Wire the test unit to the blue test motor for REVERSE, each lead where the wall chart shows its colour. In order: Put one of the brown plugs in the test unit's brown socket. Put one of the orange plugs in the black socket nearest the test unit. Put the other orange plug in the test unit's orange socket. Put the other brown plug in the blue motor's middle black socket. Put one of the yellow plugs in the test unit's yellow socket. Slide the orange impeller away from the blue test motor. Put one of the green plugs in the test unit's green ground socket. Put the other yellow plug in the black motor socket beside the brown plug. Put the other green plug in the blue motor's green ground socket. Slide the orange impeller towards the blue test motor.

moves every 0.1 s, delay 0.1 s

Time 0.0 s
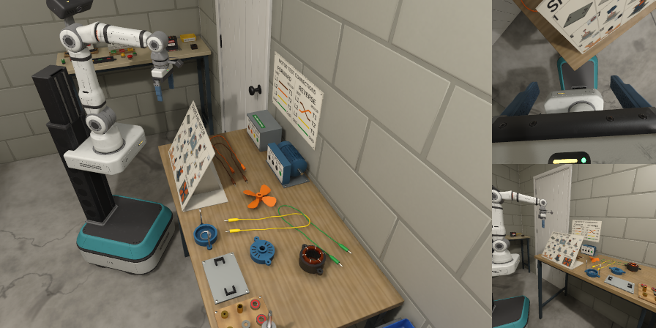C539 R412683603501600500476500403110e321627622

hold
B500500497
B499500491
B498500480
B497500467
R500500499 B497500455
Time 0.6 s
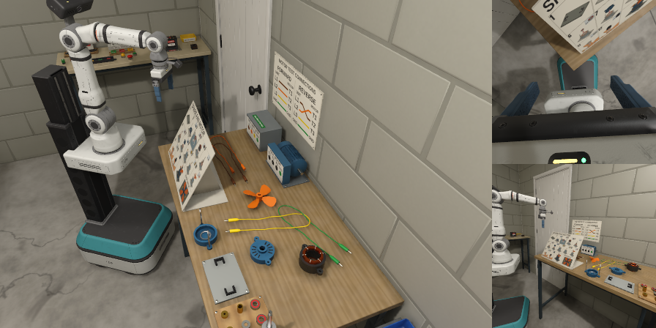C539 R410683600501600500473500404110e320627622

B496500442
R500500499 B495500431
B494500421
B494500412
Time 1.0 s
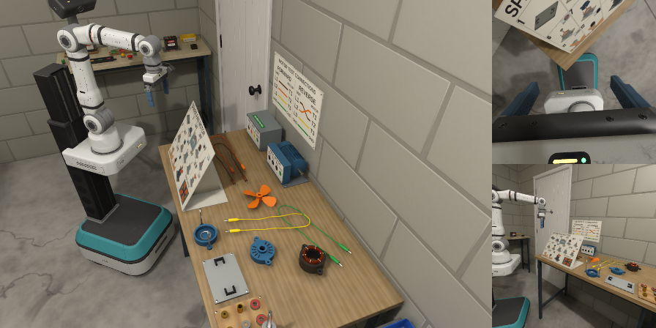C539 R404683587501600500461500408110e318627621

R499500499 B494499403
B493500395
B492500388
B493498385
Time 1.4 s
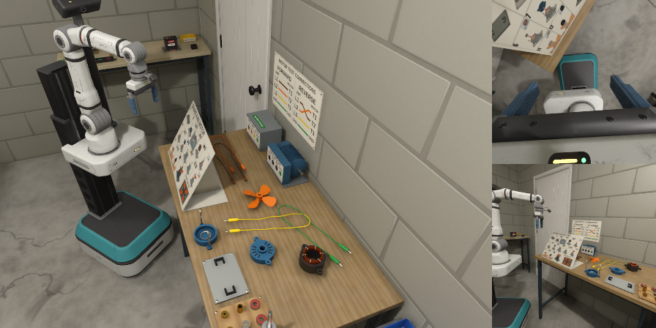C539 R391683570501600500442500418110e314627620

R500501497500501500500 B492499383
B491500381
B494497383
R500501495 B494497386
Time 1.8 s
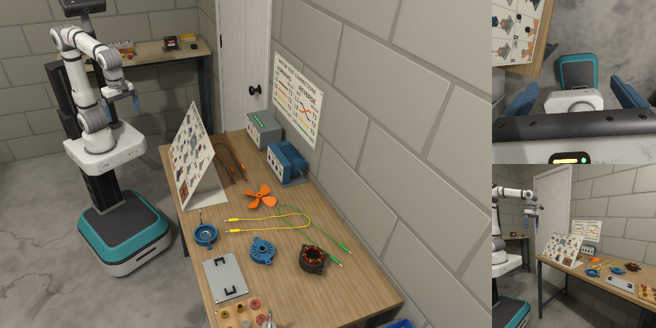C539 R372683550501600499423500436110e309627619

B490501391
B492497400
B493494406
B492497410
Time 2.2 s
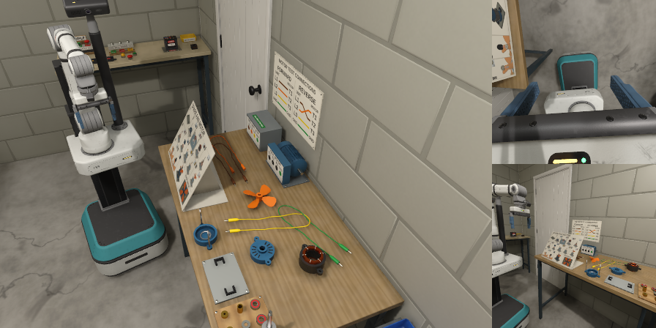C539 R352683538501600500411501454110e306627620

B494495417
B496493428
R499502497 B495496439
B497495448
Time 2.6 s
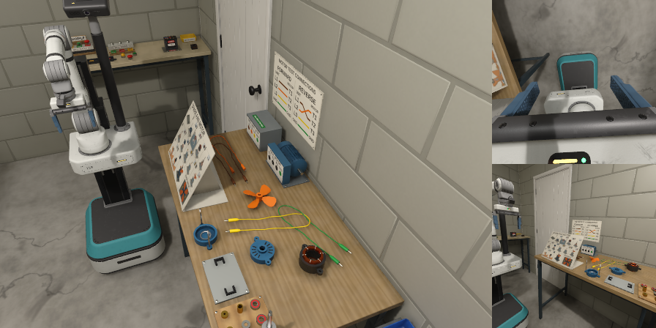C539 R337683534500600499405500468110e303627621

R500500500500499500500 B498494462
B498494474
R503499503 B500494483
B505494489
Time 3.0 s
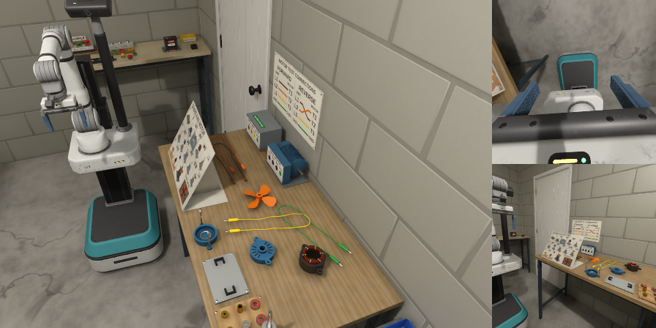C539 R331683533500600499404500473110e303627621

B510494493
B516494497
B521494501
B526495506
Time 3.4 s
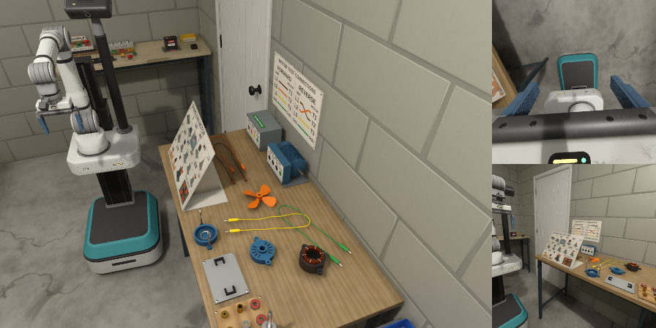C539 R329683525500600499403500476110e303627615

B530496510
B534496510
B538496509
B541497509
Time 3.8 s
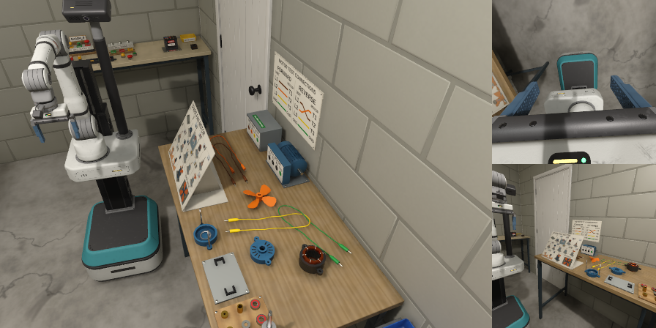C539 R331683511500600499403500477110e307627601

B545497509
B548498507
B551498506
B553498505
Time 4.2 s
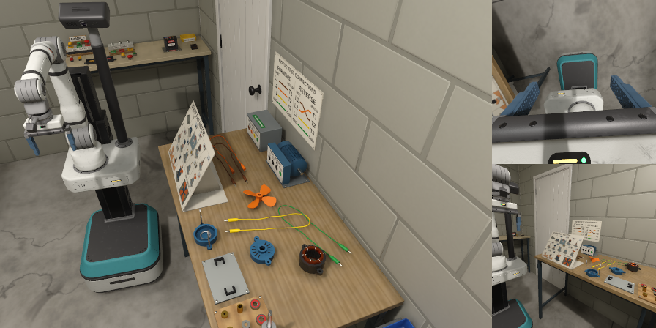C539 R336683491500600499403500477110e311627580

B554499504
B555499503
B556499502
B556499501
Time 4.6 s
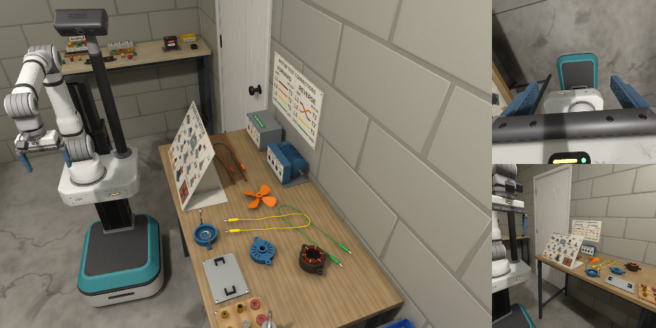C539 R340683467500600499402500478110e316627557

B556499501
B555500501
B554500501
B552500500
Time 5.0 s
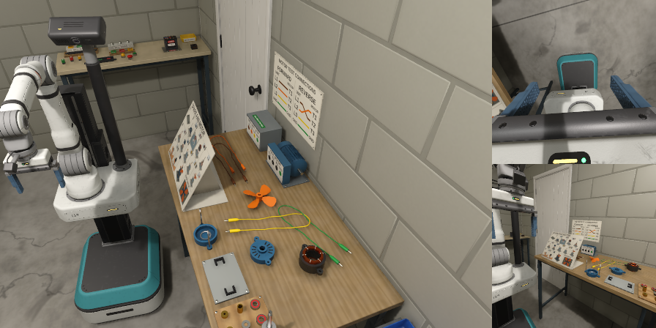C539 R345683444500600499402500479110e322627534

B550500499
B548499499
B545499499
B541499500
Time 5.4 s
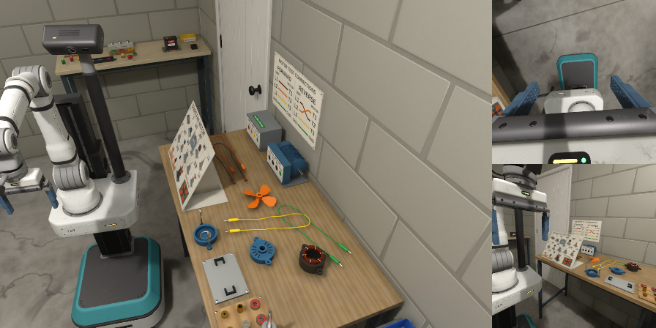C539 R348683423500600499402500480110e326627513

B537499501
B533499502
R500499501 B530499503
B525499504
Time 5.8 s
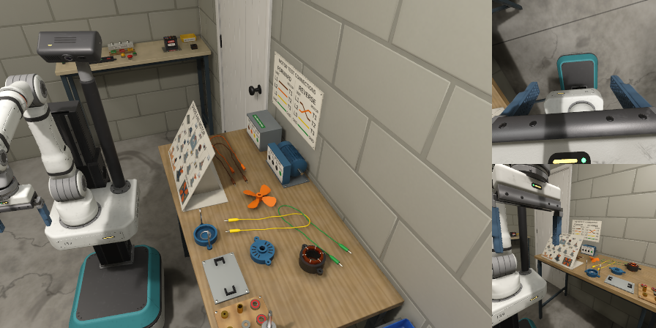C539 R350683408500600499402500481110e329627498

B520499504
B516499504
B511499503
B505499503
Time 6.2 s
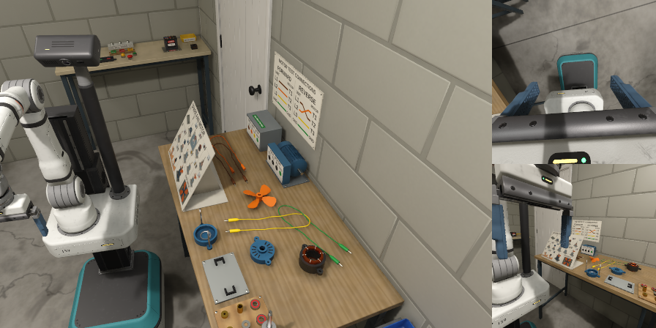C539 R352683401500600499402500481110e330627491

B502499505
B502499510
B504499517
B506499525
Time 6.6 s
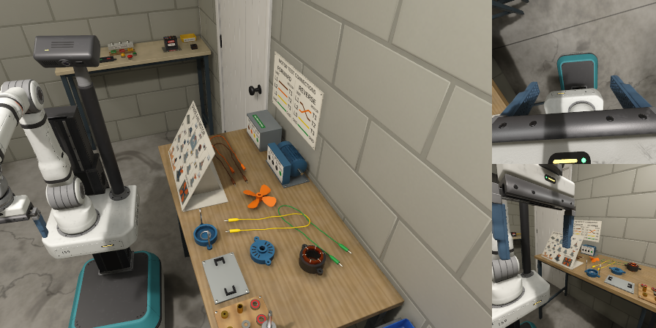C539 R353683400500600499402500480110e331627490

B507499534
B509499543
R501500500 B511500553
B513500562
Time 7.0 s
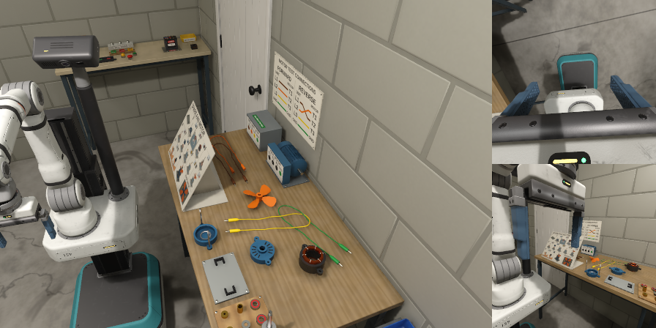C539 R361683398500600499404500473110e332627487

R501500500 B515500572
B517501580
B519502589
B520502597
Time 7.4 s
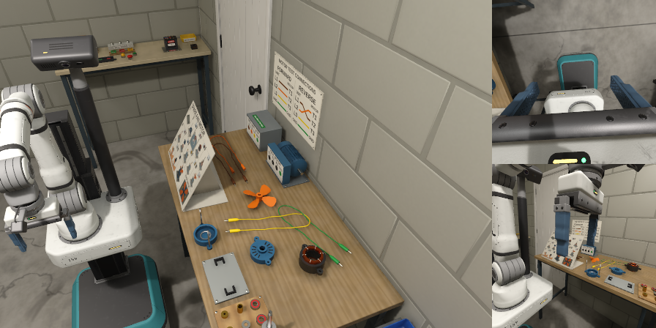C539 R377683397500600499408500460110e336627481

R500500501 B521503604
R501500501500499500500 B522505610
B523505615
B525507617
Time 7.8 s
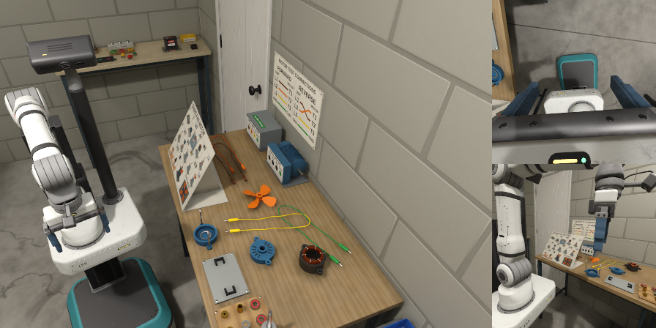C539 R400683402501600499419500441110e343627475

B526508616
B525507614
B524509612
B526513605
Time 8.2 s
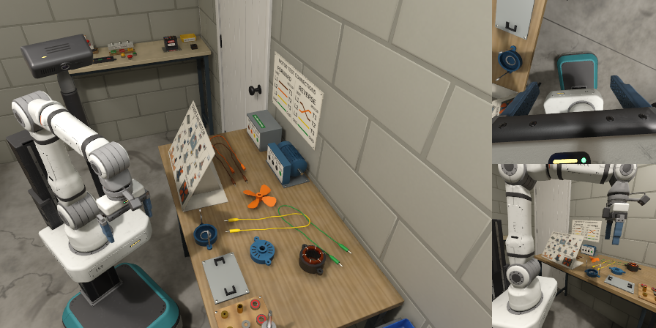C539 R429682415501600500440501420110e354627469

B525510596
B523509592
B529515584
B527512581
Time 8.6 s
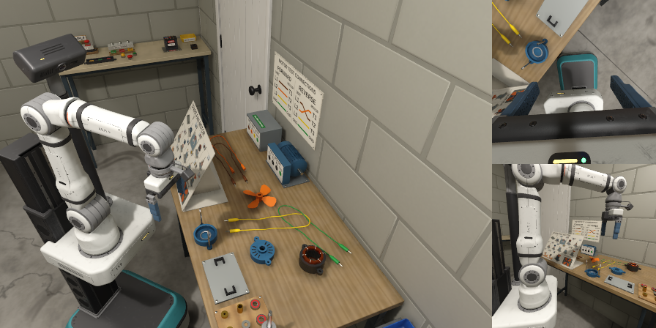C539 R454683438501600500464500407110e366627467

B524509579
B527514573
B526514573
B522510570
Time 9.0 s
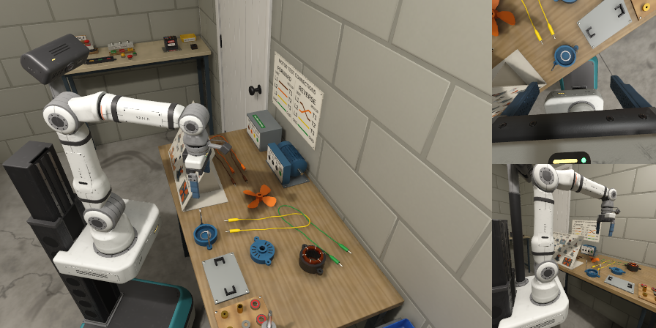C539 R471684461500600500488500401110e377627467

R493496493 B522514568
B521516566
B516512563
R494497493 B516515559
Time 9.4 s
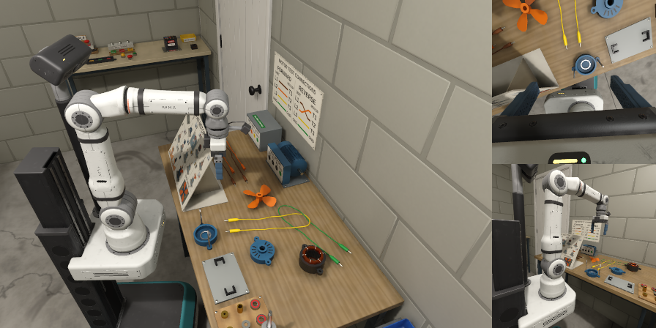C539 R479683479501600500509500400110e387627468

B516518552
B512515547
B510516543
B510519534
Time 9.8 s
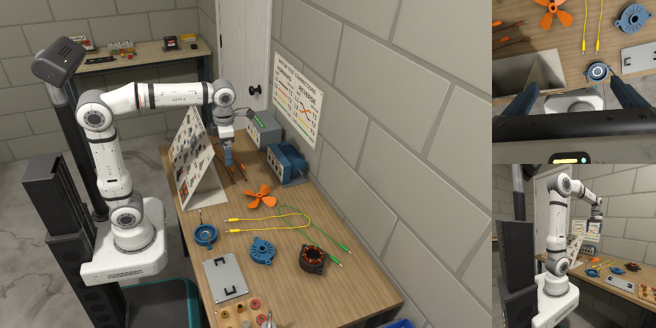C539 R483682496501600501524500403110e394627471

B506518529
R499499497500501500500 B504518524
R499499498 B503519518
R501501502 B501519516
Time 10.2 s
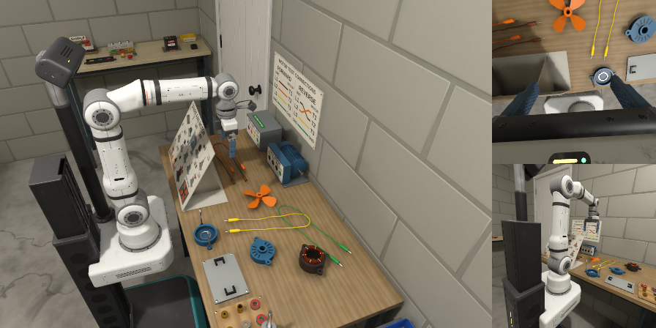C539 R485683505501600500530500405110e398627473

B499519511
hold
hold
hold
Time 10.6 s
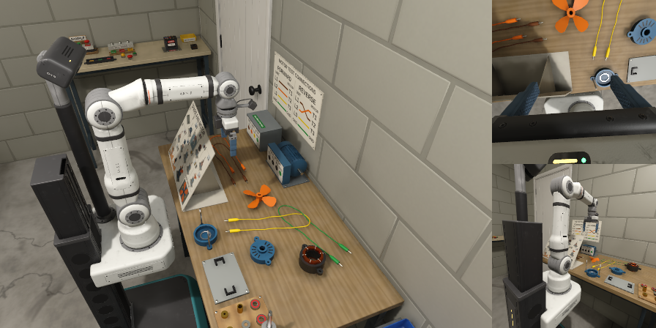C539 R485683506501600500531500405110e398627473

hold
hold
hold
hold
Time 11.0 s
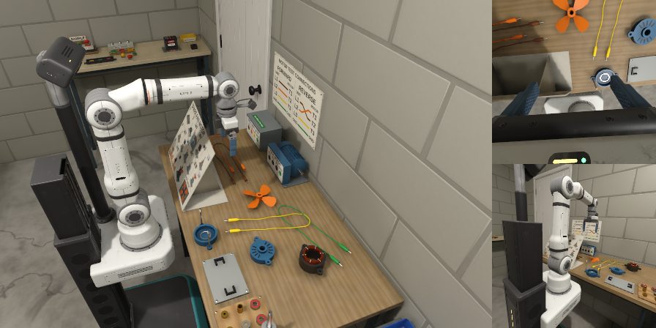C539 R485683506501600500531500405110e398627473

B500500500
R500495500e500496500
R500488500e500488500
R500481500e500481500
R499476500e500479500
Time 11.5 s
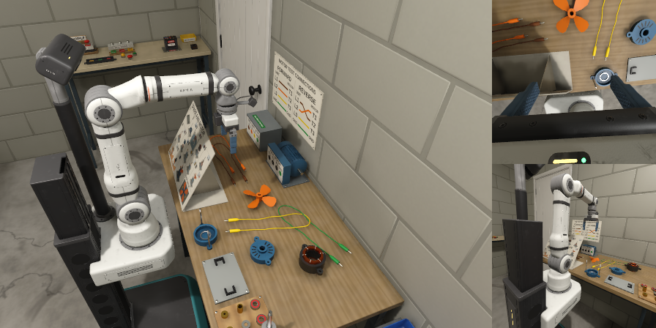C539 R485678506501600500531500405110e398622473

R500475500e500479500
R500476500e500479500
R500478500e500479500
R500480500e500479500
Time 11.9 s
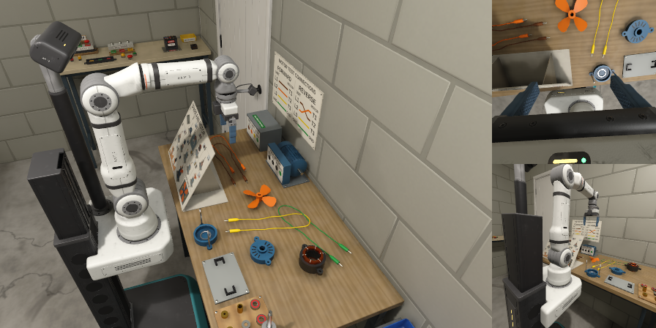C539 R485667506501600500531500405110e398613473

R500480500e500479500
R500480500e500479500
R500483500e500479500
R500489500e500483500
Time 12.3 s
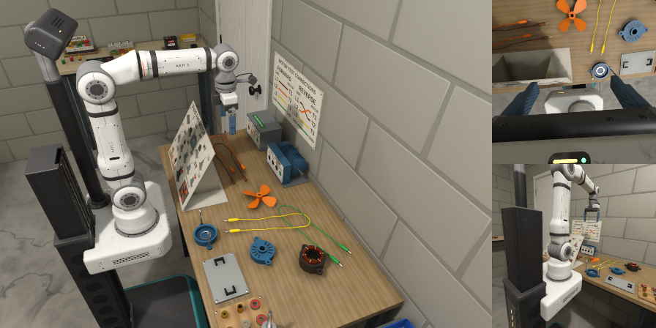C539 R485659506501600500531500405110e398604473

hold
hold
hold
hold
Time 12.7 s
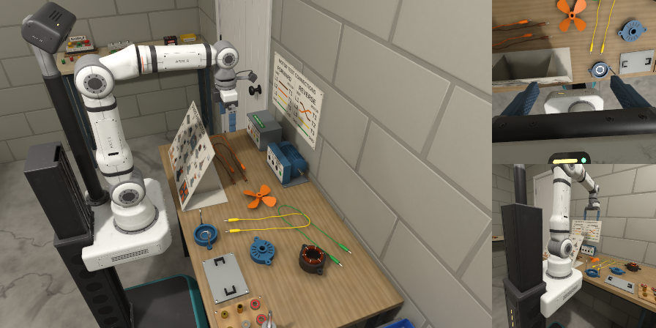C539 R485658506501600500531500405110e398602473

hold
R501509504500505500460
R501520508500510500460
R502534514500516500460
R503544519500522500460
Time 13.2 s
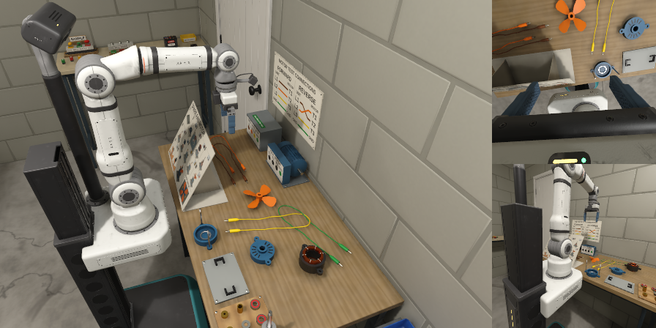C539 R485664508501600500521500402099e400602474

R504551521500525500460
R504553522500526500460
R504554522500527500460
R503554522500527500460
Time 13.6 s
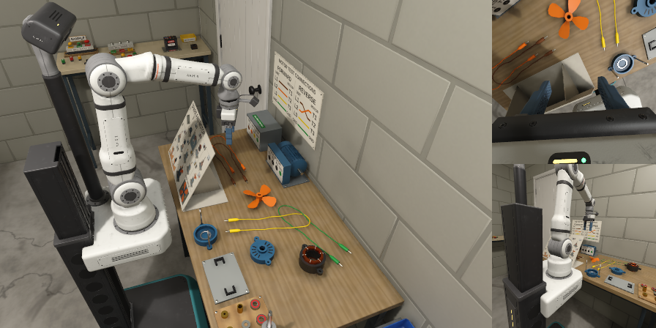C539 R487686517500600500483500401063e409603479

R503554523501527500466
R502553522501527500500
R501553521500527500500
R500553521500526500500
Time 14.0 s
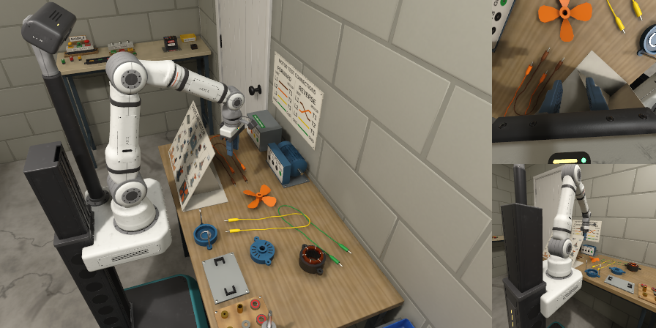C539 R488710527499600500445500416027e421606487

R499553520500526499500
R498552520500527499500
R497549518500526499500
R497544516500523499500
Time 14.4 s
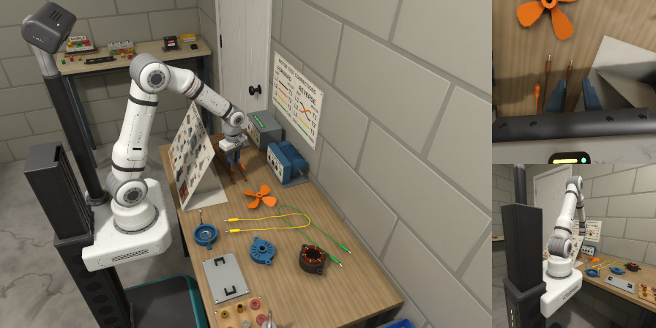C539 R488734536499600500417499444024e434612499

R498532512500517499500
R498521508501511500500
R499510504501505500500
hold
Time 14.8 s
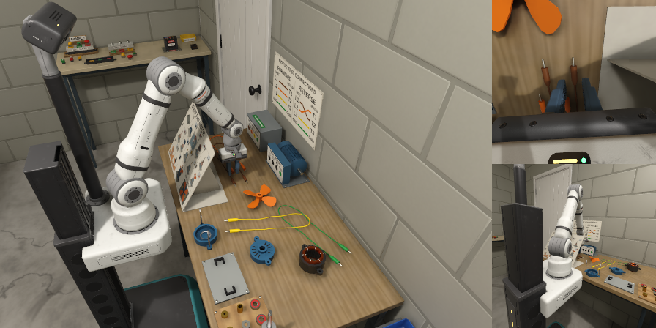C539 R487746541500600500406500465024e440617505

R500499500500500500500
hold
R500501500
R499507500
R499514501
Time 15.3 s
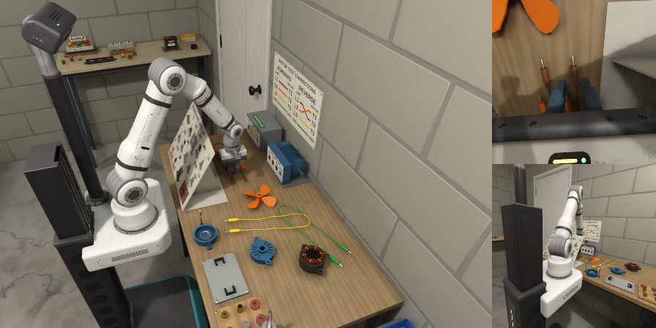C539 R487747541500600500406500465024e440617505

R499521502
R499525502
R499522500
R499515500
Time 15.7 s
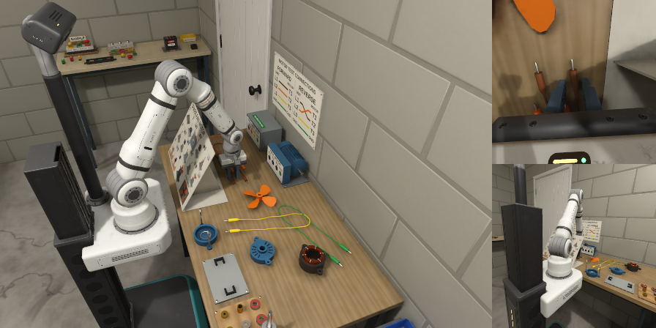C539 R486757542500600500406500465024e446622510

hold
R500502500
R500501500
hold
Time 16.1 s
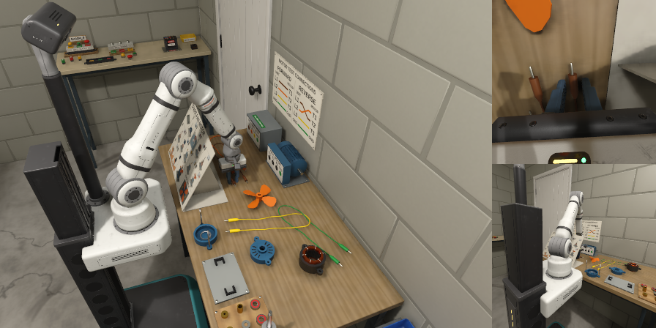C539 R486759542500600500406500465024e447623511

R500501500500500500476
hold
hold
hold
hold
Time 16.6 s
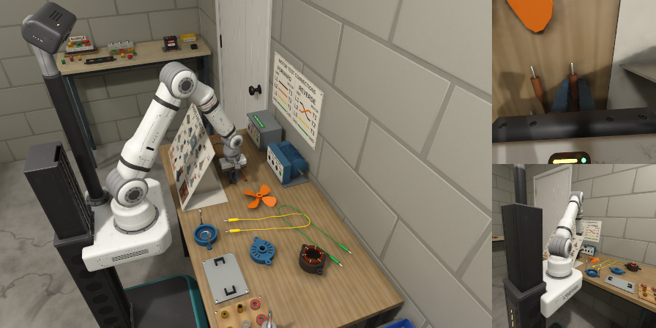C539 R487759542500600500406501465012e446623511

hold
R499489500
R499476502499498500500
R500462512500492500500
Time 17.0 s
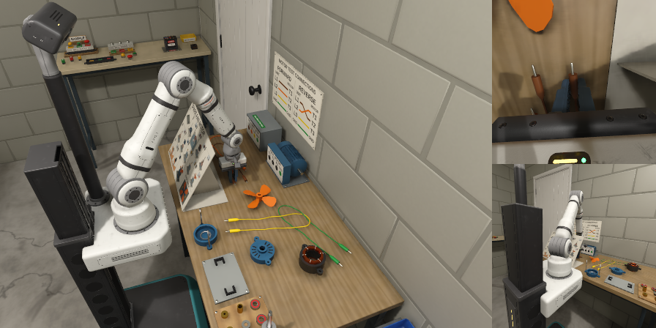C539 R486754542500600500407500464012e444620509

R501454523500485500500
R502455534500479500500
R501460542500474501500
R501467547500472501500
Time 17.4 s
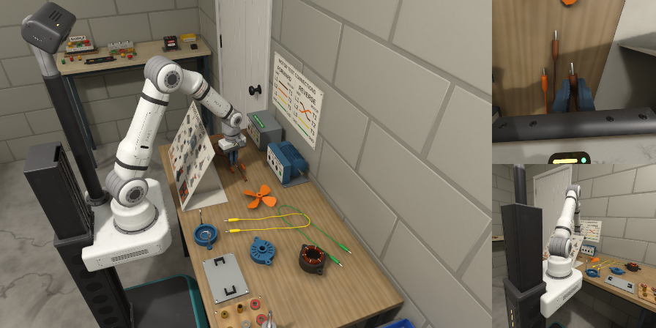C539 R487735556500600500422500438012e436616508

R501474550500472500500
R501482553501472500500
R501488557501472500500
R501494559500472500500
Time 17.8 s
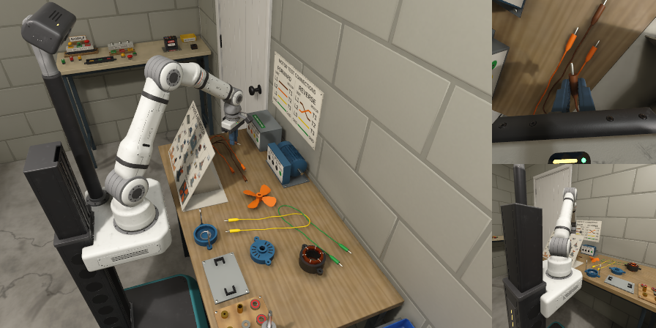C539 R487726579500600500455500411012e436621518

R501499560500472500500
R502504561501472501500
R502509560501472501500
R502519558501472500500
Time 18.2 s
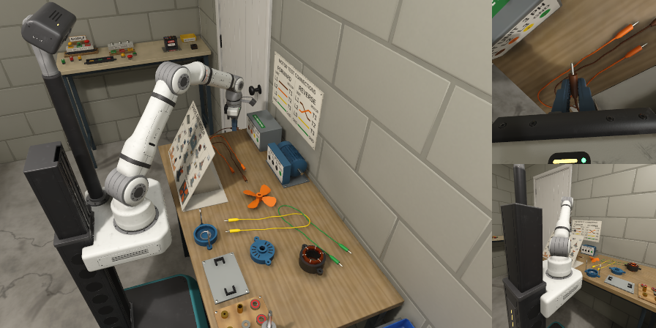C539 R487727605499600499496499400012e440634534

R503528554501473500500
R507535546501477500500
R511538537501482500500
R512532523501489500500
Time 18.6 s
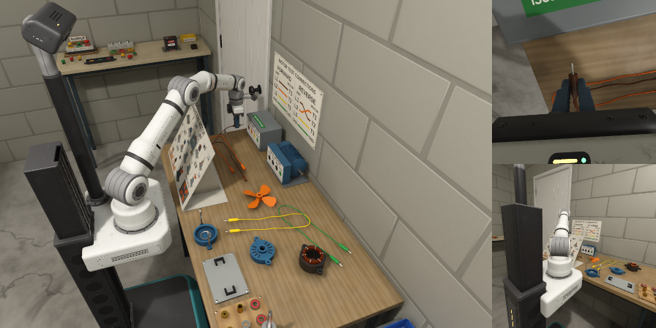C539 R490741626500600500531500405012e444656550

R511522511
R507510503
R503503500500500499500
R501500500
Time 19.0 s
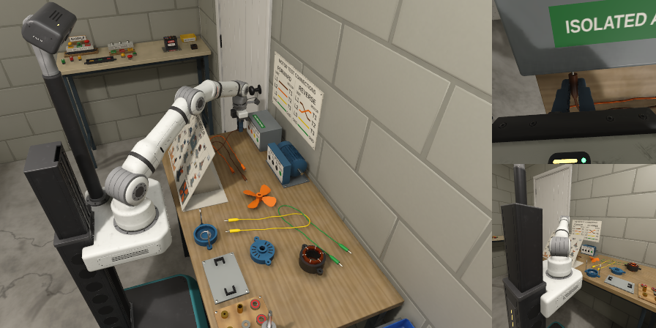C539 R493747629500600500535500406012e447664552

R500500500
hold
R502500501
R506499503
R508500503
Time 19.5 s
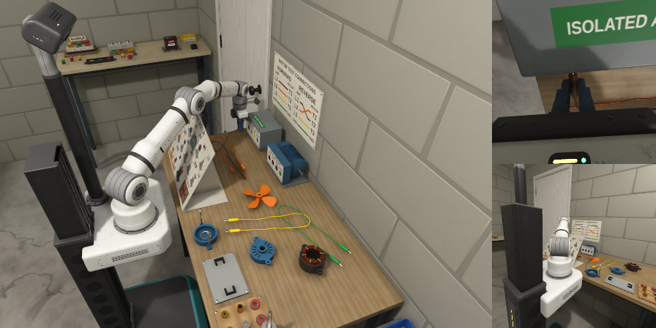C539 R494747629500600500535500406012e447666553

R507500503
R507499503
R508499503500499500500
R510500503
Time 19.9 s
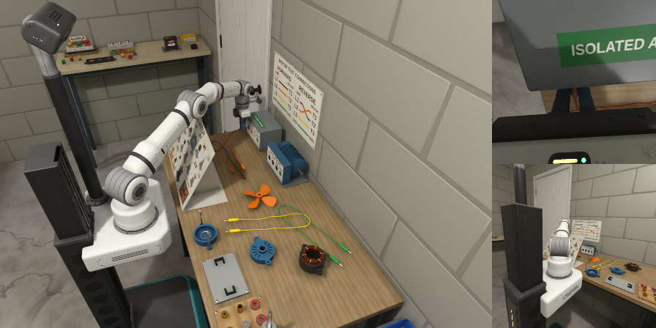C539 R497747631500600500535500406012e449671554

R512500504
R512501504
R513501505
R513501504
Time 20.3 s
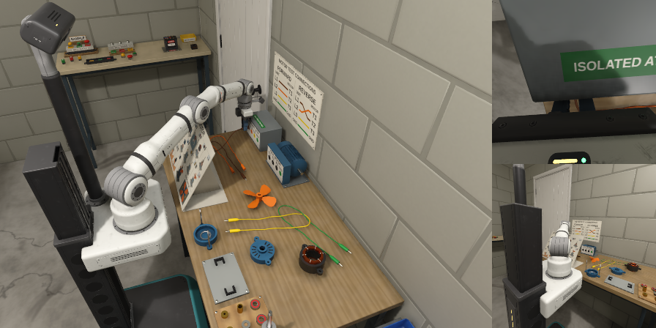C539 R499747631499600499535499406012e451678555

hold
R507501502
R502501500
R499501499
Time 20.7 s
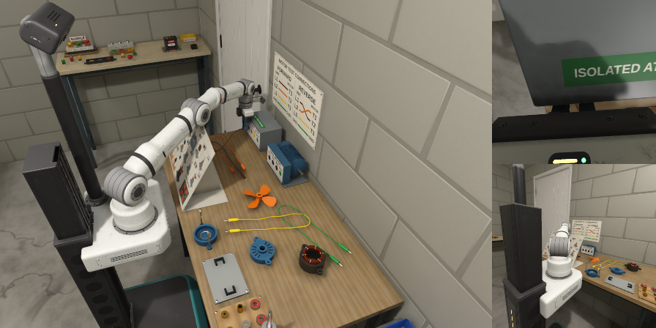C539 R500747631499600499535500406012e451675555

hold
hold
R499500499500501500513
hold
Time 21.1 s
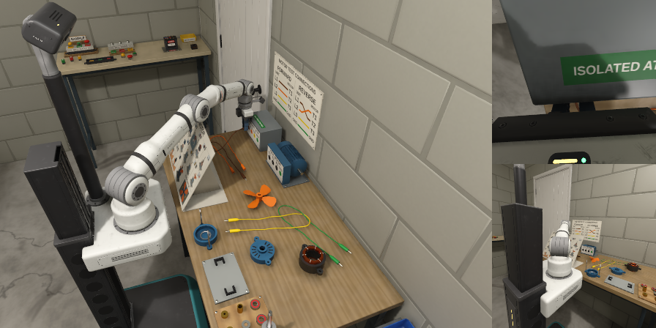C539 R500747631500600500535500406012e450673554

hold
hold
hold
R498494500
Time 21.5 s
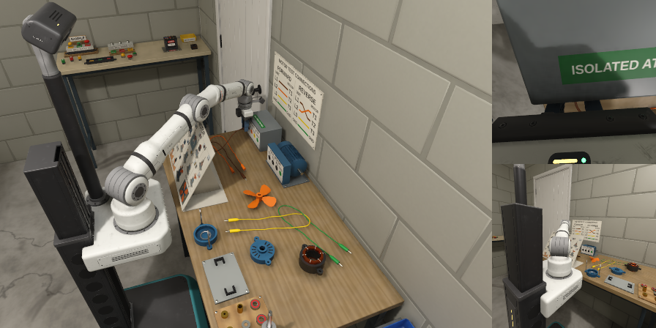C539 R499747631500600500535500406025e450673554

R495485498
R492476492500503500500
R490472482500509500500
R492476472500516500500
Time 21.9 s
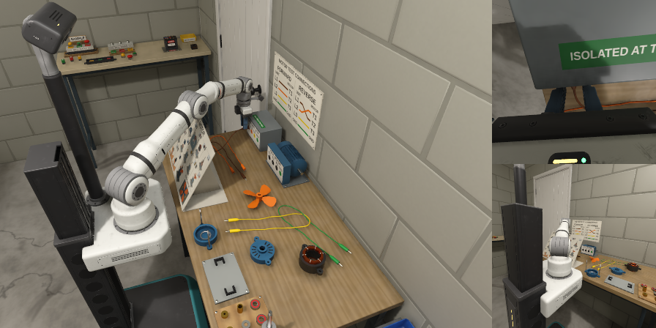C539 R497740629500600500531500405025e447661551

R496485464500522500500
R499494460500525500500
R501499459500526500500
R501501460499526500500
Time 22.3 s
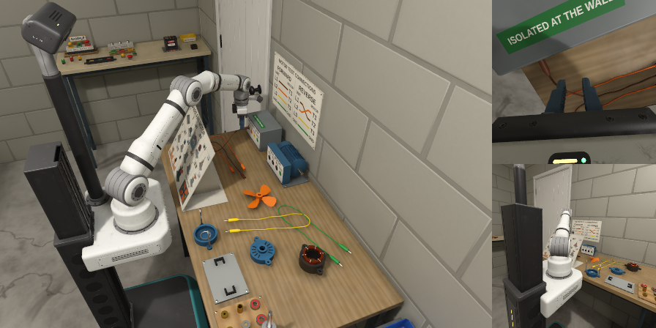C539 R496735613500600501498501400025e445644540

R501502460499525500500
R501503461500525500500
R502504461500526500500
R502505461500526500500
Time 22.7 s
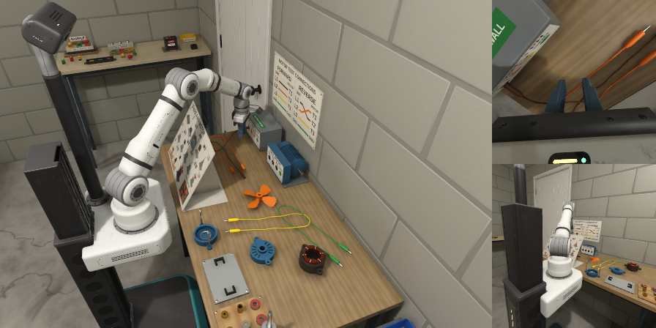C539 R496736596500600500460501408025e445634530

R502506461499526500500
R501508462499526500500
R502511463500525500500
R502513466500524500500
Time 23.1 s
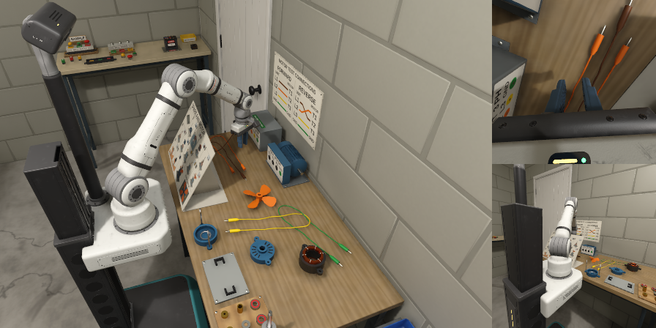C539 R497740579500600500428500431025e445628522

R501515469500523500500
R501514476500519500500
R501510484499513500500
R501505491499507500500
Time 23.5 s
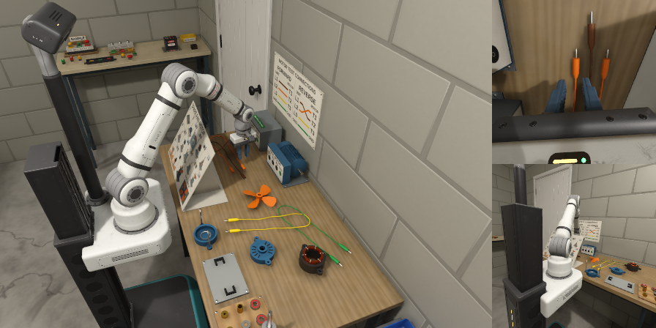C539 R498746567500600500410500456025e447627518

hold
hold
R499501500
R500507500500500500500
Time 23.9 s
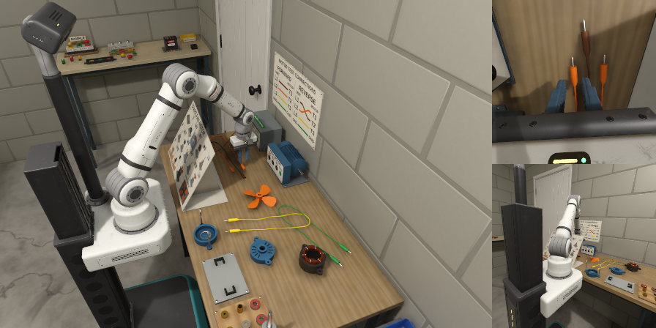C539 R498747565500600500408500460025e447627518

R500515501500501500500
R500522501
R499525500
R500521500
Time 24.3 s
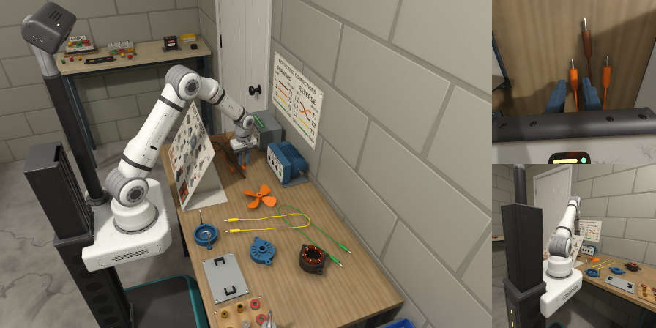C539 R498754566500600500408500461025e450631521

R500515500
R500507500
hold
R499502500500501500476
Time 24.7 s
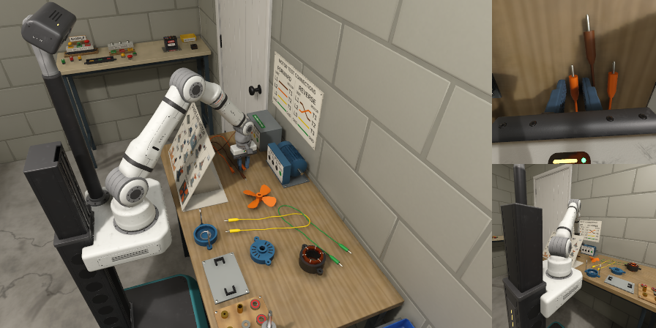C539 R498759566500600500408500461025e451633522

hold
hold
hold
hold
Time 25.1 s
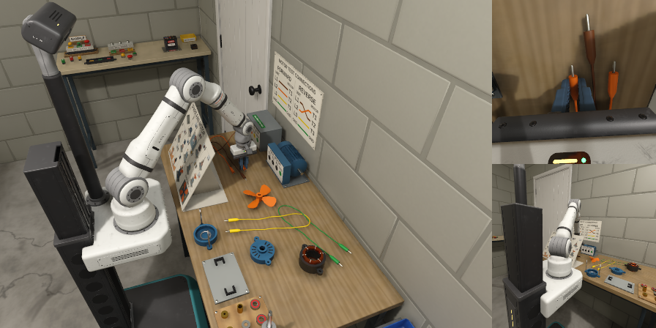C539 R498759566501600500408501462012e451633522

hold
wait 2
R499491499500499501500
R500479499500496501500
R504472499500488500500
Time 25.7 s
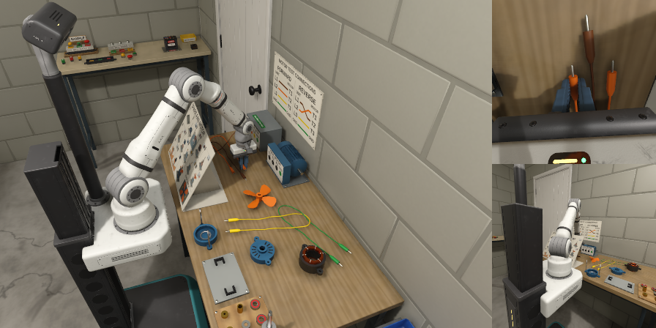C539 R498755566500600500409500459012e450631521

R507474499500479500500
R509481499500473500500
R509486499500472500500
R509490499499472500500
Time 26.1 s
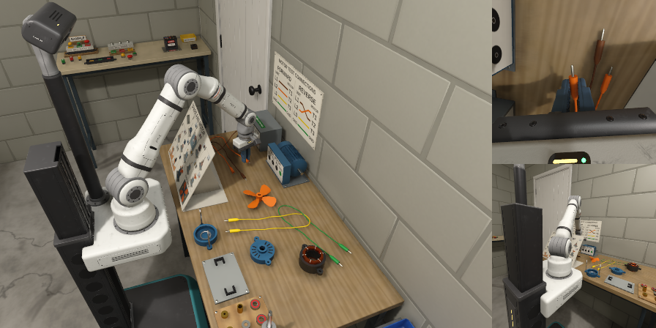C539 R501746565500600500429500429012e448628518

R509492499500471500500
R509494499500471500500
R510494499500472500500
R510496499500472500500
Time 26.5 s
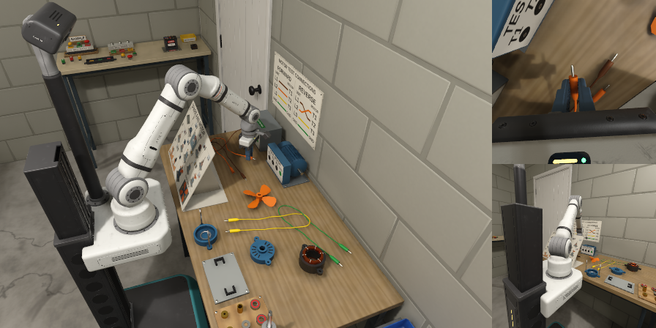C539 R505743565500600500466500406012e449628517

R511497499500472500500
R512498499500472500500
R512500500500471500500
R514503501500472500500
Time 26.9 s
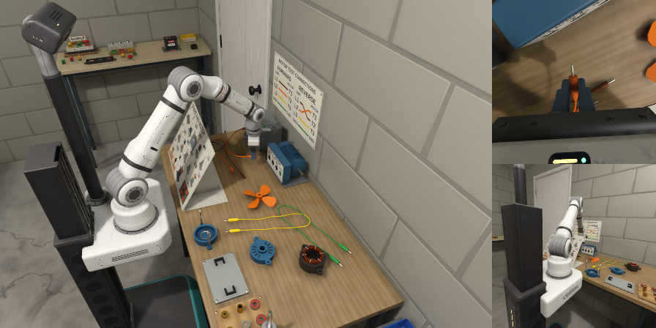C539 R511742565501600500508500400012e452630517

R515507502500476500500
R515511503500483500500
R513512503501491499500
R508508502501496499500
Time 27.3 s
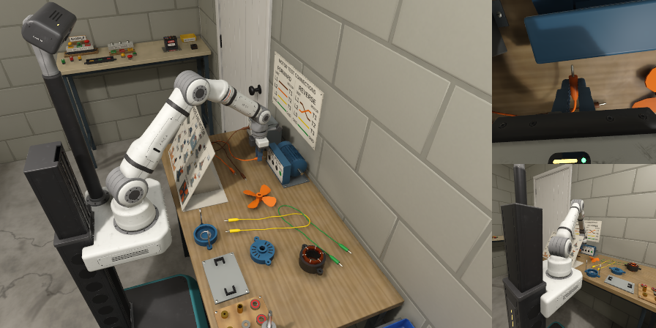C539 R517746566501600500534500406012e457635519

hold
R499500500
R499500500
hold
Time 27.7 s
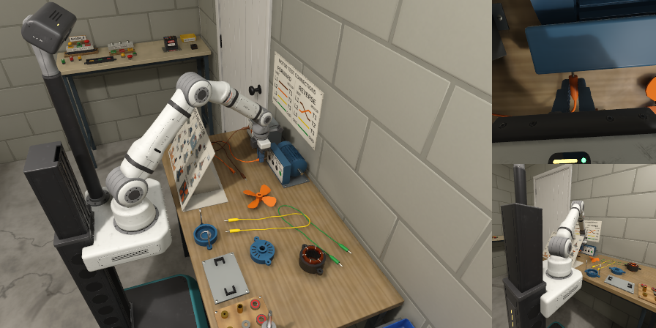C539 R517747566501600501535500406012e457635519

R501500500
R503501501499500501500
R506501503
R507501503
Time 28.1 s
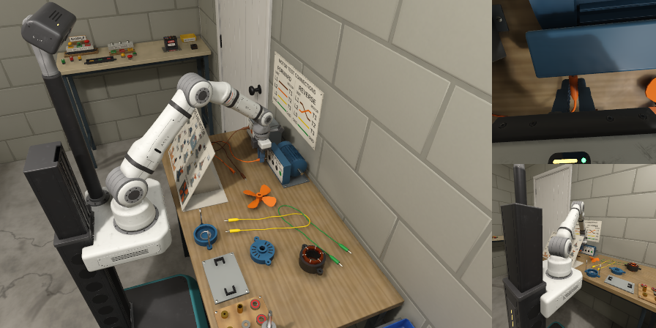C539 R519747567500600500535500406012e458637520

R507500502
R508499503
R510499504
R510500504
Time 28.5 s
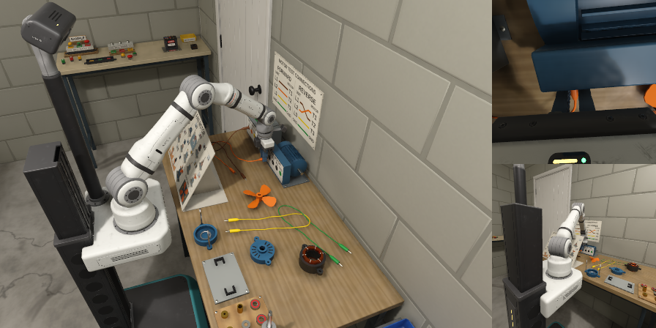C539 R522747568500600500535500406012e460639520

R510500504
R511501504
R511501504
R509501504501499499500
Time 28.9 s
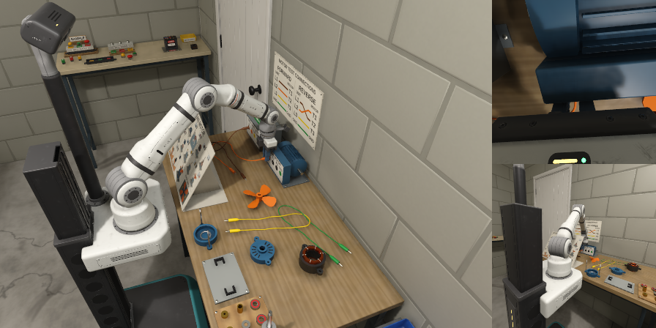C539 R524747568499600499535500406012e462641521

R508501503
R503501501
R499501500
R498500499
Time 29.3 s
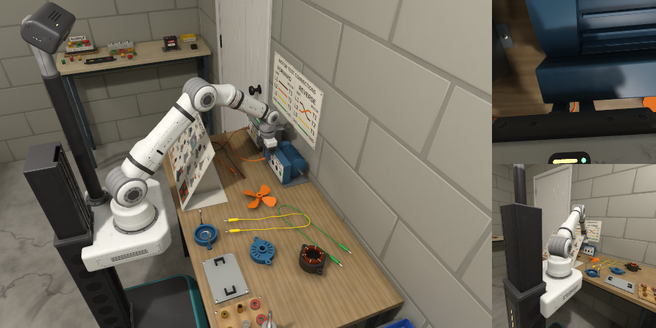C539 R524747568500600500536500407012e461640521

R498500499500500500500
hold
hold
R498500499500500501513
hold
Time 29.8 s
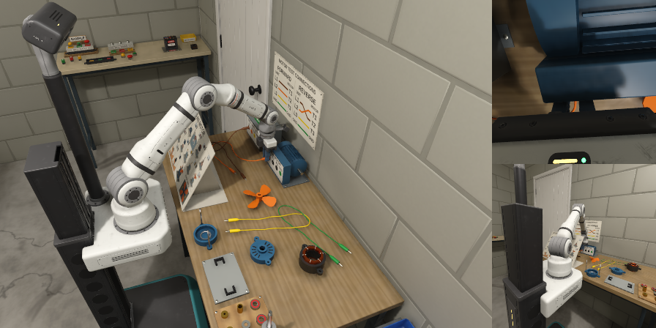C539 R524747568500600500536500407012e461640521

hold
hold
R499497500
R496489499
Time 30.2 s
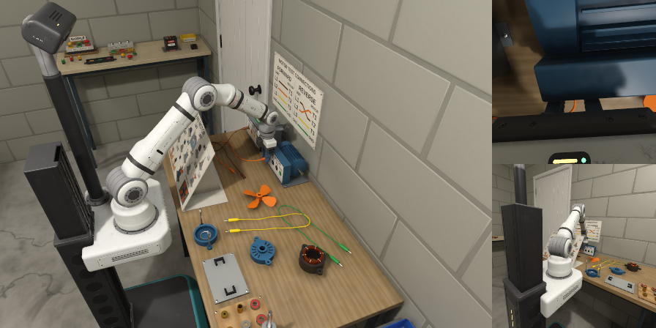C539 R523747568500600500536500407025e461640520

R491480497500502500500
R482475495500508500500
R474477493499516500500
R470485493499522500500
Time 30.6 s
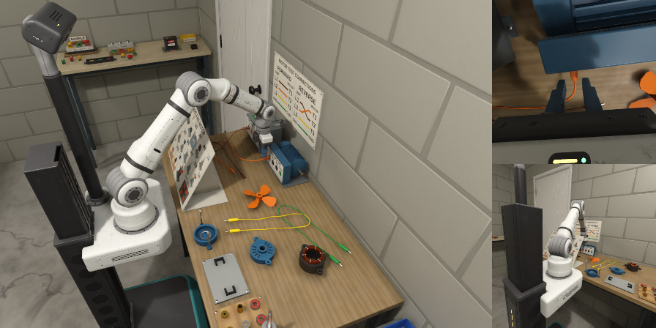C539 R516738566500600500524500403025e454631517

R469494493500525500500
R470501493500527500500
R471504493500528500500
R472506494499527500500
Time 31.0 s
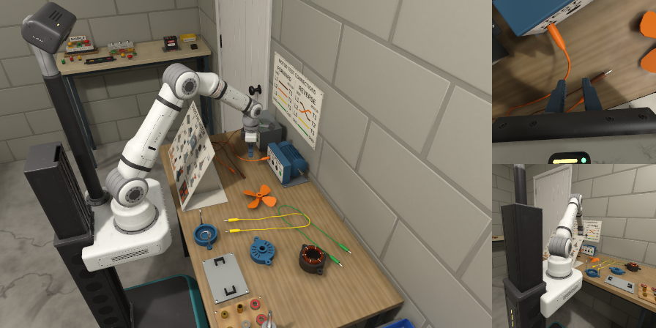C539 R503737563500600500484500401025e446624514

R473508494499527500500
R473511495500527500500
R475512495500527500500
R477513495500526500500
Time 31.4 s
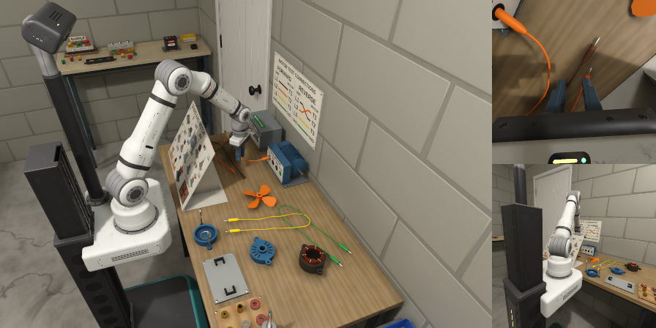C539 R492742561500600500446500416025e442621514

R481513496500523500500
R486510497500517500500
R491506498500511500500
R496503499
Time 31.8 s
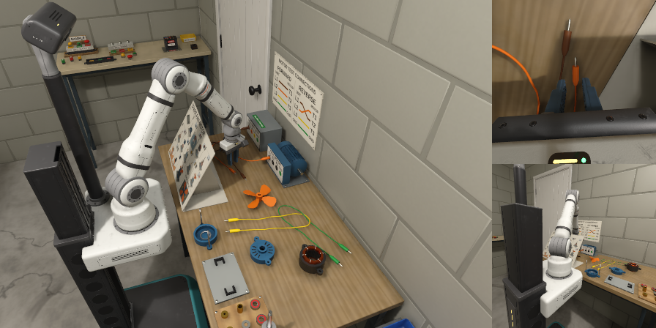C539 R485746559500600500425500433025e440621514

hold
hold
R500501500
R500507500500501500500
R500514500500502500500
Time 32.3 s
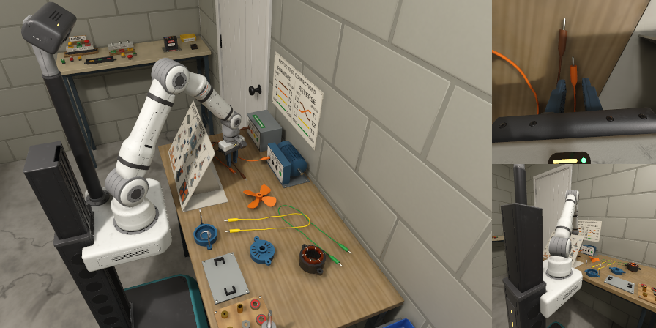C539 R485747559500600500425500434025e440621515

R500521500500502500500
R500525500500502500500
R500521500
R500514500
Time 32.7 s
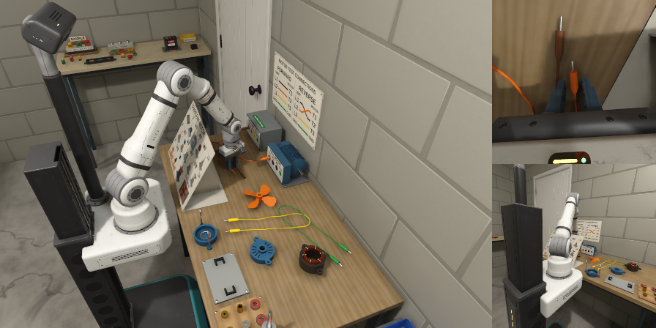C539 R485757559500600500423500436025e445626519

R500507500
hold
hold
R500501500500500500476
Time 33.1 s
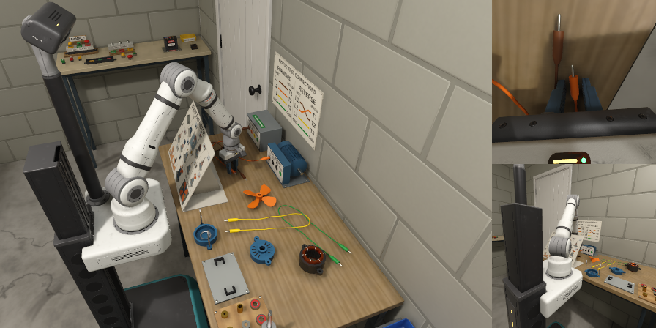C539 R485759559500600500423500436024e445627520

hold
hold
hold
hold
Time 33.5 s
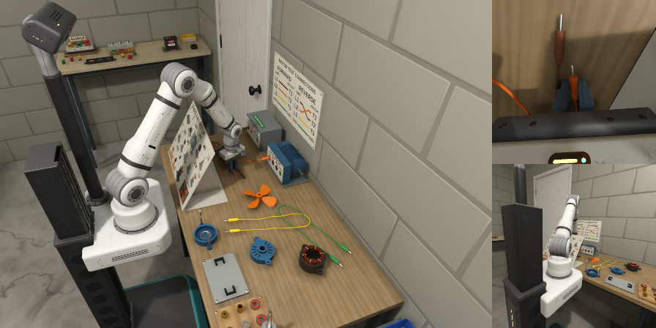C539 R485759560501600501423501437012e445627520

hold
R499491499
R499480501499499501500
R501467510500493500500
R503461521500487500500
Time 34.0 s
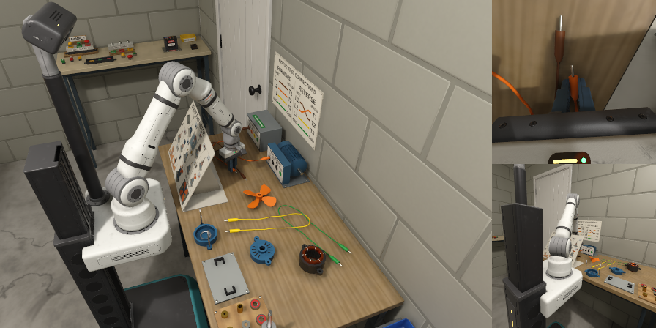C539 R485753560500600500424500435012e442623517

R504463531500481500500
R505469538500477501500
R505477542500475501500
R506484543500474500500
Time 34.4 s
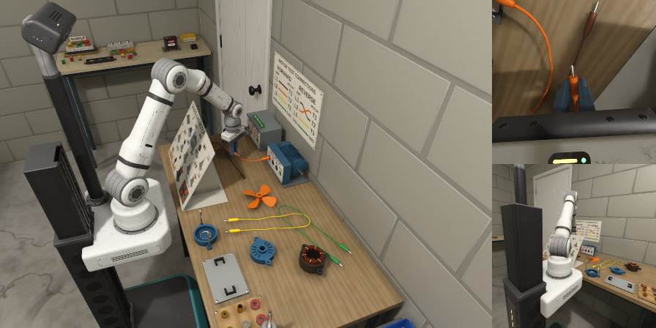C539 R487738574500600500447500415012e439624520

R506489544501474500500
R506494544501474500500
R506498544500475500500
R506502545500475500500
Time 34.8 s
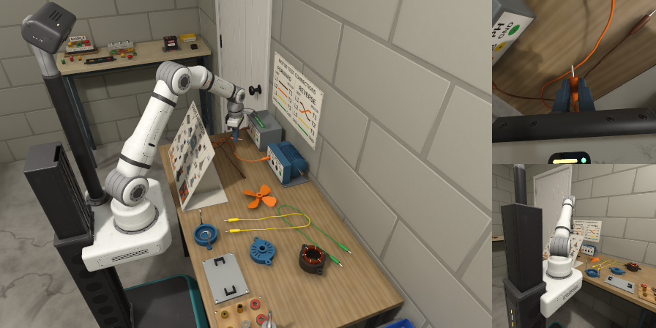C539 R490734594500600500484500401012e441632531

R507507544501475500500
R509513542501475500500
R512521538501478500500
R513527532501482500500
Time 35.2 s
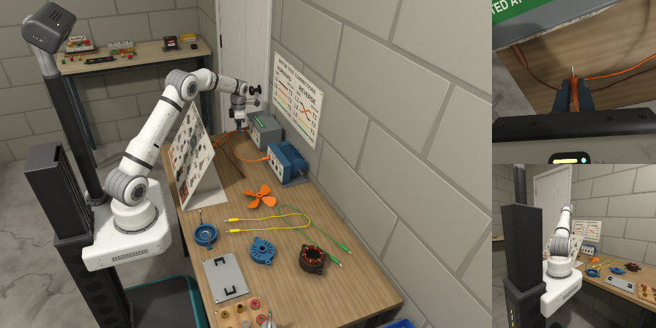C539 R493738612500600500521500402012e445648543

R513525520500489500500
R510517510500496500500
R506508503501499500500
hold
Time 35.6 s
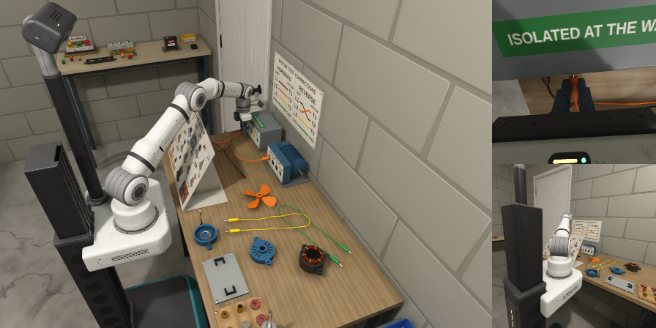C539 R498747620499600499535500406012e449658548

hold
hold
hold
R502499501
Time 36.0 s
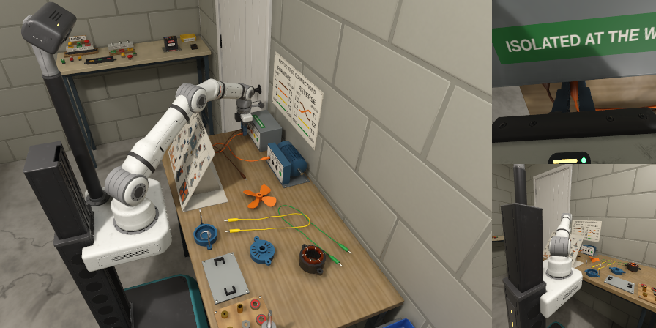C539 R498747620499600500535500406012e449658548

R504499502500499500500
R505500502
R506500502
R508499503
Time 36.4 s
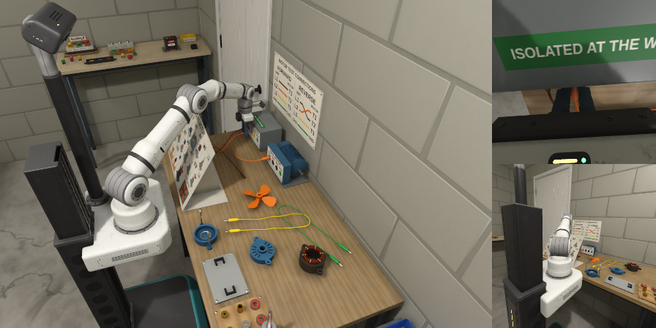C539 R500747621499600500536500407012e450661548

R509500503
R510500504
R512500504
R512500504
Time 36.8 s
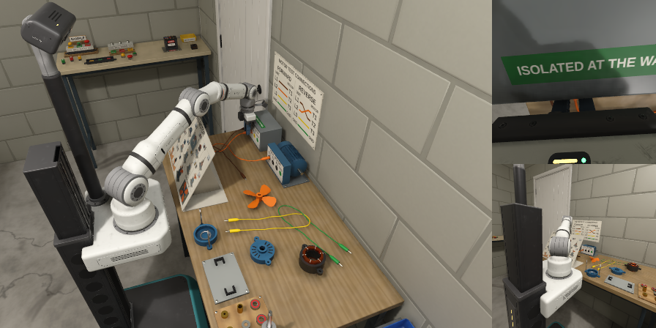C539 R503747622499600499536500407012e452665549

R514500505
R514501505
R512500504501500498500
R504500502
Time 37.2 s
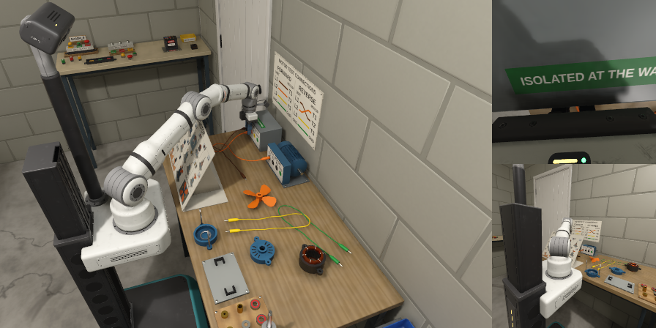C539 R504747622497600499535500407012e453668550

R499500500
R498500499
hold
hold
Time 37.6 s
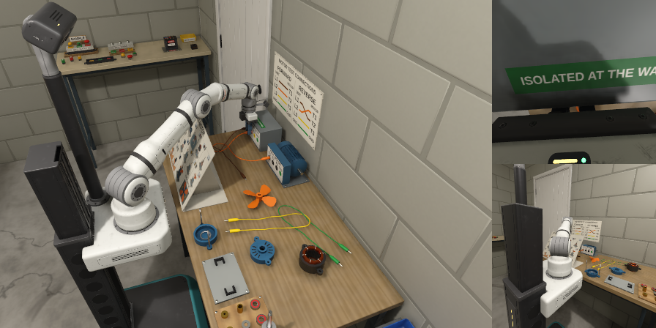C539 R504747622500600500536500407012e452665549

R498500499500500500513
hold
hold
hold
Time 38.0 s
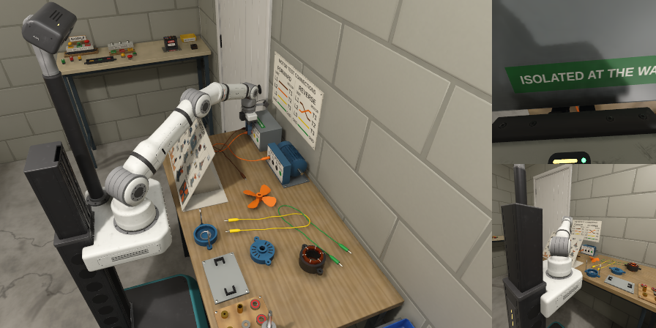C539 R504747622500600500536500407020e452665549

R499498500
R497489499
R493479495500501500500
R490473483500507500500
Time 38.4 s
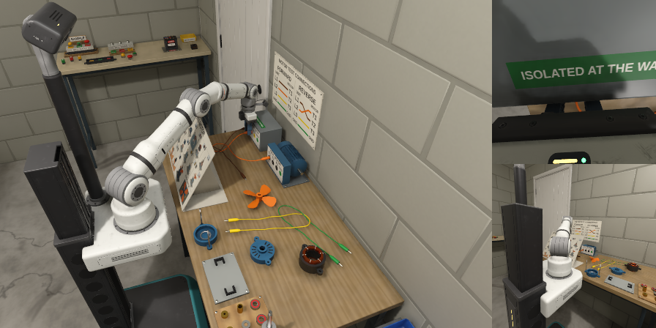C539 R503744622500600500535500406025e451661548

R489473471500514500500
R492481460500521500500
R495491453500526500500
R496498450500528500500
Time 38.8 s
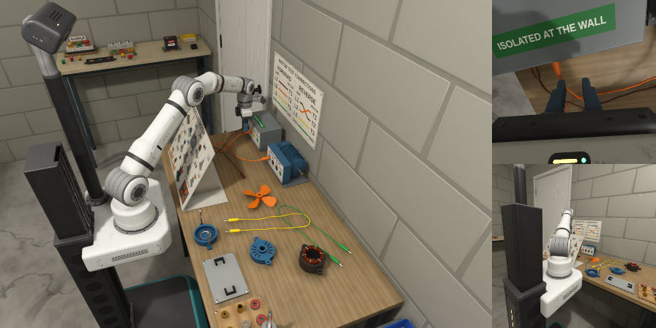C539 R499735608500600500512500401025e447642537

R497500450499528500500
R498502451499527500500
R499504452500527500500
R499505452500528500500
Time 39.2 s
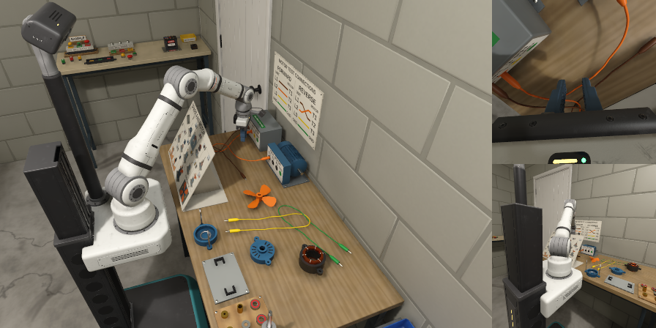C539 R498736586500600500470500405025e445630525

R498506452499528500500
R498509453499527500500
R499511454499527500500
R500514458499526500500
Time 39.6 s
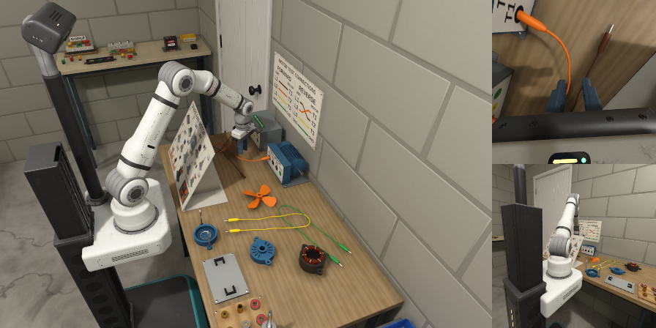C539 R497739566500600500433500425025e444623515

R500516464500523499500
R500515474500518499500
R500511483499512500500
R500506492
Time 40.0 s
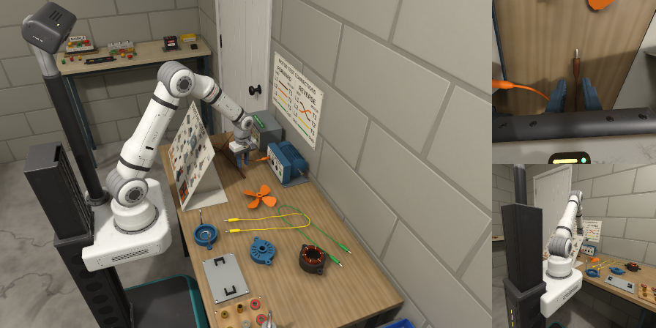C539 R497746552500600500413500450025e446622511

R500502498500501500500
R499499500500500500500
hold
R500501500
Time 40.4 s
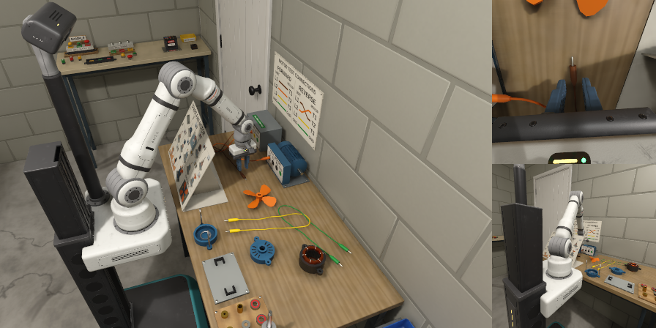C539 R497747550500600500412500452025e446622510

R501507500500501500500
R501514500
R500521500500501500500
R500525500500501500500
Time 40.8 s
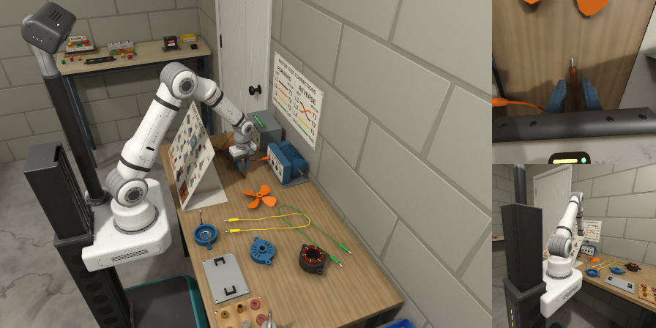C539 R498751551500600500412500453025e449625512

R500521500
R500514500
R500507500
hold
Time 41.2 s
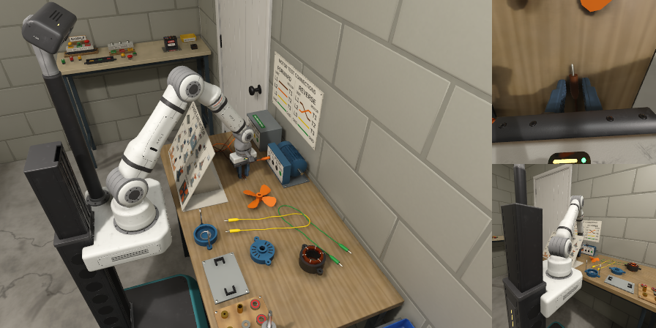C539 R498759551500600500411500454024e452628515

R500501500500500500476
hold
hold
hold
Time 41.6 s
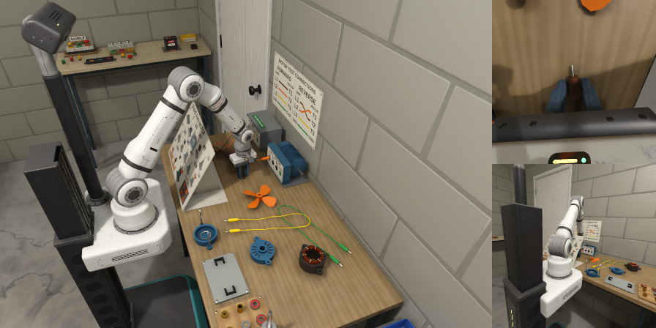C539 R498759551500600500411500454015e452628515

hold
hold
hold
hold
R499490500
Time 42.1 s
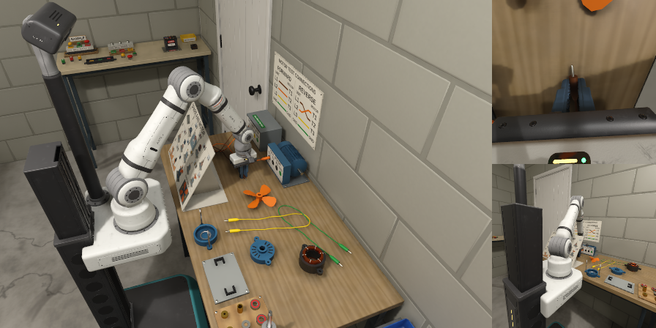C539 R498759551500600500411500454012e452628515

R500479500500498500500
R504473501500489500500
R509474501500480500500
R512480502500475500500
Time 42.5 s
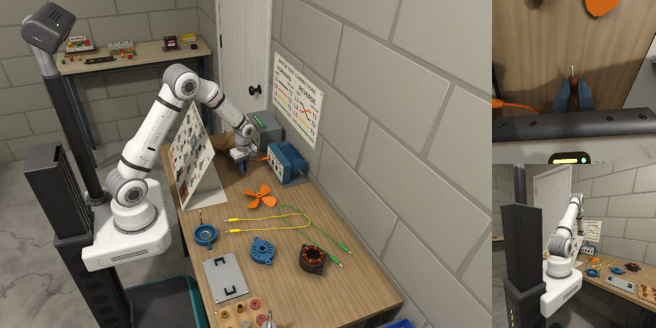C539 R500749551500600500420500441012e448624511

R512486503500473500500
R512490503500472500500
R513492503500473500500
R513494502500473500500
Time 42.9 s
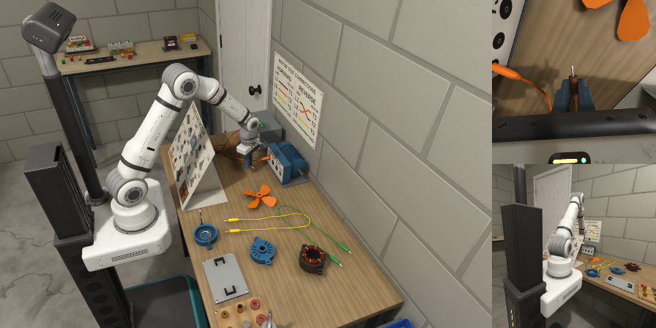C539 R505744552501600500450500413012e449624511

R512495502500473500500
R513496503500473500500
R514497504500473500500
R514499504500472500500
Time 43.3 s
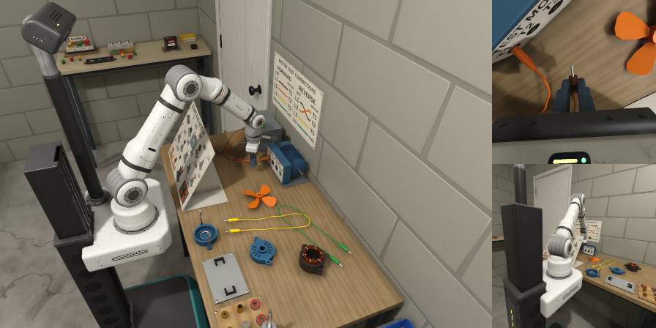C539 R511742553501600500489500401012e451626511

R515501504500473500500
R517504505500474500500
R518507505500477500500
R517511505500485500500
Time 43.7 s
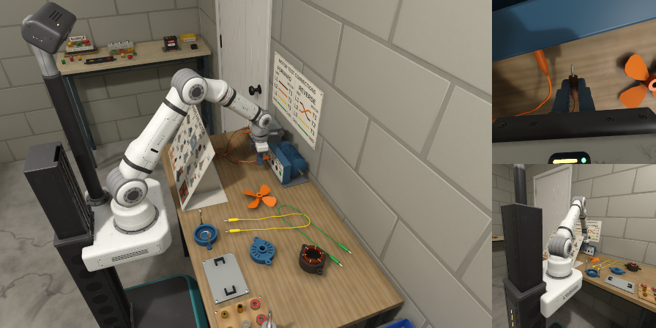C539 R518744556501600500528500404012e456631513

R514512504500492500500
R508508503
R502502501500499499500
hold
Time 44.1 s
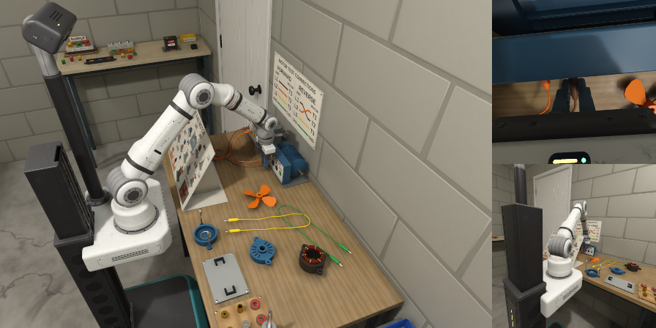C539 R522747557501600500535500406012e459634515

hold
hold
R502500501500499501500
R504500502
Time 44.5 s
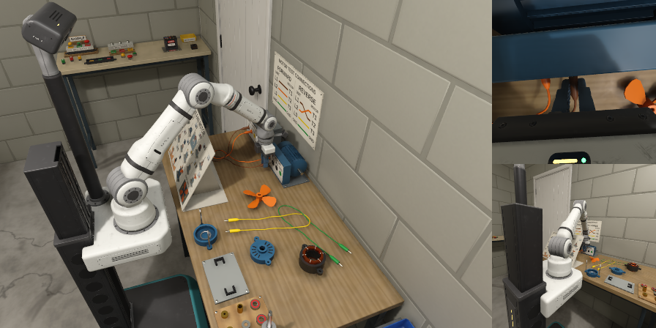C539 R522747557501600500535500406012e459635515

R506501502
R507500502
R507500502
R510500504
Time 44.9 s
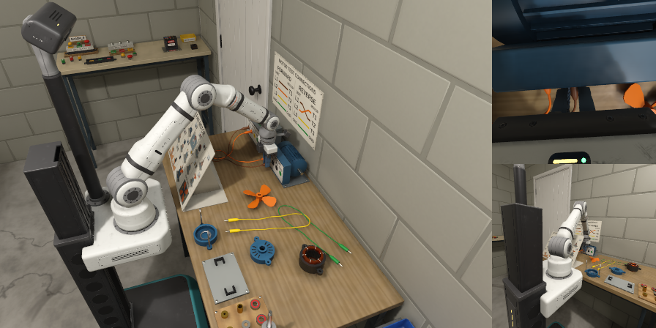C539 R525747558500600500535500407012e461637515

R511500504
R512501504
R512501504
R514501505
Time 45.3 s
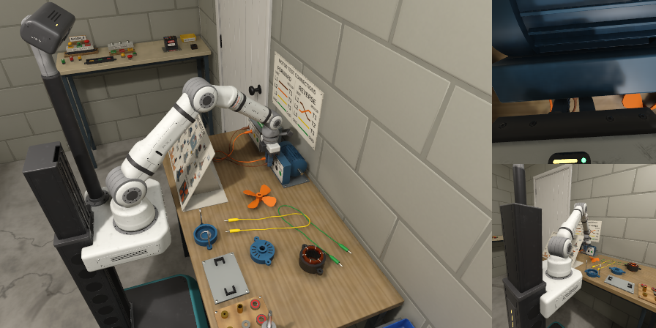C539 R527747559499600499536500407012e463639516

hold
hold
R505501502
R500501500
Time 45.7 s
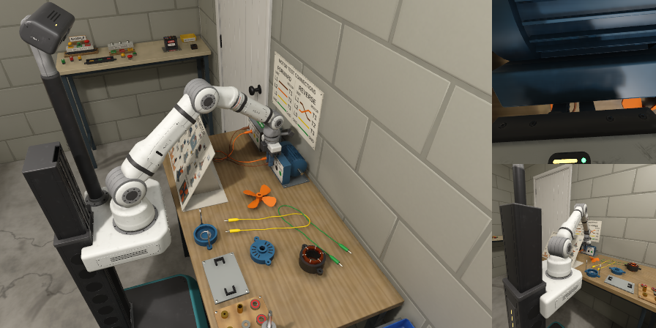C539 R528747559499600499535500406012e463639516

R499500499
R498500499
hold
hold
R499500499500500501513
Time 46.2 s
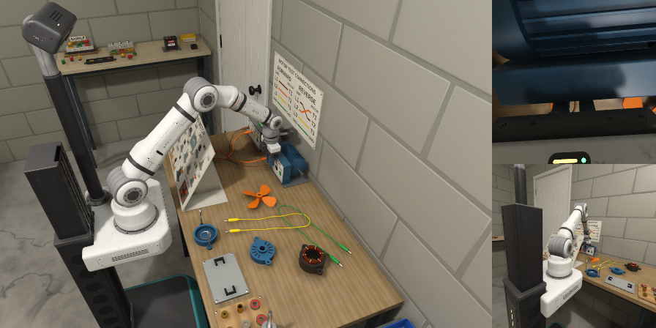C539 R528747559501600500535500406012e462638516

hold
hold
hold
R497494500
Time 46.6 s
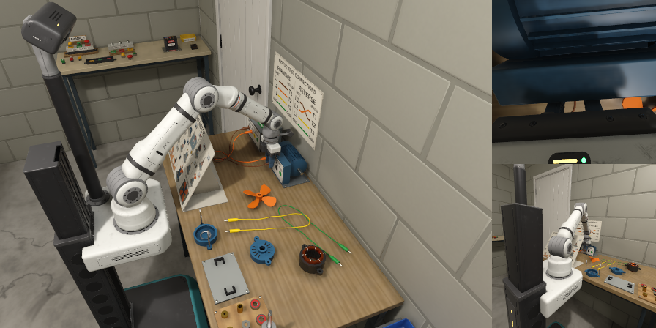C539 R527747559500600500536500407025e463638516

R494484498
R490476493500504500500
R486473485500512500500
R485477479500519500500
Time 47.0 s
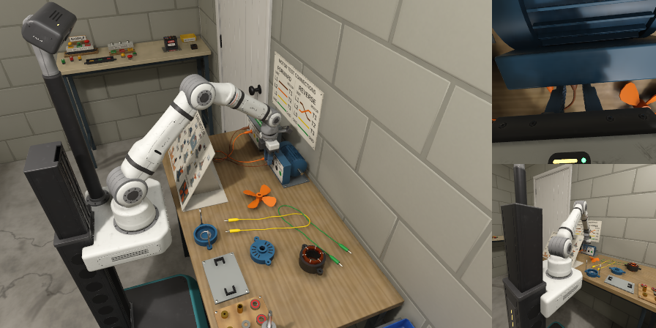C539 R524740557500600500531500405025e457631512

R486485475500524500500
R487493473500526500500
R488498474499527500500
R489499474499527500500
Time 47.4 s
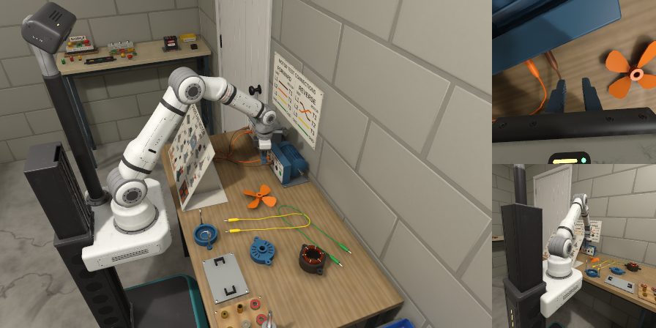C539 R518735546500600501495501400025e452624505

R490500474500527500500
R490500474500527500500
R489501474499527500500
R489502475499527500500
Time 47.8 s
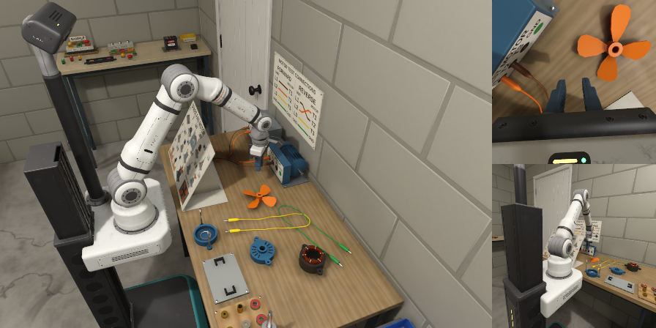C539 R514735534500600500455500411025e448619499

R490502474500527500500
R490502474500527500500
R490502474500527500500
R490502475500527500500
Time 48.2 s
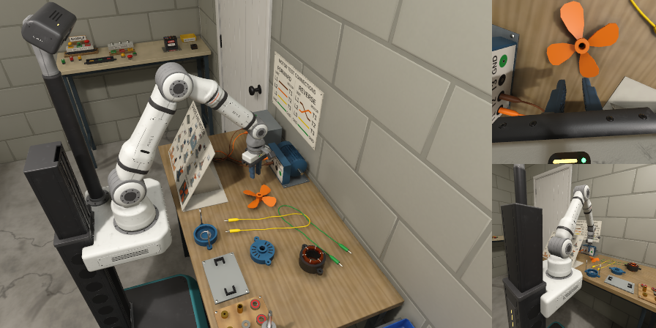C539 R509736523500600500423500436025e445616494

R490501474499527500500
R490501474499527500500
R490502475500527500500
R490502475500527500500
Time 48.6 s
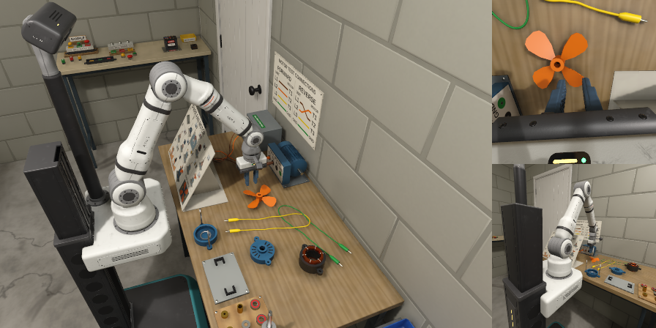C539 R505737512500600500404500472025e442613489

R490502475500527500500
R490501475500527500500
R490501474499527500500
R490501474499527501500
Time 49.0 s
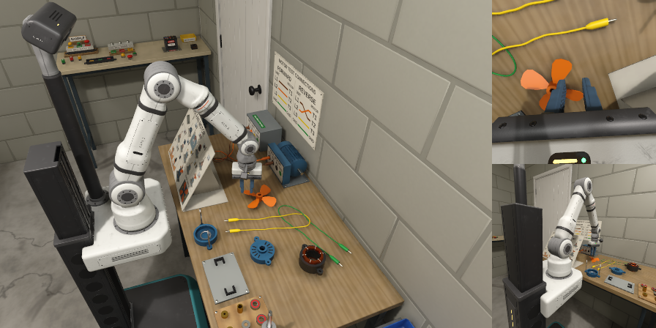C539 R501737501500600500401500513025e439611484

R491502475500527500500
R491502475500527500500
R490502475499527500500
R490503476499527500500
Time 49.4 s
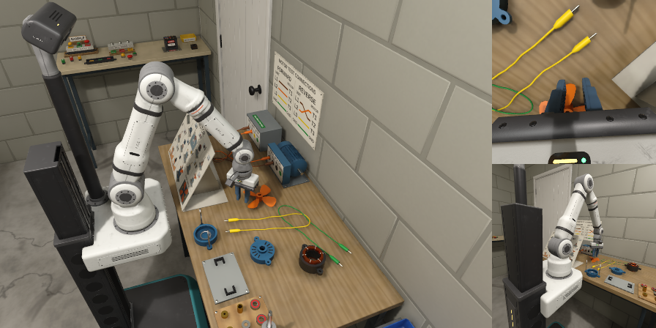C539 R497738490500600501415500552025e436610479

R491505476500526500500
R491507477500526500500
R491509477499527500500
R492510479499526500500
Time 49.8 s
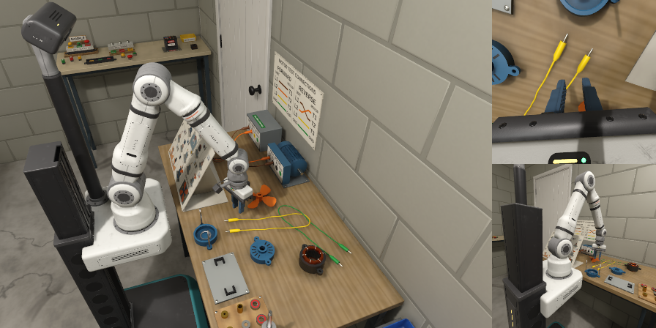C539 R493741479500600501442499582025e436609475

R492512481500525500500
R494512485500521500500
R496509490499514500500
R498505495499508500500
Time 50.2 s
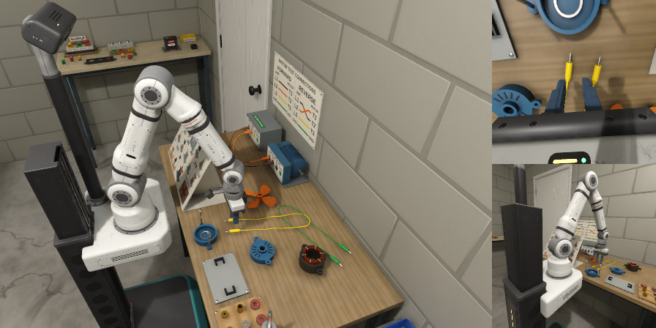C539 R490746472500600501473499596025e438610472

hold
R500500499
hold
hold
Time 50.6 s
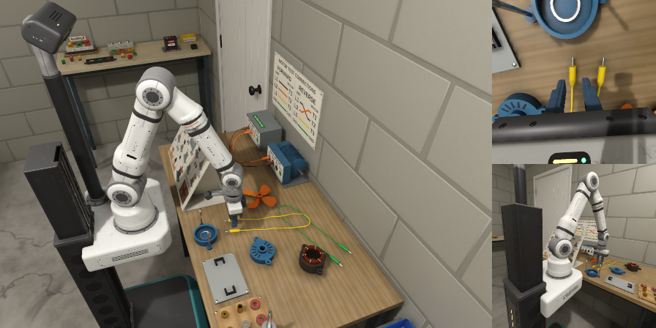C539 R489747471500600500478500598025e439611472

R498495491
R496489483
R494487480
R494490483
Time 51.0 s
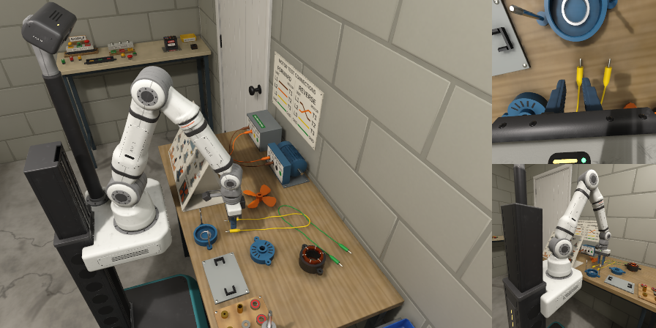C539 R488743465500600500478500597025e435609470

R497494490
hold
hold
hold
R503506506
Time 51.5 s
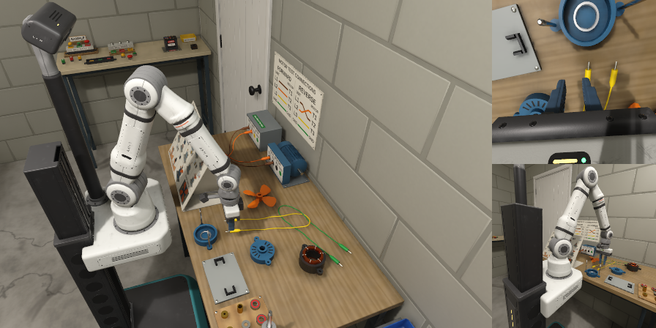C539 R487742462500600500478500597025e433608469

R505512512
R507519517
R508524518
R505527512
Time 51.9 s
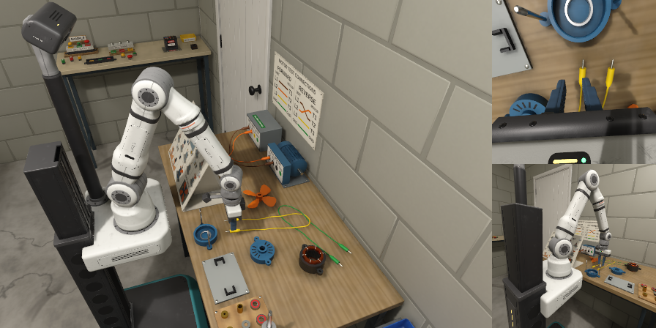C539 R489748468500600500478500597025e442612471

R503526505
R500521502
R500515501
R500508500
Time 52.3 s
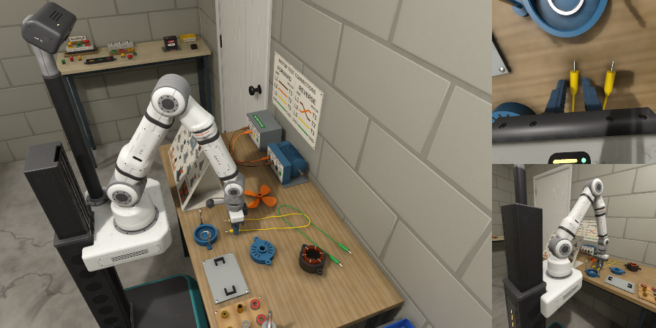C539 R490758470500600500478500597025e451617472

R500503499
R500503499500500500476
hold
hold
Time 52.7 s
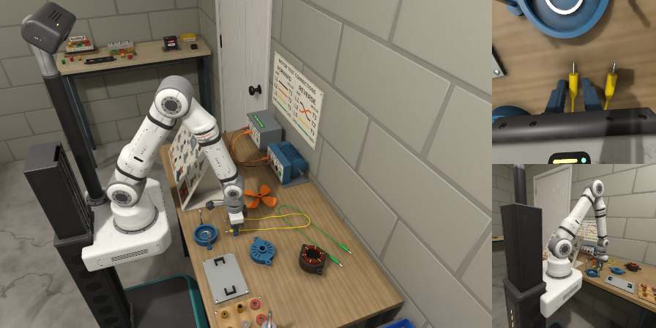C539 R491759470500600500478500597022e451617472

hold
hold
hold
hold
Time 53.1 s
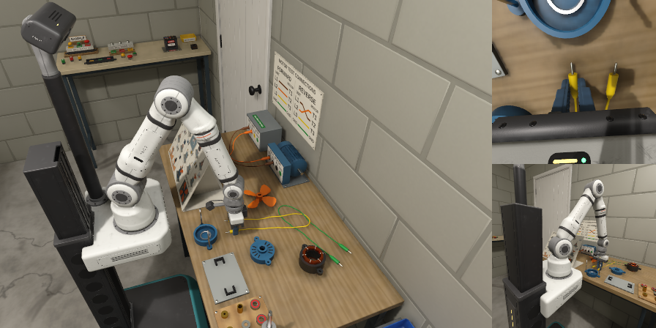C539 R491759470501600500478500597012e451617471

hold
R502492502500498501500
R505480503500495501500
R513470506500487500500
R520465509500479500500
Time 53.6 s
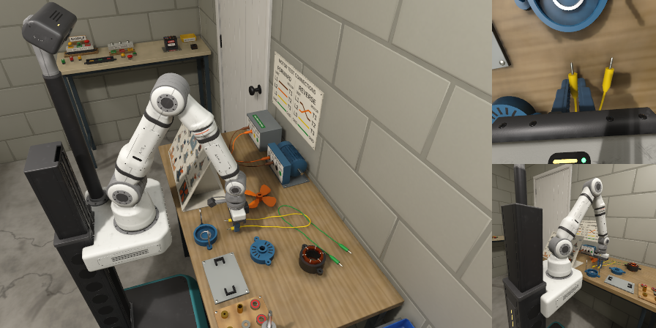C539 R493752472500600500468500595012e445614472

R525462512501474500500
R526462513501472500500
R526463515500472500500
R527465519500473500500
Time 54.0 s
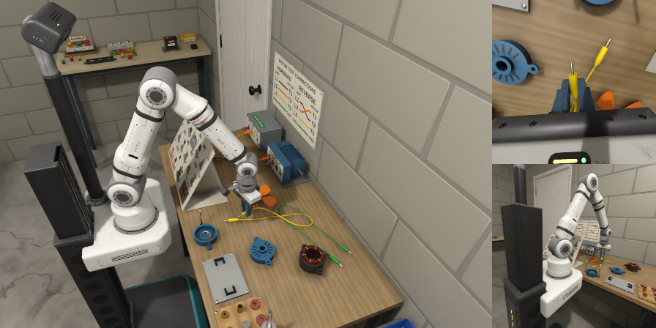C539 R504735477500600500433500574012e439611475

R527468526501473500500
R527470533501473500500
R527472538500472500500
R527474542500472500500
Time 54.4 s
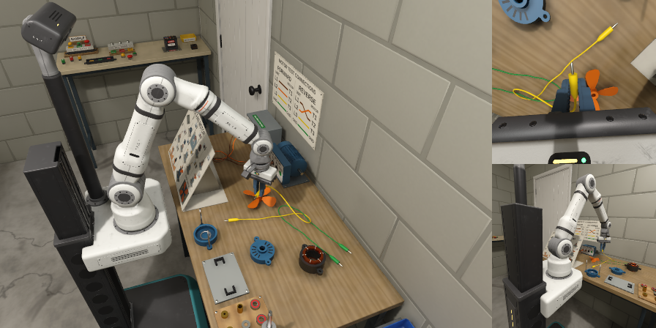C539 R516722491500600500409500541012e440611480

R527475543501473500500
R526476544501474500500
R520480548501477500500
R511486553501479500500
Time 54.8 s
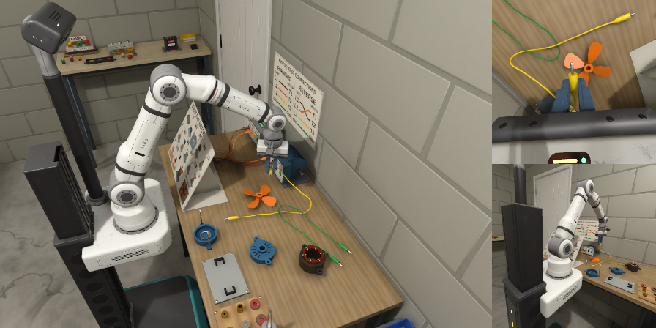C539 R527711511499600500400499503012e446615487

R499494556500477500500
R490501556500475500500
R484505554501473500500
R482506552501472500500
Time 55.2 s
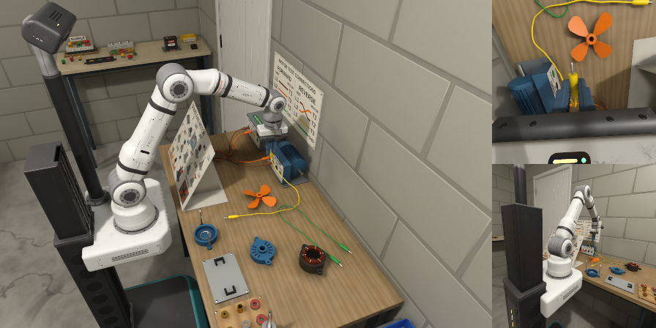C539 R523711535500600500406499466012e447618497

R482507550501473500500
R481508549501473500500
R481508549501473500500
R481508549501473500500
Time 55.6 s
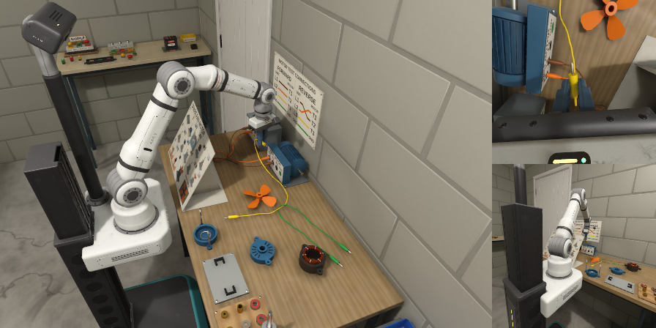C539 R515714557500600500428500430012e445621507

R481510548500472501500
R482510548500472501500
R482512547501473500500
R481514546501473500500
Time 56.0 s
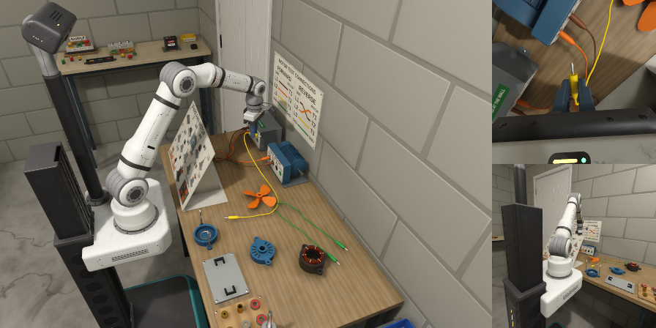C539 R507719578500600500463500407012e445626518

R482518543501473500500
R483523541501473501500
R485529540501472501500
R487533538500473500500
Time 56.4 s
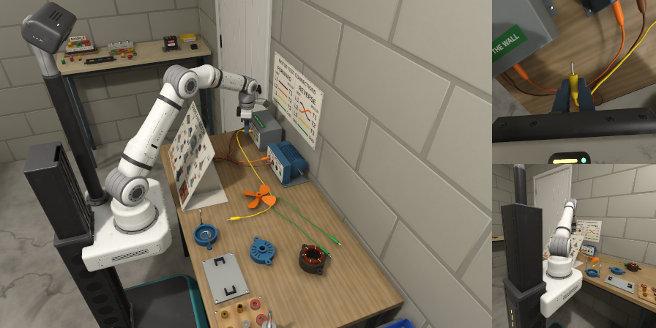C539 R500729596499600500504500400012e446635530

R493538535500476500500
R499539531501480500500
R506532520501487500500
R508521510
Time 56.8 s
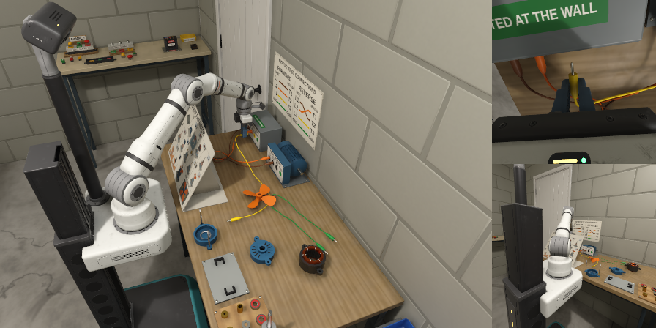C539 R499744609499600499533500406012e449649541

R506509503501499500500
R502503501
hold
hold
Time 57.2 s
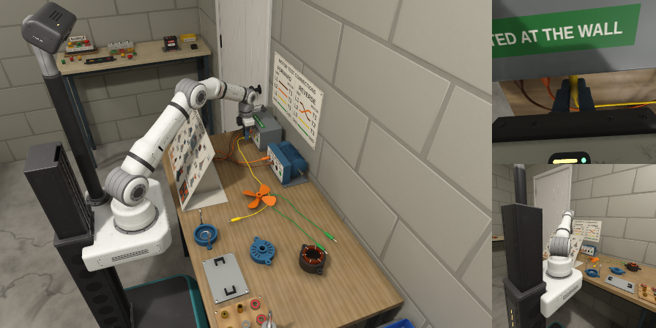C539 R500747610499600500534501406012e450651542

hold
hold
R502499500499499500500
R505499501499499501500
R507500502
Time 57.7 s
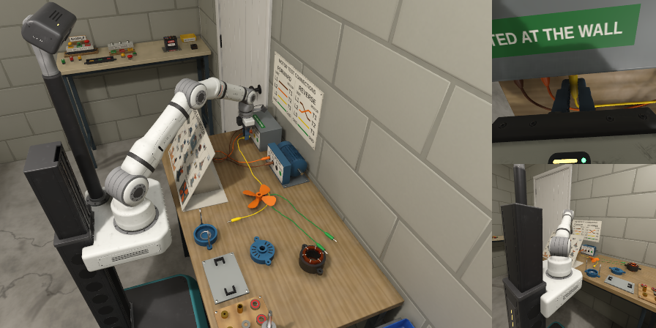C539 R501747611499600499535500406012e451652543

R506500502
R504500502
R504499502
R504500501
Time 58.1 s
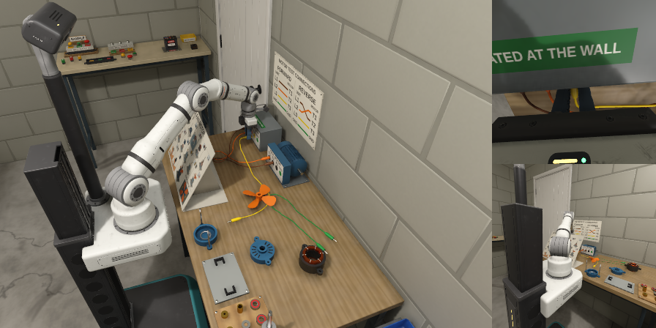C539 R503747612498600499535500406012e452655543

hold
hold
R501499500
R502499500
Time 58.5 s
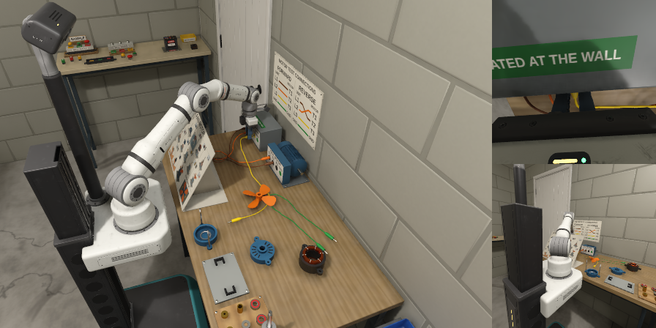C539 R504747612498600499535500406012e452655543

R503499501
R505499502
R508499503
R510499503
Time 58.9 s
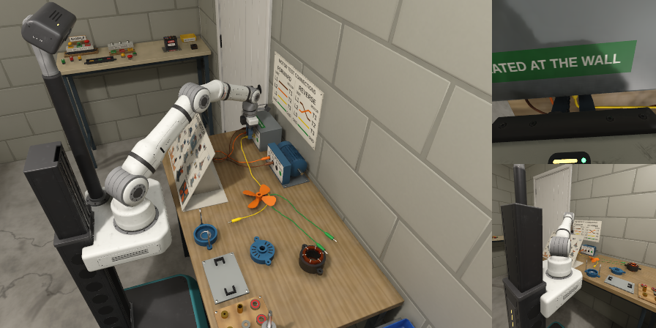C539 R505747612498600499535500406012e453657544

R512500504
R513500504
R510499503
R508499502
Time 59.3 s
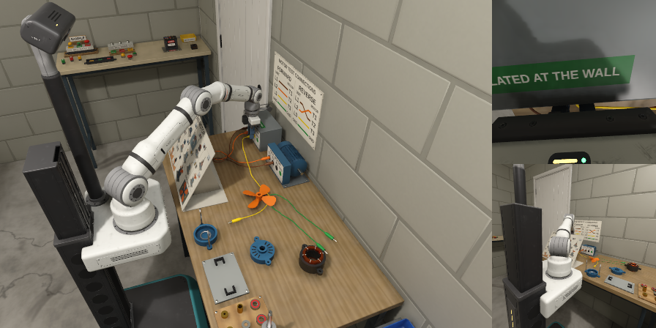C539 R506747613497600498535500406012e455660545

R503499501
R499499499
R498499499
hold
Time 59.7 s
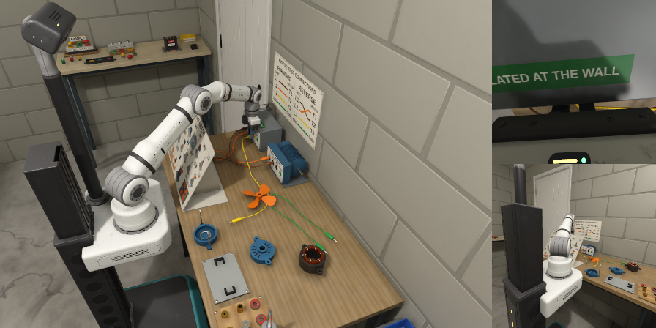C539 R507747613498600499535500406012e454657544

hold
R498499499500500500513
hold
hold
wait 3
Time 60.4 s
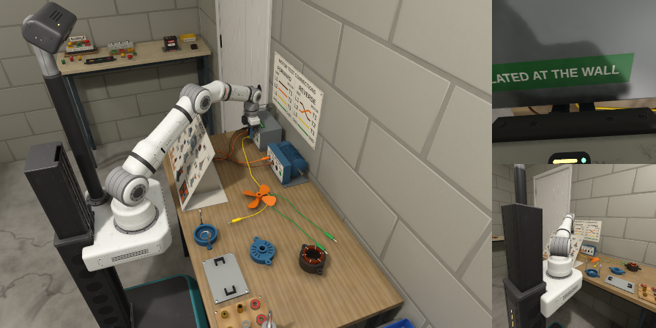C539 R506747613499600500535500406015e453657544

hold
hold
R499497500
R498487499
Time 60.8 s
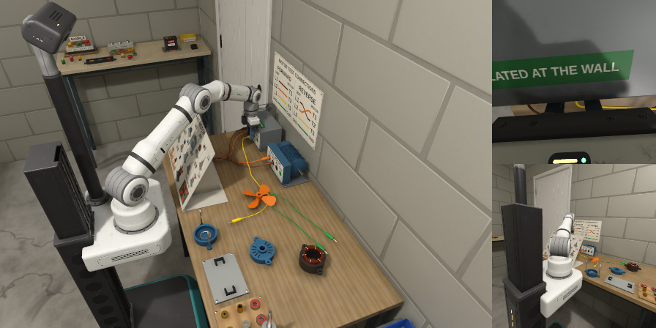C539 R506747612498600499535500406025e453657544

R497478495500500500522
R497473485
R498474472
R501481457500501500500
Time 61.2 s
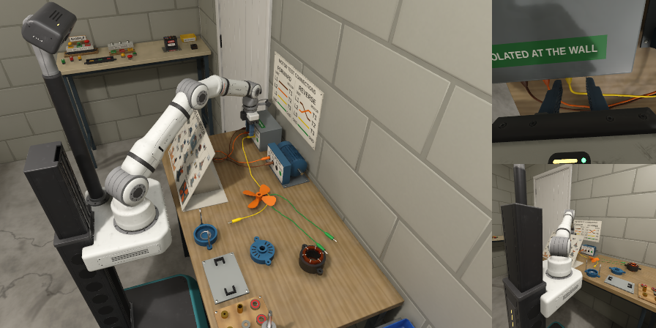C539 R505736606499600500535500406045e451647538

R504490446500502500500
R505497442
R505501442500501500500
R506502442499502500500
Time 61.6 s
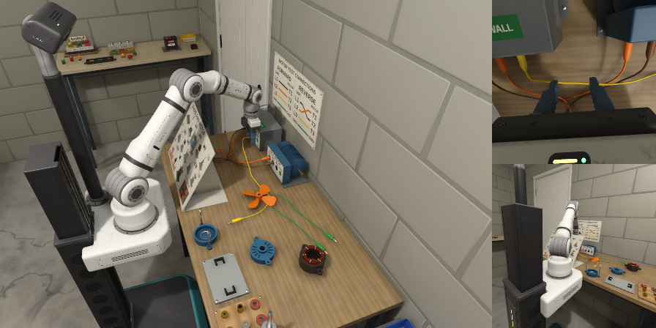C539 R507734582499600500533501406047e449633524

R506503441499502500500
R506504441
R506504441500501500500
R507504442500502500500
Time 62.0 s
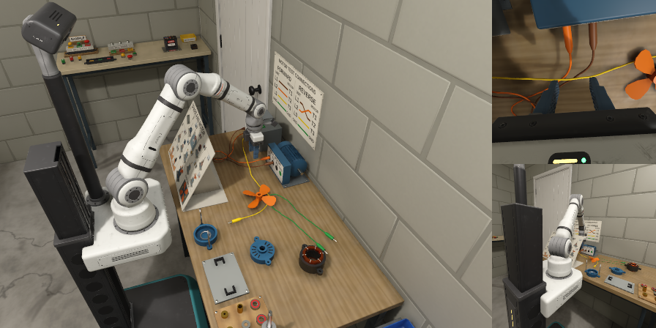C539 R510736556499600500531500405047e449625511

R507505442
R506507442499501499500
R506508444499501499500
R506510448500502500500
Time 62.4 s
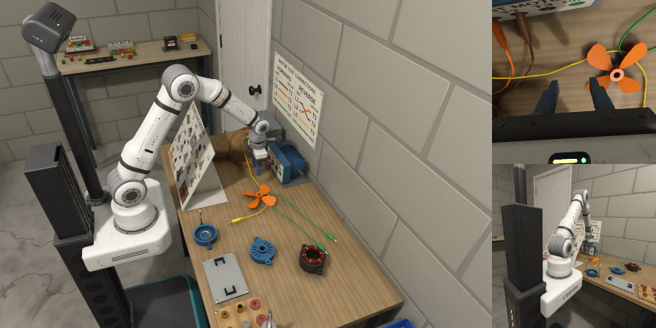C539 R513739531500600500529500404047e450620499

R505512455
R503510467
R502506480
R501503491
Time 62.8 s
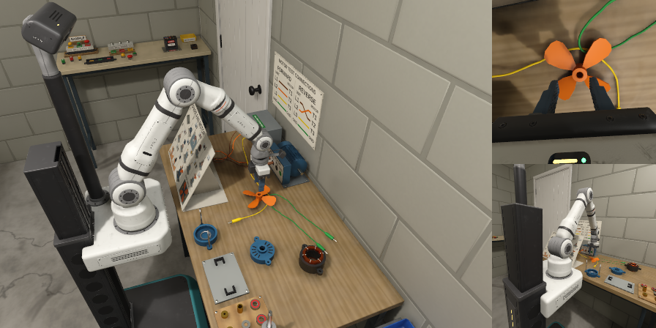C539 R514743516500600500528501404047e452620493

hold
hold
hold
hold
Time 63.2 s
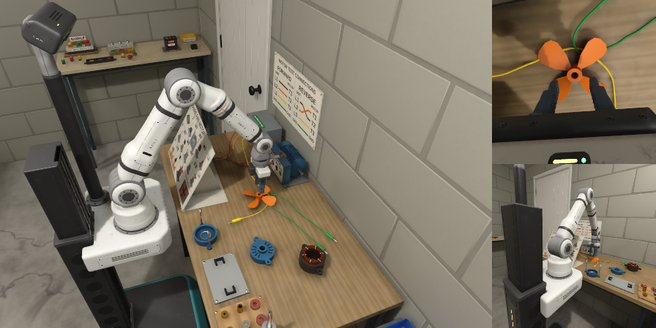C539 R515744515500600500528500404047e453620493

R500506500500501500497
R499513500
R499518500
R500518501500500499500
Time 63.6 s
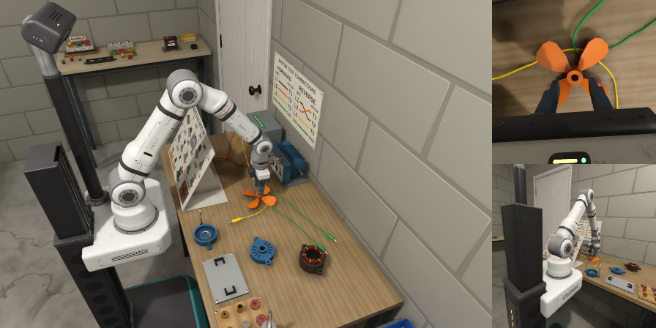C539 R515748515500600500527500404044e455622494

R500516501
R500511500
R499506499
hold
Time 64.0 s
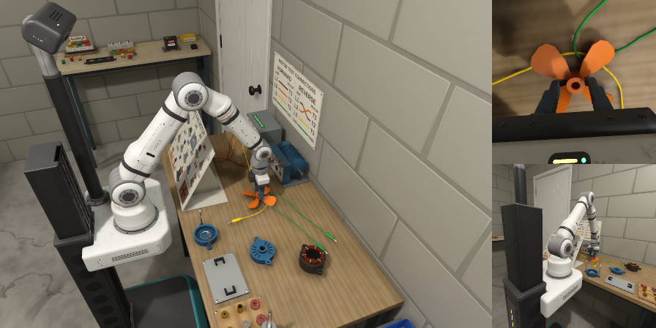C539 R515754515500600500527500404044e458625495

hold
R500499500500500500480
hold
hold
R500500500
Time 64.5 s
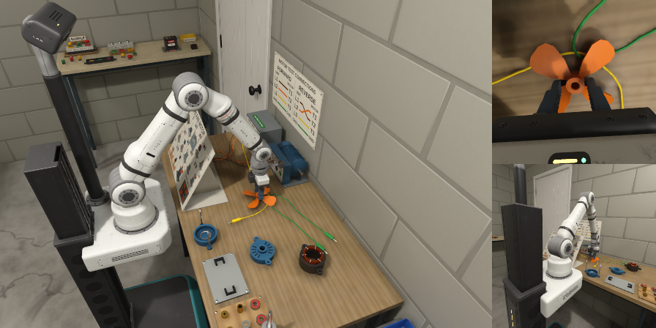C539 R515754515500600500527500404030e458625495

hold
hold
R500500500500500500495
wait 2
R495498499
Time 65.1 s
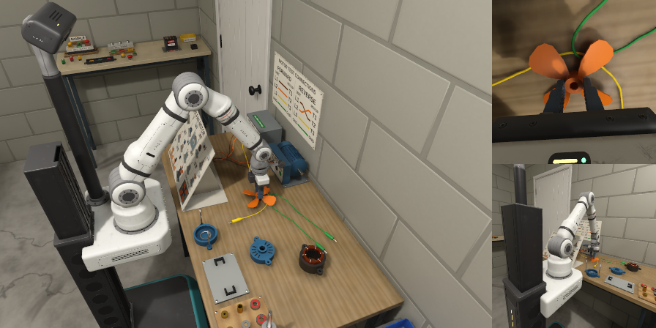C539 R515754515500600500527500404027e458625495

R489496497
R484496495
R482498494
R485501495
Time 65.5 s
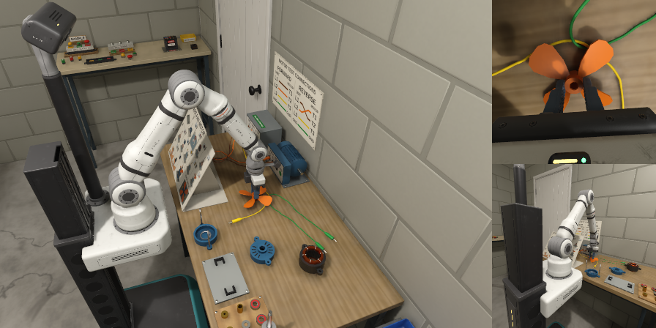C539 R508753513500600500527500404027e454621494

R490504496
R495503498
hold
hold
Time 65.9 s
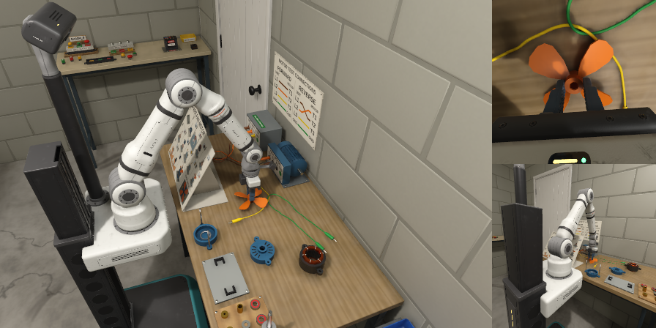C539 R506754512500600500527500404027e453621493

hold
R500500500500500500513
hold
hold
hold
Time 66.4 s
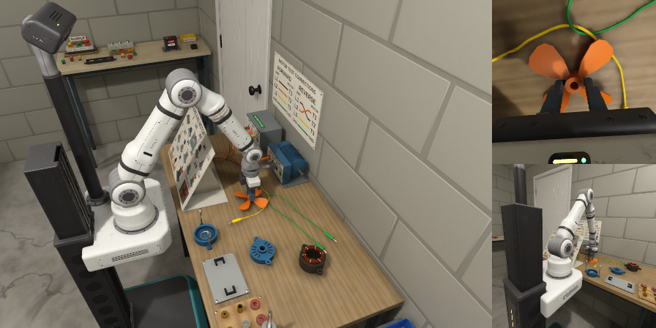C539 R506754512500600500527500404040e453621493

R500497500
R500487500
R502477499500500500484
R508469494500503500500
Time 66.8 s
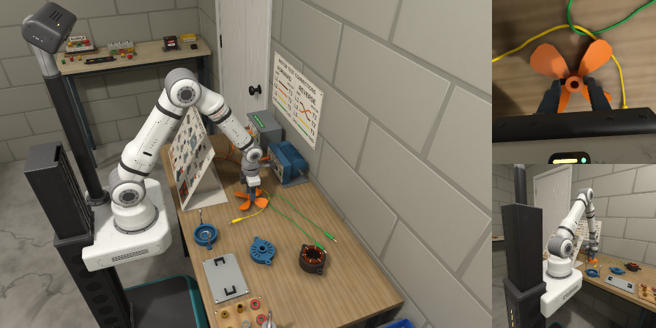C539 R506750512500600500527500404040e450619492

R518467487500508500500
R533475478500515500500
R546486470500520500500
R552495466500522501500
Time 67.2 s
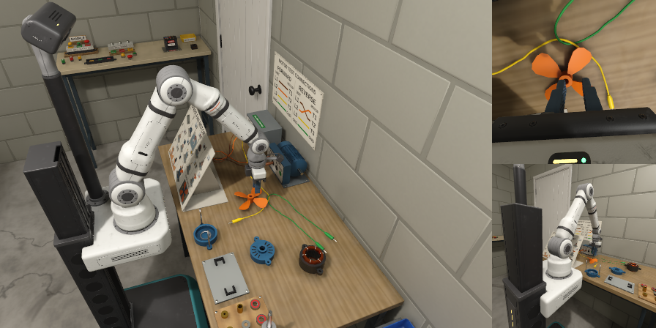C539 R516738505501600500511500401024e451618486

R553499465500522500500
R552501466499522499500
R552501466499522499500
R553502466500522500500
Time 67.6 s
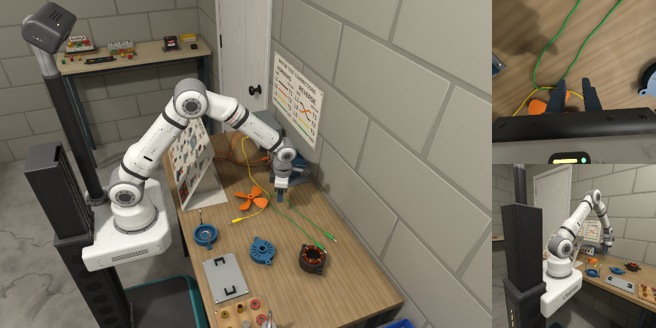C539 R539737490500600500478500403024e465628480

R553503465500522500500
R552505465499523499500
R550508467499523499500
R547513470500522499500
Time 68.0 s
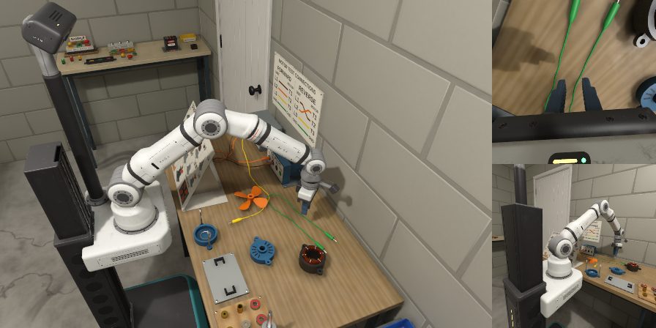C539 R562739475500600500446500416024e480644473

R542518473500520499500
R530517480500515499500
R518512488499510499500
R508506496
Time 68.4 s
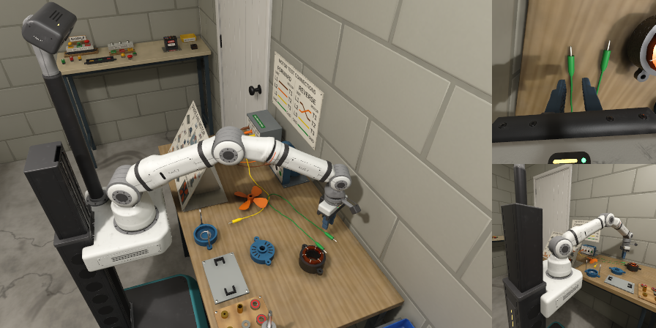C539 R578746465500600500426500433024e490661469

R502502499500501500500
hold
hold
R500507500
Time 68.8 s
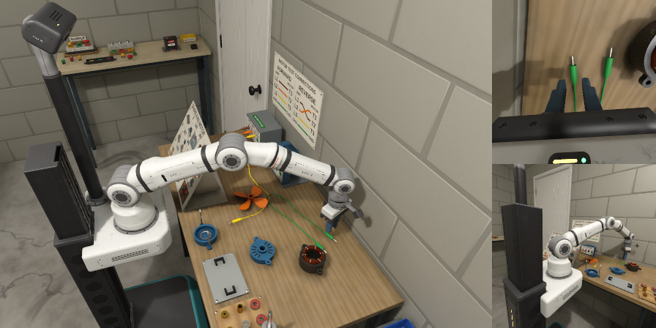C539 R579747464500600500424500435024e490663468

R501515500500501499500
R501522499500502500500
R501524499
R500521499
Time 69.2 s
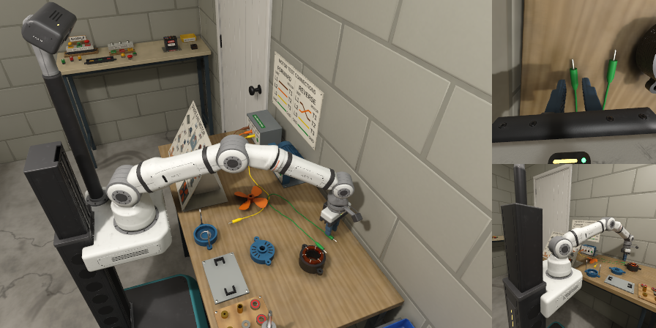C539 R580754464500600500423500436024e492667468

R500515500
R500507500
hold
hold
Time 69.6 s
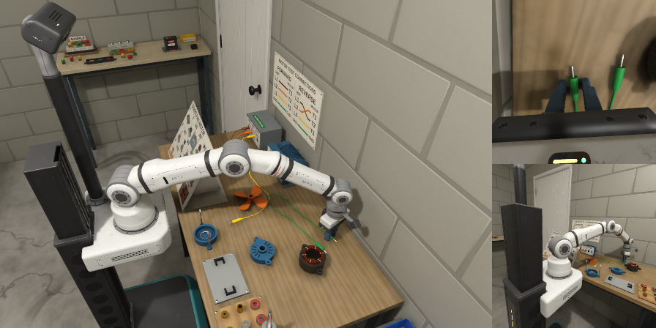C539 R580759464500600500423500436024e493669468

R500502500500500500476
hold
hold
hold
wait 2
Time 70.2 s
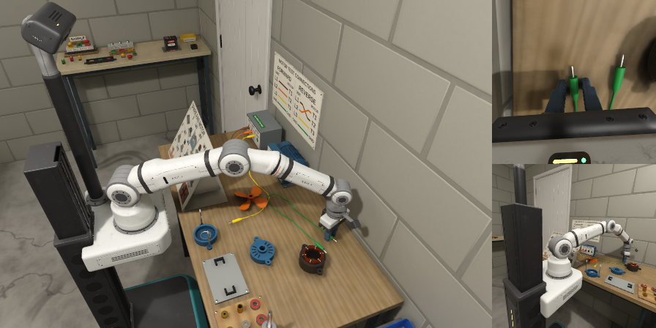C539 R580759464501600500423500436024e493668468

hold
hold
hold
hold
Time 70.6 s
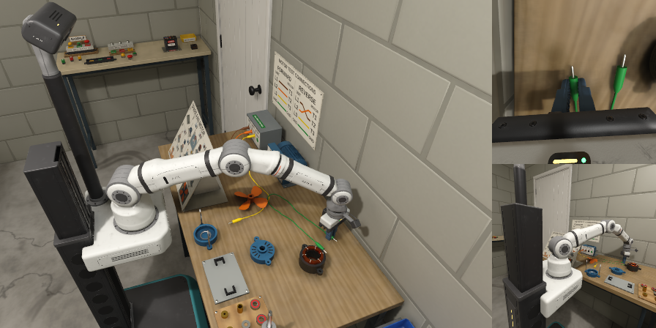C539 R580759464501600500423501436012e493668468

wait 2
R498491501
R497478504500498501500
R496461513500492500500
R493452522500487500500
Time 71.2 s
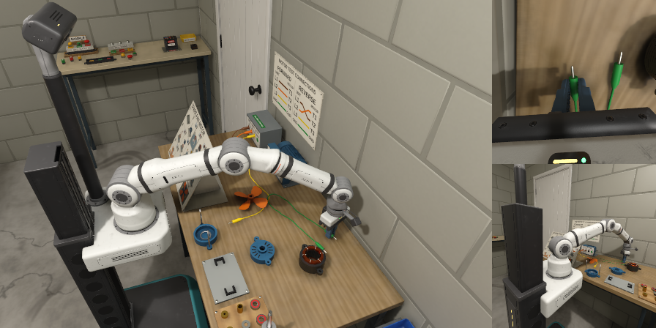C539 R579752465500600500425500434012e490663470

R489448529500485500500
R485449534500485500500
R480453538500486500500
R476458541500488501500
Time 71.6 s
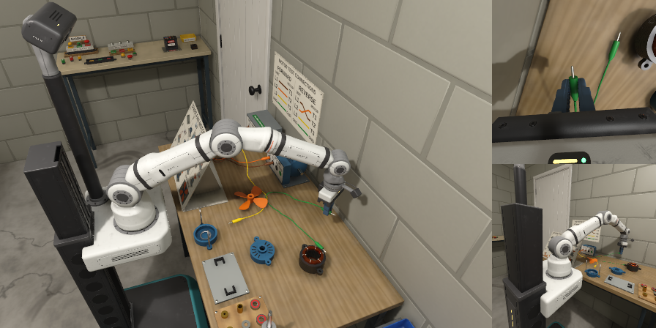C539 R574731478501600500441500419012e482647477

R474461542500489501500
R473463543500489500500
R472464544500490500500
R472466545500490501500
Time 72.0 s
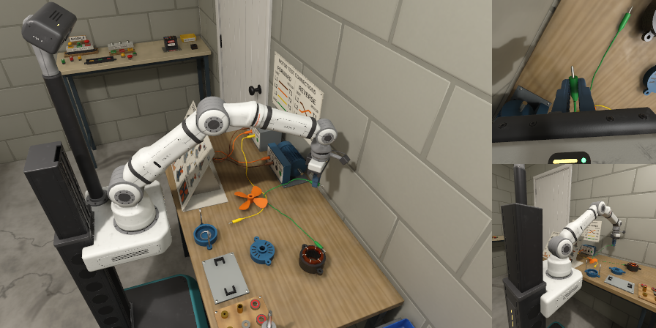C539 R562714497501600500456500410012e471634485

R471474547500491501500
R469484550501493500500
R467495552501492500500
R467503553500490501500
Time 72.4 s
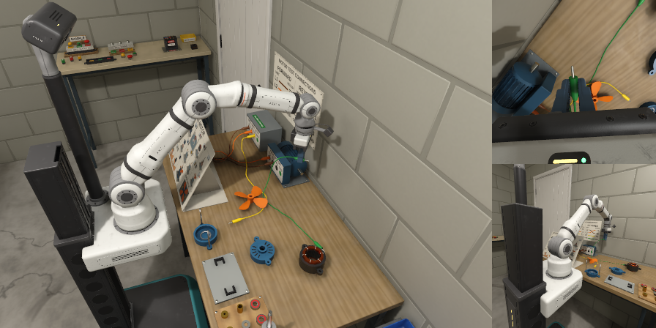C539 R549704518501600500468500405012e461626493

R468508553500488501500
R468511553500488500500
R467512552501488500500
R467513552501488500500
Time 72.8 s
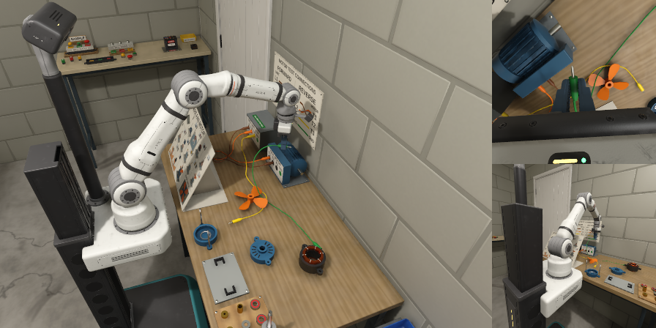C539 R535708541501600499485499401012e454624503

R468514552500488500500
R469515552500488500500
R469517552500487501500
R469520551501487501500
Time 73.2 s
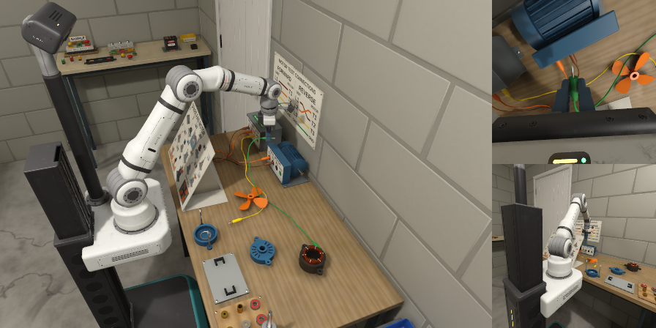C539 R521714564501600499503499400012e450626514

R470525549501488500500
R472530546500489500500
R475535543500489500500
R479539540501489500500
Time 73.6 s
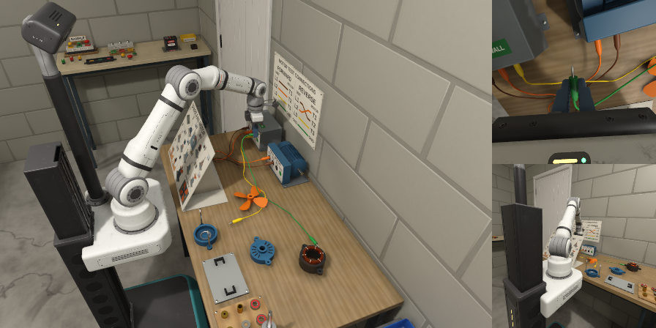C539 R508726585500600499521499402012e448633526

R487541536501491500500
R495540530501493500500
R503532520500495500500
R507521511
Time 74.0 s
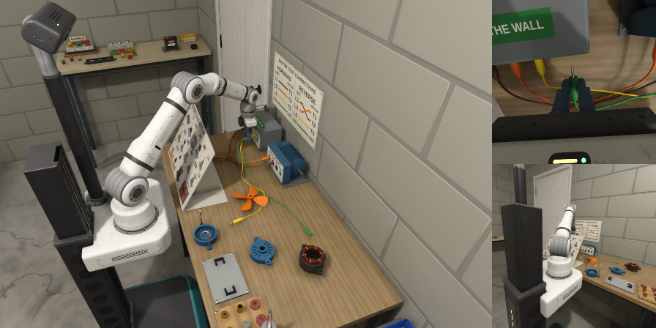C539 R504744600500600500534499406012e451645537

R505510504
hold
hold
hold
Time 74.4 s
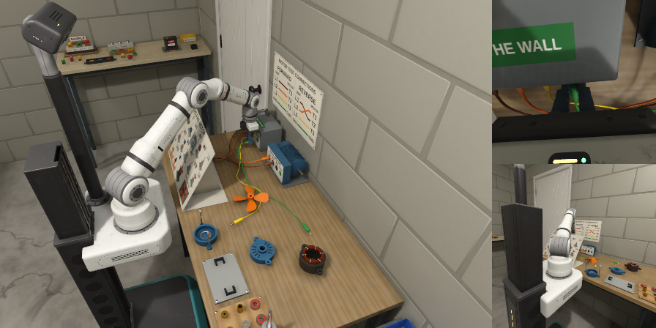C539 R505748602500600500535499406012e452648538

hold
hold
R503499500
R505498501501499501500
R506499502
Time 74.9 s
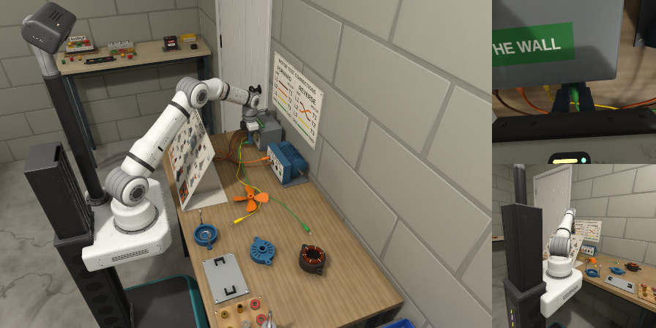C539 R506747602500600500535500406012e453648538

R506500502
R508500503
R510500503
R511500504
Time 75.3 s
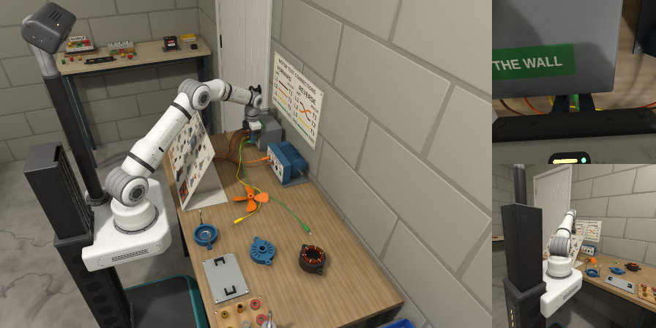C539 R509747603499600500536500407012e455651539

R511500504
R512501504
R513501504
R511501504
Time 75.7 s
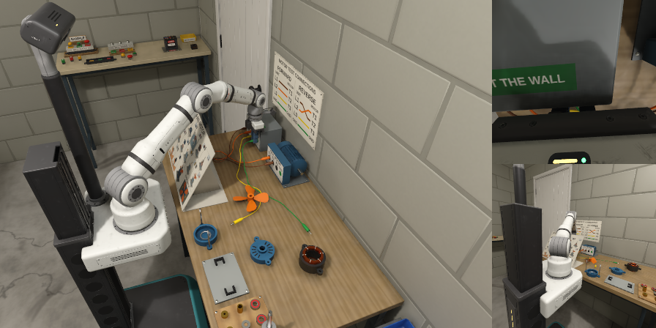C539 R511747604498600499535500406012e456655540

R510501503
R505501501501500498500
R500501500
R499501499
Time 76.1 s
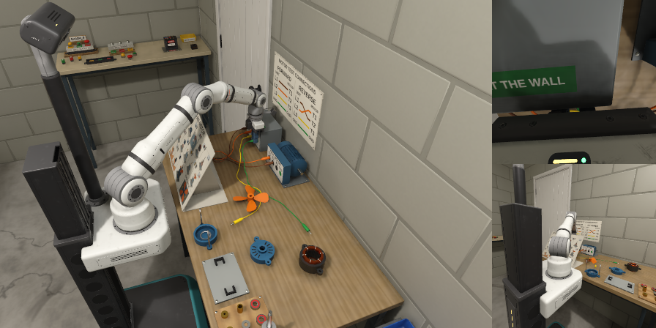C539 R511747604499600500535500406012e456653539

hold
hold
R499500499500500500513
hold
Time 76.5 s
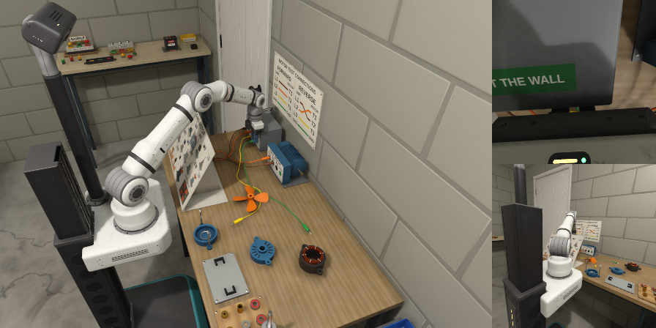C539 R511747604500600501535500407012e455652539

hold
hold
R499498500
R497489499
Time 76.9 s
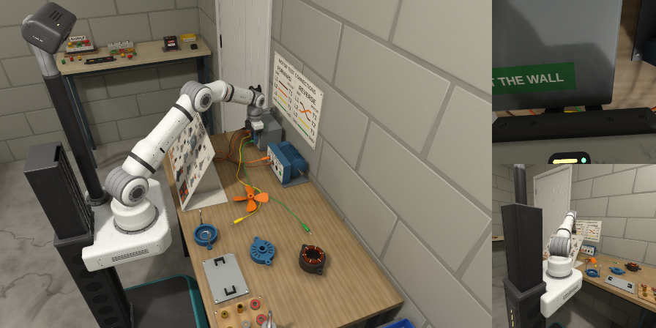C539 R511747604500600500535500406025e455652539

R493479496500501500500
R489473486500508500500
R488474475500515500500
R490482465500521500500
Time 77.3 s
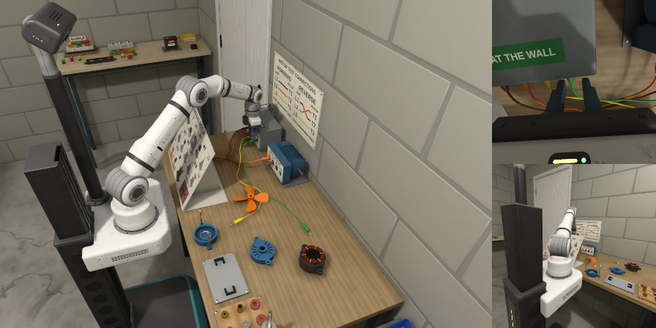C539 R507737598500600501524501403025e451642533

R491491460499526500500
R492498459499527500500
R494500460500527500500
R495501460500528500500
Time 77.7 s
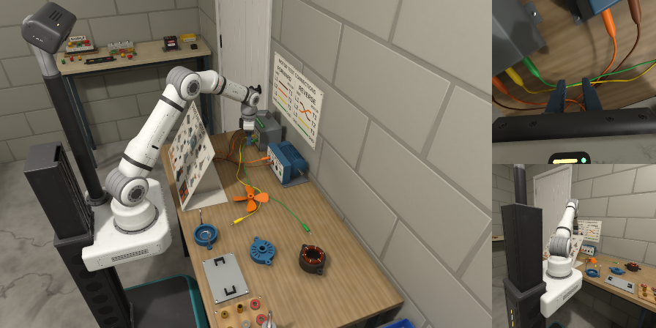C539 R504735580500600501485501401025e447630523

R495502460500528500500
R495503460499527500500
R495503460499527500500
R495503460500528500500
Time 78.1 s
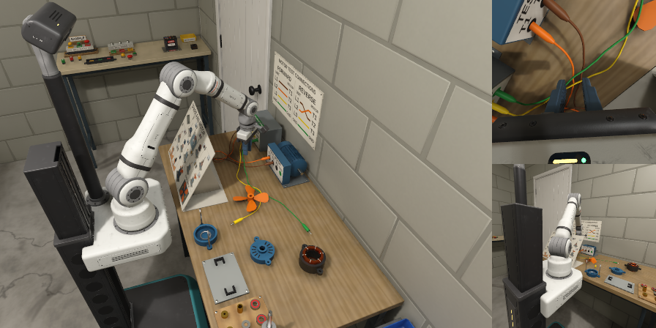C539 R502737563500600500446500416025e445623514

R495502460500528500500
R495502460500527500500
R495502460499527500500
R495501460499528500500
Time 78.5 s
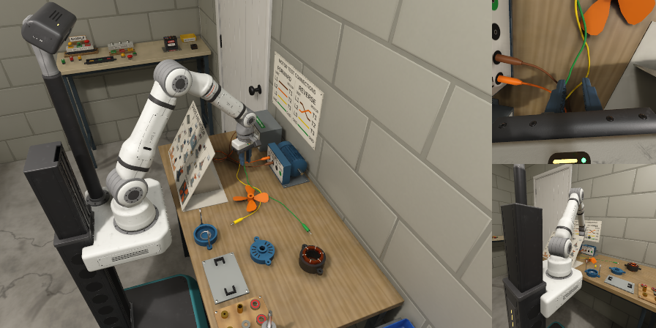C539 R500738545500600501416501446025e443618505

R495500460500528500500
R496500460500527500500
R496500460499527500500
R495500460499528500500
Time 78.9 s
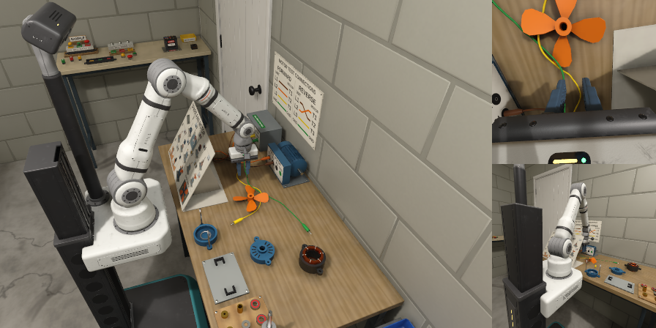C539 R498738527500600501401500485025e440614496

R495499460499528500500
R495500460500527500500
R495501461500527500500
R495502461499527500500
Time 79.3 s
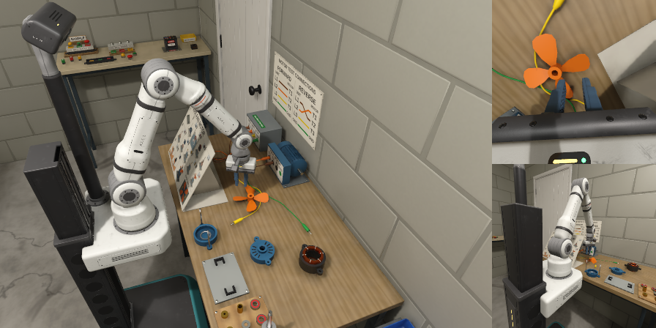C539 R496738510500600501404500527025e437611488

R496503461499527500500
R496506462499528500500
R496509463500528500500
R495512466500526500500
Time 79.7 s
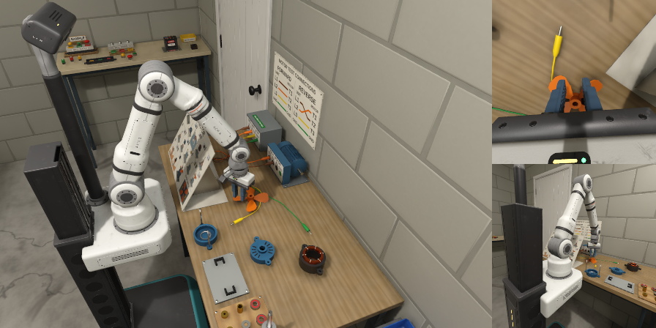C539 R494741493500600501423500564025e437610481

R496514471499523500500
R497513479499517500500
R499510486499512500500
R499505493
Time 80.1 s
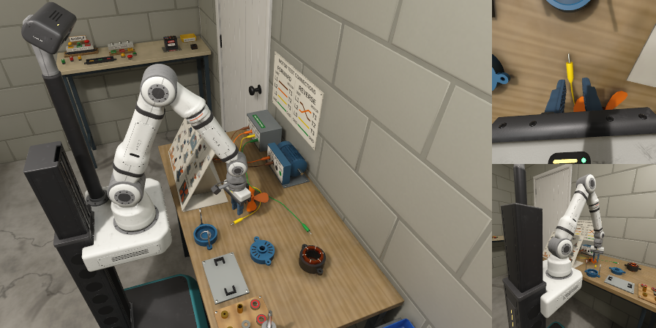C539 R493747483500600500444500583025e440611478

hold
R500499500500500500500
hold
R500501500
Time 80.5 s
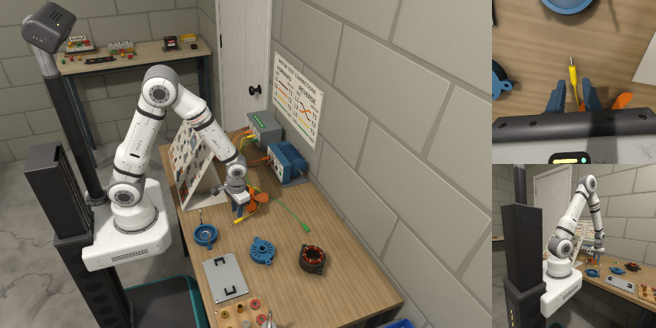C539 R493747483500600500445500583025e441612477

R500507500500499500500
R501515500
R501522499500498500500
R501525499
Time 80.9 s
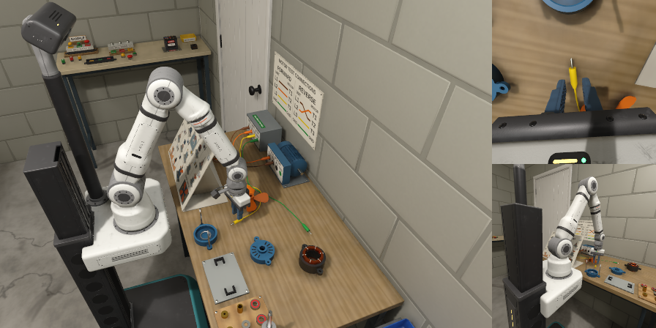C539 R493753483500600500443500582025e446614478

R500521500
R500514500
R500507500
hold
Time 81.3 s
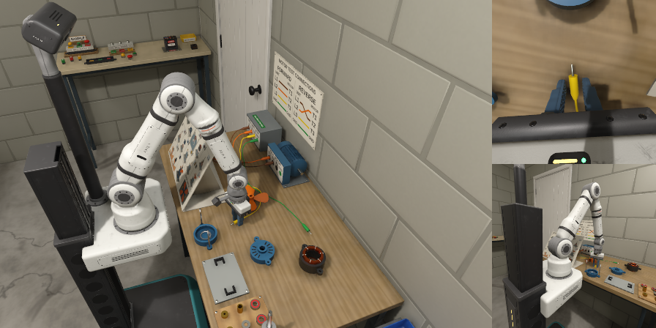C539 R493759483500600500443500582025e452618478

R500502500500500500476
hold
hold
hold
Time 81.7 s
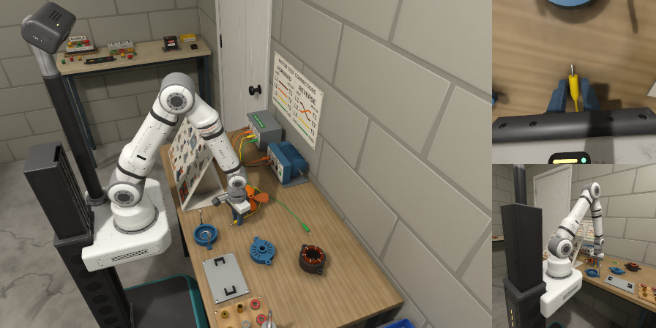C539 R493759482501600500443500582013e452618478

hold
hold
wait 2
R508496496500496501500
R518491492500491501500
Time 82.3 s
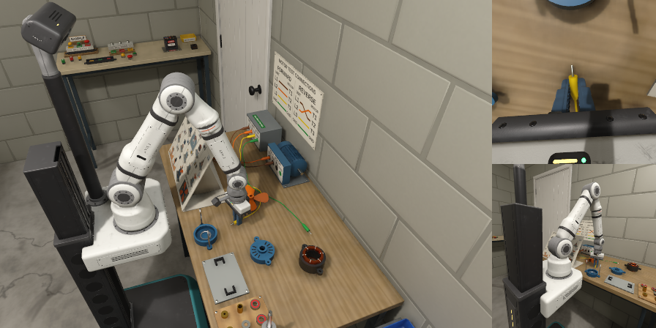C539 R494759482500600500441500581012e452618478

R528488489500484500500
R534488488500478500500
R537491489500475500500
R537496491500474500500
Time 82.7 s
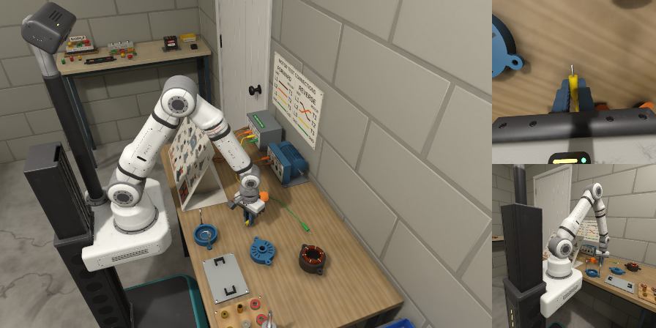C539 R508754477500600500420500560012e455620475

R536498494501473500500
R535499496501473499500
R536499498500473499500
R537499499500473500500
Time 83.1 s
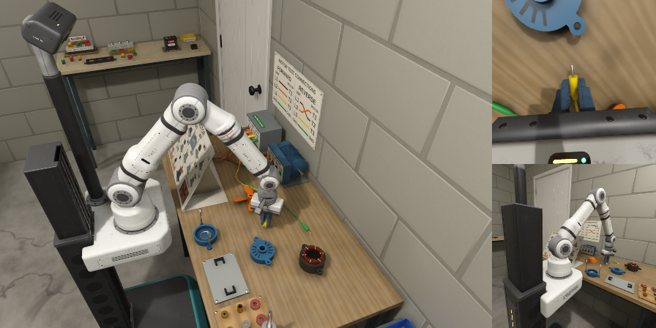C539 R524753475500600500403500523012e462625474

R537499502500473500500
R537499503500473499500
R537499506500473499500
R536499509500473500500
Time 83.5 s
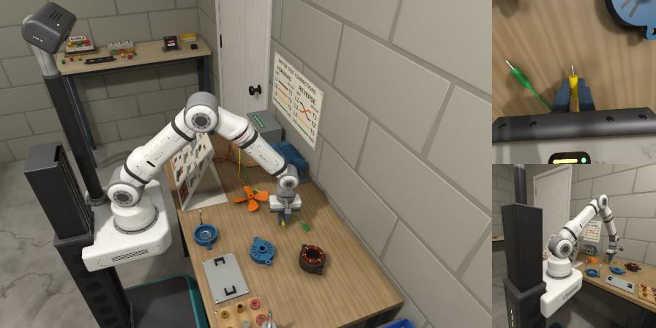C539 R540753477500600500402500482012e471633475

R536499512500473500500
R536498514501474500500
R534498515501475500500
R530498514500477499500
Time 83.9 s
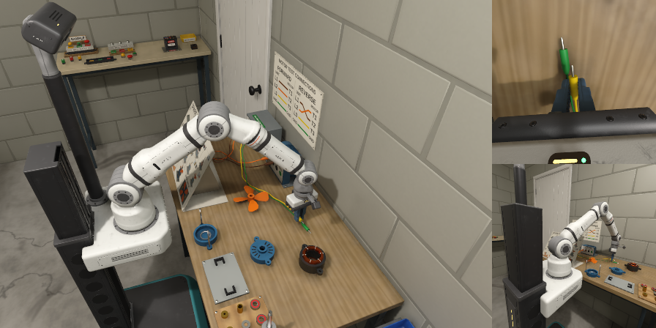C539 R556752482499600500416500445012e479643478

R523498512500483499500
R515499508500489500500
R507500503500494500500
hold
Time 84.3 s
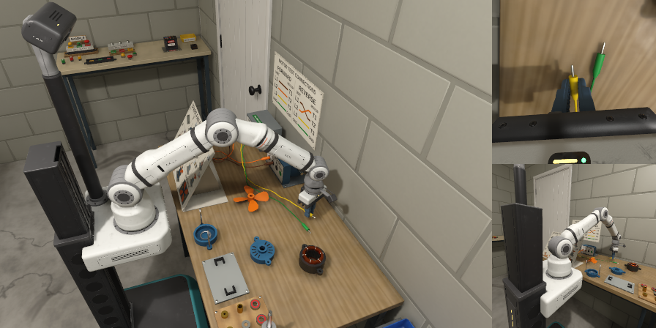C539 R563752486500600500428500430012e482648480

hold
hold
hold
R500490501
R499478505500498500500
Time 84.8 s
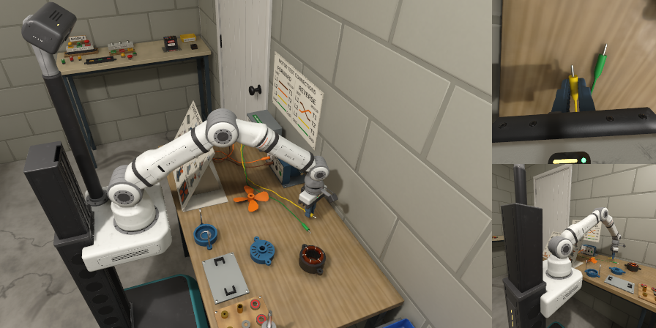C539 R563751486500600500428500430012e482647480

R497467515500492500500
R495460525500487499500
R489458532500485499500
R482460534500485500500
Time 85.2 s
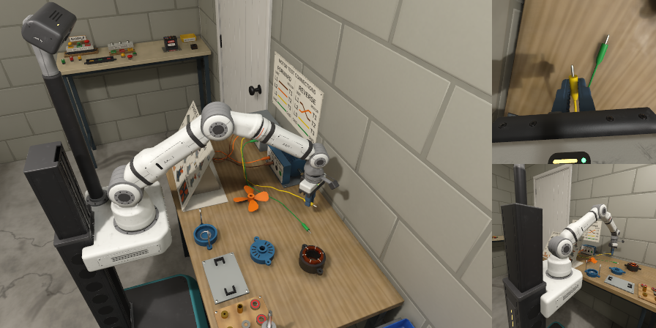C539 R561736494501600500439501421012e475639484

R473466535499487500500
R465472536499489500500
R460475536500490500500
R459477534500490500500
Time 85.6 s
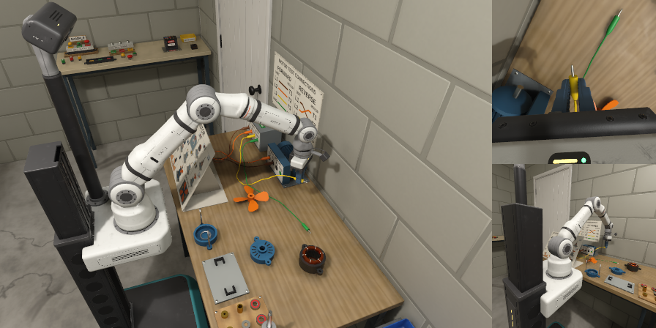C539 R548722510502600499455500411012e462627490

R460479533500490500500
R462483533500490500500
R467496532500488500500
R473511531500483500500
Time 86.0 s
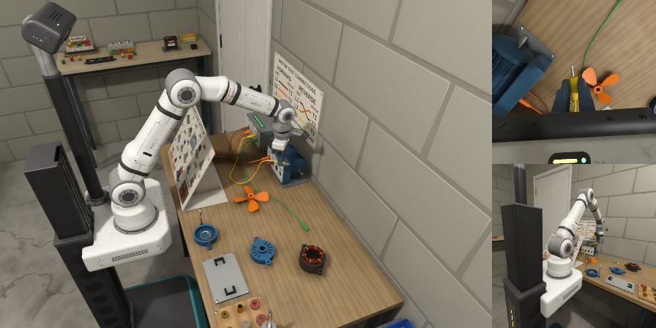C539 R531714524503600499469500405012e450619494

R480524530501478500500
R485532528501476499500
R490538526500475499500
R494540524500474499500
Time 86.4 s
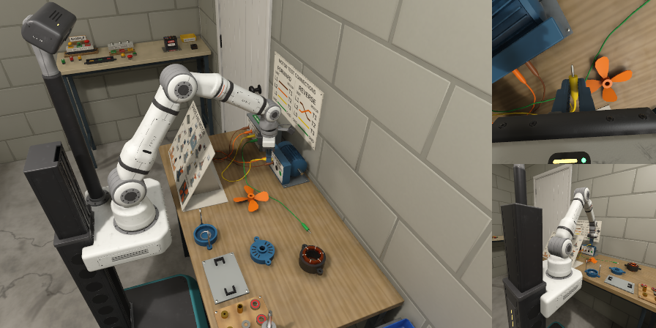C539 R523726537504600500502500400012e450621501

R499542522501477499500
R503541520501481499500
R507531514501488499500
R508520508
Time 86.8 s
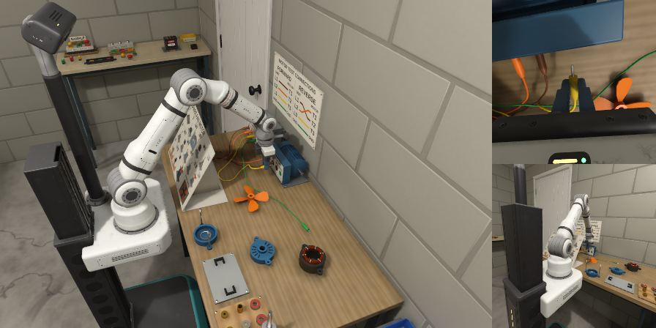C539 R523744546505600502533500406012e458629508

R505509502500499500500
R502502500
hold
hold
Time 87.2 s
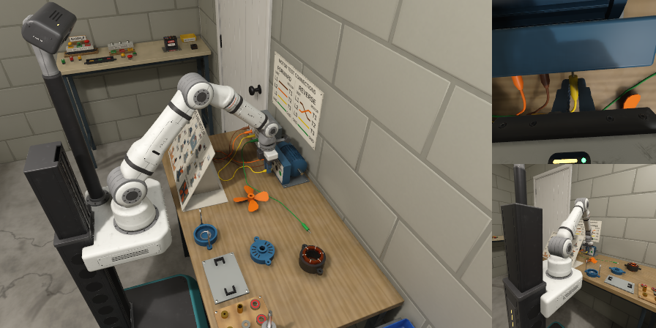C539 R525747547505600502535500407012e459631509

hold
hold
R502500501500500501500
R504500502
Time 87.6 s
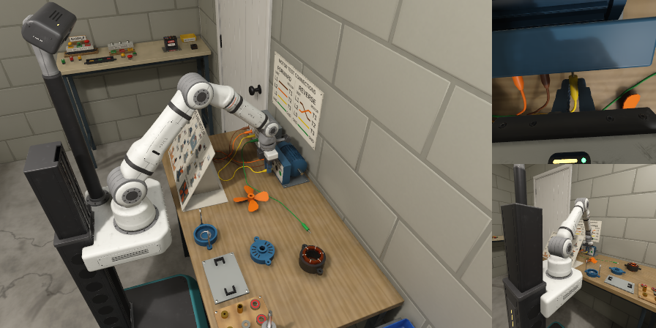C539 R526747547505600502535500406012e460632509

R505501502500500501500
R506501502
R508500503
R509499504
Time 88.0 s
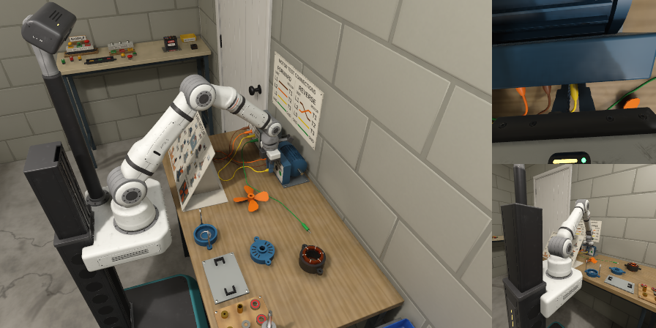C539 R528748549503600502535501407012e462634510

R510499504
R511499504
R511499504
R512499504
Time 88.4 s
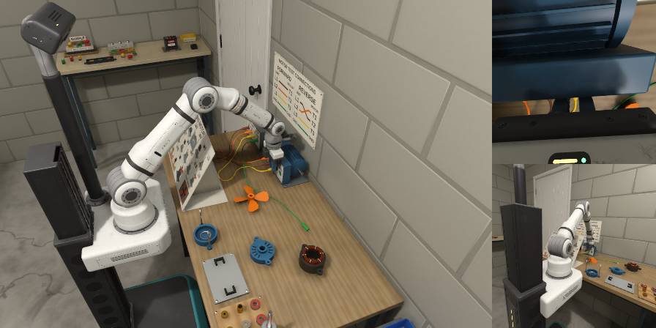C539 R531747550502600501535500406012e464636511

hold
R509500503
R504500501
R500500500
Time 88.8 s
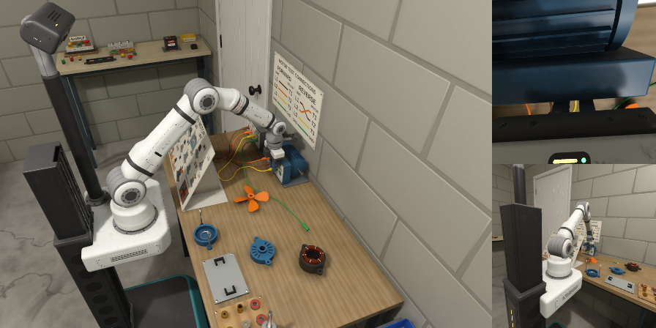C539 R531747550502600501535501406012e464637511

R498499499
hold
hold
R498499499500500500513
hold
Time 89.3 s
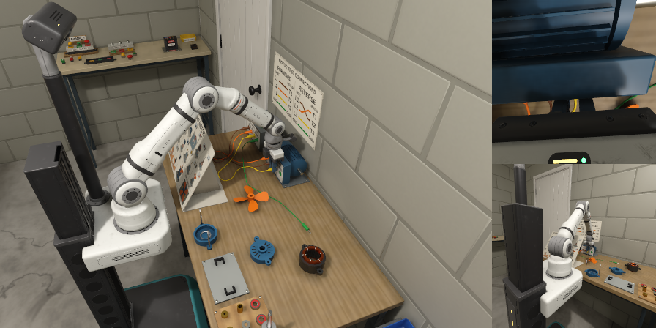C539 R531748550504600502535501406012e463635511

hold
hold
R500498500
R497490499
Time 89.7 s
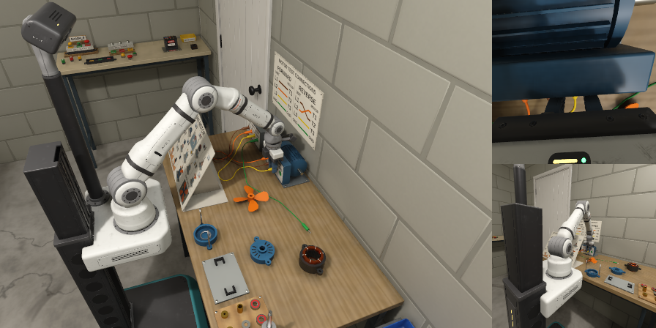C539 R531747549504600502535501406025e463635510

R494480495500501500500
R494473484499506500500
R499472470499513500500
R507481457500520501500
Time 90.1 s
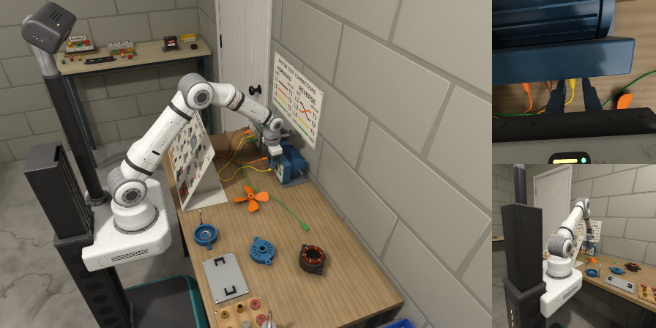C539 R529738545504600501529500404025e458628505

R514491449500525501500
R519499447500527501500
R521501448500528501500
R522503449500528501500
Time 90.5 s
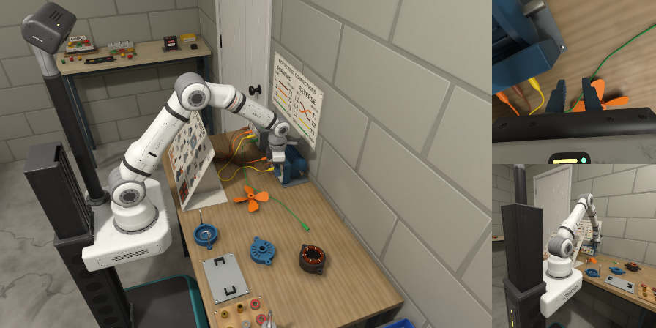C539 R535735523503600501492501400025e461627494

R523504450499528501500
R523506450499527501500
R523507451500527500500
R523509452500528500500
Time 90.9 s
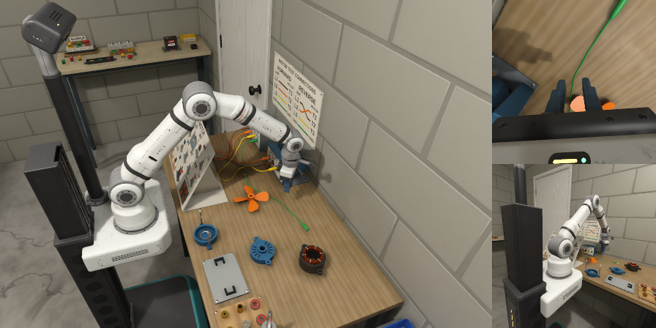C539 R545737501501600500452500412025e468631485

R523511454500528500500
R522515457500526500500
R518518462500523500500
R513516473500518500500
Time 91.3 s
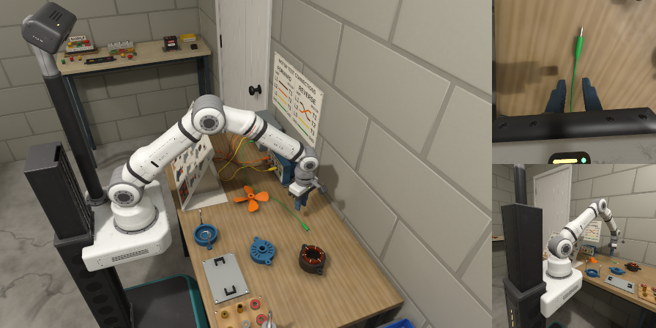C539 R555743481500600500421500439025e476639476

R508511483500512500500
R504505492
hold
hold
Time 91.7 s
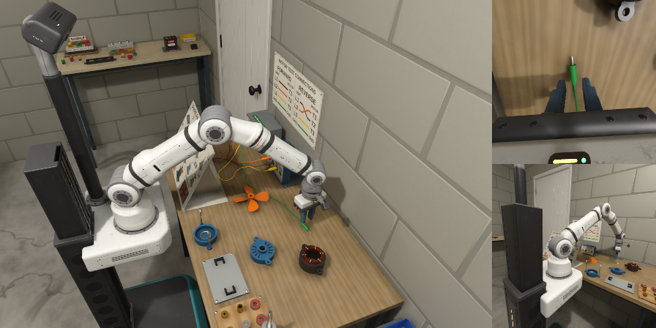C539 R558747475500600501413500451025e478642474

hold
hold
R500507500500501500500
R500515500500502500500
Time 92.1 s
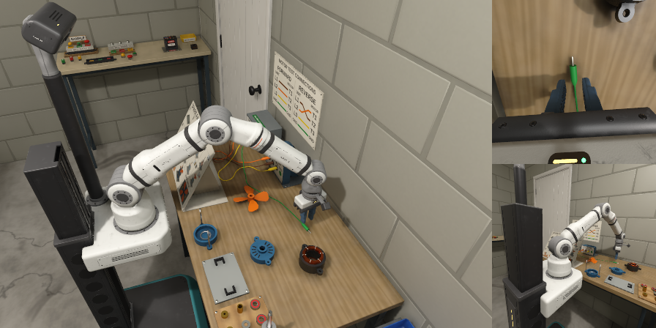C539 R558747475500600501413500451025e479642474

R500522500499502500500
R500524500
R500520501500501500500
R500514500
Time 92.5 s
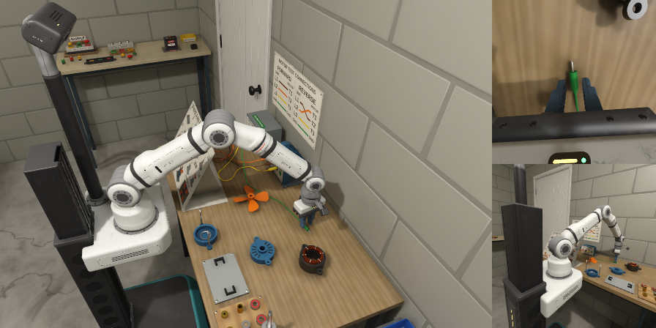C539 R558757475500600500412500453025e482647474

hold
R499502500
R500502500500500500475
hold
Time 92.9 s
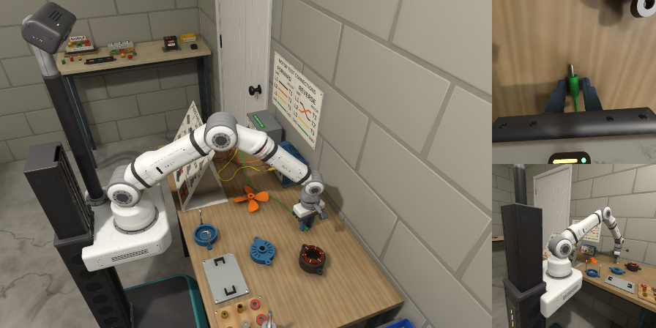C539 R559759475500600500411500454025e482647474

hold
hold
hold
R498501499
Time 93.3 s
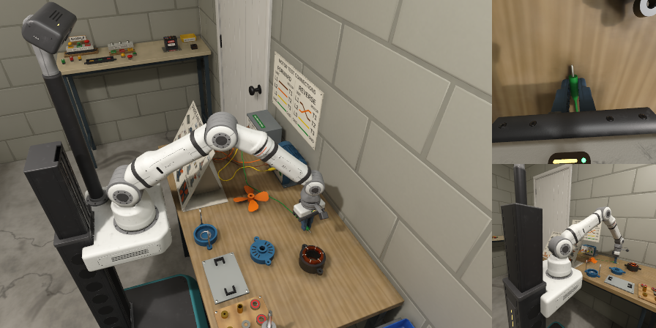C539 R559759475501600500411501454012e482647474

hold
hold
R502492499500498501500
R509481500500495501500
R523472503500487500500
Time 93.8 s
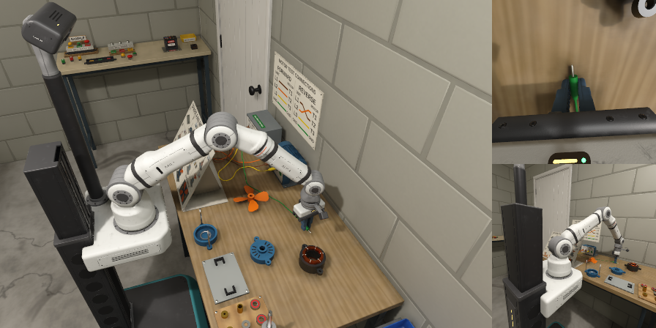C539 R560756475500600500413500452012e482647474

R531468509500481500500
R521461520500482500500
R505453531500485500500
R491450537500487499500
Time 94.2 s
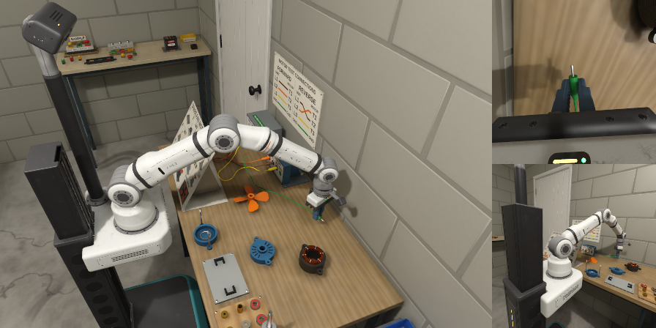C539 R569741481500600500427500432012e482647478

R485454539500489500500
R476462540500490501500
R469467541500490501500
R464470541501490500500
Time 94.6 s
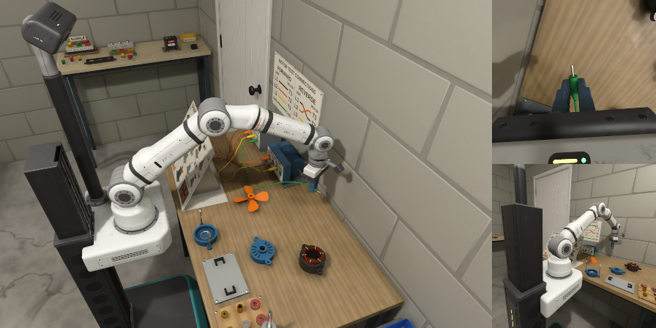C539 R561723498500600500440500420012e471635486

R462474541501490500500
R463480539500490500500
R464488537500488501500
R466504532500482501500
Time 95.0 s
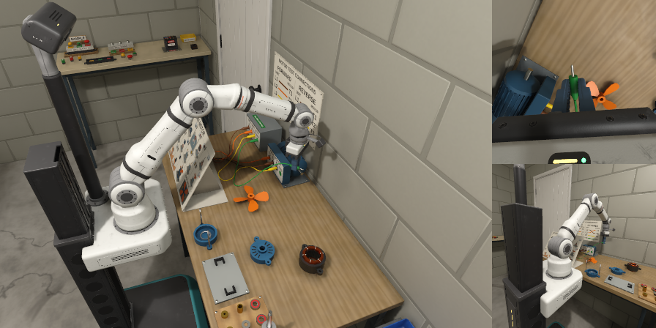C539 R545712516501600500453500412012e459624492

R470521528500476501500
R474530523501473501500
R478533520501472500500
R480536518500472500500
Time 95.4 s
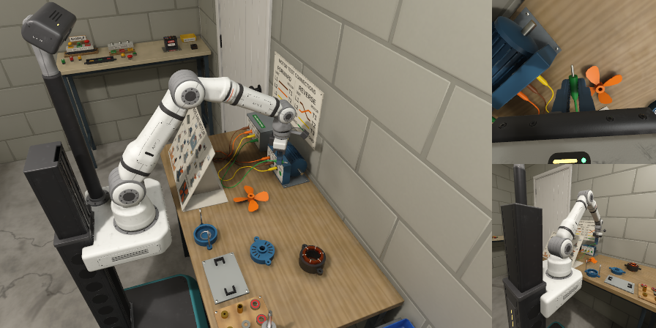C539 R532722527500600500487500401012e455623497

R484539517500473500500
R491542518500475500500
R497542516501479500500
R504533512501487500500
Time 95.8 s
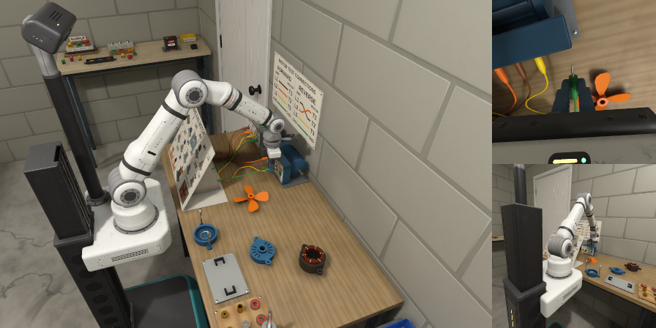C539 R526739535500600500527500404012e459628503

R508522507500494500500
R506510503
R502503501
hold
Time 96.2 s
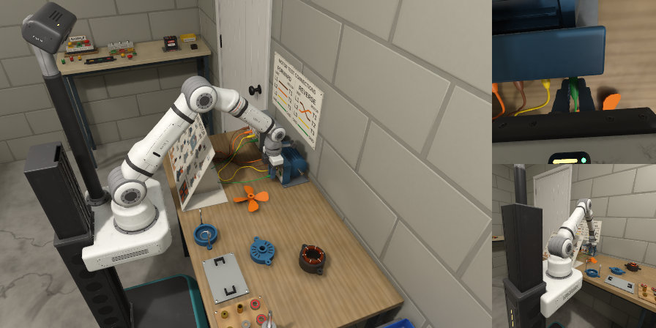C539 R529748538500600500535500406012e463633505

hold
R502499501
R504498501
R505499502
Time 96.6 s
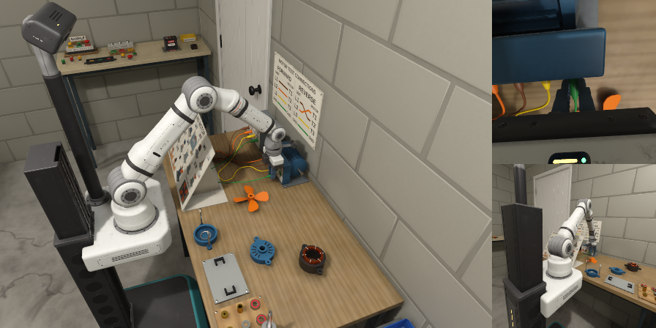C539 R529747538500600500535500406012e463633506

R506500502
R508499503
R509499503
R511500504
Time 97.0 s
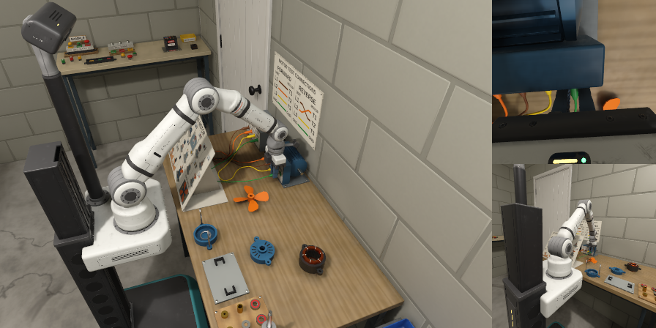C539 R532747539499600499535500406012e465635506

R512500504
R512500504
R514500505
R512500504
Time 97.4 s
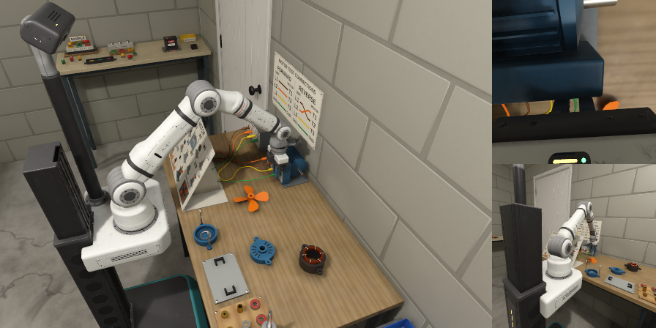C539 R534747540498600499535500406012e467638507

R509500503
R505500501
R500500500
R499500499
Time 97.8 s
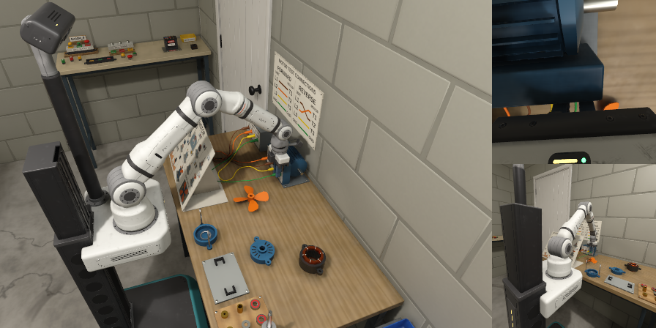C539 R534747540499600499535500406012e466637507

hold
hold
R499499499500500501513
hold
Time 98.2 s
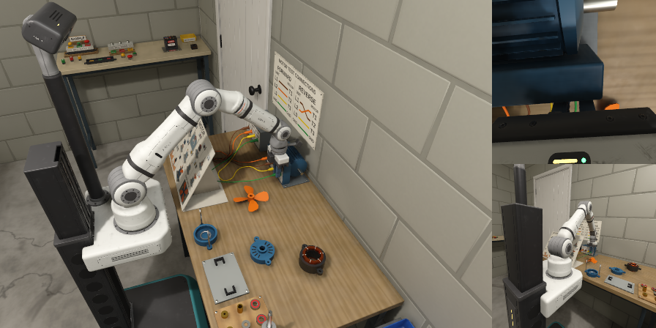C539 R534747540500600500535500406012e466636506

R499499499500500500500
R499500500
R498494500
R495484498
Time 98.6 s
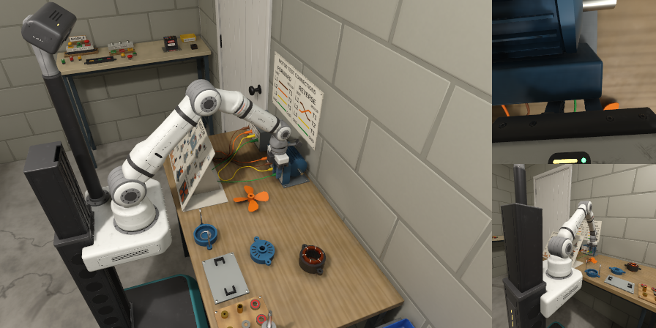C539 R534747540500600500535500406025e465635506

R487477492500497500522
R477476483500492500500
R469483473500485500500
R462495463500478500500
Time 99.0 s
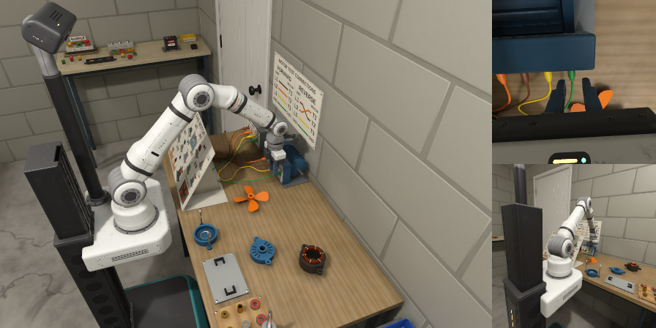C539 R527738535500600500543500410034e456625501

R460506459500474500500
R462513460500474501500
R469514467500479501500
R478511477500485500500
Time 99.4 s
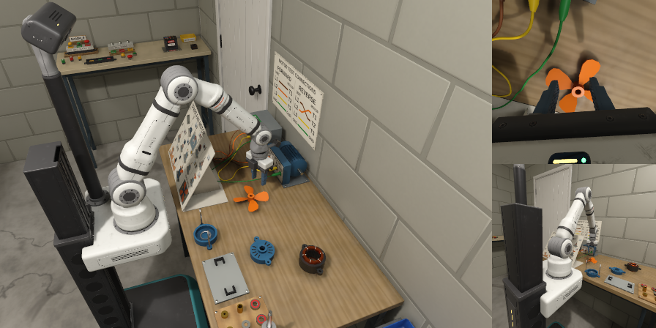C539 R510741518500600500573500431047e448618493

R487507487500491500500
hold
hold
hold
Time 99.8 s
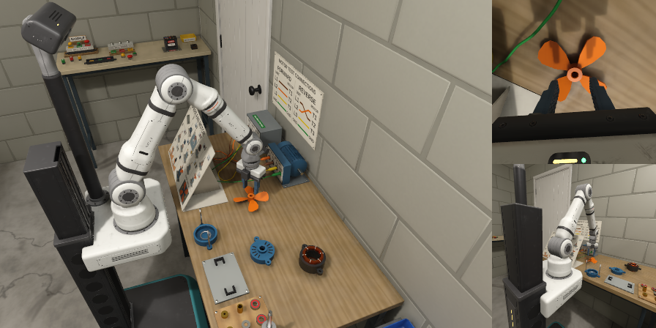C539 R506744513500600500580500440047e447617491

hold
R500506500500500500497
R500513500
R500516500
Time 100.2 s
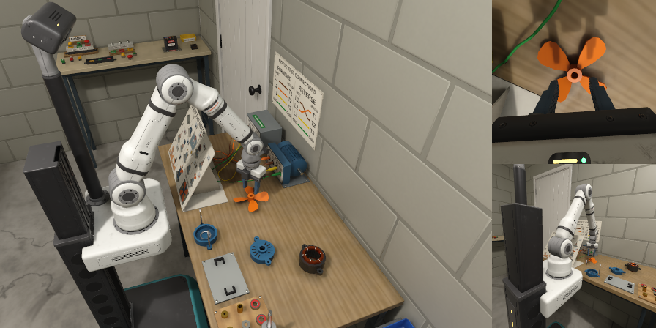C539 R506746513500600500580500440047e449618492

R500516500
R500515500
R500512500500499500500
R500507500
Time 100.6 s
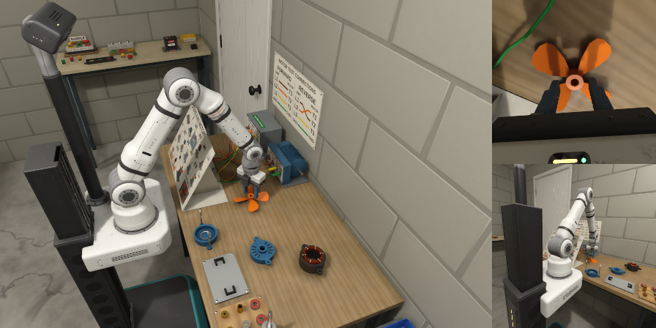C539 R506753513500600500580500440044e453621493

hold
hold
R500500500500500500480
hold
hold
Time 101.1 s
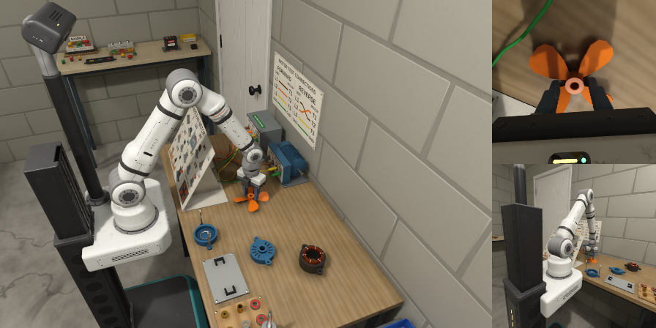C539 R506754513500600500580500440044e454621494

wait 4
R500499500500500500495
hold
hold
hold
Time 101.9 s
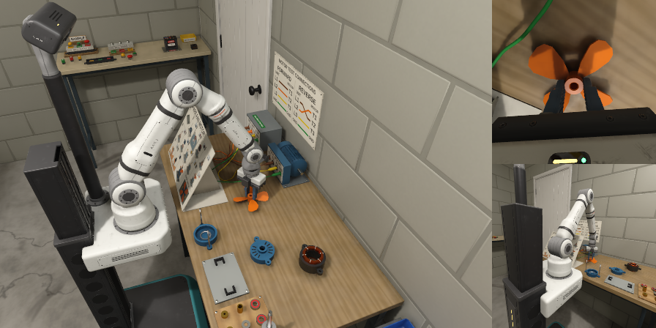C539 R506754513500600500580500440027e454621494

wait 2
R502497500500504500500
R504495500500509500500
R507496501500515500500
R509499502499520500500
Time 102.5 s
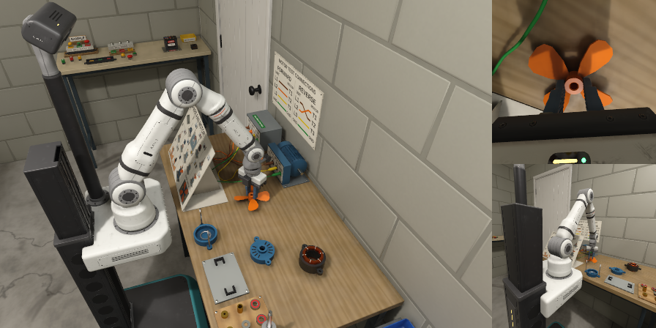C539 R508752513500600500572500431027e454621493

R511500502499523500500
R511500502500524500500
R510500502500523500500
R510500502500521500500
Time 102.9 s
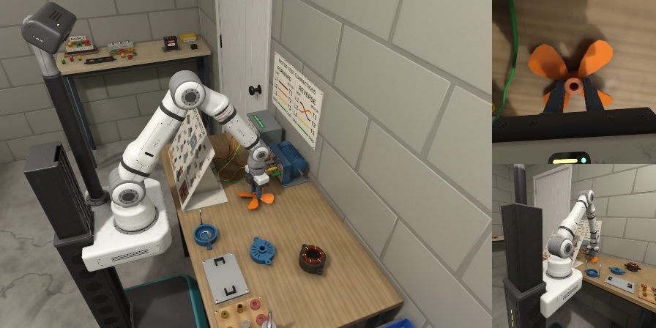C539 R513752514500600500543500410027e456623494

R507502501500515500500
R504504500500509499500
R501503500500504499500
hold
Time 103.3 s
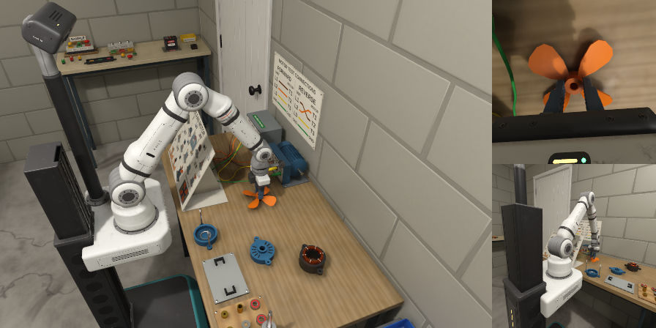C539 R515754514500600500528500404027e458625494

hold
R500500500500500500500
R500500500500501500515
hold
hold
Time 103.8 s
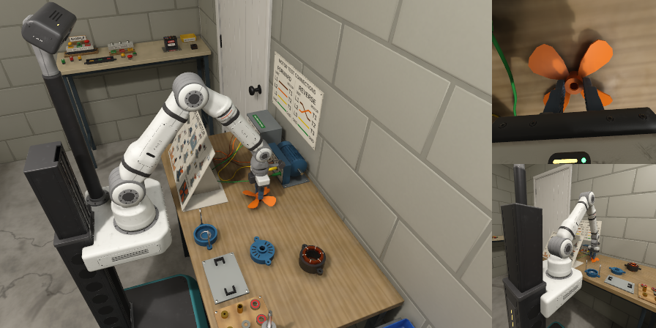C539 R515754515500600500527500404034e458625494

hold
R500498500
R500488500
R500476500
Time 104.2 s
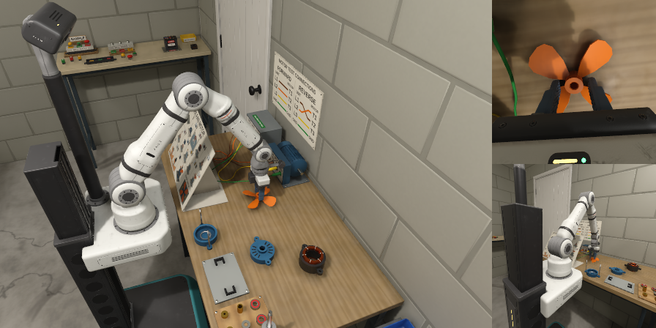C539 R515752515500600500528500404042e457624494

R501464497
R503456493
R505453484
R507454475
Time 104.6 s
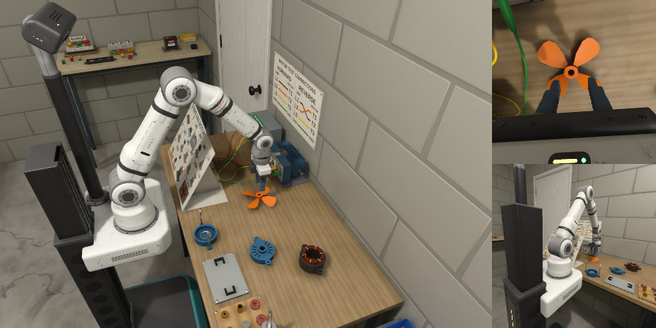C539 R516734511500600500528500404042e448616489

R508456471
R509459472
R507468478
R504478485
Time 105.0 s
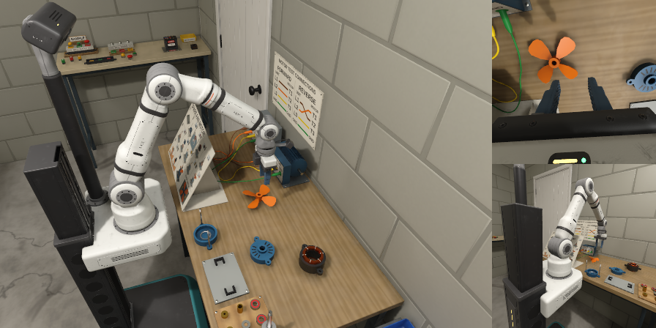C539 R519717500500600500528500404042e441612482

R502490493
R501497498
hold
hold
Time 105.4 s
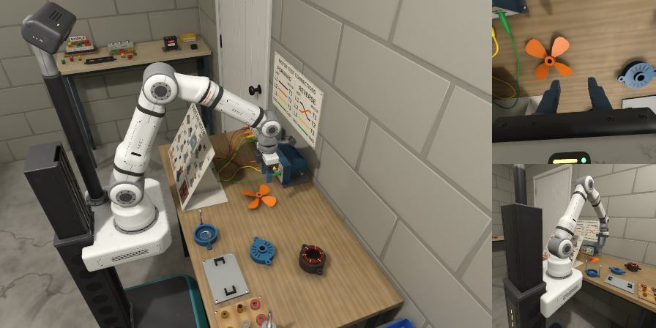C539 R520714498500600500528500404042e440611482

hold
hold
hold
hold
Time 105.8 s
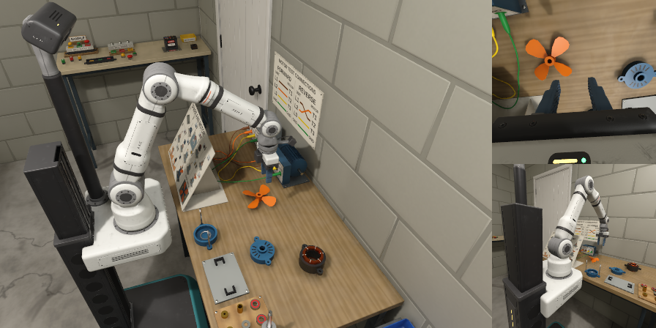C539 R520714498500600500528500404042e440611482

hold
hold
hold
hold
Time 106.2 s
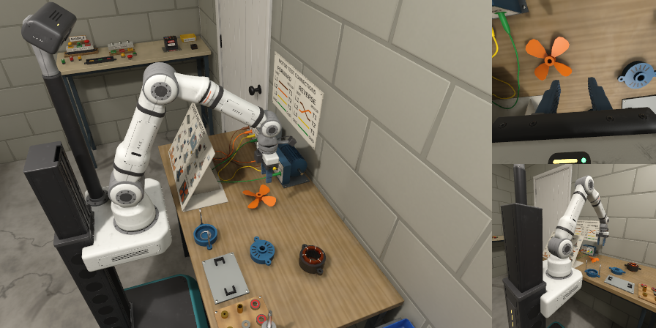C539 R520714498500600500528500404042e440611482

done
